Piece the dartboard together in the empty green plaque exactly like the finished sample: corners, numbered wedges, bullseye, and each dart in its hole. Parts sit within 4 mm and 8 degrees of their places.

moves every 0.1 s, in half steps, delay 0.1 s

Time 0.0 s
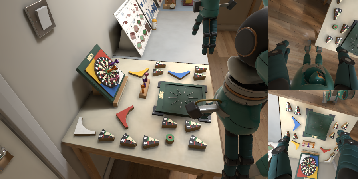C542 R557575395499600500506500400126t500425646i512574647m488574647e620533433 L540585299500600501495499600126t500575645i512426647m488426647e560539227

hold
B501499499
B502495497
B504490494
B506485490
B508480487
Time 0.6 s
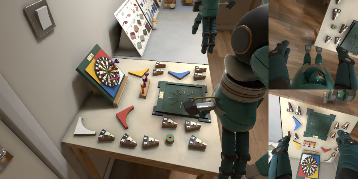C542 R557575399499600500504500400126t500425646i512574647m488574647e620532437 L538585303500600501496499600126t500575645i512426647m488426647e557539232

B509476484
B510472482
B512468479
B513466478
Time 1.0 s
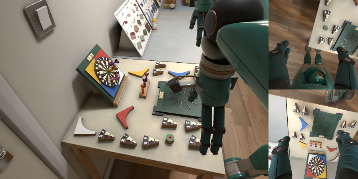C542 R557575414499600500499500400126t500425646i512574647m488574647e622533450 L534585319500600501501499600126t500575645i512426647m488426647e548539249

B513464477
B514463476
B514463475
B514463475
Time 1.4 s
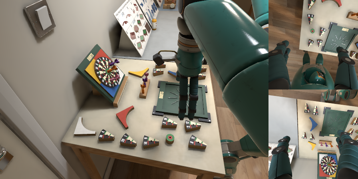C542 R558575436499600500492500400126t500425646i512574647m488574647e626533467 L528585343500600501508499600126t500575645i512426647m488426647e537539272

B514464476
B513465477
B512467479
B511470481
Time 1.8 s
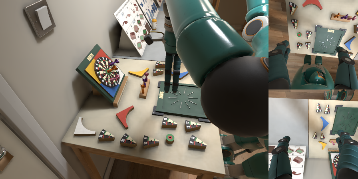C542 R560575455499600500486500401126t500425646i512574647m488574647e630533480 L525585364500600501514499599126t500575645i512426647m488426647e530539290

B510473482
B509478485
B507482488
B505486491
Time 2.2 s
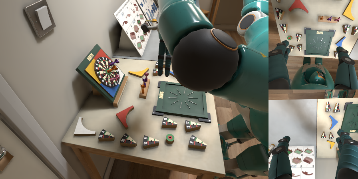C542 R564575473499600500480500402126t500425646i512574647m488574647e635533494 L523585384500600501520499598126t500575645i512426647m488426647e524539310

B503491494
hold
hold
hold
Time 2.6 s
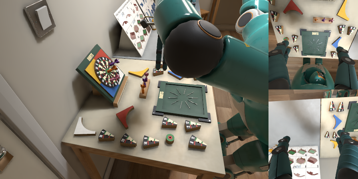C542 R565575477499600500479500402126t500425646i512574647m488574647e636533496 L523585389500600501522499598126t500575645i512426647m488426647e523539314

hold
hold
hold
hold
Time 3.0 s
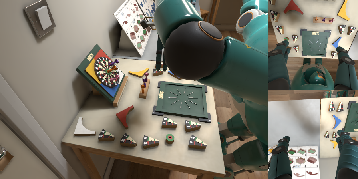C542 R565575477499600500479500402126t500425646i512574647m488574647e636533496 L523585388500600501521499598126t500575645i512426647m488426647e523539314

hold
R500502500
R499506501497502500500
R496512502496504502500e496518513
R493520502493504502500e495528520
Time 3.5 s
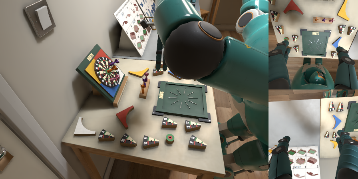C542 R565576477499600498477498403126t500425646i512574647m488574647e636534497 L523585388500600501521499598126t500575645i512426647m488426647e523539314

R490528499490506502500e491536524
R487534493489506503500e487542529
R481540485487506502500e477548531
R475544477489504500500e466552531
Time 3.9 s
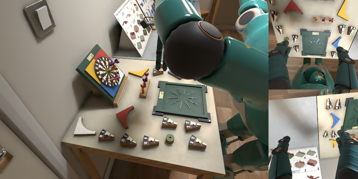C542 R562583475497599490473490404126t500425646i512574647m488574647e633543503 L523585388500600501521499598126t500575645i512426647m488426647e523539314

R471548470487502499500e456556530
R466546457487500499500
R464546445491498498500e436548519
R464544436494496497500e425544513
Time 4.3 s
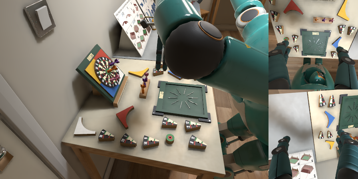C542 R556592468498598483473483405126t500425646i512574647m488574647e625552508 L523585388500600501521499598126t500575645i512426647m488426647e523539314

R463536428499492499500e422528504
R469532422501490499500e415520495
R474528419504488498500e413512488
R479524423507488498500e417500481
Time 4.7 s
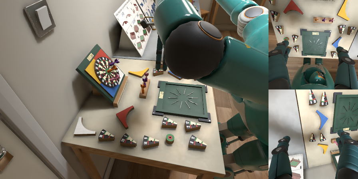C542 R548601450502599483479484404126t500425646i512574647m488574647e602559508 L523585388500600501521499598126t500575645i512426647m488426647e523539314

R484518428510488501500e423492475
R489516435511490502500e431486472
R494514442511490502500e439478468
R495510452511490502500e448476468
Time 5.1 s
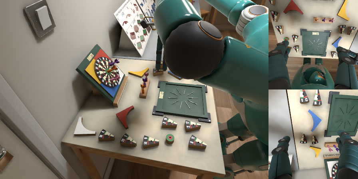C542 R545605436502600492487492401126t500425646i512574647m488574647e587556501 L523585388500600501521499598126t500575645i512426647m488426647e523539314

R499508463511492502500e458480472
R499506472510494504500e466482474
R501506482509496502500e477486481
R501502490e488490489
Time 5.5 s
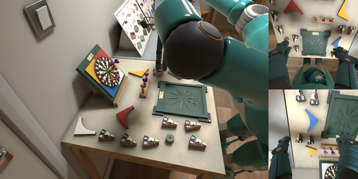C542 R545606429500600500492500400126t500425646i512574647m488574647e579552496 L523585388500600501521499598126t500575645i512426647m488426647e523539314

R500500494
hold
hold
hold
R507500501t500506500i500494500m500494500 L499500499503498497500t500493500i500507500m500507500
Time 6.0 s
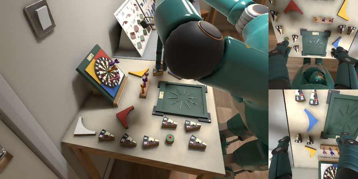C542 R545606429500600500492500400126t500425646i512574647m488574647e578552495 L523585388500600501522499598126t500575645i512426647m488426647e523539314

R513500501t500512500i500488500m500488500 L497502497505492494500t500488500i500512500m500512500
R517500499499500501500t500511500i500489500m500489500 L493504493515480484500t500489500i500511500m500511500
R520500499t500509499i500490499m500490499 L490508488524468471500t500491500i500511500m500511500
R523500499497500500500t500507500i500489500m500489500 L482512481535452456500t500493500i500511500m500511500
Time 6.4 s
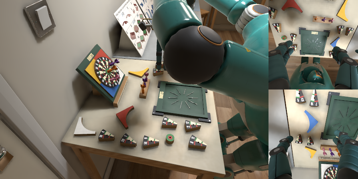C542 R548606429499600499492499400108t500437646i512562647m488562647e581552497 L522585388508599509511490599108t500563646i512438647m488438647e522543307

R521502501t500506500i500489500m500489500 L479518478545436443500t500494500i500511500m500511500
R514504499t500506500i500488500m500488500 L478520474547426434500t500494500i500511500m500511500
R507508498t500507500i500489500m500489500 L478522474545422430500t500494500i500511500m500511500e528570379
R503518500t500507500i500489500m500489500 L476524475540420428500t500493500i500511500m500511500e541562385
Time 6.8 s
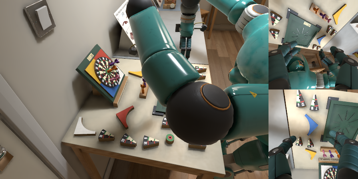C542 R552607429499600498492498400089t500444646i512550647m488550647e583552498 L519588384531584544463468587089t500556646i512450647m488450647e523554289

R501530501t500508500i500488500m500488500 L478526477535422426500t500492500i500511500m500511500e550552396
R501540501t500509500i500490500m500490500 L479526478531422425500t500491500i500510500m500510500
R500548500t500509500i500495500m500495500 L478528480527422427500t500491500i500505500m500505500
R500552500t500509500i500497500m500497500 L478528482521424427500t500491500i500504500m500504500
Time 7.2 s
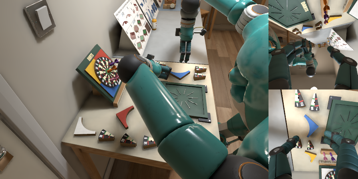C542 R552613429500600498492498400066t500453646i512536647m488536647e582554498 L514592380529548582409486540067t500547646i512463647m488463647e533565266

R500554500t500510500 L478528482517426429500t500491500
R500552500t500505499i500493499m500493499 L478528482513430430500t500498499i500505499m500505499
R500548500t500502500i500499500m500499500 L480528484509434435500t500490498i500510498m500510498
R500536500t500502500 L485524484503444443500t500497500i500502500m500501500
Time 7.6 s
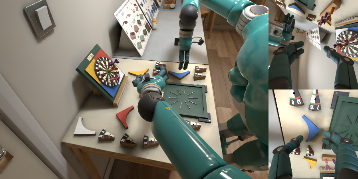C542 R552625429500600499492499400050t500464645i512531646m488531646e580561499 L507599376495527596411542483052t500538646i512468646m488468646e545567254

R500526500 L494518483501454455500i500497500m500497500
R500520500 L495516485498458460500i500495501m500495501
R500516500 L483518492497460462500
R500510500e500498500 L467524500497458462500e480462528
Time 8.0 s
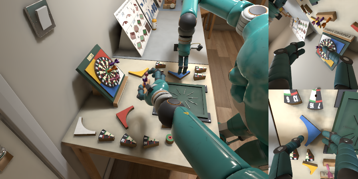C542 R552631429500600499492499400050t500466646i512533647m488533647e579564499 L505603372472532590441568457049t500534646i512468647m488468647e547559254

R500508500 L460532502494456459500e472468534
L463536496490454455500
L470532491487450452500
L482530484483448451500
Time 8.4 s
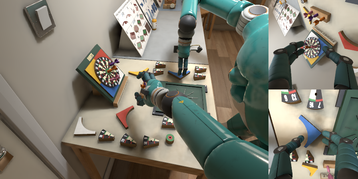C542 R552632429500600499492498400050t500466646i512533647m488533647e579563499 L497610371456548576482578441050t500534646i512468647m488467647e541551262

L485530481478448453500
L470536488477446451500
L453544498475442450500e453462595
L450544500472440447500e451476600
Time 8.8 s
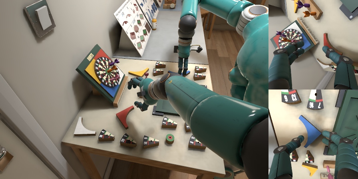C542 R552632429500600499492499400050t500466646i512533647m488533647e579563499 L491618367453574548535566433050t500534646i512467647m488467647e534540277

L457542496471438446500
L462540494472432442500
L466540496477434443500
L472534498482440448500
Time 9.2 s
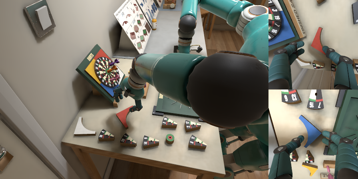C542 R552632429500600499492499400050t500466646i512533647m488533647e579563499 L482628365475596512583528453050t500534646i512467647m488467647e524541298

L479524497487454461500
L487514496492472476500
L494506500498486490500
L497502500500494497500
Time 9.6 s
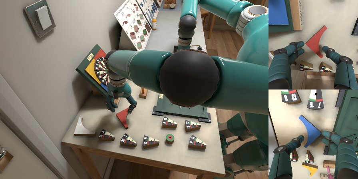C542 R552632429500600499492499400050t500466646i512533647m488533647e579563499 L479632365498600500597502477050t500534646i512467647m488467647e520547307

hold
hold
hold
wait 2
R500504500 L500500500
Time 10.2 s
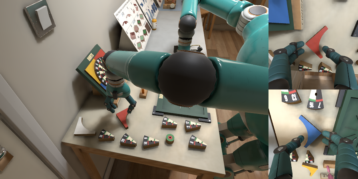C542 R552632429500600498492498400050t500466646i512533647m488533647e579563499 L479632365498600500598502479050t500534646i512467647m488467647e520547307

R500510500
R500518500
R500522500499498499500
R500524500
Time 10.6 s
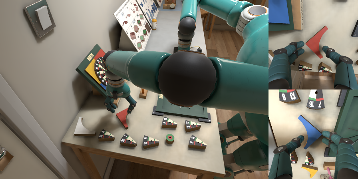C542 R552636429500600498493498400050t500466646i512533647m488533647e578565499 L479632365498600501598502479050t500534646i512467647m488467647e520547307

R500522500t500505500i500495500m500495500
R500514500
R500508500t500505500i500495500m500495500
R501506499t500506500i500494500m500494500
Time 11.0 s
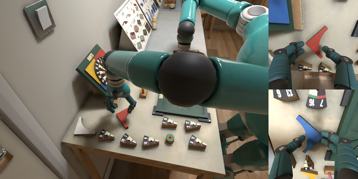C542 R552639429500600498493498400041t500470646i512528647m488528647e578567499 L479632365498600501598502479050t500534646i512467647m488467647e520547307

Rt500506500i500494500m500494500
R500500500t500506500i500494500m500494500
Rt500503499i500498499m500498499
Rt500506498i500496499m500496499
Rt500509497i500494498m500494498
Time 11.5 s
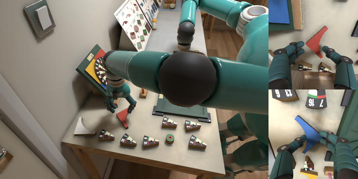C542 R552639429500600498493498400035t500473646i512525647m488525647e578567499 L479632365498600501598502479050t500534646i512467647m488467647e520547307

Rt500510497i500493498m500493498
Ri500492498m500492498
R500498500
R500488500
R499476499
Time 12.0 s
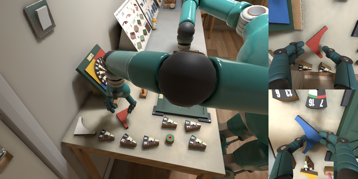C542 R552638429500600498493498400033t500474645i512524647m488525647e578567499 L479632365498600501598502479050t500534646i512467647m488467647e520547307

R501462493500498500500
R502456483500496500500
R505470456500486500500
R508486426500478500500e431494447
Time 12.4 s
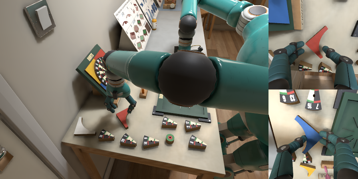C542 R552631424500600498498498400033t500474645i512524647m488525647e575564496 L479632365498600500598502479050t500534646i512467647m488467647e520547307

R512496399500470500500e409498424
R512500383500466500500
R514502379500464500500
R514500379500464500500
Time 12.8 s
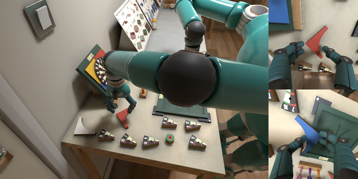C542 R555630401501600499522498402033t500474645i512524647m488525647e555564476 L479632365498600500598502479050t500534646i512467647m488467647e520547307

R515498378499464499500
R515498381499464499500e447502377
R513500395497468500500e465498391
R511502415499474501500
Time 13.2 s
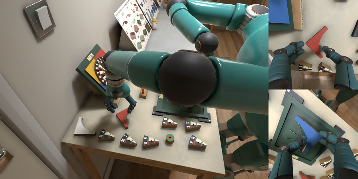C542 R559630376502600499546498411033t500474645i512524647m488525647e543565449 L479632364498600500598502479050t500534646i512467647m488467647e520547307

R508504442499482501500
R503508470
R500514489499496499500
R500518497499498499500
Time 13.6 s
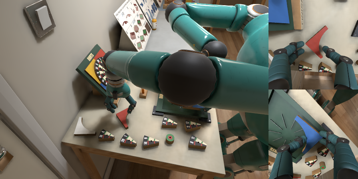C542 R560632367502600499554498416033t500474645i512524647m488525647e541566440 L479632365498600500598502479050t500534646i512467647m488467647e520547307

R500512500
hold
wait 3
R500502500
R501504499499502501500
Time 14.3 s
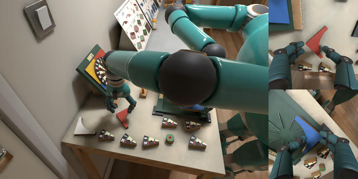C542 R560634367502600498554498416033t500474645i512524647m488525647e541568440 L479632365498600501598502479050t500534646i512467647m488467647e520547307

R501508499499504501500
R501510499
R500512500
R501510499
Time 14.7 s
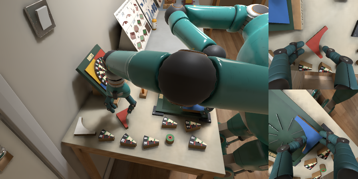C542 R560635367501600498552497415033t500474645i512524647m488525647e541569440 L479632365498600501598502479050t500534646i512467647m488467647e520547307

R501506496
R501504496
hold
hold
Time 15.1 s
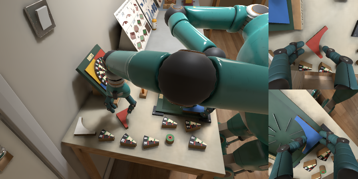C542 R560637366501600498552497415033t500474645i512524647m488525647e541570439 L479632365498600501598502479050t500534646i512467647m488467647e520547307

hold
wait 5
Rt500505499i500496499m500496499 L500504500
Rt500501500i500499500m500499500 L500510500
Rt500499500i500501500m500501500 L501518499
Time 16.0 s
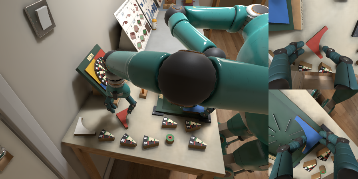C542 R560637366501600498552497415034t500474646i512524647m488525647e541570439 L479633365498600501598502479050t500534646i512467647m488467647e520547307

R500498500t500498500i500503500m500503500 L500524497500502500500
R500490500t500497500i500504500m500504500 L500526497
R497476503t500493500i500508500m500508500 L500522500t500495500i500504500m500504500
R489456517500502500500t500494500m500506500 L501516501i500505500m500505500
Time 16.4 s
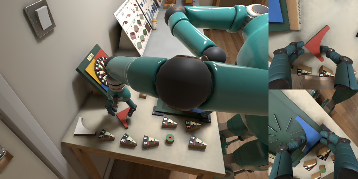C542 R560634366501600498552497415043t500469646i512529647m488529647e541568440 L479638364498600501598502478048t500533646i512468647m488468647e519550307

R477444536500504500500i500504500 L500510500t500494500i500505500m500505500
R461456562500506500500t500499500 L500506500t500494500i500505500m500505500
R448478583501508499500 Lt500494500i500505500m500505500
R440492594501510499500 Lt500494500i500505500m500505500
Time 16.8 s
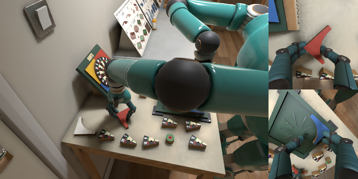C542 R554626376501600497549497413050t500466646i512533647m488533647e543564449 L479640364498600501598502478037t500527646i512473647m488473647e519551307

R437498597501512501500 Lt500498499i500501499m500501499
R436500599501512501500 Lt500494498i500503499m500504499
R435500600501512499500e547500582 Lt500491497i500506498m500506498
R436500599501510499500e548494572 Lt500490497i500507498m500507498
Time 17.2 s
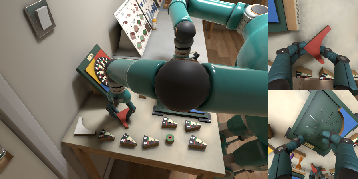C542 R538625400501600498541497409050t500466646i512533647m488533647e554565474 L479640364498600501598502478034t500525646i512474647m488474647e519551307

R437500600501510501500 Li500508498m500508498
R437500600501512501500
R436502599501512501500
R436500599501512501500
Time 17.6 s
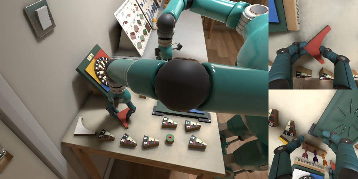C542 R524625422501600498533498406050t500466646i512533647m488533647e563565486 L479640364498600501598502478033t500525645i512475646m488475646e519551307

R437500597500510500500
R439500596500510500500
R443502589501510501500
R456500568501508501500e506498505
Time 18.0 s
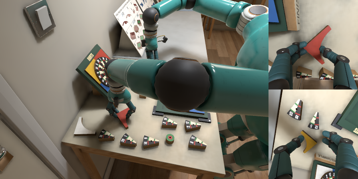C542 R511625442501600498526497403050t500466646i512533647m488533647e568566491 L479640364498600501598502478033t500525645i512475646m488475646e519551307

R469500548501506501500e501496501
R484498523e500498500
R495498509e499500499
Re499498499
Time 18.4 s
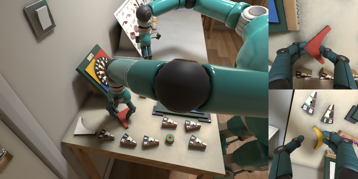C542 R507625448501600498523498403050t500466646i512533647m488533647e568566492 L479640364498600501598502478033t500525645i512475646m488475646e519552307

hold
hold
hold
R500500500 L500488500
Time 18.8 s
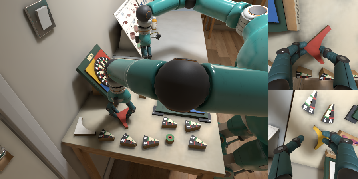C542 R507625449500600498523498403050t500466646i512533647m488533647e568566492 L479640364498600501598502478033t500525645i512475646m488475646e519551307

L504476501
L521466503500506500500
L543464507500512500500e514464488
L568474514500520500500e515462490
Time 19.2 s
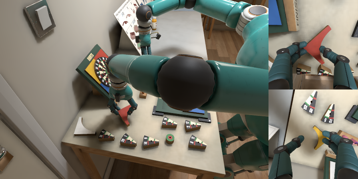C542 R507625449500600498523498403050t500466646i512533647m488533647e569566492 L484634365498600501597502474033t500525645i512475646m488475646e521546305

L591490522500528500500e513470495
L602500531499532499500
L601498539499534499500
L595500550501534499500
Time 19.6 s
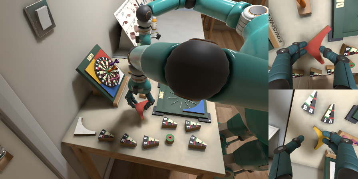C542 R507625449500600498523498403050t500466646i512533647m488533647e568566492 L504632371498600500588502453033t500525645i512475646m488475646e523541306

L590500556501534499500e502486545
L585500565501534499500e502486559
L578500572500534500500
L572500581500534500500
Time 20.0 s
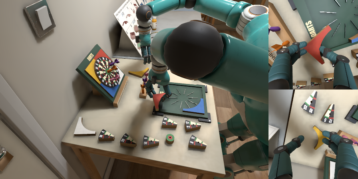C542 R507625449500600498523498403050t500466646i512533647m488533647e568566492 L520632383498600501576502435033t500525645i512475646m488475646e523539314

L566498585500534500500
L554500580501530499500e509508579
L544500570501524499500e511508570
L526500549501516499500e509506546
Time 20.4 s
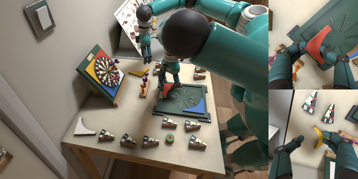C542 R507625449500600498523498403050t500466646i512533647m488533647e568566492 L534632402499600501557502418033t500525645i512475646m488475646e525540335

L512502525500508500500e504506523
L502506510e500506508
L500512503e499506504
hold
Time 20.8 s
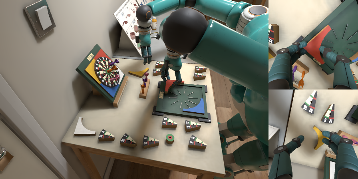C542 R507625449500600498523498403050t500466646i512533647m488533647e568566492 L536634406499600501554502416033t500525645i512475646m488475646e525541339

hold
hold
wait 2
L500502500500502500500
L501504499
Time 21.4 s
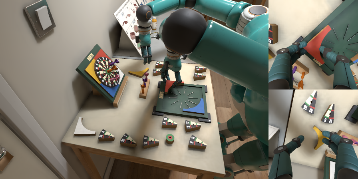C542 R507625449500600498523498403050t500466646i512533647m488533647e568566492 L536634406499600502553502415033t500525645i512475646m488475646e525542339

L501508499500502500500
L500510500
L500512500
L499510501
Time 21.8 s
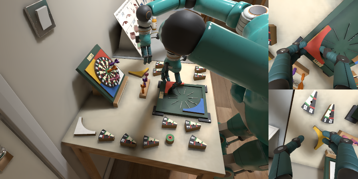C542 R507625449500600498523498403050t500466646i512533647m488533647e568566492 L536636406499600502553502415033t500525645i512475646m488475646e525543339

L497508503
L497506503
hold
L500500500
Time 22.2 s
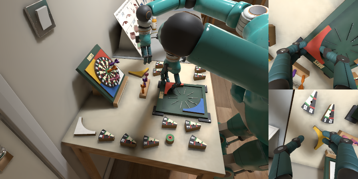C542 R507625449500600498523498403050t500466646i512533647m488533647e568566492 L535637406499600502553502415033t500525645i512475646m488475646e524544340

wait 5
R495500493 Lt500492498i500506499m500506499
R490500485 Lt500497499i500502499m500502499
R479500467 Lt500501500i500499500m500499500
R471500452 Lt500502500i500498500m500498500
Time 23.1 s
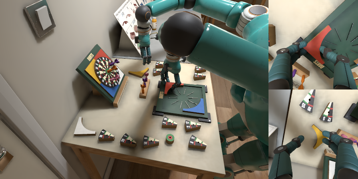C542 R505625446500600498523498403050t500466646i512533647m488533647e567566491 L535637406499600502553502415034t500526645i512474646m488474646e524544340

R470500450 L500490500t500503500i500497500m500497500
R474500460 L499476499t500504500i500496500m500496500
R485500475 L494450495500496500500t500507500i500494500m500493500
R494504489 L485430489499486499500t500495500i500504500m500504500
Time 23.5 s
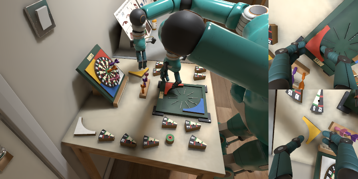C542 R499625436500600498523498403050t500466646i512533647m488533647e559567482 L535632406499600502554502416044t500531646i512470646m488470646e525541338

R499520499 L459428473499466499500t500495500i500505500m500505500
R500536500 L435440456500446500500m500505500e505466442
R500536500 L411464440500428500500t500496500i500505500m500505500e502476436
R500524500 L400486432500416500500t500499500i500501500m500501500e498490438
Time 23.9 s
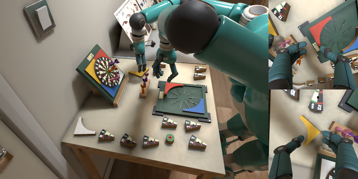C542 R499631436500600498523498403050t500466646i512533647m488533647e559570482 L522619397499600501581502441034t500525646i512475646m488475646e526534326

R500512500 L394498426499410499500t500495499i500503500m500503500e496498442
L392500425500408500500t500499500e497502448
L392500425500410500500t500497500e497504456
L394502426500412500500t500501500e496508466
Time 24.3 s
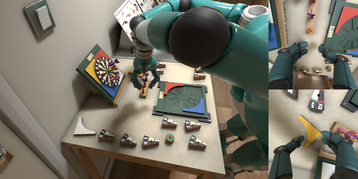C542 R499632436500600498523498403050t500466646i512533647m488533647e559571482 L499619381499600500600501504028t500523645i512478646m488477646e525535314

L394502426499410501500e495512476
L392502425497410500500t500501500e492518485
L394500426500412500500e490520493
L392502428500412500500
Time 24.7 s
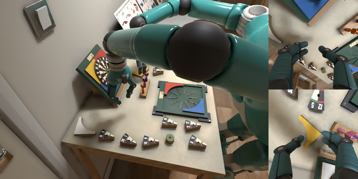C542 R499632436500600498523498403050t500466646i512533647m488533647e559571482 L476619365500600499576501566029t500523645i512478646m488477646e523538310

L392518425499410501500e477550504
L395536428499412501500e472568512
L405554434499422501500
L422562446499436501500
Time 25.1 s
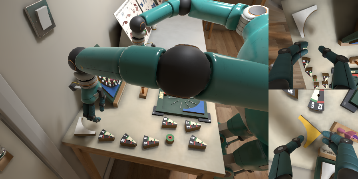C542 R499633436500600498523498403050t500466646i512533647m488533647e559571482 L455626349501600499521501598028t500523645i512478646m488478646e518552313

L449546467499458501500
L474528484500478503500
L488510495
hold
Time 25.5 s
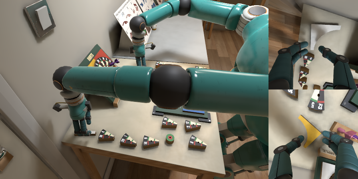C542 R499632436500600498523498403050t500466646i512533647m488533647e559571482 L448633344500600499500501600028t500523645i512478646m488477646e516561317

hold
hold
R500504500
R500510500
R500518500
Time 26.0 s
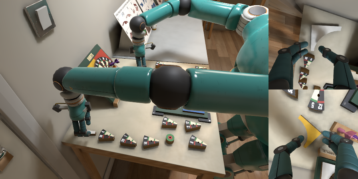C542 R499633436500600498523498403050t500466646i512533647m488533647e559571482 L447633344500600499501501600028t500523645i512478646m488478646e516561317

R500522500e500504500
R501524501e500504500
R500520500t500505500i500496500m500496500
R500516500t500506500i500495500m500495500
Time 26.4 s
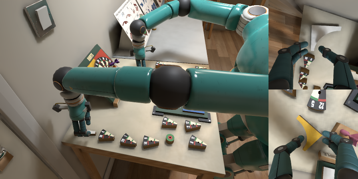C542 R499637436500600498523498403050t500466646i512533647m488533647e558573482 L447633344500600499501501600028t500523645i512478646m488478646e516561317

R499510501t500506500i500495500m500495500
Rt500506500i500495500m500495500
Rt500506500i500495500m500495500
Rt500506500i500495500m500495500
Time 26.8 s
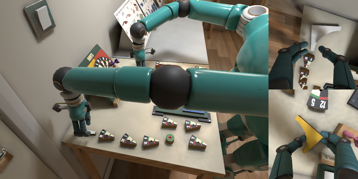C542 R499639436500600498523498403037t500473646i512527647m488527647e558573482 L447633344500600499501501600028t500523645i512478646m488478646e516561317

Rt500503499i500499499m500498499
Rt500506498i500496499m500496499
Rt500509497i500494498m500494498
Rt500510497i500493498m500493498
Ri500492498m500492498
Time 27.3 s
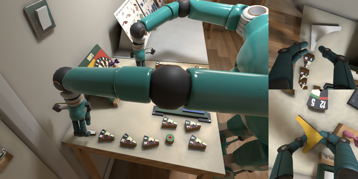C542 R499639436500600498523498403033t500475646i512526646m488526646e558573482 L447633344500600499501501600028t500523645i512478646m488478646e516561317

hold
R500492500
R500478500
R500450500
R501426499
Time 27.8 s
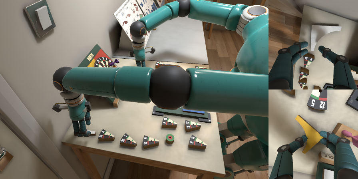C542 R499636436500600498523498403033t500475646i512525646m488526646e559571482 L447633344500600499501501600028t500523645i512478646m488478646e516561317

R503418494500504500500
R506424484500510500500e503458494
R517446461500522500500
R527472438500534500500
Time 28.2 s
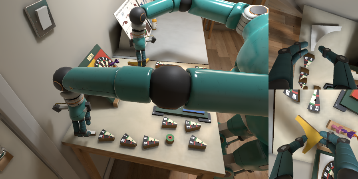C542 R500621435500600498520498402033t500475646i512525646m488526646e559565482 L447633344500600499501501600028t500523645i512478646m488478646e516561317

R539494416501546499500
R543496404500554500500
R546500398500558500500e475486463
R547500399499560499500
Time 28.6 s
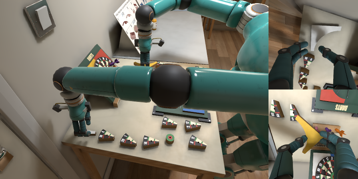C542 R507617418499600498488498401033t500475646i512525646m488526646e556562477 L447633344500600499501501600028t500523645i512478646m488478646e516561318

R547500399500560500500
R547496396500560500500 L500494500500498500500
R546502398499558499500
R544506399497558500500e475484430 L500502500
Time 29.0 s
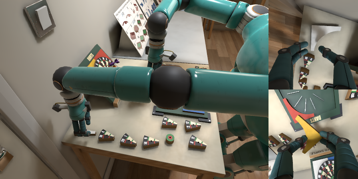C542 R519617393499600499443498418033t500475646i512525646m488526646e548559461 L447633344500600499500501600028t500523645i512478646m488478646e516561317

R539520411500552500500
R534536425500544500500
R522556452500530500500
R512562475497514500500
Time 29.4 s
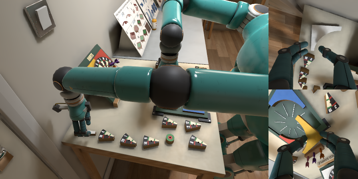C542 R527623375498600500418498443033t500475646i512525646m488526646e543560448 L447633344500600499500501600028t500523645i512478646m488478646e516561317

R504548493
R501526499499502501500
R500510500
R500504500500500500500
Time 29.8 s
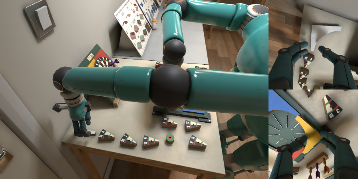C542 R528632374498600499415498447033t500475646i512525646m488526646e542564447 L447633344500600498500502600028t500523645i512478646m488478646e516561317

hold
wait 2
R499500499
R499504499
R499506499499498499500
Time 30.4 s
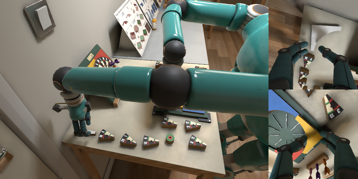C542 R528632374498600499416498447033t500475646i512525646m488526646e542564447 L447633344500600498500502600028t500523645i512478646m488478646e516561317

R500508500
R500508500500500500500
R500508500
R500508500
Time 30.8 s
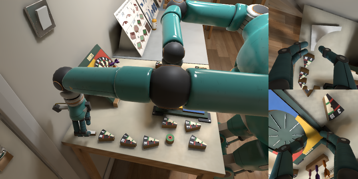C542 R528634373499600498416498446033t500475646i512525646m488526646e542565447 L447633344500600498500502600028t500523645i512478646m488478646e516561317

R501508501
R501508501
R500508500
R500508500
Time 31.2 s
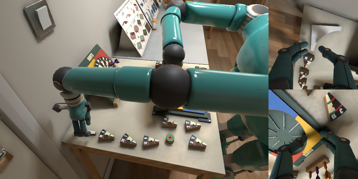C542 R528635374499600498416498446033t500475646i512525646m488526646e542566447 L447633344500600498500502600028t500523645i512478646m488478646e516561317

R500506500
R500504500
hold
hold
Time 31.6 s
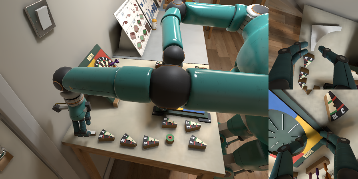C542 R528637374498600498416498446033t500475646i512525646m488526646e542567447 L447633344500600498500502600028t500523645i512478646m488478646e516561317

Rt500505498i500497499m500496499 L500504500
Rt500501500i500500501m500500501 L500510500500502500500
Rt500499500i500502500m500502500 L501518501
R499500499t500497500i500503500m500503500 L501522501
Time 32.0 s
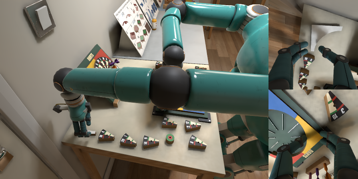C542 R528637374498600498416498446035t500474646i512526647m488527647e542567447 L448635344500600498501502600028t500523645i512478646m488478646e516562317

R499492499t500496500i500504500m500504500 L501524501
R500478500t500501500i500500499m500501500 L500522500t500496500i500504500m500503500
R499452507500502500500t500492500i500507500m500508500e506468508 L500516500t500495500m500504500
R499434518500504500500t500485500i500514500m500514500e511458518 L500510500i500504500m500504500
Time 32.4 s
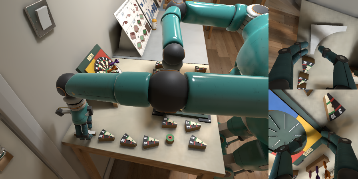C542 R528631374498600498415498447042t500471646i512529646m488530647e543564448 L448639344500600498501502600023t500520645i512481646m488480646e515565317

R500444544500510500500m500512500e517464543 Lt500495500i500504500m500504500
R500464571500516500500i500508500 Lt500495500i500504500m500504500
R499484595500522500500 Lt500495500i500504500m500504500
R498494608500526500500 Lt500498500i500505500m500504500
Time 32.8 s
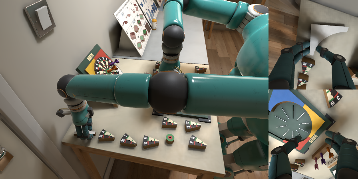C542 R528623385498600498411497454067t500457646i512541647m488541647e546559456 L448640344500600499501501600015t500516645i512484647m488483646e515565317

R499500616500528500500 Li500501500m500501500
R499500616500526500500e559494590 Lt500495498i500503499m500502499
R499500613500526500500 Lt500492497i500505498m500504498
R499502616501528501500 Lt500491496i500506497m500506498
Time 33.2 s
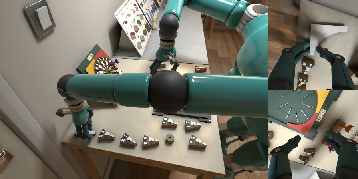C542 R527622413497600498403497475068t500457646i512542647m488542647e560558481 L448640344500600499501501600013t500515645i512485647m488484646e515565317

R499502616503528500500 Lt500491496i500507497m500506498
R499500613501526499500 L500500500
R498502599500524500500 Lt500492497
R500504582501520501500e552496535 Lm500506498
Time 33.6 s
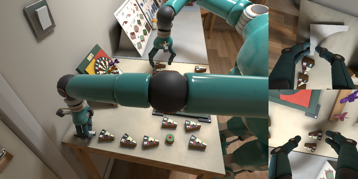C542 R527623436496600499400496495068t500457646i512542647m488542647e575559495 L448640344500600499501501600012t500514645i512485646m488485646e515565317

R499510554503512500500e532498521
R500514527501506499500e515504511
R499512510e504504504
R500506503500502500500e501502501
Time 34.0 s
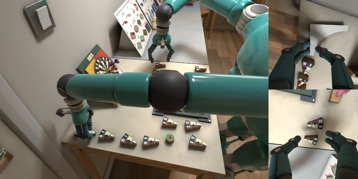C542 R527625444497600500400497501068t500457646i512542647m488542647e580558498 L448640344500600499501501600012t500514645i512485646m488485646e515565317

Re501494499
hold
hold
L500490500500502500500
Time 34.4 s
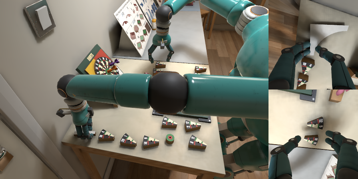C542 R526625444496600500400496501068t500457646i512542647m488542647e580558498 L448640344500600498501502600012t500514645i512485646m488485646e515565317

L504478501500504500500
L520450505500516500500e509446481
Re499504501 L541428508500530500500
L566430514500548500500
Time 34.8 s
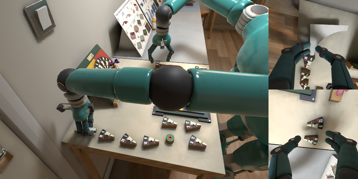C542 R526625444496600500400496501068t500457646i512542647m488542647e580558498 L452629345499600499513501599012t500514645i512485646m488485646e517554313

L587454518499562499500
L596466526500574500500
L607484531501584499500e529454451
L613496537501588499500e525464464
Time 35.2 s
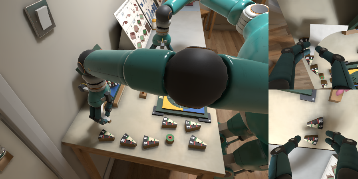C542 R526625444497600500400497501068t500457646i512542647m488542647e580559498 L472623350498600499562502579012t500514645i512485646m488485646e523542301

L613500539500588497500e520474472
L609498541499588499500e513482482
L609500544500590500500e510486493
L607500547501588499500e504490504
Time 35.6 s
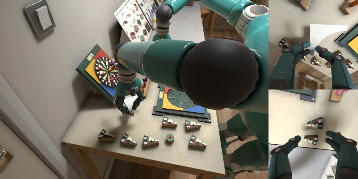C542 R526625444497600500400497501068t500457646i512542647m488542647e580559499 L496623359498600499597503524012t500514645i512485646m488485646e527537296

L602500551500588497500e501490514
L603500554500588497500e497492527
L600500557499588499500e494494538
L597500560500586500500e493494548
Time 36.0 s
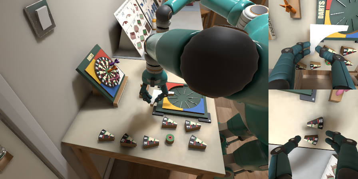C542 R526625444497600500400497501068t500457646i512542647m488542647e580559498 L518622371498600500591502459012t500514645i512485646m488485646e527535302

L596500561501586499500e494496560
L595500566500588497500e494498571
L593500570499588499500e495502582
L591500573500588500500e498508588
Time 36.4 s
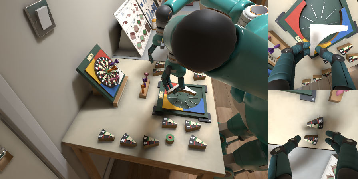C542 R526625444497600500400497501068t500457646i512542647m488542647e580559498 L538622385499600500548501412012t500514645i512485646m488485646e525534317

L589500574501588499500e503510590
L579506571501578499500e508514589
L568510565500568500500e510516583
L547528546500548500500e505524565
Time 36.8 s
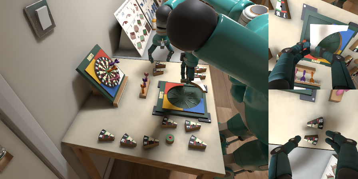C542 R526625444497600500400497501068t500457646i512542647m488542647e580559498 L555623401500600500490500400012t500514645i512485646m488485646e527537337

L525546523501526499500e500528541
L509544508501512499500e497524521
L501530501e496518510
L499516501e496512504
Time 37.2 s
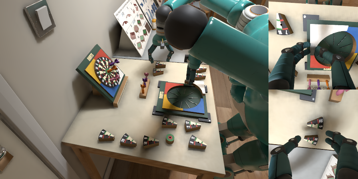C542 R526625444497600500400497501068t500457646i512542647m488542647e580559498 L558632404500600500477500403012t500514645i512485646m488485646e527542343

L500506500
hold
hold
hold
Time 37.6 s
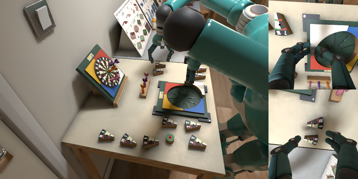C542 R526625444497600500400497501068t500457646i512542647m488542647e580559498 L558632404500600500478501403012t500514645i512485646m488485646e526542344

hold
L499504499500500503500
L497506500500502503500
L497506500
L500508500
L500508500
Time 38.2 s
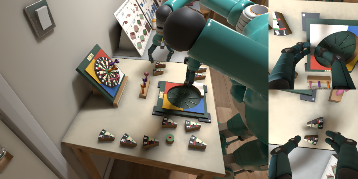C542 R526625444496600500400496501068t500457646i512542647m488542647e580559498 L558634404499600501477500403012t500514645i512485646m488485646e526543344

L500508500
L500508500
L499510499
L499508499
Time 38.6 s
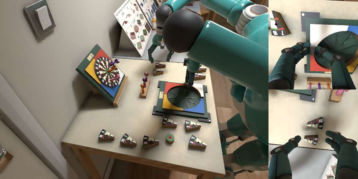C542 R526625444496600500400496501068t500457646i512542647m488542647e580559498 L558635404499600501477500403012t500514645i512485646m488485646e526544344

L500506500
L501506501
L501506501
hold
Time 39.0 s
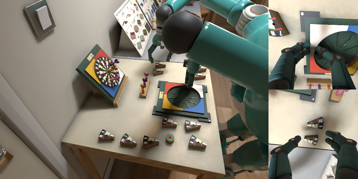C542 R526625444496600500400496501068t500457646i512542647m488542647e580559498 L558637404499600500477500403012t500514645i512485646m488485646e526545345

L500500500
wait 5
R497500492 Lt500493498
R495500482 Lt500497499i500503499m500502499
R490500472 Lt500500499i500499500m500499500
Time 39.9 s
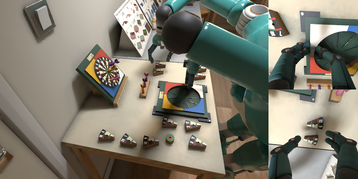C542 R526625443497600500400497501068t500457646i512542647m488542647e578559498 L558637404499600501477500403012t500514645i512485646m488485646e526545345

R490502466 L500498500t500501500i500498500m500498500
R492510476 L500488500t500503500i500497500m500497500
R497520489 L499478499t500504500i500496500m500496500
R500526497 L496472496500498500500t500506500i500495500m500495500
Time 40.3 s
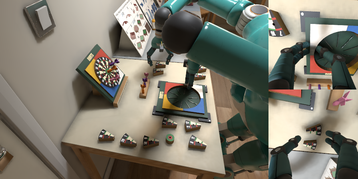C542 R524627438497600500400497501068t500457646i512542647m488542647e574561495 L558635404499600501477500403017t500517645i512482646m488483646e526544344

R500522500 L487472488500492500500i500497500m500497500
R500512500 L468482467500482500500t500511500i500490500m500490500
L448494447500472500500t500518500i500483500m500483500
L431500430500464500500t500519500i500481500m500481500e482494413
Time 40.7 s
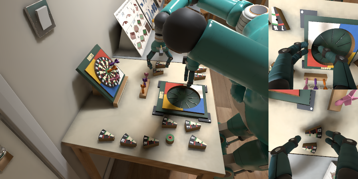C542 R524630437496600500400496501068t500457646i512542647m488542647e573562495 L553631399499600501486501401034t500526645i512475646m488475646e524541334

L419500420500456500500e486492397
R500500500 L416500414501454499500t500507500e493498393
L417502415501454499500e499502392
L416502414500454500500e506504399
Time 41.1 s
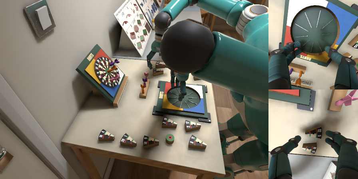C542 R524630437496600500400496501068t500457646i512542647m488542647e573562495 L536631382499600502518502402066t500542646i512459646m488459646e522541311

L415500416500454500500e512506405
L415500416500452500500e516508409
L415500416499454501500e518512419
L415500416500454503500e521512427
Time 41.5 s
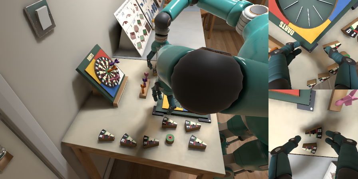C542 R524630437496600500400496501068t500457646i512542647m488542647e573562495 L520631365499600502547502412067t500543646i512459646m488459646e525542296

L413500414501454501500e524510433
L415500416500454500500
L418500418500454500500
L426500426500460503500
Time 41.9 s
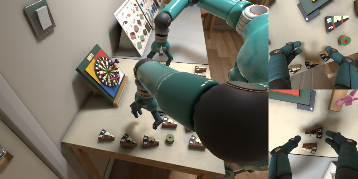C542 R525630437497600500400497501068t500457646i512542647m488542647e573562495 L502631347498600502574503433067t500543646i512459646m488459646e529545281

L440500439500468503500
L459500459499478501500
L478500480500488500500
hold
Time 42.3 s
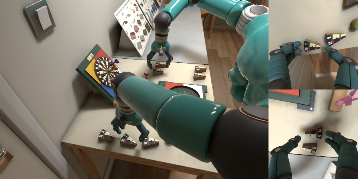C542 R524630437496600500400496501068t500457646i512542647m488542647e573562495 L489631333497600502588504453067t500543646i512459646m488459646e532548275

L499500499
L500500500499500501500
hold
hold
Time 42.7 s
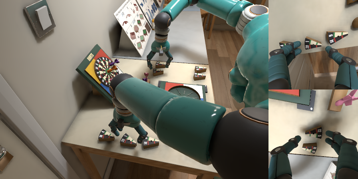C542 R524630437497600500400497501068t500457646i512542647m488542647e573562495 L488631333497600502589504455067t500543646i512459646m488459646e532548275

R499504501
R497510500
R497518500
R500522500
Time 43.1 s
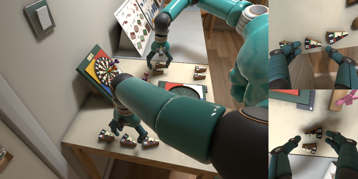C542 R524631438496600500400496501068t500457646i512542647m488542647e573563495 L488631333497600502589504455067t500543646i512459646m488459646e532548275

R500524500
R499522499t500504500i500496500m500496500
R500516500t500505500i500495500m500495500
R500510500i500495500m500495500
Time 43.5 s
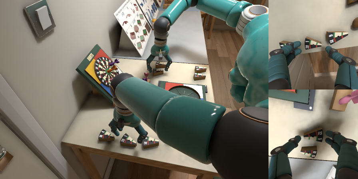C542 R524637437497600500400497501065t500458646i512540647m488540647e572565495 L488631333497600502589504455067t500543646i512459646m488459646e532548275

Rt500505500i500495500m500495500
Rt500505500i500495500m500495500
Rt500505500i500495500m500495500
Rt500501500i500499500m500499500
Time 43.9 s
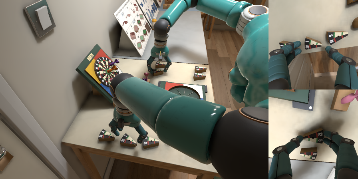C542 R524638437497600500400497501055t500463646i512535647m488535647e572566495 L488631333497600502589504455067t500543646i512459646m488459646e532548275

Rt500504499i500498500m500498500
Rt500508498i500495499m500495499
Rt500510498i500493499m500493499
hold
R500498500t500509499i500492499m500492499
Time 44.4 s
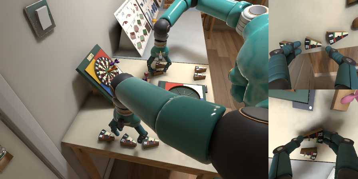C542 R524637437497600500400497501053t500465645i512534647m488535647e572566495 L488631333497600502589504455067t500543646i512459646m488459646e532548275

R500490500
R501476496
R505460480500498500500e493476490
R510454457500494500500
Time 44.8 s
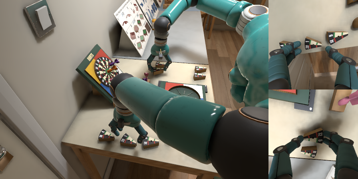C542 R524634437496600500400496501052t500465646i512534647m488534647e572565495 L488631333497600502589504455067t500543646i512459646m488459646e532548275

R515466424500490500500
R523488401500486500500
R525494384500484500500e434496436
R527498383499484499500e435496426
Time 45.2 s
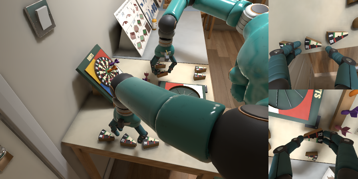C542 R528628419496600499400496493052t500465646i512534647m488534647e565561488 L488631333497600502589504455067t500543646i512459646m488459646e532547275

R527500380499482499500e436496416
R525498382497482500500
R523500396497486500500
R521500413500488500500
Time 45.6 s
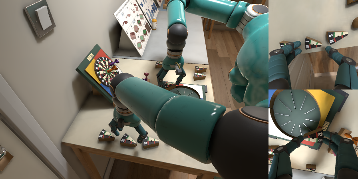C542 R534628394497600498402497480052t500465646i512534647m488534647e552560470 L488631333497600502589504455067t500543646i512459646m488459646e532547275

R513500444500492500500
R507502471
R502510491497498500500
R501514499
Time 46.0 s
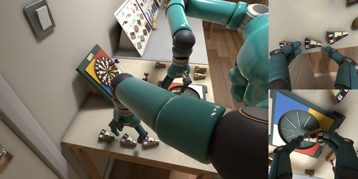C542 R537629383497600498403497475052t500465646i512534647m488534647e546562458 L488631333497600502589504455067t500543646i512459646m488459646e532548275

R500510500
R500504500
hold
R499500501
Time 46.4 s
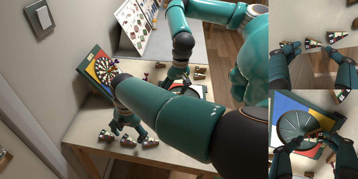C542 R537630383497600498403497475052t500465646i512534647m488534647e546563459 L488631333497600502589504455067t500543646i512459646m488459646e532548275

hold
hold
hold
R500502500501500501500
R500504500
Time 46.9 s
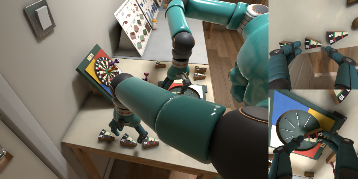C542 R537630383497600498403496475052t500465646i512534647m488534647e546563458 L488631333497600502589504455067t500543646i512459646m488459646e532548275

R500504500501502501500
R500504500
R500506500
R501508499
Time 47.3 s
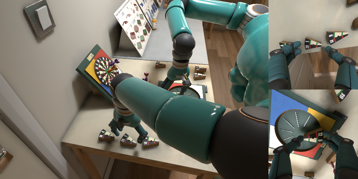C542 R537631383496600499403496476052t500465646i512534647m488534647e546563458 L488631333497600502589504455067t500543646i512459646m488459646e532548275

R500510500
R500510500
R500510500
R500510500
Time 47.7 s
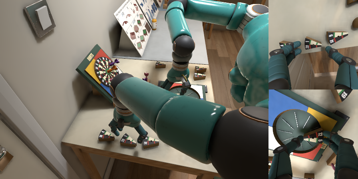C542 R537633383496600498403496476052t500465646i512534647m488534647e545564458 L488631333497600502589504455067t500543646i512459646m488459646e532548275

R499508501
R500506500
hold
hold
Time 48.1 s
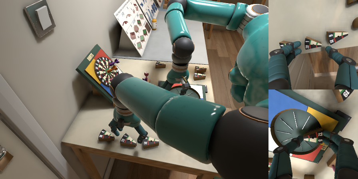C542 R537635383496600499403496476052t500465646i512534647m488534647e545565458 L488631333497600502589504455067t500543646i512459646m488459646e532548275

hold
Rt500505499i500496499m500496499 L500504500
Rt500500501i500499500m500499500 L499510499
Rt500498500i500502500m500502500 L497518497500502500500
Rt500498500i500503500m500503500 L497522497e493502510
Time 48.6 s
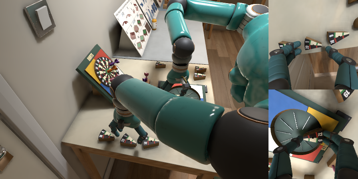C542 R537635383496600499403496476055t500463646i512535647m488535647e545565458 L488633332497600502589504454067t500543646i512459646m488459646e531548275

R500488500t500497499i500504500m500504500 L499524499
R499478501t500494500i500506500m500506500 L499520501500500500500t500496500i500504500m500504500
R499476507t500495500 L500516500t500495500i500505500m500505500
R498480517500504500500e509482517 L500510500t500495500i500505500m500505500
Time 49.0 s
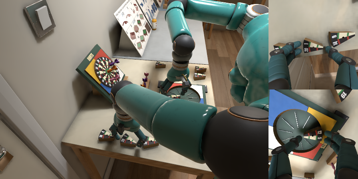C542 R536631384496600499403496476065t500458646i512540647m488540647e546563459 L487637332497600501589503454062t500540646i512461646m488461646e530549276

R496488543500510500500e518486539 Lt500495500i500505500m500505500
R493496570500516500500e531490564 Lt500495500i500505500m500505500
R492500594500522500500 Lt500495500i500505500m500505500
R491500609500526500500 Lt500499500i500501500m500501500
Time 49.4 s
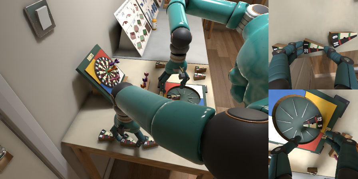C542 R535630398496600499401496487067t500457646i512541647m488542647e552561471 L487638332497600502589503454054t500537646i512465647m488465646e530550276

R490500614501526499500 Lt500495499i500503500m500502500
R489502615501526499500 Lt500491498i500505499m500505499
R489502615501526499500 Lt500490498i500506499m500506499
R490500614500526500500e576492565 Li500508499m500508499
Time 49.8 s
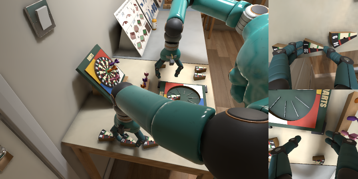C542 R533630422496600500400496506067t500457646i512541647m488542647e567561489 L487638332497600502589503454053t500535645i512465647m488466646e530550276

R490500616500526500500e579492559
R490500611501526499500e570492545
R490500599501524499500 Lt500491499
R492500582501520499500
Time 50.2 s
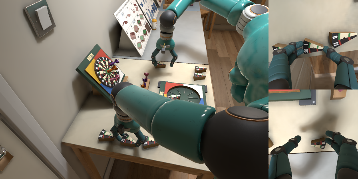C542 R530630446497600500403497525067t500457646i512541647m488542647e582560500 L488638332497600501589503454052t500535645i512466647m488466646e530550276

R495502553501512501500
R498506528501506501500
R499506510
hold
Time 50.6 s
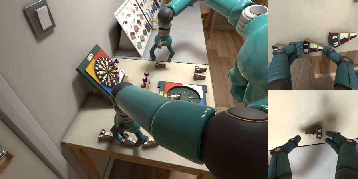C542 R530631454496600501405496531067t500457646i512541647m488542647e587560503 L488638332497600502589503454052t500535646i512466647m488466646e530549276

hold
hold
L500490500
L501476501
L505456507
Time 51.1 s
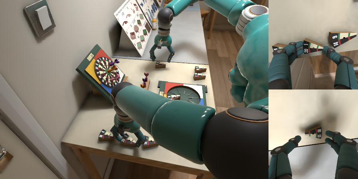C542 R529631454496600501405496531067t500457646i512541647m488542647e587560502 L488637332497600501589503454052t500535646i512466647m488466646e531549276

L512444514
L530454536500498500500
L550474557e495476526
L568492577499496499500e486474544
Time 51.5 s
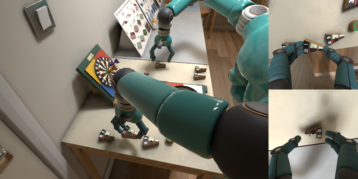C542 R530631454496600501405496531067t500457646i512541647m488542647e587560502 L491627336497600502589504455052t500535646i512466647m488466646e532546276

L578498589e481478553
L581500595500496500500e478480565
L583500596500494500500e479478576
L581500595501494499500e482478584
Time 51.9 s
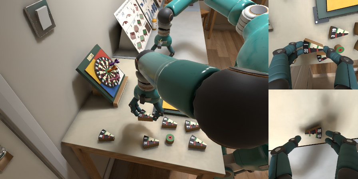C542 R529631454496600501405496531067t500457646i512541647m488542647e587560502 L506626354496600501590504457052t500535646i512466647m488466646e528541287

L583500596501496499500
L583500593500496500500
L580500590500494500500
L571500582e502486592
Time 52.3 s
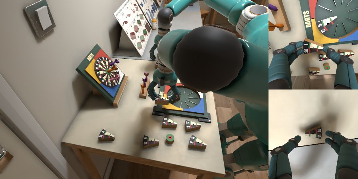C542 R529631454496600501405496531067t500457646i512541647m488542647e587560502 L526626377496600500592504461052t500535646i512466647m488466646e525536312

L559498568501496499500e509488582
L540498545
L519502523
L506508508
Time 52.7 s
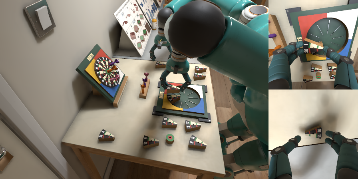C542 R530631454496600501405496531067t500457646i512541647m488542647e587560502 L537626390496600500593504463052t500535646i512466647m488466646e526534325

L501512501
hold
L499504499
hold
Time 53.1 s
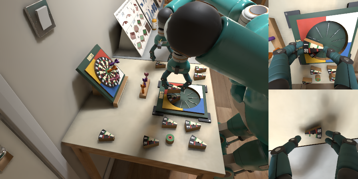C542 R530631454496600501405496531067t500457646i512541647m488542647e587560502 L538628391496600501593504463052t500535646i512466647m488466646e525535325

hold
hold
L500502500
L497504497
L497508497
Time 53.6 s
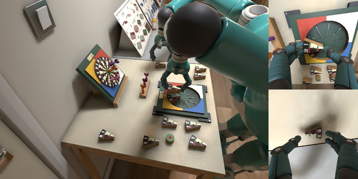C542 R530631454496600501405496531067t500457646i512541647m488542647e587560502 L537629390496600501593504463052t500535646i512466647m488466646e525535325

L499510499
L500510500
L500510500
L500508500
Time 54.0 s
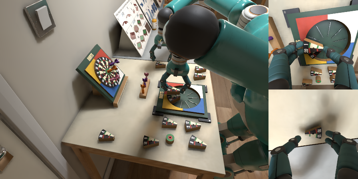C542 R530631454496600501405496531067t500457646i512541647m488542647e587560502 L537631390496600501593504463052t500535646i512466647m488466646e525536325

L501508499
L503508500
L501510501
L500510500
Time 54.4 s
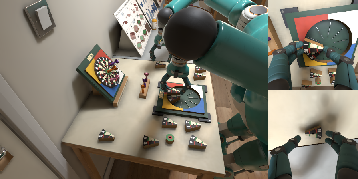C542 R530631454496600501405496531067t500457646i512541647m488542647e587560502 L537633390496600501593504463052t500535646i512466647m488466646e524537326

L497510500
L497510500
L500508500
L500506500
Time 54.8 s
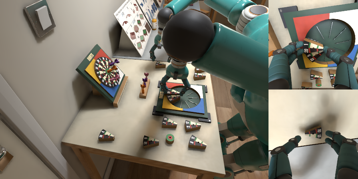C542 R530631454496600501405496531067t500457646i512541647m488542647e587560502 L537635390496600501593504463052t500535646i512466647m488466646e524538327

L500506500
hold
L500500500
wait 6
R500504500 Lt500496500i500503500m500503500
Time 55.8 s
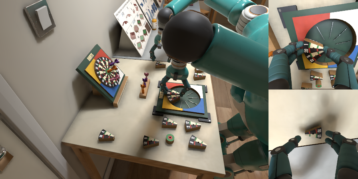C542 R530631454496600501405496531067t500457646i512541647m488542647e587560502 L537635390496600501593504463052t500535646i512466647m488466646e524539327

R499510501 Lt500501500i500499500m500499500
R499518501 Lt500502500i500498500m500498500
R500522500 L500498500t500502500i500497500m500497500
R500524500 L499488499t500503500i500496500m500496500
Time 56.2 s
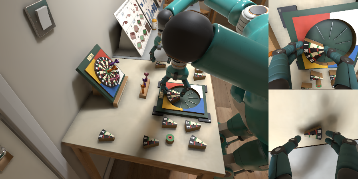C542 R529634454497600501405496531067t500457646i512541647m488542647e586561502 L537635390496600501593504463057t500538646i512464647m488464647e524539327

R500522500t500504500i500496500m500496500 L496478496t500506500i500494500m500494500
R500514500t500505500i500495500m500495500 L482472487500498500500t500505500
R500508500i500495500m500495500 L464474475
Rt500505500i500495500m500495500 L437484456500496500500
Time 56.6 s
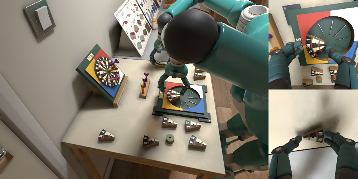C542 R529637454496600501405496531059t500461646i512537647m488538647e586563502 L533630387496600501593504464067t500543646i512459647m488459647e524537321

R499502499t500505500i500495500m500495500 L416496438500494500500
Rt500505500i500495500m500495500 L404502430500494500500e499512425
Rt500501500i500499500m500499500 L398500428499494501500
Rt500505499i500497499m500497499 L400500429499494501500
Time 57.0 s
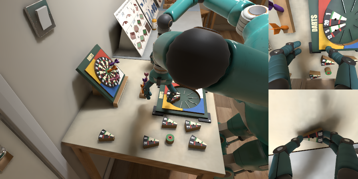C542 R529637454496600501405496531054t500463646i512535647m488535647e585563502 L513629373496600501595504468068t500543646i512458647m488459647e524540305

Rt500509498i500495499m500495499 L400502429
Rt500510498i500493499m500493499 L410500436500496500500
L426500448499496501500
Rt500509498i500492499m500492499 L451500465499496501500e502504486
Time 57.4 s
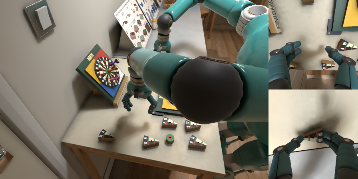C542 R529637454496600501405496531052t500465645i512534647m488534647e585563502 L496629360497600501596503471068t500543646i512458647m488459647e524544296

L475500483
hold
L499500499
hold
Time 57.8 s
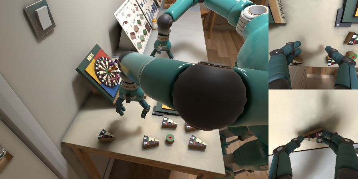C542 R529637454496600501405496531052t500465645i512534647m488534647e585563502 L491629357496600500596503472068t500543646i512458647m488458647e524544294

hold
R500490500 L494500497
R501476499500494500500 L484500488
R505460488500476500500 L459500470
R510454477500454500500 L436500454
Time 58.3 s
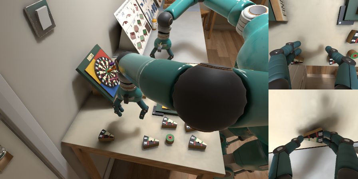C542 R530633453496600501403496524052t500465645i512534647m488534647e586561502 L487629354496600500596503472068t500543646i512458647m488458647e524546292

R514466464500426500500 L417500440
R520486455501406499500e486496492 L413502435501500501500
R521496451501394499500e481498491 L427502449
R521498448499390499500e478500488 L449502464
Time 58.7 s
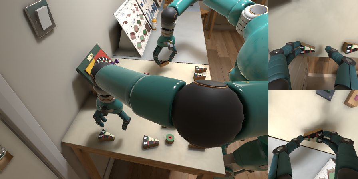C542 R534628444496600499408496460052t500465645i512534647m488534647e584560501 L470629341497600501596504472068t500543646i512458647m488458647e523550290

R522500447499388499500e475500485 L472506480500500500500
R523502448499388499500 L490510493e497502506
R522500447500388500500 L499508499
R521498448500388500500
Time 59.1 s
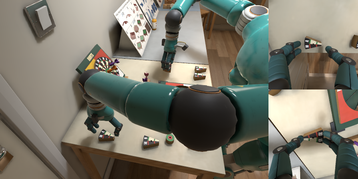C542 R538628432498600497468497405052t500465645i512534647m488534647e578560498 L466630339497600501596504472068t500543646i512458647m488458647e523551291

R521502448499388499500
R522500447499388499500
R522500447500390500500
R522500447500388500500e458506466
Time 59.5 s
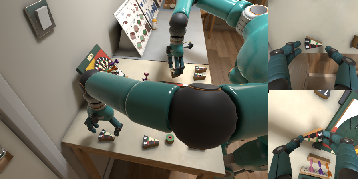C542 R543628421501600497549497413052t500465645i512534647m488534647e570563492 L466631339497600501596504472068t500543646i512458647m488458647e523552291

R521500448500388500500e459502465
R521500448499388499500e459506462
R522500447499390499500e459506459
R522500447500388500500
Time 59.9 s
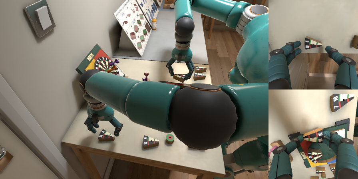C542 R548628410503600499597496476052t500465645i512534647m488534647e561564484 L466631339497600501596504472068t500543646i512458647m488458647e523552291

R522500447500386500500
R522500447500390500500
R519500453500398500500e465504449
R517500458500410500500
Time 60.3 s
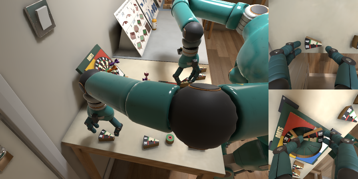C542 R553628399503600502584497554052t500465645i512534647m488534647e552565472 L466631339497600501596504472068t500543646i512458647m488458647e523552291

R512500473499440499500
R508502486499468499500
R503508494
R501512499
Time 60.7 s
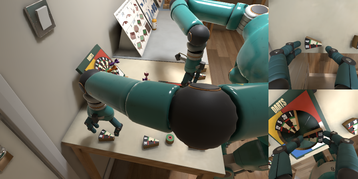C542 R555628395502600502564497577052t500465645i512534647m488534647e550566468 L466631339497600501596504472068t500543646i512458647m488458647e523552291

R500510500500500500500
hold
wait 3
R500502500
R499504499
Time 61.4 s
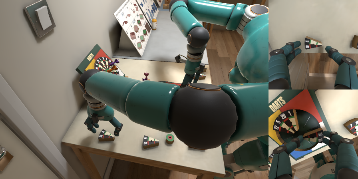C542 R555630395502600502564497577052t500465645i512534647m488534647e549567468 L466631339497600501596504472068t500543646i512458647m488458647e523552291

R497506497
R499508499
R500508500
R500508500
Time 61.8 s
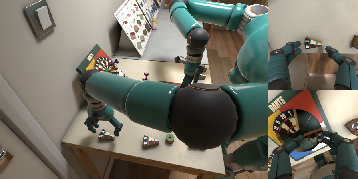C542 R554632394502600503564497577052t500465645i512534647m488534647e549569468 L466631339497600501596504472068t500543646i512458647m488458647e523552291

R500510500
R501510501
R501510501
R501508501
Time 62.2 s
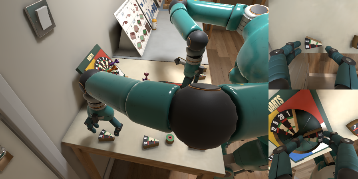C542 R554634395502600502564497577052t500465645i512534647m488534647e549570468 L466631339497600501596504472068t500543646i512458647m488458647e523552291

R500508500
R500506500
R500504500
R500500500
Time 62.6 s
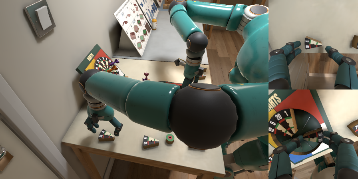C542 R555635395502600503564497577052t500465645i512534647m488534647e549571468 L466631339497600501596504472068t500543646i512458647m488458647e523552291

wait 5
Rt500507499i500493499m500493499 L500504500
Rt500503500i500497500m500497500 L500510500
Rt500499500i500501500m500501500 L499518499
R500498500t500498500i500502500m500502500 L499522499
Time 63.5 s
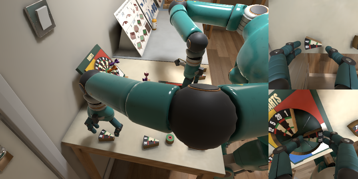C542 R555635395502600502564497577053t500464646i512534647m488534647e549571468 L466632339497600501596504472068t500543646i512458647m488458647e522553291

R500490500t500497500i500503500m500503500 L500524500
R500476500t500497500i500504500m500504500 L500520500t500496500i500504500m500504500
R500460508501502501500t500495500i500506500m500506500 L500514500t500495500i500505500m500505500
R499452521501506501500 L500510500t500495500i500505500m500505500
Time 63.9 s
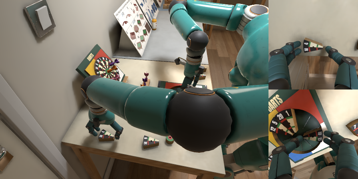C542 R555633395502600502564497577059t500461646i512537647m488537647e549569468 L466637339497600501596503472067t500542646i512459647m488459647e522554291

R499466551500514500500t500497500 Lt500495500i500505500m500505500
R498486582499524499500 Lt500495500i500505500m500505500
R497498612500530497500 Lt500495500i500505500m500505500
R498500629501534499500e608488610 Lt500498500i500501500m500501500
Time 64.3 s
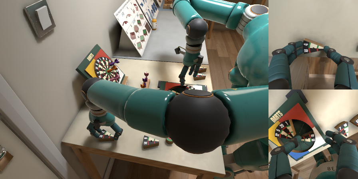C542 R554625408502600502574497568067t500457645i512542647m488542647e561565485 L466638339497600501596504472055t500537646i512465647m488465647e521555291

R500500636500538500500e629480603 Lt500495499i500503500m500503500
R498500632500536500500 Lt500491498i500505499m500505499
R496500619503532500500 Lt500490498i500507499m500507499
R498500599503528500500 Lt500490498i500508499m500508499
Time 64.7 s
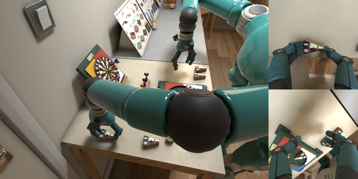C542 R553625437503600501589497546067t500457645i512542647m488542647e588561504 L466638339497600501596504472053t500535646i512465647m488465647e521555291

R500500565500518500500
R500500533500510500500
R499500513
hold
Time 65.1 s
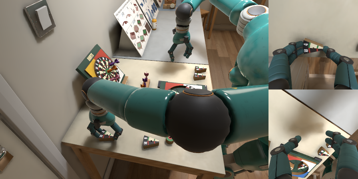C542 R553625449503600501594497535067t500457645i512542647m488542647e598560507 L466638339497600501596504472052t500535645i512465647m488466647e521555291

hold
hold
L500490500
L503476503500502500500
L518456513500506500500
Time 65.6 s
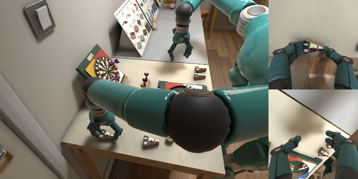C542 R553625449503600501594497535067t500457645i512542647m488542647e597560507 L466636339497600501596504472052t500535645i512465647m488466647e522554291

L535444527499510499500
L561454546500516500500e514462497
L582478559500522500500e510468504
L593492570499526499500e505476513
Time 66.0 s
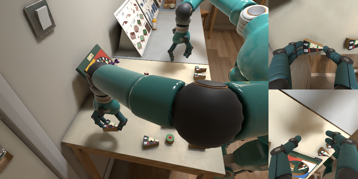C542 R553625449503600501594497535067t500457645i512542647m488542647e597560507 L476627346496600501593504463052t500535645i512466647m488466647e524547290

L596496573499526499500e501478523
L598500574501526499500e498482528
L601500574501526499500e497482535
L596500573500526500500
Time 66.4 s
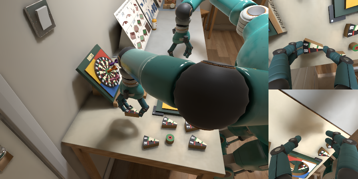C542 R553625449503600501594497535067t500457645i512542647m488542647e597561507 L497627362497600501584503446052t500535645i512466647m488466647e524543296

L596500573500526500500
L598500574500526497500
L598500574500526497500e497484571
L599500573501528499500
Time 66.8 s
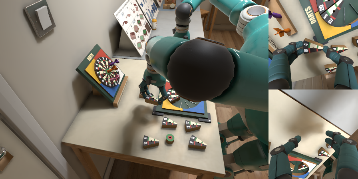C542 R553625449503600501594497535067t500457645i512542647m488542647e597560507 L518627378497600501572503430052t500535645i512466647m488466647e523540309

R500500500 L596500570500526500500
L586500563500522500500
L569500553501520499500
L547500535501514499500e509494544
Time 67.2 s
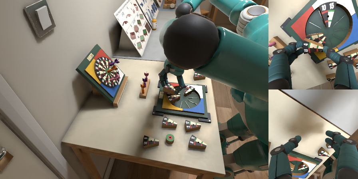C542 R553625449503600501594497535067t500457645i512542647m488542647e597560507 L535627391497600502559503420052t500535645i512466647m488466647e524538322

L522502518
L507508507
L501512501
L500510500
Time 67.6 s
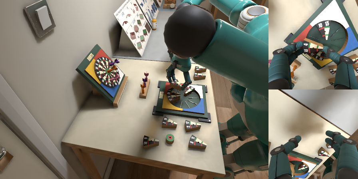C542 R553625449503600501594497535067t500457645i512542647m488542647e597561507 L542628396498600502554503416052t500535645i512466647m488466647e524538329

hold
hold
L500500500500502500500
hold
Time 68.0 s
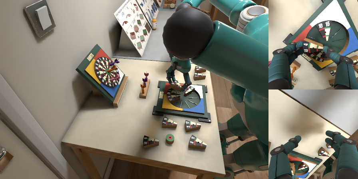C542 R553625449503600501594497535067t500457645i512542647m488542647e597561507 L542629396498600502554503416052t500535645i512466647m488466647e524538329

L500500500500500500500
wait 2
L499500499
L497504497
L497506497
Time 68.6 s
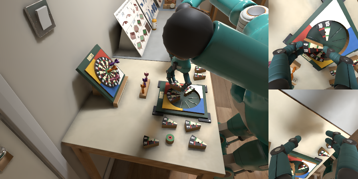C542 R553625449503600501594497535067t500457645i512542647m488542647e597561507 L541629396498600502554503416052t500535645i512466647m488466647e524538329

L500508500
L500508500
L500508500
L500508500
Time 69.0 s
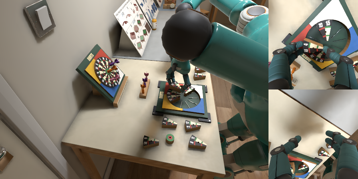C542 R553625449503600501594497535067t500457645i512542647m488542647e597561507 L541630396498600502554503416052t500535645i512466647m488466647e524539329

L501510499
L501510499
L501510499
L501510499
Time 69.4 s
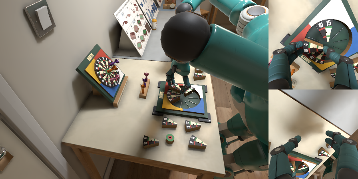C542 R553625449503600501594497535067t500457645i512542647m488542647e597561507 L541632395498600502554503416052t500535645i512466647m488466647e523540330

L500510500
L499508501
L499508501
L500506500
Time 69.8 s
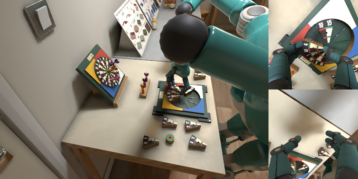C542 R553625449503600501594497535067t500457645i512542647m488542647e597561507 L541634395498600502554503416052t500535645i512466647m488466647e523542330

L500506500
hold
L500500500
hold
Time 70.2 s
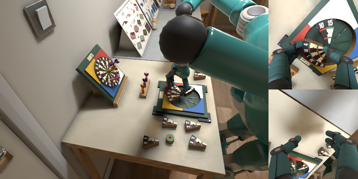C542 R553625449503600501594497535067t500457645i512542647m488542647e597561507 L541635395498600502554503416052t500535645i512466647m488466647e523542331

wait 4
Lt500492499
Lt500497500i500503500m500503500
Lt500501500i500499500m500499500
Lt500502500i500498500m500498500
Lt500503500i500497500m500497500
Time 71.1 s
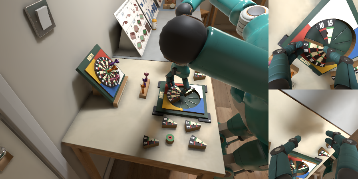C542 R553625449503600501594497535067t500457645i512542647m488542647e597561507 L541635395498600502554503416056t500537646i512464647m488464647e523542331

Lt500503500i500496500m500496500
Lt500506500i500494500m500494500
hold
hold
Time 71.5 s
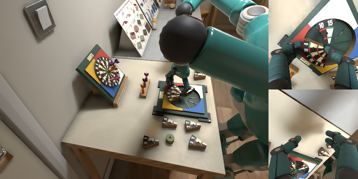C542 R553625449503600501594497535067t500457645i512542647m488542647e597561507 L541635395498600502554503416067t500543646i512458647m488459647e523542331

Li500499500
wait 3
L500492500
L500480500
L498474496500498500500
L497476489500496500500
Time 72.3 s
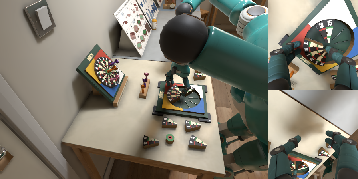C542 R553625449503600501594497535067t500457645i512542647m488542647e597561507 L541632395498600502554503416068t500543646i512458647m488458647e523540329

L490486466500486500500
L482496440500476500500
L473500415500466500500e501488416
L468500399500460500500e507488398
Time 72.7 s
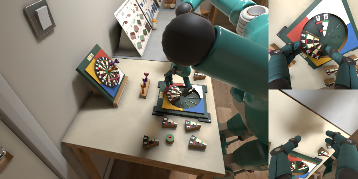C542 R553625449503600501594497535067t500457645i512542647m488542647e597561507 L539630386497600502564503424068t500543646i512458647m488458647e523538317

L466500392500456500500e514490385
L467500391500456500500e521500383
L469500398499458499500e526504393
L473502412499464499500e528508408
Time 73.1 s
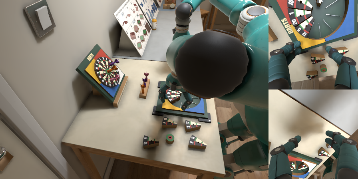C542 R553625449503600501594497535067t500457645i512542647m488542647e597561507 L531630363496600502585504448068t500543646i512458647m488458647e528538292

L481500438500476500500e525504438
L490500466500488500500e514504467
L497504489499494499500
L499508499
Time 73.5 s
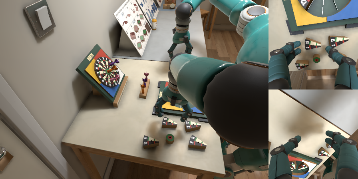C542 R553625449503600501594497535067t500457645i512542647m488542647e597560507 L528630352497600502592504462068t500543646i512458647m488458647e531538283

L500508500499500501500
L500504500
hold
hold
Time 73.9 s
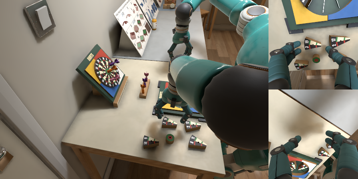C542 R553625449503600501594497535067t500457645i512542647m488542647e597560507 L528631351496600501593504462068t500543646i512458647m488458647e531539284

hold
L499504499
L497510497
L496516499
L497522500
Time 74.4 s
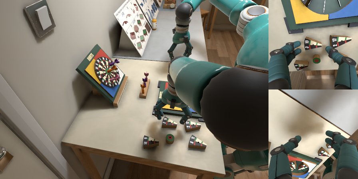C542 R553625449503600501594497535067t500457645i512542647m488542647e597560507 L528633351496600501593504462068t500543646i512458647m488458647e531540284

L499522499499502499500
L500520500t500496500i500504500m500504500
L500514500t500495500i500505500m500505500
L500510500t500495500m500505500
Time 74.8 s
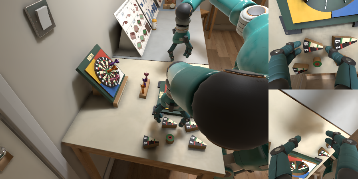C542 R553625449503600501594497535067t500457645i512542647m488542647e597560507 L527637351497600501592503462063t500540646i512461647m488461647e528542285

Lt500495500i500505500m500505500
L500502500t500495500i500505500m500505500
Lt500495500i500505500m500505500
Lt500499500i500501500m500501500
Lt500496499i500503499m500503499
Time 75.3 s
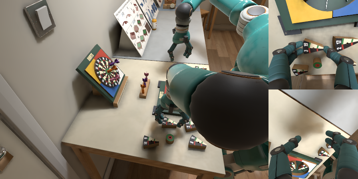C542 R553625449503600501594497535067t500457645i512542647m488542647e597560507 L527638351497600501592503462053t500536646i512465647m488465647e528543285

Lt500492499i500506499m500505499
Lt500490498i500507499m500507499
hold
L500498500t500490498i500508499m500508499
L500490500
L501476501501506501500
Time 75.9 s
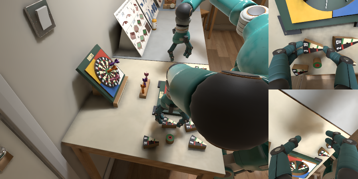C542 R553625449503600501594497535067t500457645i512542647m488542647e597560507 L527638351497600501592503462052t500535645i512465647m488466647e528543285

L509456508501524501500
L516444518500546500500
L525456526500574500500e506478514
L532476533500598500500e495488526
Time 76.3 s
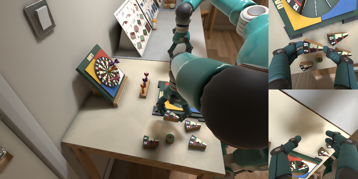C542 R553625449503600501594497535067t500457645i512542647m488542647e597561507 L531628354497600502575504433052t500535645i512466647m488466647e531538285

L537492537500608500500e487496534
L538498538500612500500e483502542
L540500540500614500500e482504546
L540500540500614500500e482504546
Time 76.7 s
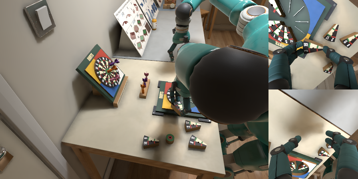C542 R553625449503600501594497535067t500457645i512542647m488542647e597561507 L539626363500600503502503400052t500535645i512466647m488466647e527538293

L538500538500614500500e482508549
L537500540500614500500e482510552
L538500541501614501500e485510554
L540500540501614501500e487510556
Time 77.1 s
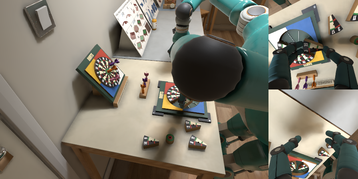C542 R553625449503600501594497535067t500457645i512542647m488542647e597561507 L547626371502600502426503432052t500535645i512466647m488466647e524539305

L538500538500612500500e488512557
L537500540500610500500e490512558
L535502535500604500500e492512555
L529500530501590501500e496512548
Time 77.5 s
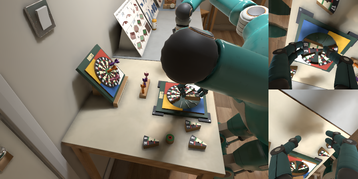C542 R553625449503600501594497535067t500457645i512542647m488542647e597561507 L555626380503600499400503507052t500535645i512466647m488466647e522542317

L521500522503562500500e498508531
L512502511501532499500e499504516
L504508504500512500500e498506509
L500514500500504500500
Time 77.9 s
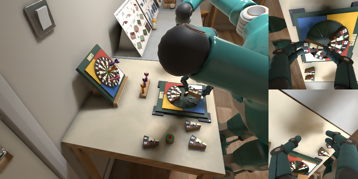C542 R553625449503600501594497535067t500457645i512542647m488542647e597560507 L558627383502600499407503537052t500535645i512466647m488466647e521543322

hold
hold
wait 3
L500502500
L499504499499500501500
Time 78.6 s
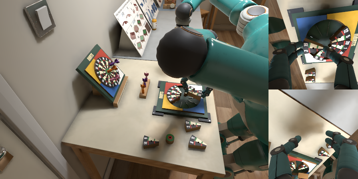C542 R553625449503600501594497535067t500457645i512542647m488542647e597560507 L558628383503600499407503537052t500535645i512466647m488466647e521544322

L500506497
L500506500
L500508500
L500508500
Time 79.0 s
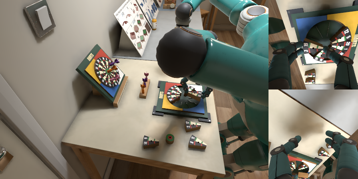C542 R553625449503600501594497535067t500457645i512542647m488542647e597560507 L558630382502600499407502537052t500535645i512466647m488466647e521545323

L500510500
L497510500
L497508500
L497508500
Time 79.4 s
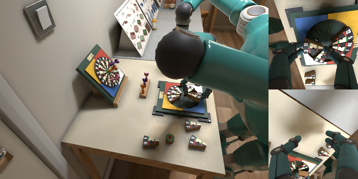C542 R553625449503600501594497535067t500457645i512542647m488542647e597560507 L558631382502600499407502537052t500535645i512466647m488466647e520546323

L500510500
L503510500
L503510500
L501508499
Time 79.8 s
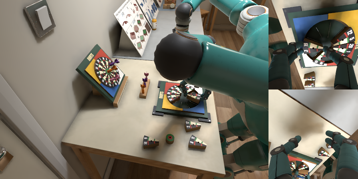C542 R553625449503600501594497535067t500457645i512542647m488542647e597560507 L558634382502600499407502537052t500535645i512466647m488466647e520548324

L501506499
L500506500
hold
hold
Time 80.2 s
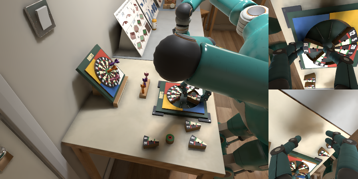C542 R553625449503600501594497535067t500457645i512542647m488542647e597560507 L558635382502600499407502537052t500535645i512466647m488466647e519549324

hold
Lt500495499i500504499m500504499
Lt500501500i500501500m500501500
Lt500502500i500498500m500498500
Lt500502500i500497500m500497500
Lt500503500i500496500m500496500
Lt500506500i500494500m500494500
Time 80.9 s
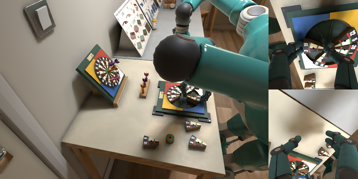C542 R553625449503600501594497535067t500457645i512542647m488542647e597560507 L558635382502600499407502537058t500538645i512463647m488463647e519548324

hold
hold
hold
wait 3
L500494500
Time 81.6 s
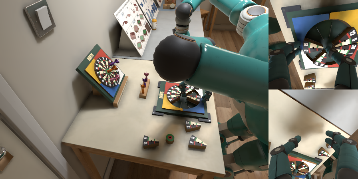C542 R553625449503600501594497535067t500457645i512542647m488542647e597560507 L558635382502600499407502537068t500543645i512458647m488458647e519548324

L500484500
L499476499500496500500
L495474493500490500500
L485480484500470500500e506480470
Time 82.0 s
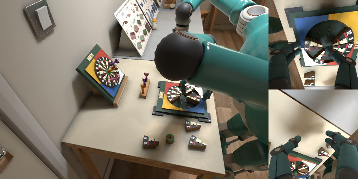C542 R553625449503600501594497535067t500457645i512542647m488542647e597560507 L558631382502600499406502535068t500543645i512458647m488458647e520547323

L471490470499442499500e505482453
L459498459499420499500e505488436
L451500452500406500500e506494423
L447500448500398500500e509496416
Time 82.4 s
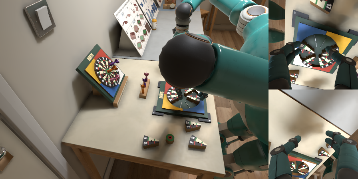C542 R553625449503600501594497535067t500457645i512542647m488542647e597561507 L549629374503600500402503480068t500543645i512458647m488458647e521543309

L447500448499398499500e514496420
L450500448499398499500e518496424
L449500450500398500500e521498427
L447500448500396500500e523502428
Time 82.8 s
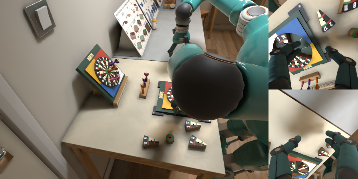C542 R553625449503600501594497535067t500457645i512542647m488542647e597561507 L538629362502600502443503418068t500543645i512458647m488458647e525543292

L448500447500396500500e526500437
L448500447500398500500e528500444
L447500448500398500500e528502447
L450500448499398499500e525506452
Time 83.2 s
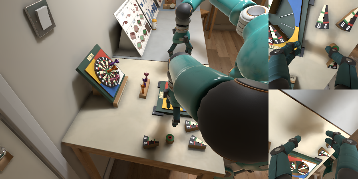C542 R553625449503600501594497535067t500457645i512542647m488542647e597561507 L528629352500600504508504400068t500543645i512458647m488458647e530543282

L450500448499398499500e524504459
L447500448500396500500
L449500450499398501500
L451502450497402500500
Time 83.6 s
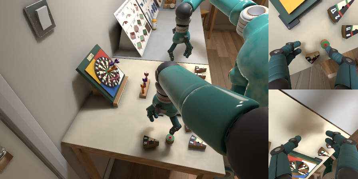C542 R553625449503600501594497535067t500457645i512542647m488542647e597561507 L516629339498600502581503441068t500543645i512458647m488458647e536545270

L454500455500412500500e516502480
L463500466500430500500
L478498480500458500500
L493504490499482501500
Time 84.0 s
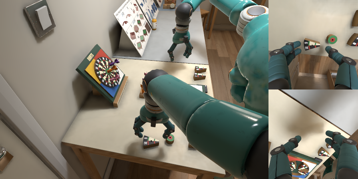C542 R553625449503600501594497535067t500457645i512542647m488542647e597561507 L508629332497600501599503488068t500543645i512458647m488458647e539545267

L499510499499494501500
L500512500
hold
hold
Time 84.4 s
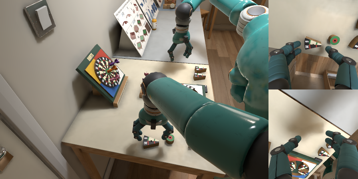C542 R553625449503600501594497535067t500457645i512542647m488542647e597561507 L508631331496600500600504491068t500543645i512458647m488458647e538546267

hold
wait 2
L500504500
L500508500
L499516499
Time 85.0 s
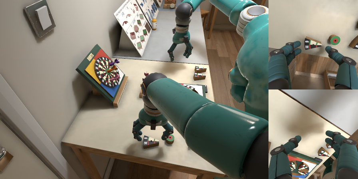C542 R553625449503600501594497535067t500457645i512542647m488542647e597561507 L508632331496600500599504491068t500543645i512458647m488458647e538546267

L499522499
L499524499
L499520501t500496500i500504500m500504500
L500514500t500495500i500505500m500505500
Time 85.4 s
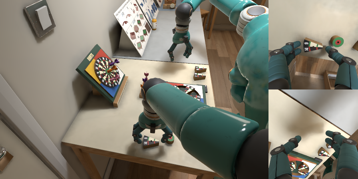C542 R553625449503600501594497535067t500457645i512542647m488542647e597561507 L508636331496600500599504491068t500543645i512458647m488458647e537547268

L500508500500502500500t500495500i500505500m500505500
L500504500t500495500i500505500m500505500
Lt500495500i500505500m500505500
Lt500495500i500505500m500505500
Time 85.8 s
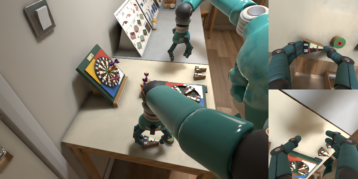C542 R553625449503600501594497535067t500457645i512542647m488542647e597561507 L508638331496600500599504490054t500536646i512465647m488465647e536548268

Lt500499500i500501500m500501500
Lt500496499i500503499m500503499
Lt500492498i500505499m500505499
Lt500490498i500507499m500507499
hold
Li500508499m500508499
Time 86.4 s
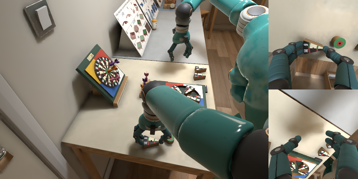C542 R553625449503600501594497535067t500457645i512542647m488542647e597561507 L508638331496600500599504490052t500535645i512465647m488465647e536548268

L500490500
L502476504500496500500
L512456519500488500500
L527444536500478500500e501470517
L545456563500464500500e486464542
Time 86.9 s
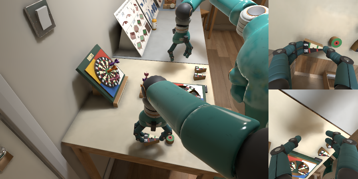C542 R553625449503600501594497535067t500457645i512542647m488542647e597560507 L510631334496600500600504496052t500535645i512466647m488466647e537545269

L560476585500450497500e470464571
L569492599500440497500e461466592
L572498602500438500500e462470606
L576500603500436500500e469468619
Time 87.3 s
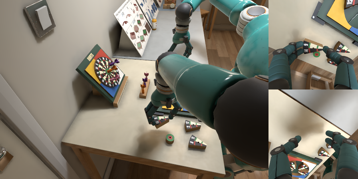C542 R553625449503600501594497535067t500457645i512542647m488542647e597560507 L522626352496600499594504533052t500535645i512466647m488466647e530537288

L572500602501438499500e479470623
L563500591501444499500
L551500574500454500500
L536500547501470499500
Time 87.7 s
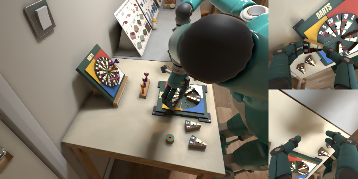C542 R553625449503600501594497535067t500457645i512542647m488542647e597560507 L537626373497600497572504569052t500535645i512466647m488466647e527532312

L518500525501484499500
L506506508
L501512501500498500500
L499510499
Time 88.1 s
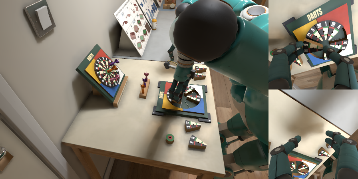C542 R553625449503600501594497535067t500457645i512542647m488542647e597560507 L540627378497600497564504576052t500535645i512466647m488466647e526532317

hold
hold
L500500500
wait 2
L500502500
L501504499
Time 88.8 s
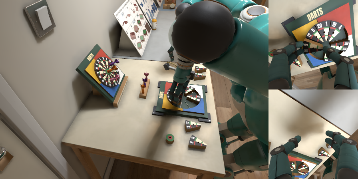C542 R553625449503600501594497535067t500457645i512542647m488542647e597560507 L540628378497600497564504577052t500535645i512466647m488466647e526532317

L501506499
L500506500
L500508500
L500508500
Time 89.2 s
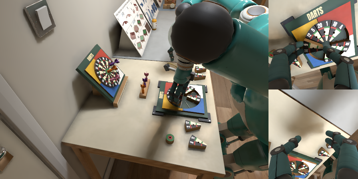C542 R553625449503600501594497535067t500457645i512542647m488542647e597560507 L540629378497600497564504577052t500535645i512466647m488466647e526533317

L500508500
L500510500
L500510500
L500508500
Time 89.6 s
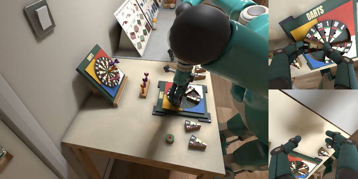C542 R553625449503600501594497535067t500457645i512542647m488542647e597560507 L540631378497600497564504577052t500535645i512466647m488466647e525534318

L500508500
L499510499
L499510499
L500510500
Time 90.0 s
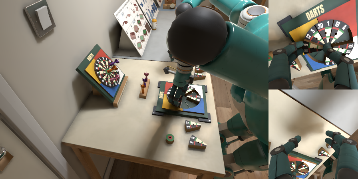C542 R553625449503600501594497535067t500457645i512542647m488542647e597560507 L540633378497600497564504577052t500535645i512466647m488466647e525535318

L500508500
L500506500
L500504500
hold
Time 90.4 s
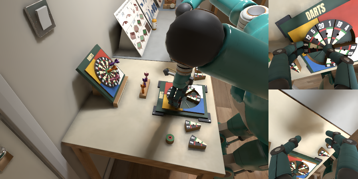C542 R553625449503600501594497535067t500457645i512542647m488542647e597560507 L540635378497600497564504577052t500535645i512466647m488466647e524536319

hold
hold
R499500499500508500500 Lt500495500i500504500m500504500
R498500496500520500500 Lt500501500i500501500m500501500
R497500492500546500500 Lt500501500i500498500m500498500
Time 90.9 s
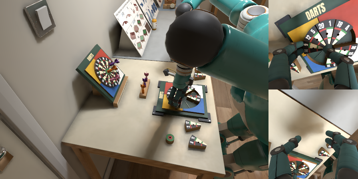C542 R553625449503600501595497531067t500457645i512542647m488542647e597561507 L540635378497600497564504577053t500535645i512466647m488466647e524536319

R495500487500574500500 L500498500t500502500i500497500m500497500
R495500485500594500500 L500490500t500503500i500496500m500496500e507488501
R495500482500606500500 L498478496t500506500i500494500m500494500
R495500482500610500500 L495460482
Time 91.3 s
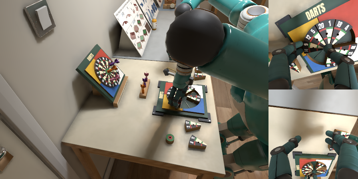C542 R552625446503600499596497474067t500457645i512542647m488542647e595561506 L540634378497600497564504577059t500539645i512462647m488462647e525534318

R494500480500610500500e488494495 L491450462
R495500479500612500500 L483462436
R495500479500612500500 L477484413
R494500480500610500500 L472496401
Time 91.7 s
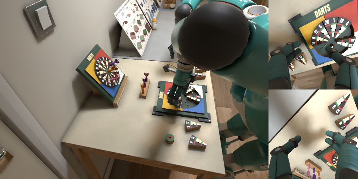C542 R551625441501600496547496412067t500457645i512542647m488542647e592561505 L538625367497600497564504577067t500543645i512459647m488458647e529531301

R494500480500610500500 L472500398e531514387
R495500482500612500500e483494492 L471500396e541518388
R495500482500612500500e481492491 L472500401e544536388
R494500480500612500500e480494489 L474500408499500501500e544546396
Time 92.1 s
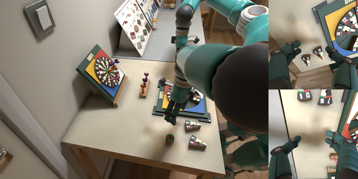C542 R550625438499600496478496403067t500457645i512542647m488542647e589560504 L532625348498600497564504577067t500543645i512458647m488458647e534534282

R494500480500610500500e477500490 L479502423
R495500482500612500500e477498490 L485500451
R495500482500610500500e475498488 L493500478
R494500483500602500500e475492485 L497500492
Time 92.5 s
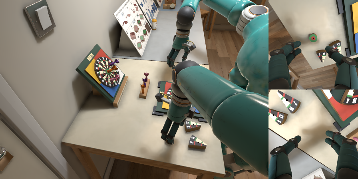C542 R548625433496600498408496460067t500457645i512542647m488542647e583559500 L528625331497600497564504577067t500543645i512458647m488458647e544542263

R495502485500588500500
R497510489500560500500
R500522494500532500500
R499526499500514500500
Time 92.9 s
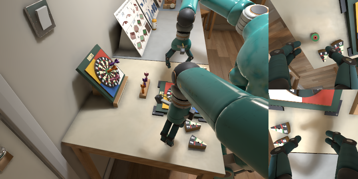C542 R547626430496600500401496511067t500457645i512542647m488542647e580559498 L528625331497600497564504577067t500543645i512458647m488458647e544542263

R500522500
R500512500
hold
hold
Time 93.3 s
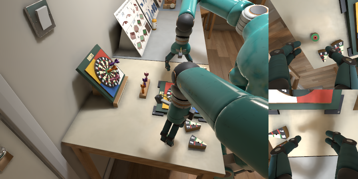C542 R547631430496600501402496517067t500457645i512542647m488542647e578561498 L528625331497600497564504577067t500543645i512458647m488458647e544542263

R500500500 B499500500
B491500500
B476500500
B460500500
B449500500
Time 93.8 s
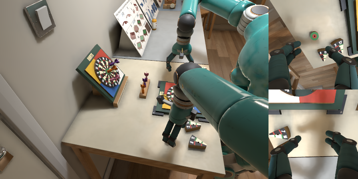C542 R553631429497600500402497517067t500457645i512542647m488542647e587562496 L533626329498600496564504577067t500543645i512458647m488458647e553542261

B447500500
B453500499
B465500499
B481500500
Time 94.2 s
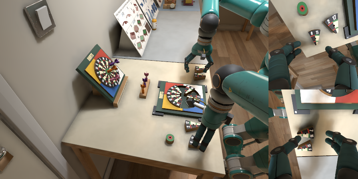C542 R573630425496600501402496517067t500457645i512542647m488542647e604562493 L553625325497600497564504577067t500543645i512458647m488458647e569542258

hold
hold
hold
hold
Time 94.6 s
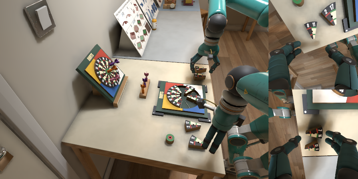C542 R577631424496600501402496517067t500457645i512542647m488542647e608562492 L557625324497600497564504577067t500543645i512458647m488458647e574542257

hold
hold
hold
R500504500
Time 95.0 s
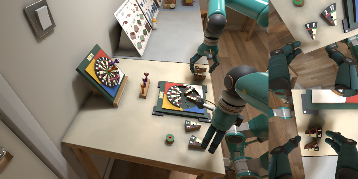C542 R577631424496600501402496517067t500457645i512542647m488542647e608561492 L557625324497600497564504577067t500543645i512458647m488458647e574542257

R501508499
R501516499
R500522500
R500524500
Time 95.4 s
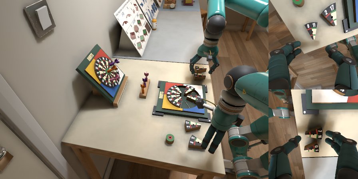C542 R577633424496600501402496517067t500457645i512542647m488542647e608563492 L557625324497600497564504577067t500543645i512458647m488458647e574542257

R500522500t500504500i500496500m500496500
R500514500t500505500i500495500m500495500
R500508500t500505500i500495500m500495500
R500504500t500505500i500495500m500495500
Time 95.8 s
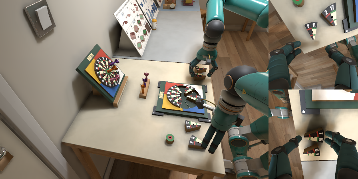C542 R577637424496600501402496517062t500460646i512539647m488539647e607565492 L557625324497600497564504577067t500543645i512458647m488458647e574542257

R500502500t500505500i500495500m500495500
Rt500505500i500495500m500495500
Rt500501500i500499500m500499500
Rt500504499i500497499m500497499
Rt500508498i500495499m500495499
Rt500510498i500493499m500493499
hold
Rt500507499i500494499m500494499
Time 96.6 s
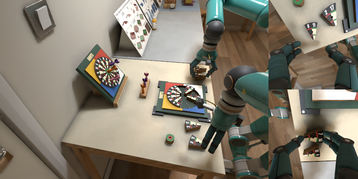C542 R577637424496600501402496517054t500464645i512535647m488535647e607565492 L557625324497600497564504577067t500543645i512458647m488458647e574542257

Rt500502500i500498500m500498500
Rt500499500i500501500m500501500
Rt500498500i500503500m500503500
Rt500497500i500503500m500503500
Rt500498500
R500502500
R500504500t500499500
R500506500
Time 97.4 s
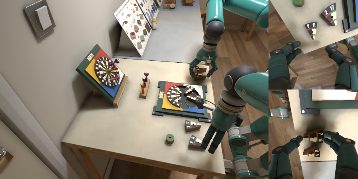C542 R577638424496600501402496517059t500462645i512538647m488538647e607565492 L557625324497600497564504577067t500543645i512458647m488458647e574542257

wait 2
Rt500504500i500496500m500496500
Rt500505500i500495500m500495500
Rt500505500i500495500m500495500
Rt500501500i500499500m500499500
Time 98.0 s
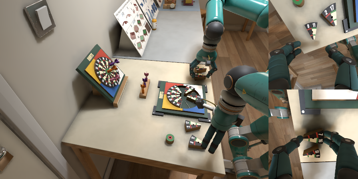C542 R577638424496600501402496517054t500464646i512535647m488535647e607566492 L557625324497600497564504577067t500543645i512458647m488458647e574542257

Rt500505499i500497499m500497499
Rt500508499i500495499m500495499
Rt500509498i500493499m500493499
Rt500510498i500493499m500493499
Rm500492499
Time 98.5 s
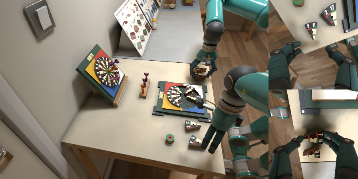C542 R577638424496600501402496517052t500465645i512535646m488534646e607566492 L557625324497600497564504577067t500543645i512458647m488458647e574542257

Ri500492499
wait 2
R500490500
R498476496500496500500
R492456485500478500500
R485442469501456499500
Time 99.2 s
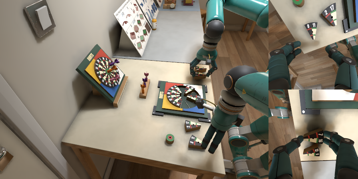C542 R577636423496600501401496516052t500465645i512534646m488534646e607565491 L557625324497600497564504577067t500543645i512458647m488458647e574542257

R473454450501430499500
R466476436499410499500e443494453
R463492428499400499500e437502444
R462498426500396500500e438506443
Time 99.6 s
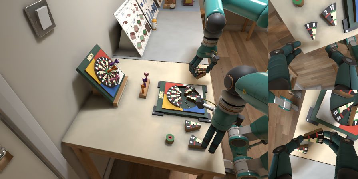C542 R571626412497600499408497460052t500465645i512534646m488534646e595562481 L557625324497600497564504577067t500543645i512458647m488458647e574542257

R462500426499394501500
R460500428497396500500
R462500426499396499500
R462500426500394500500
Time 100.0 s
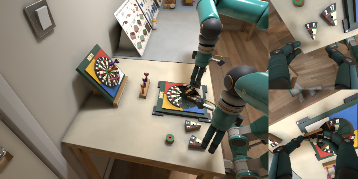C542 R564626398499600497454496411052t500465645i512534646m488534646e586564471 L557625324497600497564504577067t500543645i512458647m488458647e574542257

R463500428499396501500e459508429
R465500432499402501500e466504433
R471500443499420501500
R480500460499442501500
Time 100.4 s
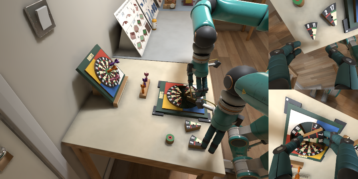C542 R556626382502600497528496404052t500465645i512534646m488534646e577567456 L557625324497600497564504577067t500543645i512458647m488458647e574542257

R489500479500468500500
R495502493500488500500
R500508500
R500514500499500501500
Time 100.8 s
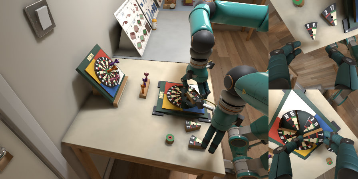C542 R553627376503600497553496416052t500465645i512534646m488534646e574568450 L557625324497600497564504577067t500543645i512458647m488458647e574542257

R500510500
hold
hold
hold
hold
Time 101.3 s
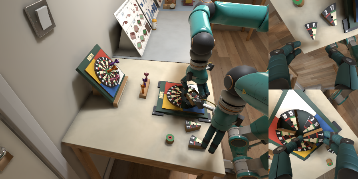C542 R553628376502600497553496416052t500465645i512534646m488534646e574569450 L557625324497600497564504577067t500543645i512458647m488458647e574542257

R500502500
R500506503
R500508503
R500508500
R500508500
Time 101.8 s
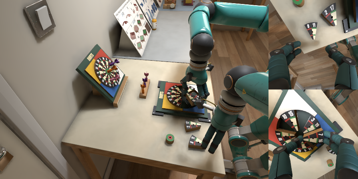C542 R553630377502600497553496416052t500465645i512534646m488534646e574570450 L557625324497600497564504577067t500543645i512458647m488458647e574542257

R500508500
R500508500
R499508501
R499510501
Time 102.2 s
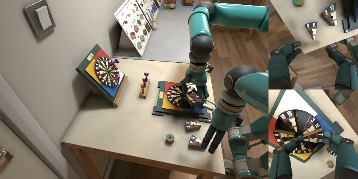C542 R553631377502600497553496415052t500465645i512534646m488534646e574571450 L557625324497600497564504577067t500543645i512458647m488458647e574542257

R499510501
R500510500
R501508499501500499500
R501508499
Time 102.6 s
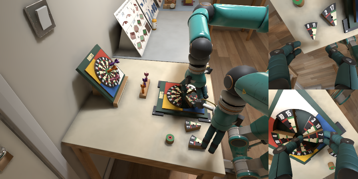C542 R553633377502600497553496416052t500465645i512534646m488534646e574572450 L557625324497600497564504577067t500543645i512458647m488458647e574542257

R501508499
R500508500
R500506500
hold
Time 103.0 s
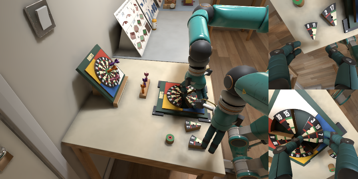C542 R553635377503600497553496416052t500465645i512534646m488534646e574573450 L557625324497600497564504577067t500543645i512458647m488458647e574542257

R500500500
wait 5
R499500501t500505500i500496500m500496500
Rt500501500i500499500m500499500
Rt500499500i500501500m500501500
Rt500498500i500503500m500503500
Rt500497500i500504500m500504500
Rt500494500i500506500m500507500
hold
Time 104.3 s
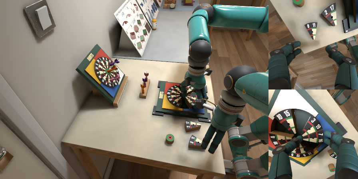C542 R553635377503600497553496415059t500462646i512538647m488538647e574573450 L557625324497600497564504577067t500543645i512458647m488458647e574542257

hold
Rm500501500
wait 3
R500494500 L500500503500504500500
R500484500 L498500509500510500500
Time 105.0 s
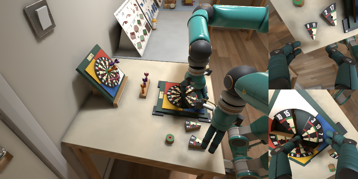C542 R553635377503600497553496415068t500457646i512542647m488542647e574573450 L557625324497600497564504577067t500543645i512458647m488458647e574542257

R502474504500502500500 L491500524500528500500
R505472510500510500500 L483500547500556500500
R512476525500526500500 L477500569500578500500
R525488550500552500500 L475500580500592500500e453488574
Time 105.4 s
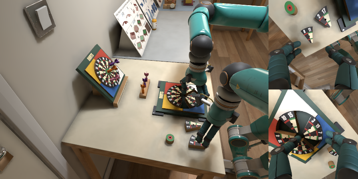C542 R554630378502600497549496413068t500457646i512542647m488542647e575570453 L555625331497600497584504554067t500543645i512458647m488458647e567541266

R534496575500574500500 L476500579501590499500e460490569
R543500589500588500500 L481498562503572500500
R546500594500596500500e560486591 L489506539501546501500
R548500596500598500500e570482589 L495518517501522501500
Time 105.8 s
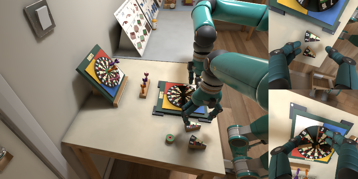C542 R562629395500600496494496400068t500457646i512542647m488542647e585568471 L550625346497600500600503499067t500543645i512458647m488458647e560540278

R546500597501600499500e575484583 L497526506
R548502596501600499500e581484575 L500526500
R548500596501600499500 L499520499500500500500
R546498594501598499500
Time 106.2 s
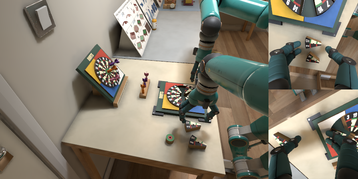C542 R572629416497600497428496430068t500457646i512542647m488542647e603564489 L549630348497600500600504493067t500543645i512458647m488458647e558542279

R545500593501596499500
R540500586501588499500 L500500500
R531504567501570499500
R520510540500542500500
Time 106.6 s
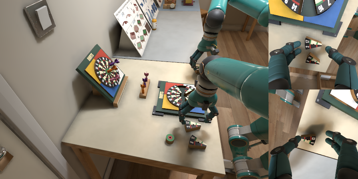C542 R580629433497600499401496484068t500457646i512542647m488542647e619561498 L549631348497600500600503493067t500543645i512458647m488458647e558542279

R509512519500520500500
hold
hold
hold
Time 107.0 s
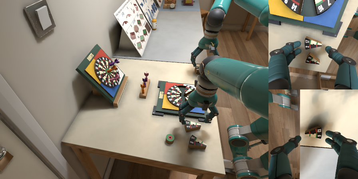C542 R582630439497600500400497504068t500457646i512542647m488542647e626561500 L549631348497600500600503493067t500543645i512458647m488458647e558542279

L500504500
L500510500
L499516499
L499522499500502500500
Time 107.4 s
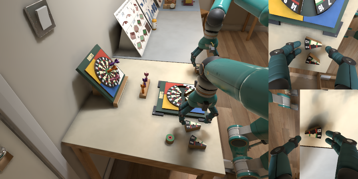C542 R582630439497600500400497504068t500457646i512542647m488542647e626561500 L549632348496600500600504493067t500543645i512458647m488458647e558542279

L500524500
L500522500t500496500i500504500m500504500
L500516500t500495500i500505500m500505500
L500510500t500495500i500505500m500505500
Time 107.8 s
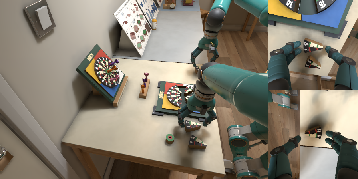C542 R582630439497600500400497504068t500457646i512542647m488542647e626561500 L549637347497600500600503492064t500541645i512460647m488460647e556545281

Lt500495500i500505500m500505500
Lt500495500i500505500m500505500
L500500500t500495500i500505500m500505500
Lt500499500i500501500m500501500
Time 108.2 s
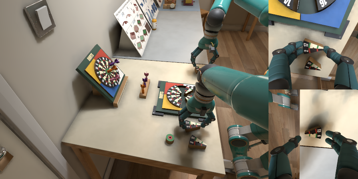C542 R582630439497600500400497504068t500457646i512542647m488542647e626561500 L549638347496600500600504492053t500536646i512465647m488465647e556545281

Lt500495499i500503499m500503499
Lt500492499i500506499m500506499
Lt500490498i500507499m500507499
Li500508499m500507499
L500498500t500490498m500508499
L500490500
L501476501500504500500
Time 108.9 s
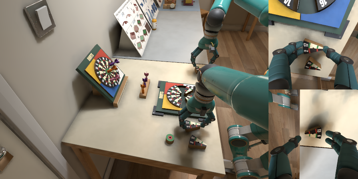C542 R582630439497600500400497504068t500457646i512542647m488542647e626561500 L549637347497600500600504492052t500535645i512466647m488466647e556545280

L503456511500522500500
L505444521500542500500
L506456535500568500500e501482520
L510478545500588500500e490494534
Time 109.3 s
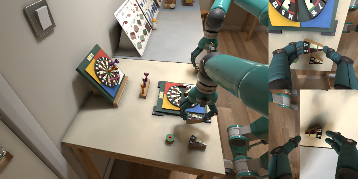C542 R582630439497600500400497504068t500457646i512542647m488542647e626561500 L550628351497600501595504470052t500535645i512466647m488466647e557542280

L510492551500596500500e485500543
L512498552500600500500
L512500552500602500500
L512500552500602500500
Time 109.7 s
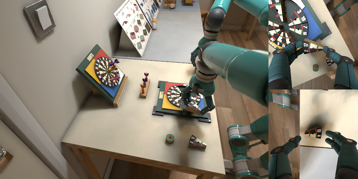C542 R582630439497600500400497504068t500457646i512542647m488542647e626561500 L552626362499600503552503414052t500535645i512466647m488466647e555542288

L509500552501602501500e485512546
L510500551501602501500e488510549
L512500552501602501500e488516551
L512502552501604501500e489516553
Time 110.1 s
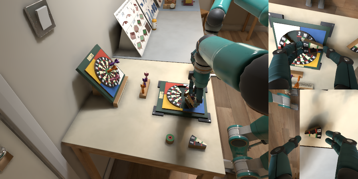C542 R582631439497600500400497504068t500457646i512542647m488542647e626561500 L555627374501600503469503405052t500535645i512466647m488466647e550546301

L511500553501602501500
L511498553500602503500
L510500548500594503500
L510500542501582501500e497514544
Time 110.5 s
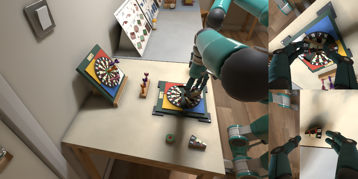C542 R582630439497600500400497504068t500457646i512542647m488542647e626561500 L558626385502600501413502450052t500535645i512466647m488466647e548550312

L507500528500554500500
L503502514500528500500
L502508504500512500500
L500512500
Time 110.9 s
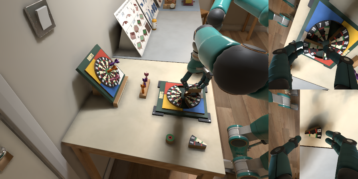C542 R582630439497600500400497504068t500457646i512542647m488542647e626561500 L559627389503600501403503475052t500535645i512466647m488466647e548551316

L500510500
L500504500
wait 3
L500502500
L500504500
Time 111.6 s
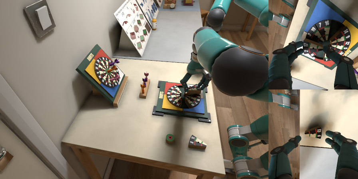C542 R582630439497600500400497504068t500457646i512542647m488542647e626561500 L558628389503600500403503475052t500535645i512466647m488466647e548552316

L500506500499500499500
L500508500
L500508500
L500508500
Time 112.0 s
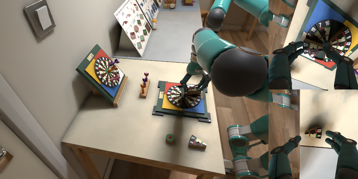C542 R582630439497600500400497504068t500457646i512542647m488542647e626561500 L558630389503600500403503475052t500535645i512466647m488466647e548553317

L500508500
L499510499
L499510499
L499510499
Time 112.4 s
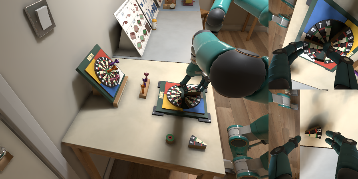C542 R582630439497600500400497504068t500457646i512542647m488542647e626561500 L558632389503600500403503475052t500535645i512466647m488466647e547555317

L500510500
L501510501
L503508500
L501508499
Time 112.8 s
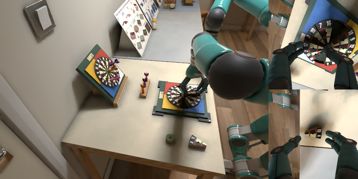C542 R582630439497600500400497504068t500457646i512542647m488542647e626561500 L558634389503600500403503475052t500535645i512466647m488466647e547556317

L500506500
L499506501
hold
hold
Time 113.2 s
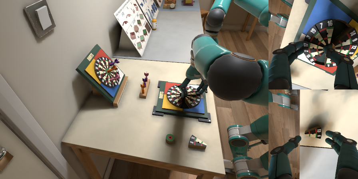C542 R582630439497600500400497504068t500457646i512542647m488542647e626561500 L558635389503600500403503475052t500535645i512466647m488466647e547557318

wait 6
R500504500 Lt500494499i500505499m500505499
R500510500 Lt500499500i500501500m500501500
R500518500 Lt500501500i500499500m500499500
R500524500 L500498500t500502500i500497500m500497500
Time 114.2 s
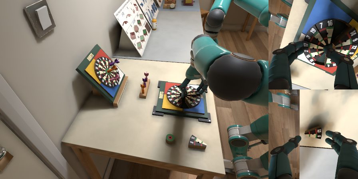C542 R582632439497600500400497504068t500457646i512542647m488542647e626562500 L558635389503600500403503475054t500536646i512465647m488465647e547557317

R500524500 L500488500t500503500i500496500m500496500
R500522500t500504500i500496500m500496500 L500478497t500505500i500495500m500495500
R500516500t500505500i500495500m500495500 L500474492500494500500t500506500i500495500m500495500
R500510500t500505500i500495500m500495500 L499476483500482500500t500504500
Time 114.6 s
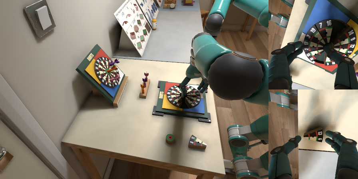C542 R582637439497600500400497504064t500459646i512540647m488540647e625564500 L558632389503600500403503475062t500540646i512461647m488461647e547555316

Rt500505500i500495500m500495500 L493484461500456500500
Rt500505500i500495500m500495500 L489494435499432499500e505480436
Rt500505500i500495500m500495500 L487500417499414499500e508482418
R500500500t500501500i500499500m500499500 L487500409500404500500e515482407
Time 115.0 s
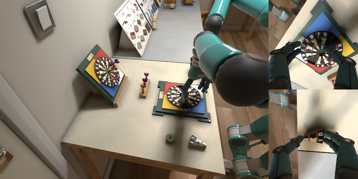C542 R582638439497600500400497504055t500464646i512536647m488536647e625564500 L557629381503600501415503447067t500543646i512458647m488458647e548552308

Rt500504499i500497499m500498499 L485500404500398500500e522484403
Rt500508498i500495499m500495499 L484500406499398499500e526488404
Rt500510498i500493499m500493499 L487500414499406499500e528494414
L490500425499420499500e528494428
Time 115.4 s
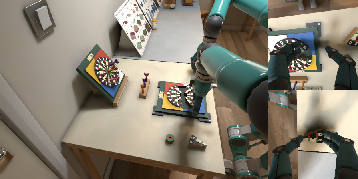C542 R582638439497600500400497504053t500465645i512535646m488535646e625564500 L554629358501600503481503402067t500543646i512458647m488458647e554548283

Ri500492499m500492499 L492500449499446499500e522494452
L495500473499470499500
Rm500493499
L499500499500498500500
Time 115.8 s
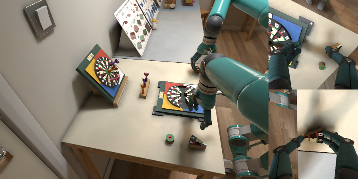C542 R582638439497600500400497504052t500465645i512534647m488534646e625565500 L552629349501600503516503401067t500543646i512458647m488458647e557548276

hold
L500500500500500500500
L501500499500498500500
R499490499500502500500 L500500494500492500500
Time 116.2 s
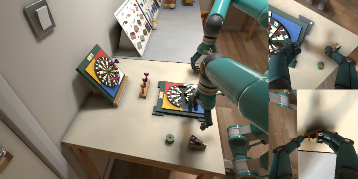C542 R582638439497600500400497504052t500465645i512534647m488534646e625565500 L552629349501600503516503401067t500543646i512458647m488458647e557548276

R496476496500504500500 L497500486500482500500
R487456485500518500500 L495500468500458500500
R473444467500536500500 L492500449500432500500
R452454442500562500500e421490465 L490500434500412500500e537498442
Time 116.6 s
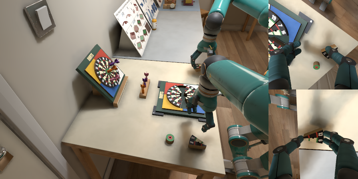C542 R580631437496600500401497514052t500465645i512534647m488534646e621562498 L551629344500600503538503408067t500543646i512458647m488458647e561548269

R436476425500582500500e395498446 L489502430500406500500e542496443
R427492414500594500500e386508432 L491502442499420501500
R426498409500600500500e392508422 L493502461499444501500
R423500407500604500500e402502415 L498506479500470500500
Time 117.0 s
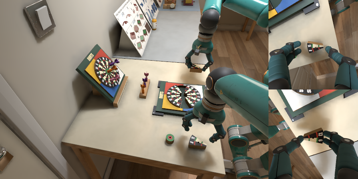C542 R569626422497600501421497561052t500465645i512534647m488534646e603563489 L550630332498600502582503443067t500543646i512458647m488458647e567548261

R424500411500600500500 L500510492500488500500
R433500419500590503500 L500508497
R445500433500574503500
R466500457500548503500
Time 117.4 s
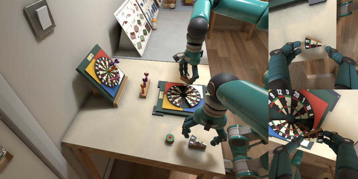C542 R552626402499600503488497599052t500465645i512534647m488534646e582564466 L549631329497600502589503455067t500543646i512458647m488458647e568549259

R482502478499526501500
R493508493499510501500
R499514499
R500512500
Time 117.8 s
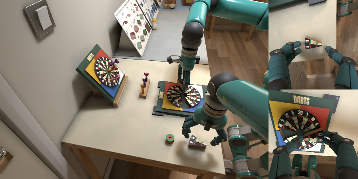C542 R548627397500600502505498600052t500465645i512534647m488534646e581564463 L549631329497600502589504455067t500543646i512458647m488458647e568549259

hold
R500500500
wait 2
R500502500500502500500
R500504500501502501500
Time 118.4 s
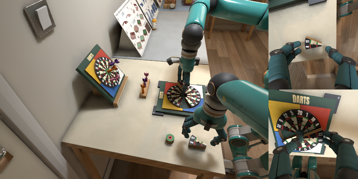C542 R548628397499600502505498600052t500465645i512534647m488534646e580565463 L549631329497600502589504455067t500543646i512458647m488458647e568549259

R500506500501502501500
R500506500
R500508500
R500508500
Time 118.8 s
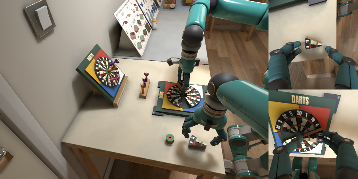C542 R548629397499600503507497600052t500465645i512534647m488534646e580566463 L549631329497600502589504455067t500543646i512458647m488458647e568549259

R500510500
R500510497
R500510497
R499508499
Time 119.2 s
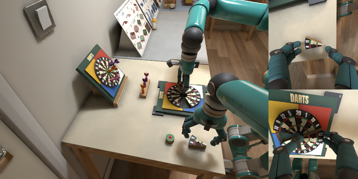C542 R548631397499600503507497600052t500465645i512534647m488534646e580567463 L549631329497600502589504455067t500543646i512458647m488458647e568549259

R499508501
R500510503
R500510503
R500508500
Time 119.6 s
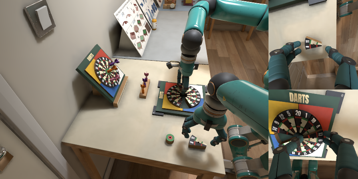C542 R548633397499600503507497600052t500465645i512534647m488534646e580568463 L549631329497600502589504455067t500543646i512458647m488458647e568549259

R500506500
R500506500
hold
R500502500
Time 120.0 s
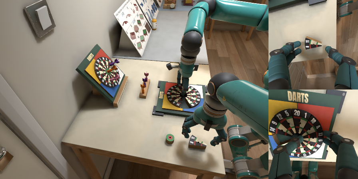C542 R548635397499600503507497600052t500465645i512534647m488534646e580569463 L549631329497600502589504455067t500543646i512458647m488458647e568549259

R500500500
hold
hold
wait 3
Rt500505500i500496500m500496500 L500504500
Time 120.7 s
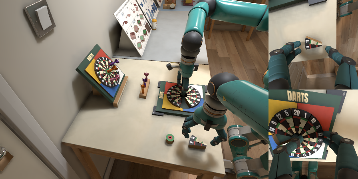C542 R548635397499600503507497600052t500465645i512534647m488534646e580569463 L549631329497600502589504455067t500543646i512458647m488458647e568549259

Rt500501500i500499500m500499500 L500510500
Rt500499500i500501500m500501500 L500518500
R500498500t500498500i500503500m500503500 L500522497500502500500
R499488501t500497500i500504500m500504500 L500522497
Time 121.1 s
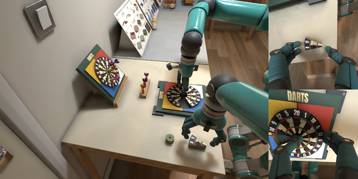C542 R548635397499600503507497600055t500463646i512536647m488536647e580569463 L549634329497600502589504455067t500543646i512458647m488458647e567550259

R499476504t500494500i500506500m500506500 L500520500t500496500i500504500m500504500
R497462521 L500516500t500495500i500505500m500505500
R493452546 L500510500t500495500i500505500m500505500
R489466574 L500504500t500495500i500505500m500505500
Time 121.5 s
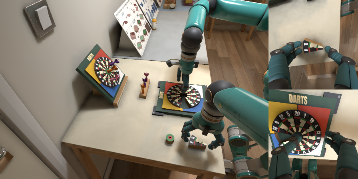C542 R547628400498600503507497600066t500458646i512541647m488541647e583565467 L549638328497600502589503454060t500539646i512462647m488462647e566551260

R487486597501498499500 Lt500495500i500505500m500505500
R486498601 Lt500495500i500505500m500505500
R486500585 Lt500499500i500501500m500501500
R490500558500500500500 L500500500t500495499i500503499m500503499
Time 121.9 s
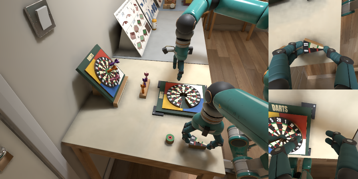C542 R544625420499600503506497600067t500457645i512542647m488542646e591565478 L549638329497600502589504454054t500536646i512465647m488465647e566551260

R494500530e515490514 Lt500492498i500506499m500505499
Re506494505 Lt500490498i500507499m500507499
Li500508499m500507499e500498500
Lm500508499
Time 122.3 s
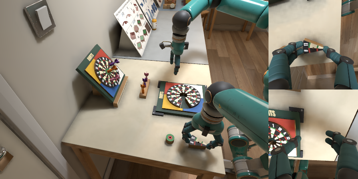C542 R543625426499600503506497600067t500457645i512542647m488542646e593564480 L549638329497600502589504454052t500535645i512465646m488465646e567552260

R500498500
hold
hold
hold
L499490501
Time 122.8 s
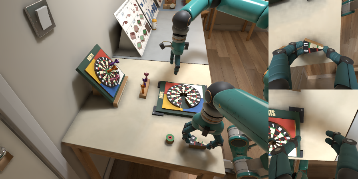C542 R543625426499600503506497600067t500457645i512542647m488542646e593563480 L549638329497600502589504454052t500535645i512466647m488466646e566551260

L499476504500494500500
L501456517500478500500
L500444533500460500500
L496456554499436499500e475470548
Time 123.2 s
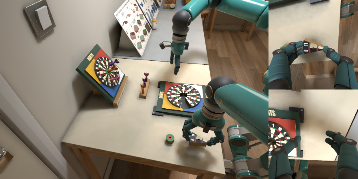C542 R543625426499600503506497600067t500457645i512542647m488542646e593563480 L549631331496600501593504464052t500535645i512466647m488466646e566548262

L496476570500416497500e463472569
L496492578501406499500e459480582
L497498579500402500500e461486586
L496500581500400500500e467484589
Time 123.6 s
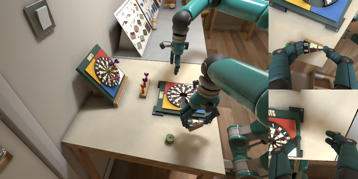C542 R543625426499600503506497600067t500457645i512542647m488542646e593563480 L548626346497600499597503525052t500535645i512466647m488466646e558543278

L496500581500400500500e474484590
L496500581500400500500e479488587
L497500577500404500500e486490583
L498500561501424501500e493492564
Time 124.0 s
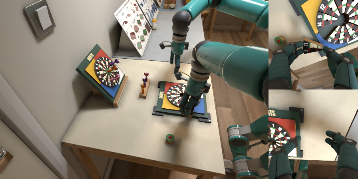C542 R543625426499600503506497600067t500457645i512542647m488542646e593564480 L547626363498600497556504583052t500535645i512466647m488466646e553540297

L498500547501442501500e496494548
L499500540501452499500e509472552
L500502530501462499500e526444560
L499500521501474501500e536436555
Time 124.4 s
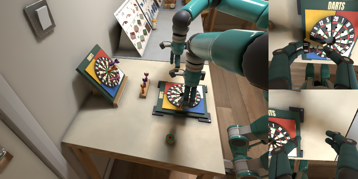C542 R543625426499600503506497600067t500457645i512542647m488542646e593564480 L547627372499600496519504598052t500535645i512466647m488466646e553538306

L498502509501486501500e527458539
L499510501
L499510499
hold
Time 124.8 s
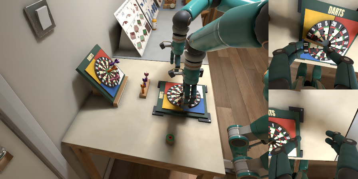C542 R543625426499600503506497600067t500457645i512542647m488542646e593564480 L547628375499600497506503600052t500535645i512466647m488466646e558529315

hold
hold
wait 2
L500504500497500500500
L503506500496500502500e506492517
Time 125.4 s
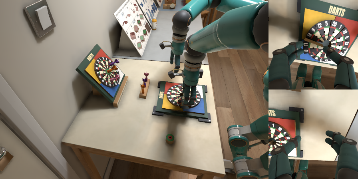C542 R543625426499600503506497600067t500457645i512542647m488542646e593564480 L547628375499600496507504600052t500535645i512466647m488466646e558529315

L503506500
L501506501
L500510500
L500510500
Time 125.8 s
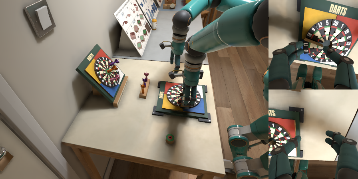C542 R543625426499600503506497600067t500457645i512542647m488542646e593563480 L547630375499600495507505600052t500535645i512466647m488466646e559529317

L500508500e502498507
L500508503e502498510
L499508501e502500510
L500510500e500502506
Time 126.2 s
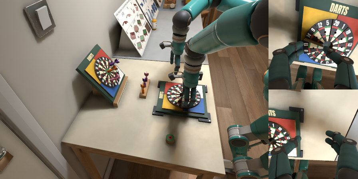C542 R543625426499600503506497600067t500457645i512542647m488542646e593563480 L547632375499600495507505600052t500535645i512466647m488466646e559529319

L499510499e500502506
L500510497e500500503
L501510499e499502504
L501508499e499502504
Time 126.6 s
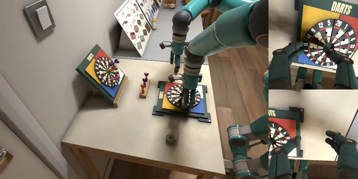C542 R543625426499600503506497600067t500457645i512542647m488542646e593563480 L547634375499600495507505600052t500535645i512466647m488466646e559529320

L500506500e502500504
L500504500
hold
L500500500
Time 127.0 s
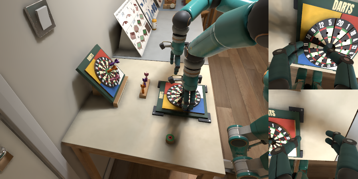C542 R543625426499600503506497600067t500457645i512542647m488542646e593564480 L547635375499600495507505600052t500535645i512466647m488466646e559529321

hold
hold
R499500501500492500500t500506500i500494500m500494500 Lt500494499i500505499m500505499
R496500504500482500500t500512500i500488500m500488500 Lt500499500i500501500m500501500
R491500513499460499500t500512500i500488500m500488500 Lt500501500i500499500m500499500
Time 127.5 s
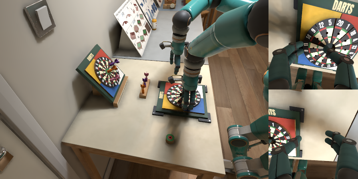C542 R543625426499600503499497600057t500463646i512537647m488537647e593564480 L547635375499600495507505600053t500536645i512465647m488466646e559529321

R487500520499436499500t500512500i500488500m500488500 L500498500t500502500i500497500m500497500
R484500526499418499500t500508500i500492500 L500488500t500503500i500496500m500496500
R484500529497406497500t500504499i500497499m500497499 L500478500t500498500i500501500m500501500
R483500528497402497500t500503500i500497500m500497500e509502508 L497474494t500494500i500505500m500505500
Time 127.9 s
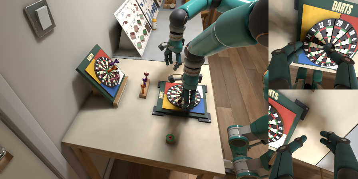C542 R540625431499600501446498584034t500474645i512526647m488526646e595566482 L547633375499600495507505600058t500538645i512463647m488463647e559528320

R483500528499404499500t500501500i500499500m500499500 L492474485t500491499i500508499m500508499
R483502525499410499500t500504499i500496499m500497499 L479484461501504499500t500495500i500505500m500505500
R485504522500424497500t500500501i500499500m500499500 L466498436501506499500t500496500i500505500m500505500
R489498515500448500500t500503500i500498500m500498500 L454500417503508500500t500500501i500500501m500500501e489524403
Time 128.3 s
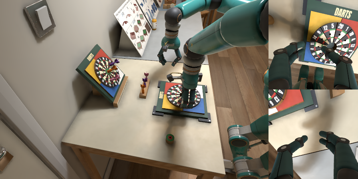C542 R537625436500600499408500540030t500477645i512523646m488524646e596566483 L544629369499600496509504600044t500530645i512469646m488469646e559527315

R496500507500472500500t500501501i500498501 L448500406504510498500t500496500i500503500m500502500e488540383
Rt500502499i500499500m500499500 L444500399504510498500t500499500m500503500e495546381
R499498499500496500500t500506498i500496499m500496499 L442498400503510500500t500497499
R500500500t500499500i500499500m500498501 L451502411503510500500t500501500m500502500e511536415
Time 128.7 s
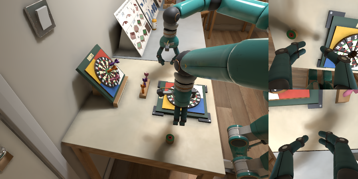C542 R536625438500600499402500522027t500478645i512522647m488523646e596568483 L533629349500600499515501599039t500528645i512472646m488472647e558534291

Rt500498501m500499501 L460502428500508500500t500501500i500501500e512532432
Re499494499 L474502451500504500500
L486502476500502500500
L494506492
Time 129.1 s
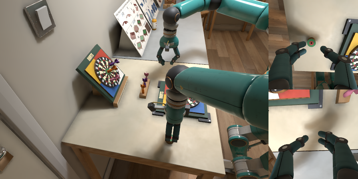C542 R536625438500600500402500521026t500478646i512521647m488521647e595567483 L526630335500600500520500598038t500528645i512473646m488473647e561541276

L499512499
hold
hold
hold
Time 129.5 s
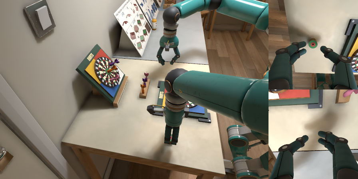C542 R536625438500600499402500521026t500478646i512521647m488521647e596567483 L525631334500600500520500598038t500528645i512473646m488473647e560541276

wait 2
L500506500
L500510500
L501516501
L501522501500502500500
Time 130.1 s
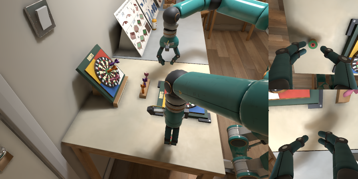C542 R536625438500600499402500521026t500478646i512521647m488521647e596567483 L525633335500600500521500598038t500528645i512473646m488473647e560542276

L500524500
L500522500t500497500i500504500m500504500e493502507
L500514500t500496500i500505500m500505500
L500508500t500496500m500505500
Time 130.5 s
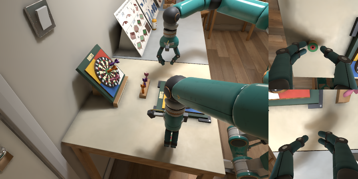C542 R536625438500600499402500521026t500478646i512521647m488521647e596566483 L525637335500600500522500598033t500526645i512476646m488476647e558543278

Lt500496500i500505500m500505500
L500502500t500496500i500505500m500505500
Lt500496500i500505500m500505500
Lt500496500i500505500m500505500
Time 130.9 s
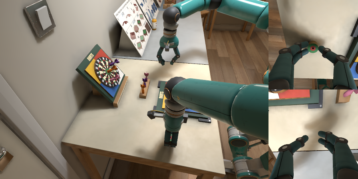C542 R536625438500600499402500521026t500478646i512521647m488521647e596566483 L525638335500600500521500598024t500522645i512480647m488481647e558543278

Lt500499500i500501500m500501500
Lt500496499i500503499m500503499
Lt500492497i500505498m500505498
Li500506498m500506498
L500498500t500491497i500507498m500507498
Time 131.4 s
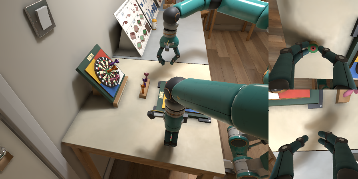C542 R536625438500600499402500521026t500478646i512521647m488521647e596566483 L525638335500600500521500598022t500521645i512482647m488482647e558543278

L500490500
L502476504500502500500
L509456519500508500500
L519444542500518500500
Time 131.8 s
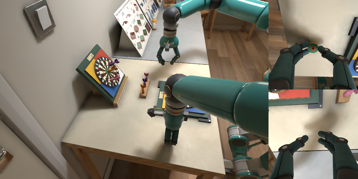C542 R536625438500600500402500521026t500478646i512521647m488521647e596566483 L526633336500600500524500597022t500521645i512482646m488482647e559541278

L530456571500532500500
L540476595500542500500e483480569
L548492610500548500500e479484584
L550498614500550500500e480492593
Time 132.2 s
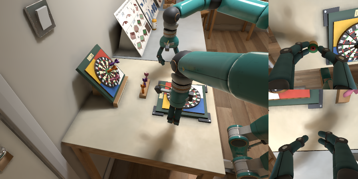C542 R536625438500600500402500521026t500478646i512521647m488521647e596566483 L534627355500600500550500587022t500521645i512482646m488482647e556537290

L550500614500552500500
L550500611500550500500
L543500600500544500500
L536500582500536500500e497508574
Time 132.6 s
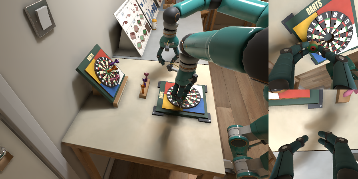C542 R536625438500600500402500521026t500478646i512521647m488521647e596566483 L544627379500600499578501563022t500521645i512482646m488482647e553539311

L525500553501524501500e502502548
L512502528503512500500e502500524
L502508510e499504507
L499512501500502500500
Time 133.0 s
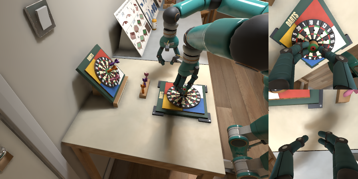C542 R536625438500600500402500521026t500478646i512521647m488521647e596566483 L548628386500600500585500553022t500521645i512482646m488482647e553539318

L500508500
hold
hold
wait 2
L501502499
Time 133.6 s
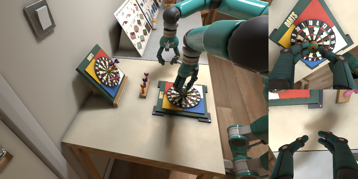C542 R536625438500600499402500521026t500478646i512521647m488521647e596566483 L548629386500600499585501553022t500521645i512482646m488482647e553540318

L501504499
L501508499
L501508499
L501508499
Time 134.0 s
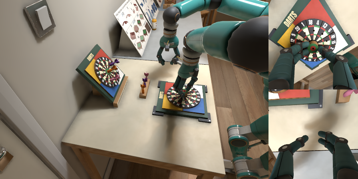C542 R536625438500600499402500521026t500478646i512521647m488521647e596566483 L548630386499600499585501553022t500521645i512482646m488482647e552540318

L500508500
L500510500
L500510500
L500508500
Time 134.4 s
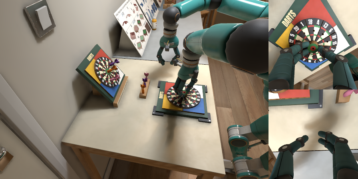C542 R536625438500600499402500521026t500478646i512521647m488521647e596566483 L548632386500600499585501553022t500521645i512482646m488482647e552541319

L500506500
L500504500
hold
hold
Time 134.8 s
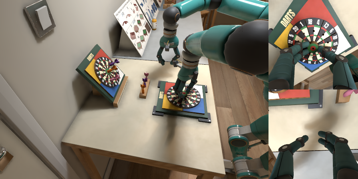C542 R536625438500600499402500521026t500478646i512521647m488521647e596566483 L548633386499600499585501553022t500521645i512482646m488482647e552542319

Lt500494498i500505498m500505498
Lt500498500i500502500m500502500
Lt500501500i500499500m500499500
Lt500502500i500498500m500498500
Lt500503500i500497500m500496500
Lt500504500i500496500m500495500
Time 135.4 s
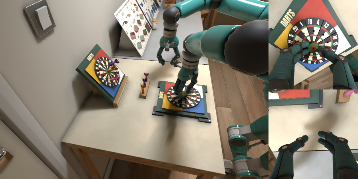C542 R536625438500600499402500521026t500478646i512521647m488521647e596566483 L548633386500600499585501553026t500523645i512480647m488480647e552542319

Lt500505500i500493500m500493500
Lt500503500
hold
hold
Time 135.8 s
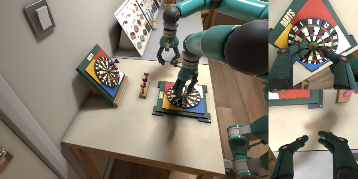C542 R536625438500600499402500521026t500478646i512521647m488521647e596566483 L548633386499600499585501553037t500528645i512473647m488474647e552542319

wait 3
L500490500
L500476500t500496500i500505500m500505500
L493454502500504500500t500495500
L483438503500508500500t500495500i500505500m500505500
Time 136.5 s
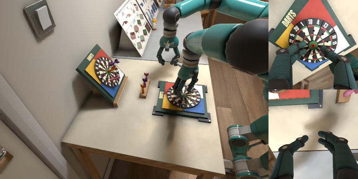C542 R536625438500600499402500521026t500478646i512521647m488521647e596566483 L548629386500600499585501552034t500526645i512475647m488475647e553540317

L458446507500520500500t500497499i500503499m500503499
L430464514500534500500t500499500i500501500m500501500e496510507
L406484519500546500500i500501500e489528520
L392496523500552500500e486544533
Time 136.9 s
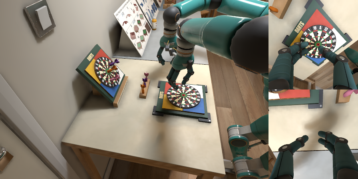C542 R536625438500600500402500521026t500478646i512521647m488521647e596566483 L539620388500600500592500539026t500522645i512479646m488479646e553540317

L386500523500556500500e486554544
L389500523500556503500e492552555
L400500519500550503500e500546562
L416502517500542503500
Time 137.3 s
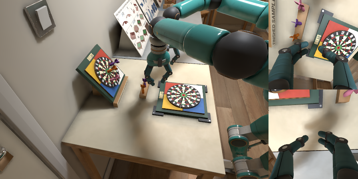C542 R536625438500600500402500521026t500478646i512521647m488521647e596566483 L513619393501600500600499496026t500522645i512479647m488478647e550553330

L447506511500528503500
L472512504500516503500
L487514502
L496518502
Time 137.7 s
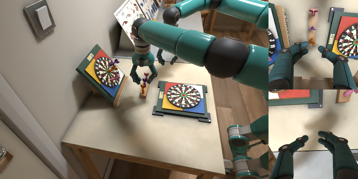C542 R536625438500600500402500521026t500478646i512521647m488521647e596566483 L503620394500600500598500478026t500522645i512479646m488478647e551558337

L499512501
L500504500
hold
hold
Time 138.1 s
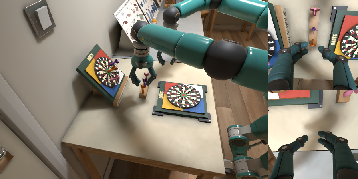C542 R536625438500600499402500521026t500478646i512521647m488521647e596566483 L503623395500600500598500478026t500522645i512479646m488478647e551559337

hold
L501502501500504500500
L503506500500508500500
L503516500500510500500
L503524500500508500500
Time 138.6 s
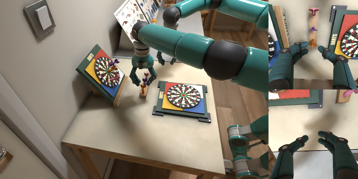C542 R536625438500600499402500521026t500478646i512521647m488521647e596566483 L503623395500600500597500475026t500522645i512479647m488478647e550560336

L501532501
L501536501t500496500i500504500m500505500
L501534501t500495500i500505500
L500530500t500495500i500505500m500506500
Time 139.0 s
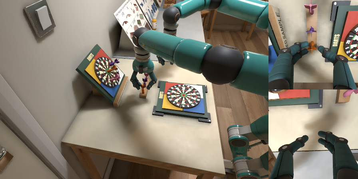C542 R536625438500600499402500521026t500478646i512521647m488521647e596566483 L504629395500600500596500472025t500521645i512480647m488479647e550563336

L499524499t500495500i500505500m500506500
L500516500t500499500i500501500m500502500
L500508500t500497499i500502499m500502499
L500504500t500499500i500501500m500502500
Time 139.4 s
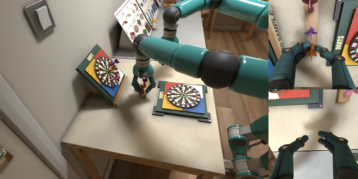C542 R536625438500600499402500521026t500478646i512521647m488521647e596566483 L504635395500600500596500472013t500516645i512485647m488486647e549566336

L500502500t500497499i500502499m500503499
Lt500498500i500502500m500503500
Lt500496500i500504500m500505500
Lt500497501i500503501
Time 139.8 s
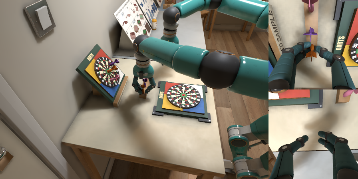C542 R536625438500600499402500521026t500478646i512521647m488521647e596566483 L504635395500600500596500472008t500513645i512487646m488489646e549566336

Lt500496500i500504500m500505500
Lt500496500i500505500m500505500
Lt500499500i500501500m500501500
Lt500498499i500502499m500501499
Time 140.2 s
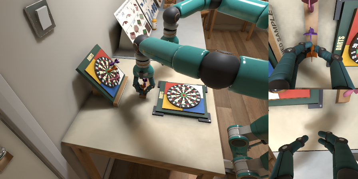C542 R536625438500600499402500521026t500478646i512521647m488521647e596566483 L504635395500600500596500472002t500510646i512490647m488493647e549566336

hold
Lt500496499i500503499m500503499
Lt500496499
hold
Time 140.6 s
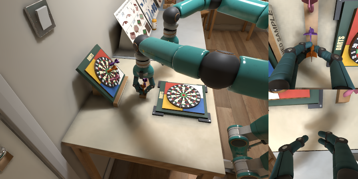C542 R536625438500600499402500521026t500478646i512521647m488521647e596566483 L504635395500600500596500472002t500510646i512490647m488493647e549566336

hold
L500490500
L500476500
L500456500e504470501
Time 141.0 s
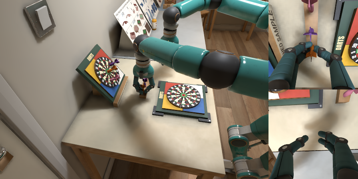C542 R536625438500600499402500521026t500478646i512521647m488521647e596566483 L504634395500600500596500472001t500509646i512490647m488493647e549565336

L506446500
L524458495
L546480491
L574494484499502499500
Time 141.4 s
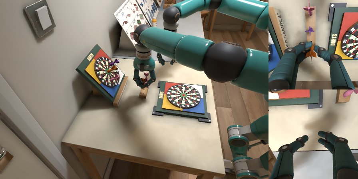C542 R536625438500600499402500521026t500478646i512521647m488521647e596566483 L507625394499600500596501472001t500509646i512490647m488493647e549557331

L598498479e498456438
L615500476e502454439
L625500474e506456446
L618502476e508464461
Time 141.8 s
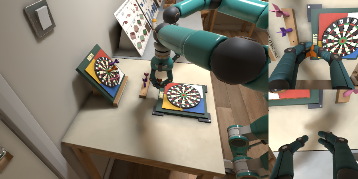C542 R536625438500600499402500521026t500478646i512521647m488521647e596566483 L529624390499600499596501471001t500509646i512490647m488493647e550547319

L601500479e509470476
L570500486
L537500493
L513506498
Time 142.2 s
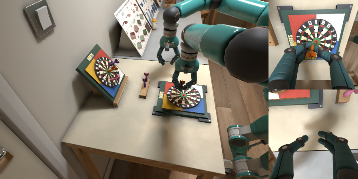C542 R536625438500600499402500521026t500478646i512521647m488521647e596566483 L547624386499600499596501471001t500509646i512490647m488493647e551543315

L503512500
hold
L500504500
hold
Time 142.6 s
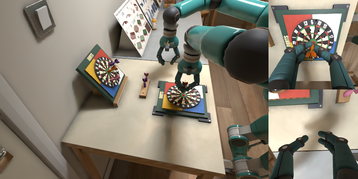C542 R536625438500600499402500521026t500478646i512521647m488521647e596566483 L548626386500600499596500471001t500509646i512490647m488493647e551544315

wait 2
L503502500
L504504498501500501500
L507506498503500503500
L504506498
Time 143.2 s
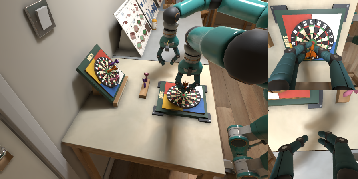C542 R536625438500600499402500521026t500478646i512521647m488521647e596566483 L549627386499600500596501471001t500509646i512490647m488493647e551544315

L500508500i500504499
L499510499
L500510500
L500508500
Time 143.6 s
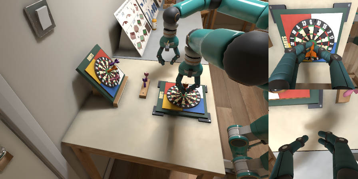C542 R536625438500600499402500521026t500478646i512521647m488521647e596566483 L549628386498600501596502471001t500509646i512490647m488493647e550544315

L500510500
L500510500
L500512500
L500512500
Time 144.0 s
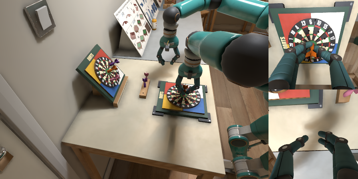C542 R536625438500600499402500521026t500478646i512521647m488521647e596566483 L549631386498600501596502471001t500509646i512490647m488493647e550546315

L500510500
hold
hold
R503500511 L500504500t500497499
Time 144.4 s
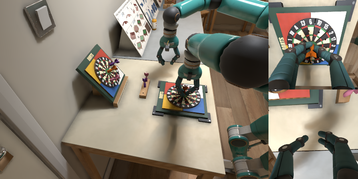C542 R536625438500600499402500521026t500478646i512521647m488521647e596566483 L549632386498600501596502471001t500509646i512490647m488493647e550546315

R505500527 L500506500t500499500i500501500m500501500
R510500551 Lt500501500i500499500m500499500
R514500567 L500506500t500502500i500498500m500498500
R514500559 Lt500503500i500496500m500496500
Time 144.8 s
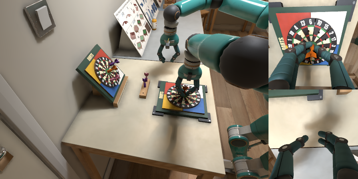C542 R537625445500600500402500521026t500478646i512521647m488521647e599566486 L549632386498600501596502471002t500510646i512490647m488493647e550547315

R510500536 L500502500t500504500i500495500m500495500
R503500514 L500492500t500511500i500489500m500487500
R500500503 L500478500t500514500m500488500
L500450500t500509500i500494500e511470491
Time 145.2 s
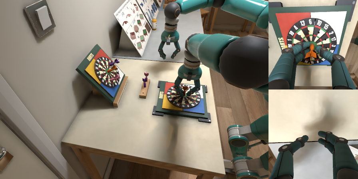C542 R539625452500600499402500521026t500478646i512521647m488521647e604566490 L549632386498600501596502471017t500518646i512482647m488485647e550547315

L500430500t500502500i500498500m500497500e515460487
L499430501m500499500
L494448503500498500500
L476472511
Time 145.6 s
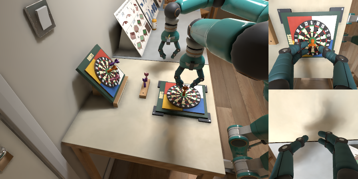C542 R539625452500600500402500521026t500478646i512521647m488521647e604566490 L549618386498600501596502472027t500522646i512478647m488479647e552539313

L454488520500498500500
L422500537500496500500
L397500549499496499500e494532563
L393502551499496499500e497538571
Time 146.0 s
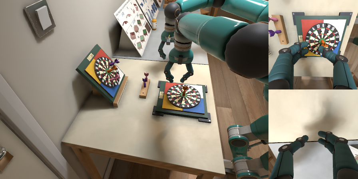C542 R539625452500600500402500521026t500478646i512521647m488521647e604566490 L533616393499600500597501474027t500522646i512478647m488479647e551544321

L399500548500496500500e502540578
L410502542500496500500
L425502534500496503500
L439502528
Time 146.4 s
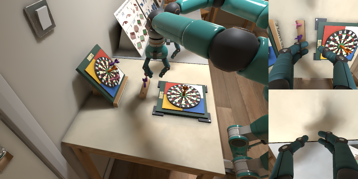C542 R539625452500600500402500521026t500478646i512521647m488521647e604566490 L514616402501600500597499477027t500522646i512478647m488479647e552553337

L449504523500498503500
L462516517
L476530511
L487530505
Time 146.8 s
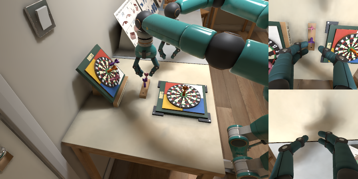C542 R539625452500600500402500521026t500478646i512521647m488521647e604566490 L506619405500600500598500478027t500522646i512478647m488479647e556562349

L496522502
L500510500
hold
hold
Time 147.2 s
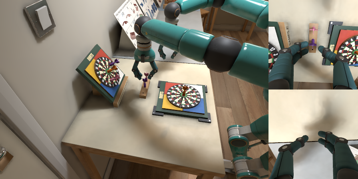C542 R539625452500600500402500521026t500478646i512521647m488521647e604566490 L506622405500600500598500478027t500522646i512478647m488479647e556563350

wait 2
L501504501
L503508503499500499500
L503516503499502499500
L503522503
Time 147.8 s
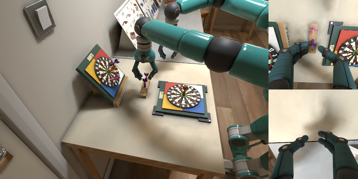C542 R539625452500600500402500521026t500478646i512521647m488521647e604566490 L506624406500600500597500477027t500522646i512478647m488479647e556564351

L500530500
R500500500 L500534500t500495500i500505500m500504500
L501534501i500506500m500505500
L500530500t500494500i500506500m500505500
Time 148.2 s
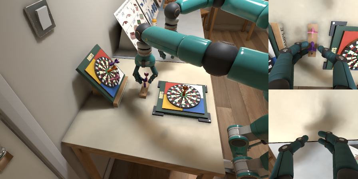C542 R539625452500600500402500521026t500478646i512521647m488521647e604566490 L506630406500600500597500477022t500520646i512481647m488481647e555567350

L500524500t500495500i500506500m500505500
L500516500t500498499i500503499m500501499
L500510500t500497499i500504499m500503499
Lm500501500
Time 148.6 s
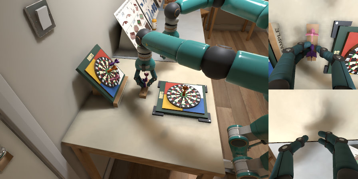C542 R539625452500600500402500521026t500478646i512521647m488521647e604566490 L506635406500600500597500477012t500515645i512487647m488485646e555570350

Lt500497499m500502500
Lt500498501i500503501m500502501
L500500500t500497501i500504501m500504501
Lt500497501i500505500m500504500
Lt500495500i500506499m500506500
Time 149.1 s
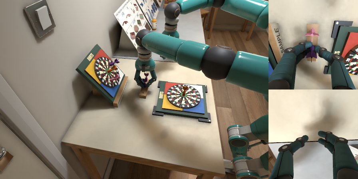C542 R539625452500600500402500521026t500478646i512521647m488521647e604566490 L506635406500600500597500477005t500511646i512491647m488488647e555570350

Lt500500499m500503500
Lt500497499i500502499m500503499
Lt500497498
Lt500495499i500502499
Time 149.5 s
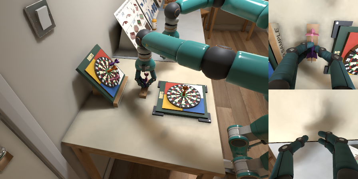C542 R539625452500600500402500521026t500478646i512521647m488521647e604566490 L506635406500600500597500477002t500511646i512494647m488490647e555570350

Li500503499m500503499
hold
hold
hold
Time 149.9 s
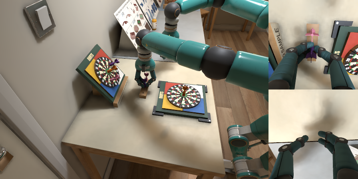C542 R539625452500600500402500521026t500478646i512521647m488521647e604566490 L506635406500600500597500477000t500509646i512494647m488490647e555570350

L500490500
L500476500
L500458500e504472501
L506448500
L521458495
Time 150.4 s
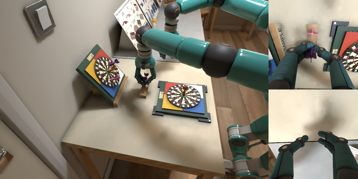C542 R539625452500600500402500521026t500478646i512521647m488521647e604566490 L506628406500600500597500477000t500509646i512494647m488490647e555565350

L544480491
L566494485
L583498481e483452433
L597500478e492448441
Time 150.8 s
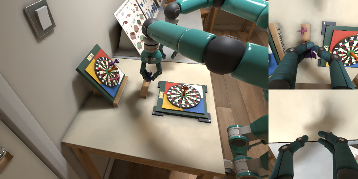C542 R539625452500600499402500521026t500478646i512521647m488521647e604566490 L517624404499600499597501477000t500509646i512494647m488490647e551555336

L612500476500498497500e498450449
L618500476e501458457
L605500478e503468470
L580502481e505476483
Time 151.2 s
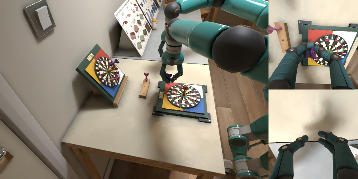C542 R539625452500600499402500521026t500478646i512521647m488521647e604566490 L540624399499600500598501478000t500509646i512494647m488490647e552546327

L548500490e504486493
L521504495
L508508500499500499500
L503512500
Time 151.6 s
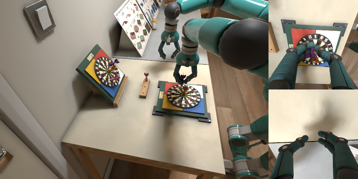C542 R539625452500600499402500521026t500478646i512521647m488521647e604566490 L549625397500600500598500478000t500509646i512494647m488490647e552544326

hold
hold
hold
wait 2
L500502500499502501500
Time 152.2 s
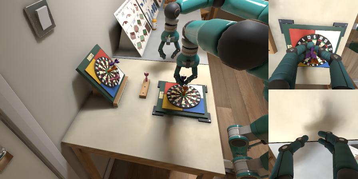C542 R539625452500600500402500521026t500478646i512521647m488521647e604566490 L549626397500600499598500478000t500509646i512494647m488490647e552544326

L501504501494502503500
L503506503493502505500
L503508503
L500508500499500501500
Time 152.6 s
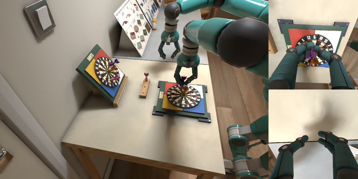C542 R539625452500600500402500521026t500478646i512521647m488521647e604566490 L549627397498600495597501477000t500509646i512494647m488490647e553544328

L500508497
L500508500
L500510500
L500510500
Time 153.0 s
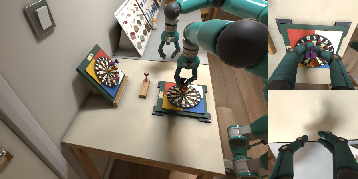C542 R539625452500600500402500521026t500478646i512521647m488521647e604566490 L549629397497600495597501477000t500509646i512494647m488490647e552545329

L500512500
L500512500
L500512500
L500510500
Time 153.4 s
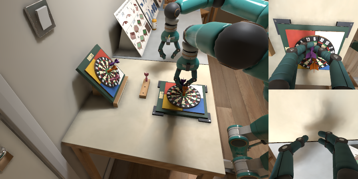C542 R539625452500600500402500521026t500478646i512521647m488521647e604566490 L549631397497600495597501477000t500509646i512494647m488490647e552547330

hold
hold
L500500500
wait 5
R496488496 L500502500t500498499i500500499m500502499
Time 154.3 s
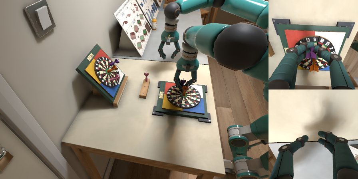C542 R539625452500600500402500521026t500478646i512521647m488521647e604566490 L549632397497600495597501477000t500509646i512494647m488490647e552547330

R488476486 L500504500t500504499i500494500m500497499
R469468466 L501506499t500510499i500487500m500491499
R451470444 Lt500512500i500486501m500490500
R435480426 Li500489500m500491500
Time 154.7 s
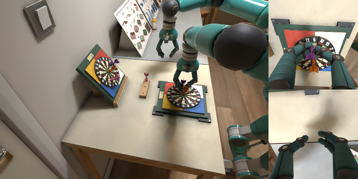C542 R533619445500600499402500521026t500478646i512521647m488521647e597565484 L550633397497600495597501477017t500518645i512484646m488483647e552547330

R426494415 Lm500496500
R422500411e423502407 L500490500
R423500412e430500399 L500476500i500499500
R432498421e442502403 L500450500
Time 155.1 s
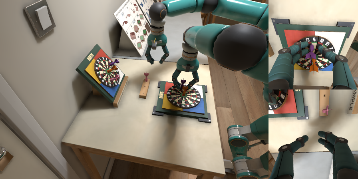C542 R517619427501600499402501521026t500478646i512521647m488521647e581566464 L550631397498600495597501477026t500522646i512479646m488479647e552547329

R444498434e457502414 L499430501500500500500
R463506458e474504440 L500434500
R481508480e490500472 L497448497
R493516493e498504493 L488472483
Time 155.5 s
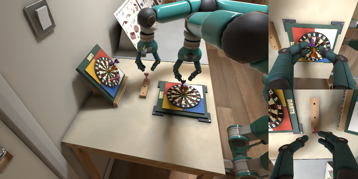C542 R508619417500600500402501521026t500478646i512521647m488521647e575566451 L549617397497600495597501477026t500522646i512479646m488479647e554540327

R497520497e500510500 L477492465
R500514500 L461500442
L449500423
L441500410
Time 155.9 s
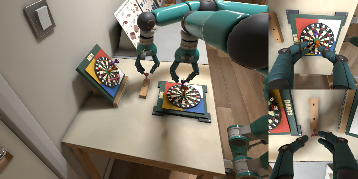C542 R508622416500600499402500521026t500478646i512521647m488521647e575568451 L542616385498600495597501477026t500522646i512479646m488479647e552540316

L440500406e498504417
L438502405e503504421
L438502405e505508421
L437504403e507510428
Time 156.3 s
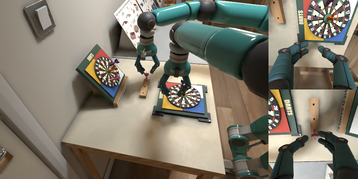C542 R508622416500600499402500521026t500478646i512521647m488521647e575567451 L529616365498600495597501477026t500522646i512479646m488479647e553541298

L438510408
L446528420
L455542434499500501500
L470538456
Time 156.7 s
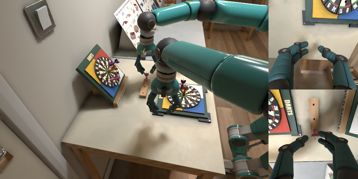C542 R508622416500600499402500521026t500478646i512521647m488521647e575568451 L517622347498600495597501477026t500522646i512479646m488479647e554546286

L485526478
L495512493
hold
L500500500
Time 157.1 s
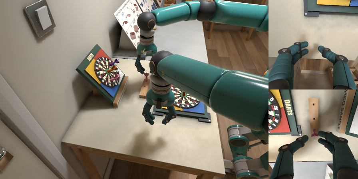C542 R508622416500600499402500521026t500478646i512521647m488521647e575568451 L515625344498600495597501477026t500522646i512479646m488479647e553548284

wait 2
R499502501
R499506501500498500500
R499514501
R499522501501498501500
R500530500
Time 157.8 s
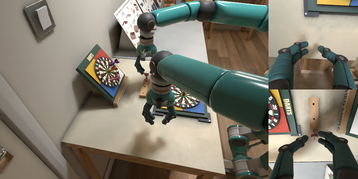C542 R508624417500600500402500520026t500478646i512521647m488521647e575569451 L515625344498600495597501477026t500522646i512479646m488479647e553548284

R500534500t500505500i500496500m500495500
R500534500i500495500m500494500
R499530499t500506500i500495500m500494500
R500522500t500505500i500495500m500495500
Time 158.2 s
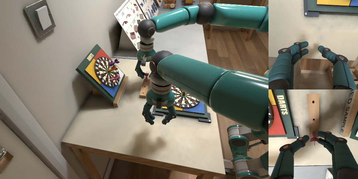C542 R508631417499600500402499520018t500482646i512518647m488517647e574573451 L515625344498600495597501477026t500522646i512479646m488479647e553548284

R500516500t500502499i500498499m500498499
R500508500t500503499i500497499m500497499
R500504500i500499500
Rt500503500i500498500m500498500
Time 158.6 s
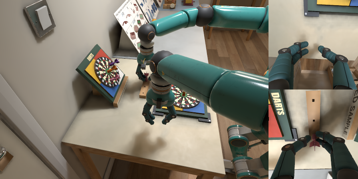C542 R508634417500600500402500520011t500486645i512514646m488513646e574574451 L515625344498600495597501477026t500522646i512479646m488479647e553548284

Rt500504501i500496501m500496501
hold
Rt500504500i500495500m500495500
Rt500500499i500494500m500499500
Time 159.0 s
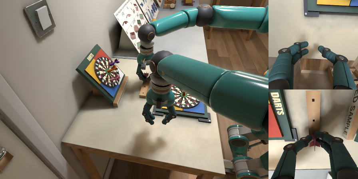C542 R508634417499600500402499520004t500489646i512511647m488510647e574574451 L515625344498600495597501477026t500522646i512479646m488479647e553548284

Rt500499500i500494500
Rt500503499i500499499m500497499
Rt500505499i500500499m500496499
hold
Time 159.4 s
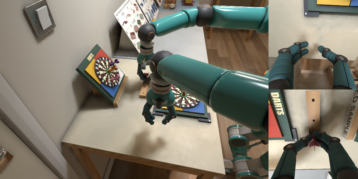C542 R508634417499600500402499520003t500489646i512507647m488510647e574574451 L515625344498600495597501477026t500522646i512479646m488479647e553548284

Ri500498499
Ri500498499
hold
hold
R500492500
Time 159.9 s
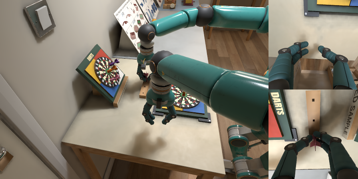C542 R508634417499600500402499520002t500490646i512508647m488509647e574574451 L515625344498600495597501477026t500522646i512479646m488479647e553548284

R500478500
R501450499
R504426496500496500500
R515412487500484500500
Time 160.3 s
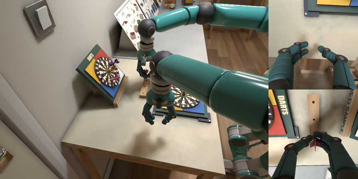C542 R508624416499600500402499519002t500490646i512508647m488509647e575569451 L515625344498600495597501477026t500522646i512479646m488479647e553548284

R533418473501470499500e509450505
R555440453500448500500
R574466435499428499500
R586488427499416499500
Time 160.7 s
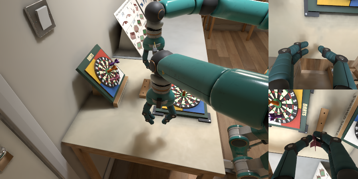C542 R519611407499600500402499482001t500490646i512508647m488509647e577562454 L515625344498600495597501477026t500522646i512479646m488479647e553547285

R589494422499410499500
R592500421499410499500e500496500
R590500420499412499500
R586500424501416499500
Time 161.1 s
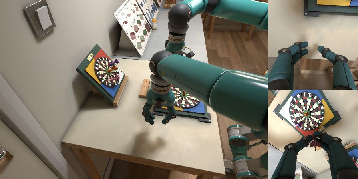C542 R536610392499600499428499431001t500490646i512508647m488509647e577562455 L515625344498600495597501477026t500522646i512479646m488479647e553548284

R582496426499418499500
R564502445499436499500
R542506463499458499500
R523524481500478497500
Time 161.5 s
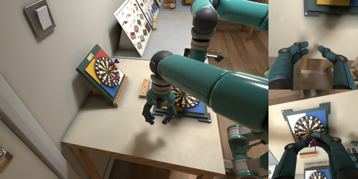C542 R553610378499600499475499403001t500490646i512508647m488509647e575563450 L515625344498600495597501477026t500522646i512479646m488479647e553548284

R510542493
R501558499e497528503
R499564499500500500500e499528504
R500548500
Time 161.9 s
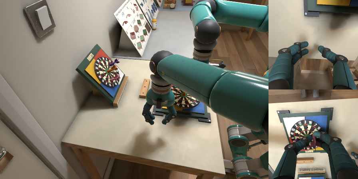C542 R554622377500600499478499402001t500490646i512508647m488509647e574568449 L515625344498600495597501477026t500522646i512479646m488479647e553548284

R500528500
R500512500
hold
hold
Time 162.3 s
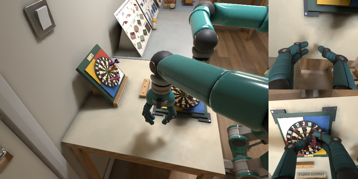C542 R554625377500600499479499402001t500490646i512508647m488509647e574570449 L515625344498600495597501477026t500522646i512479646m488479647e553548284

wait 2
R500500503499498504500
R499504504498494509500
R499506504498492509500
R500508503
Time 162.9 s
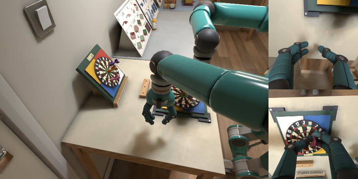C542 R554626378496600498481497402001t500490646i512508647m488509647e574570451 L515625344498600495597501477026t500522646i512479646m488479647e553548284

R500508500
R500508500
R500508500
R501510499
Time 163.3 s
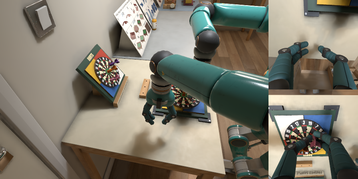C542 R554628378495600498483497402001t500490646i512508647m488509647e575571452 L515625344498600495597501477026t500522646i512479646m488479647e553548284

R501510499
R500510500
R500512500
R500512500
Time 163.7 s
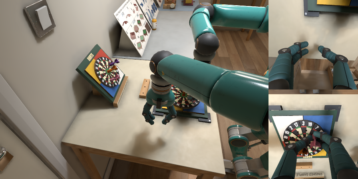C542 R554630378495600498483497402001t500490646i512508647m488509647e575572452 L515625344498600495597501477026t500522646i512479646m488479647e553548284

R500508500
R500504500
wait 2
R500504500t500502499i500500499m500498499
R500506500t500496500i500505500m500504499
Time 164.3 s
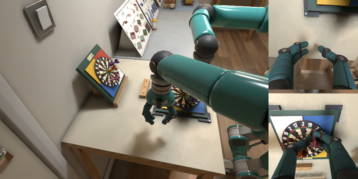C542 R554631378495600498483497402001t500490646i512508647m488509647e575573452 L515625344498600495597501477026t500522646i512479646m488479647e553548284

R500506500t500490500i500510500m500510499
Rt500488500i500512501m500511500
Ri500509500m500509500
R500498500
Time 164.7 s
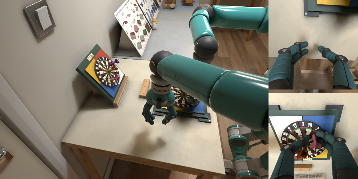C542 R554632378495600498483497402021t500480646i512518647m488518647e575574452 L515625344498600495597501477026t500522646i512479646m488479647e553548284

R500490500m500502500
R500478500
R500452500
R500428500t500496500i500504500m500504500
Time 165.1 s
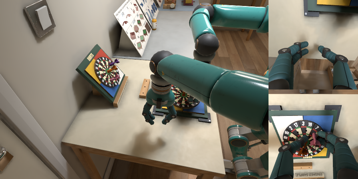C542 R554627378495600497483497402026t500478646i512521646m488521647e575571452 L515625344498600495597501477026t500522646i512479646m488479647e553548284

R502426507t500487500i500512500m500513500
R506440517t500480500i500520500m500520500
R516464539t500483500i500517500m500518500e518472536
R525486561i500511500
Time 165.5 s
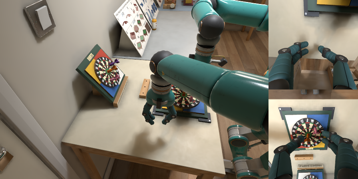C542 R555614382495600497483497402061t500460646i512538647m488538647e577564455 L515625344498600495597501477026t500522646i512479646m488479647e553548284

R536498582
R542500596
R542500602
R542502602
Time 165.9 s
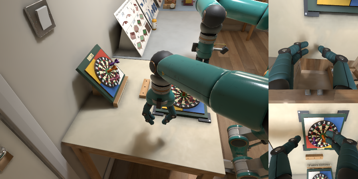C542 R563614401495600497483496402069t500456646i512542647m488543647e588564474 L515625344498600495597501477026t500522646i512479646m488479647e553548284

R543502600
R542500599
R537500589e590486564
R531500572
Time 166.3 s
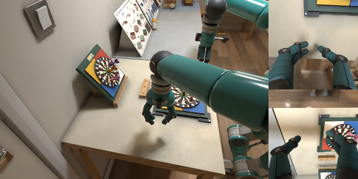C542 R571614420495600497483496402069t500456646i512542647m488543647e602564488 L515625344498600495597501477026t500522646i512479646m488479647e553548284

R522500547
R511500524
R502502510
hold
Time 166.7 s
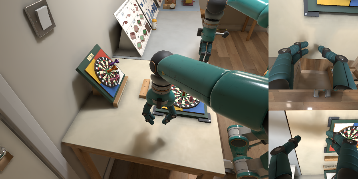C542 R575614429495600497483497402069t500456646i512542647m488543647e615562495 L515625344498600495597501477026t500522646i512479646m488479647e553548284

hold
hold
hold
hold
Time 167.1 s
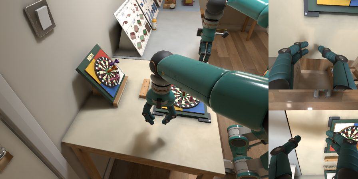C542 R575614429495600498483497402069t500456646i512542647m488543647e615562495 L515625344498600495597501477026t500522646i512479646m488479647e553548284

hold
hold
hold
hold
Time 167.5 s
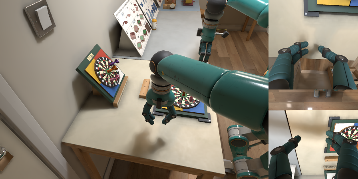C542 R575614429495600498483497402069t500456646i512542647m488543647e615562495 L515625344498600495597501477026t500522646i512479646m488479647e553548284

done
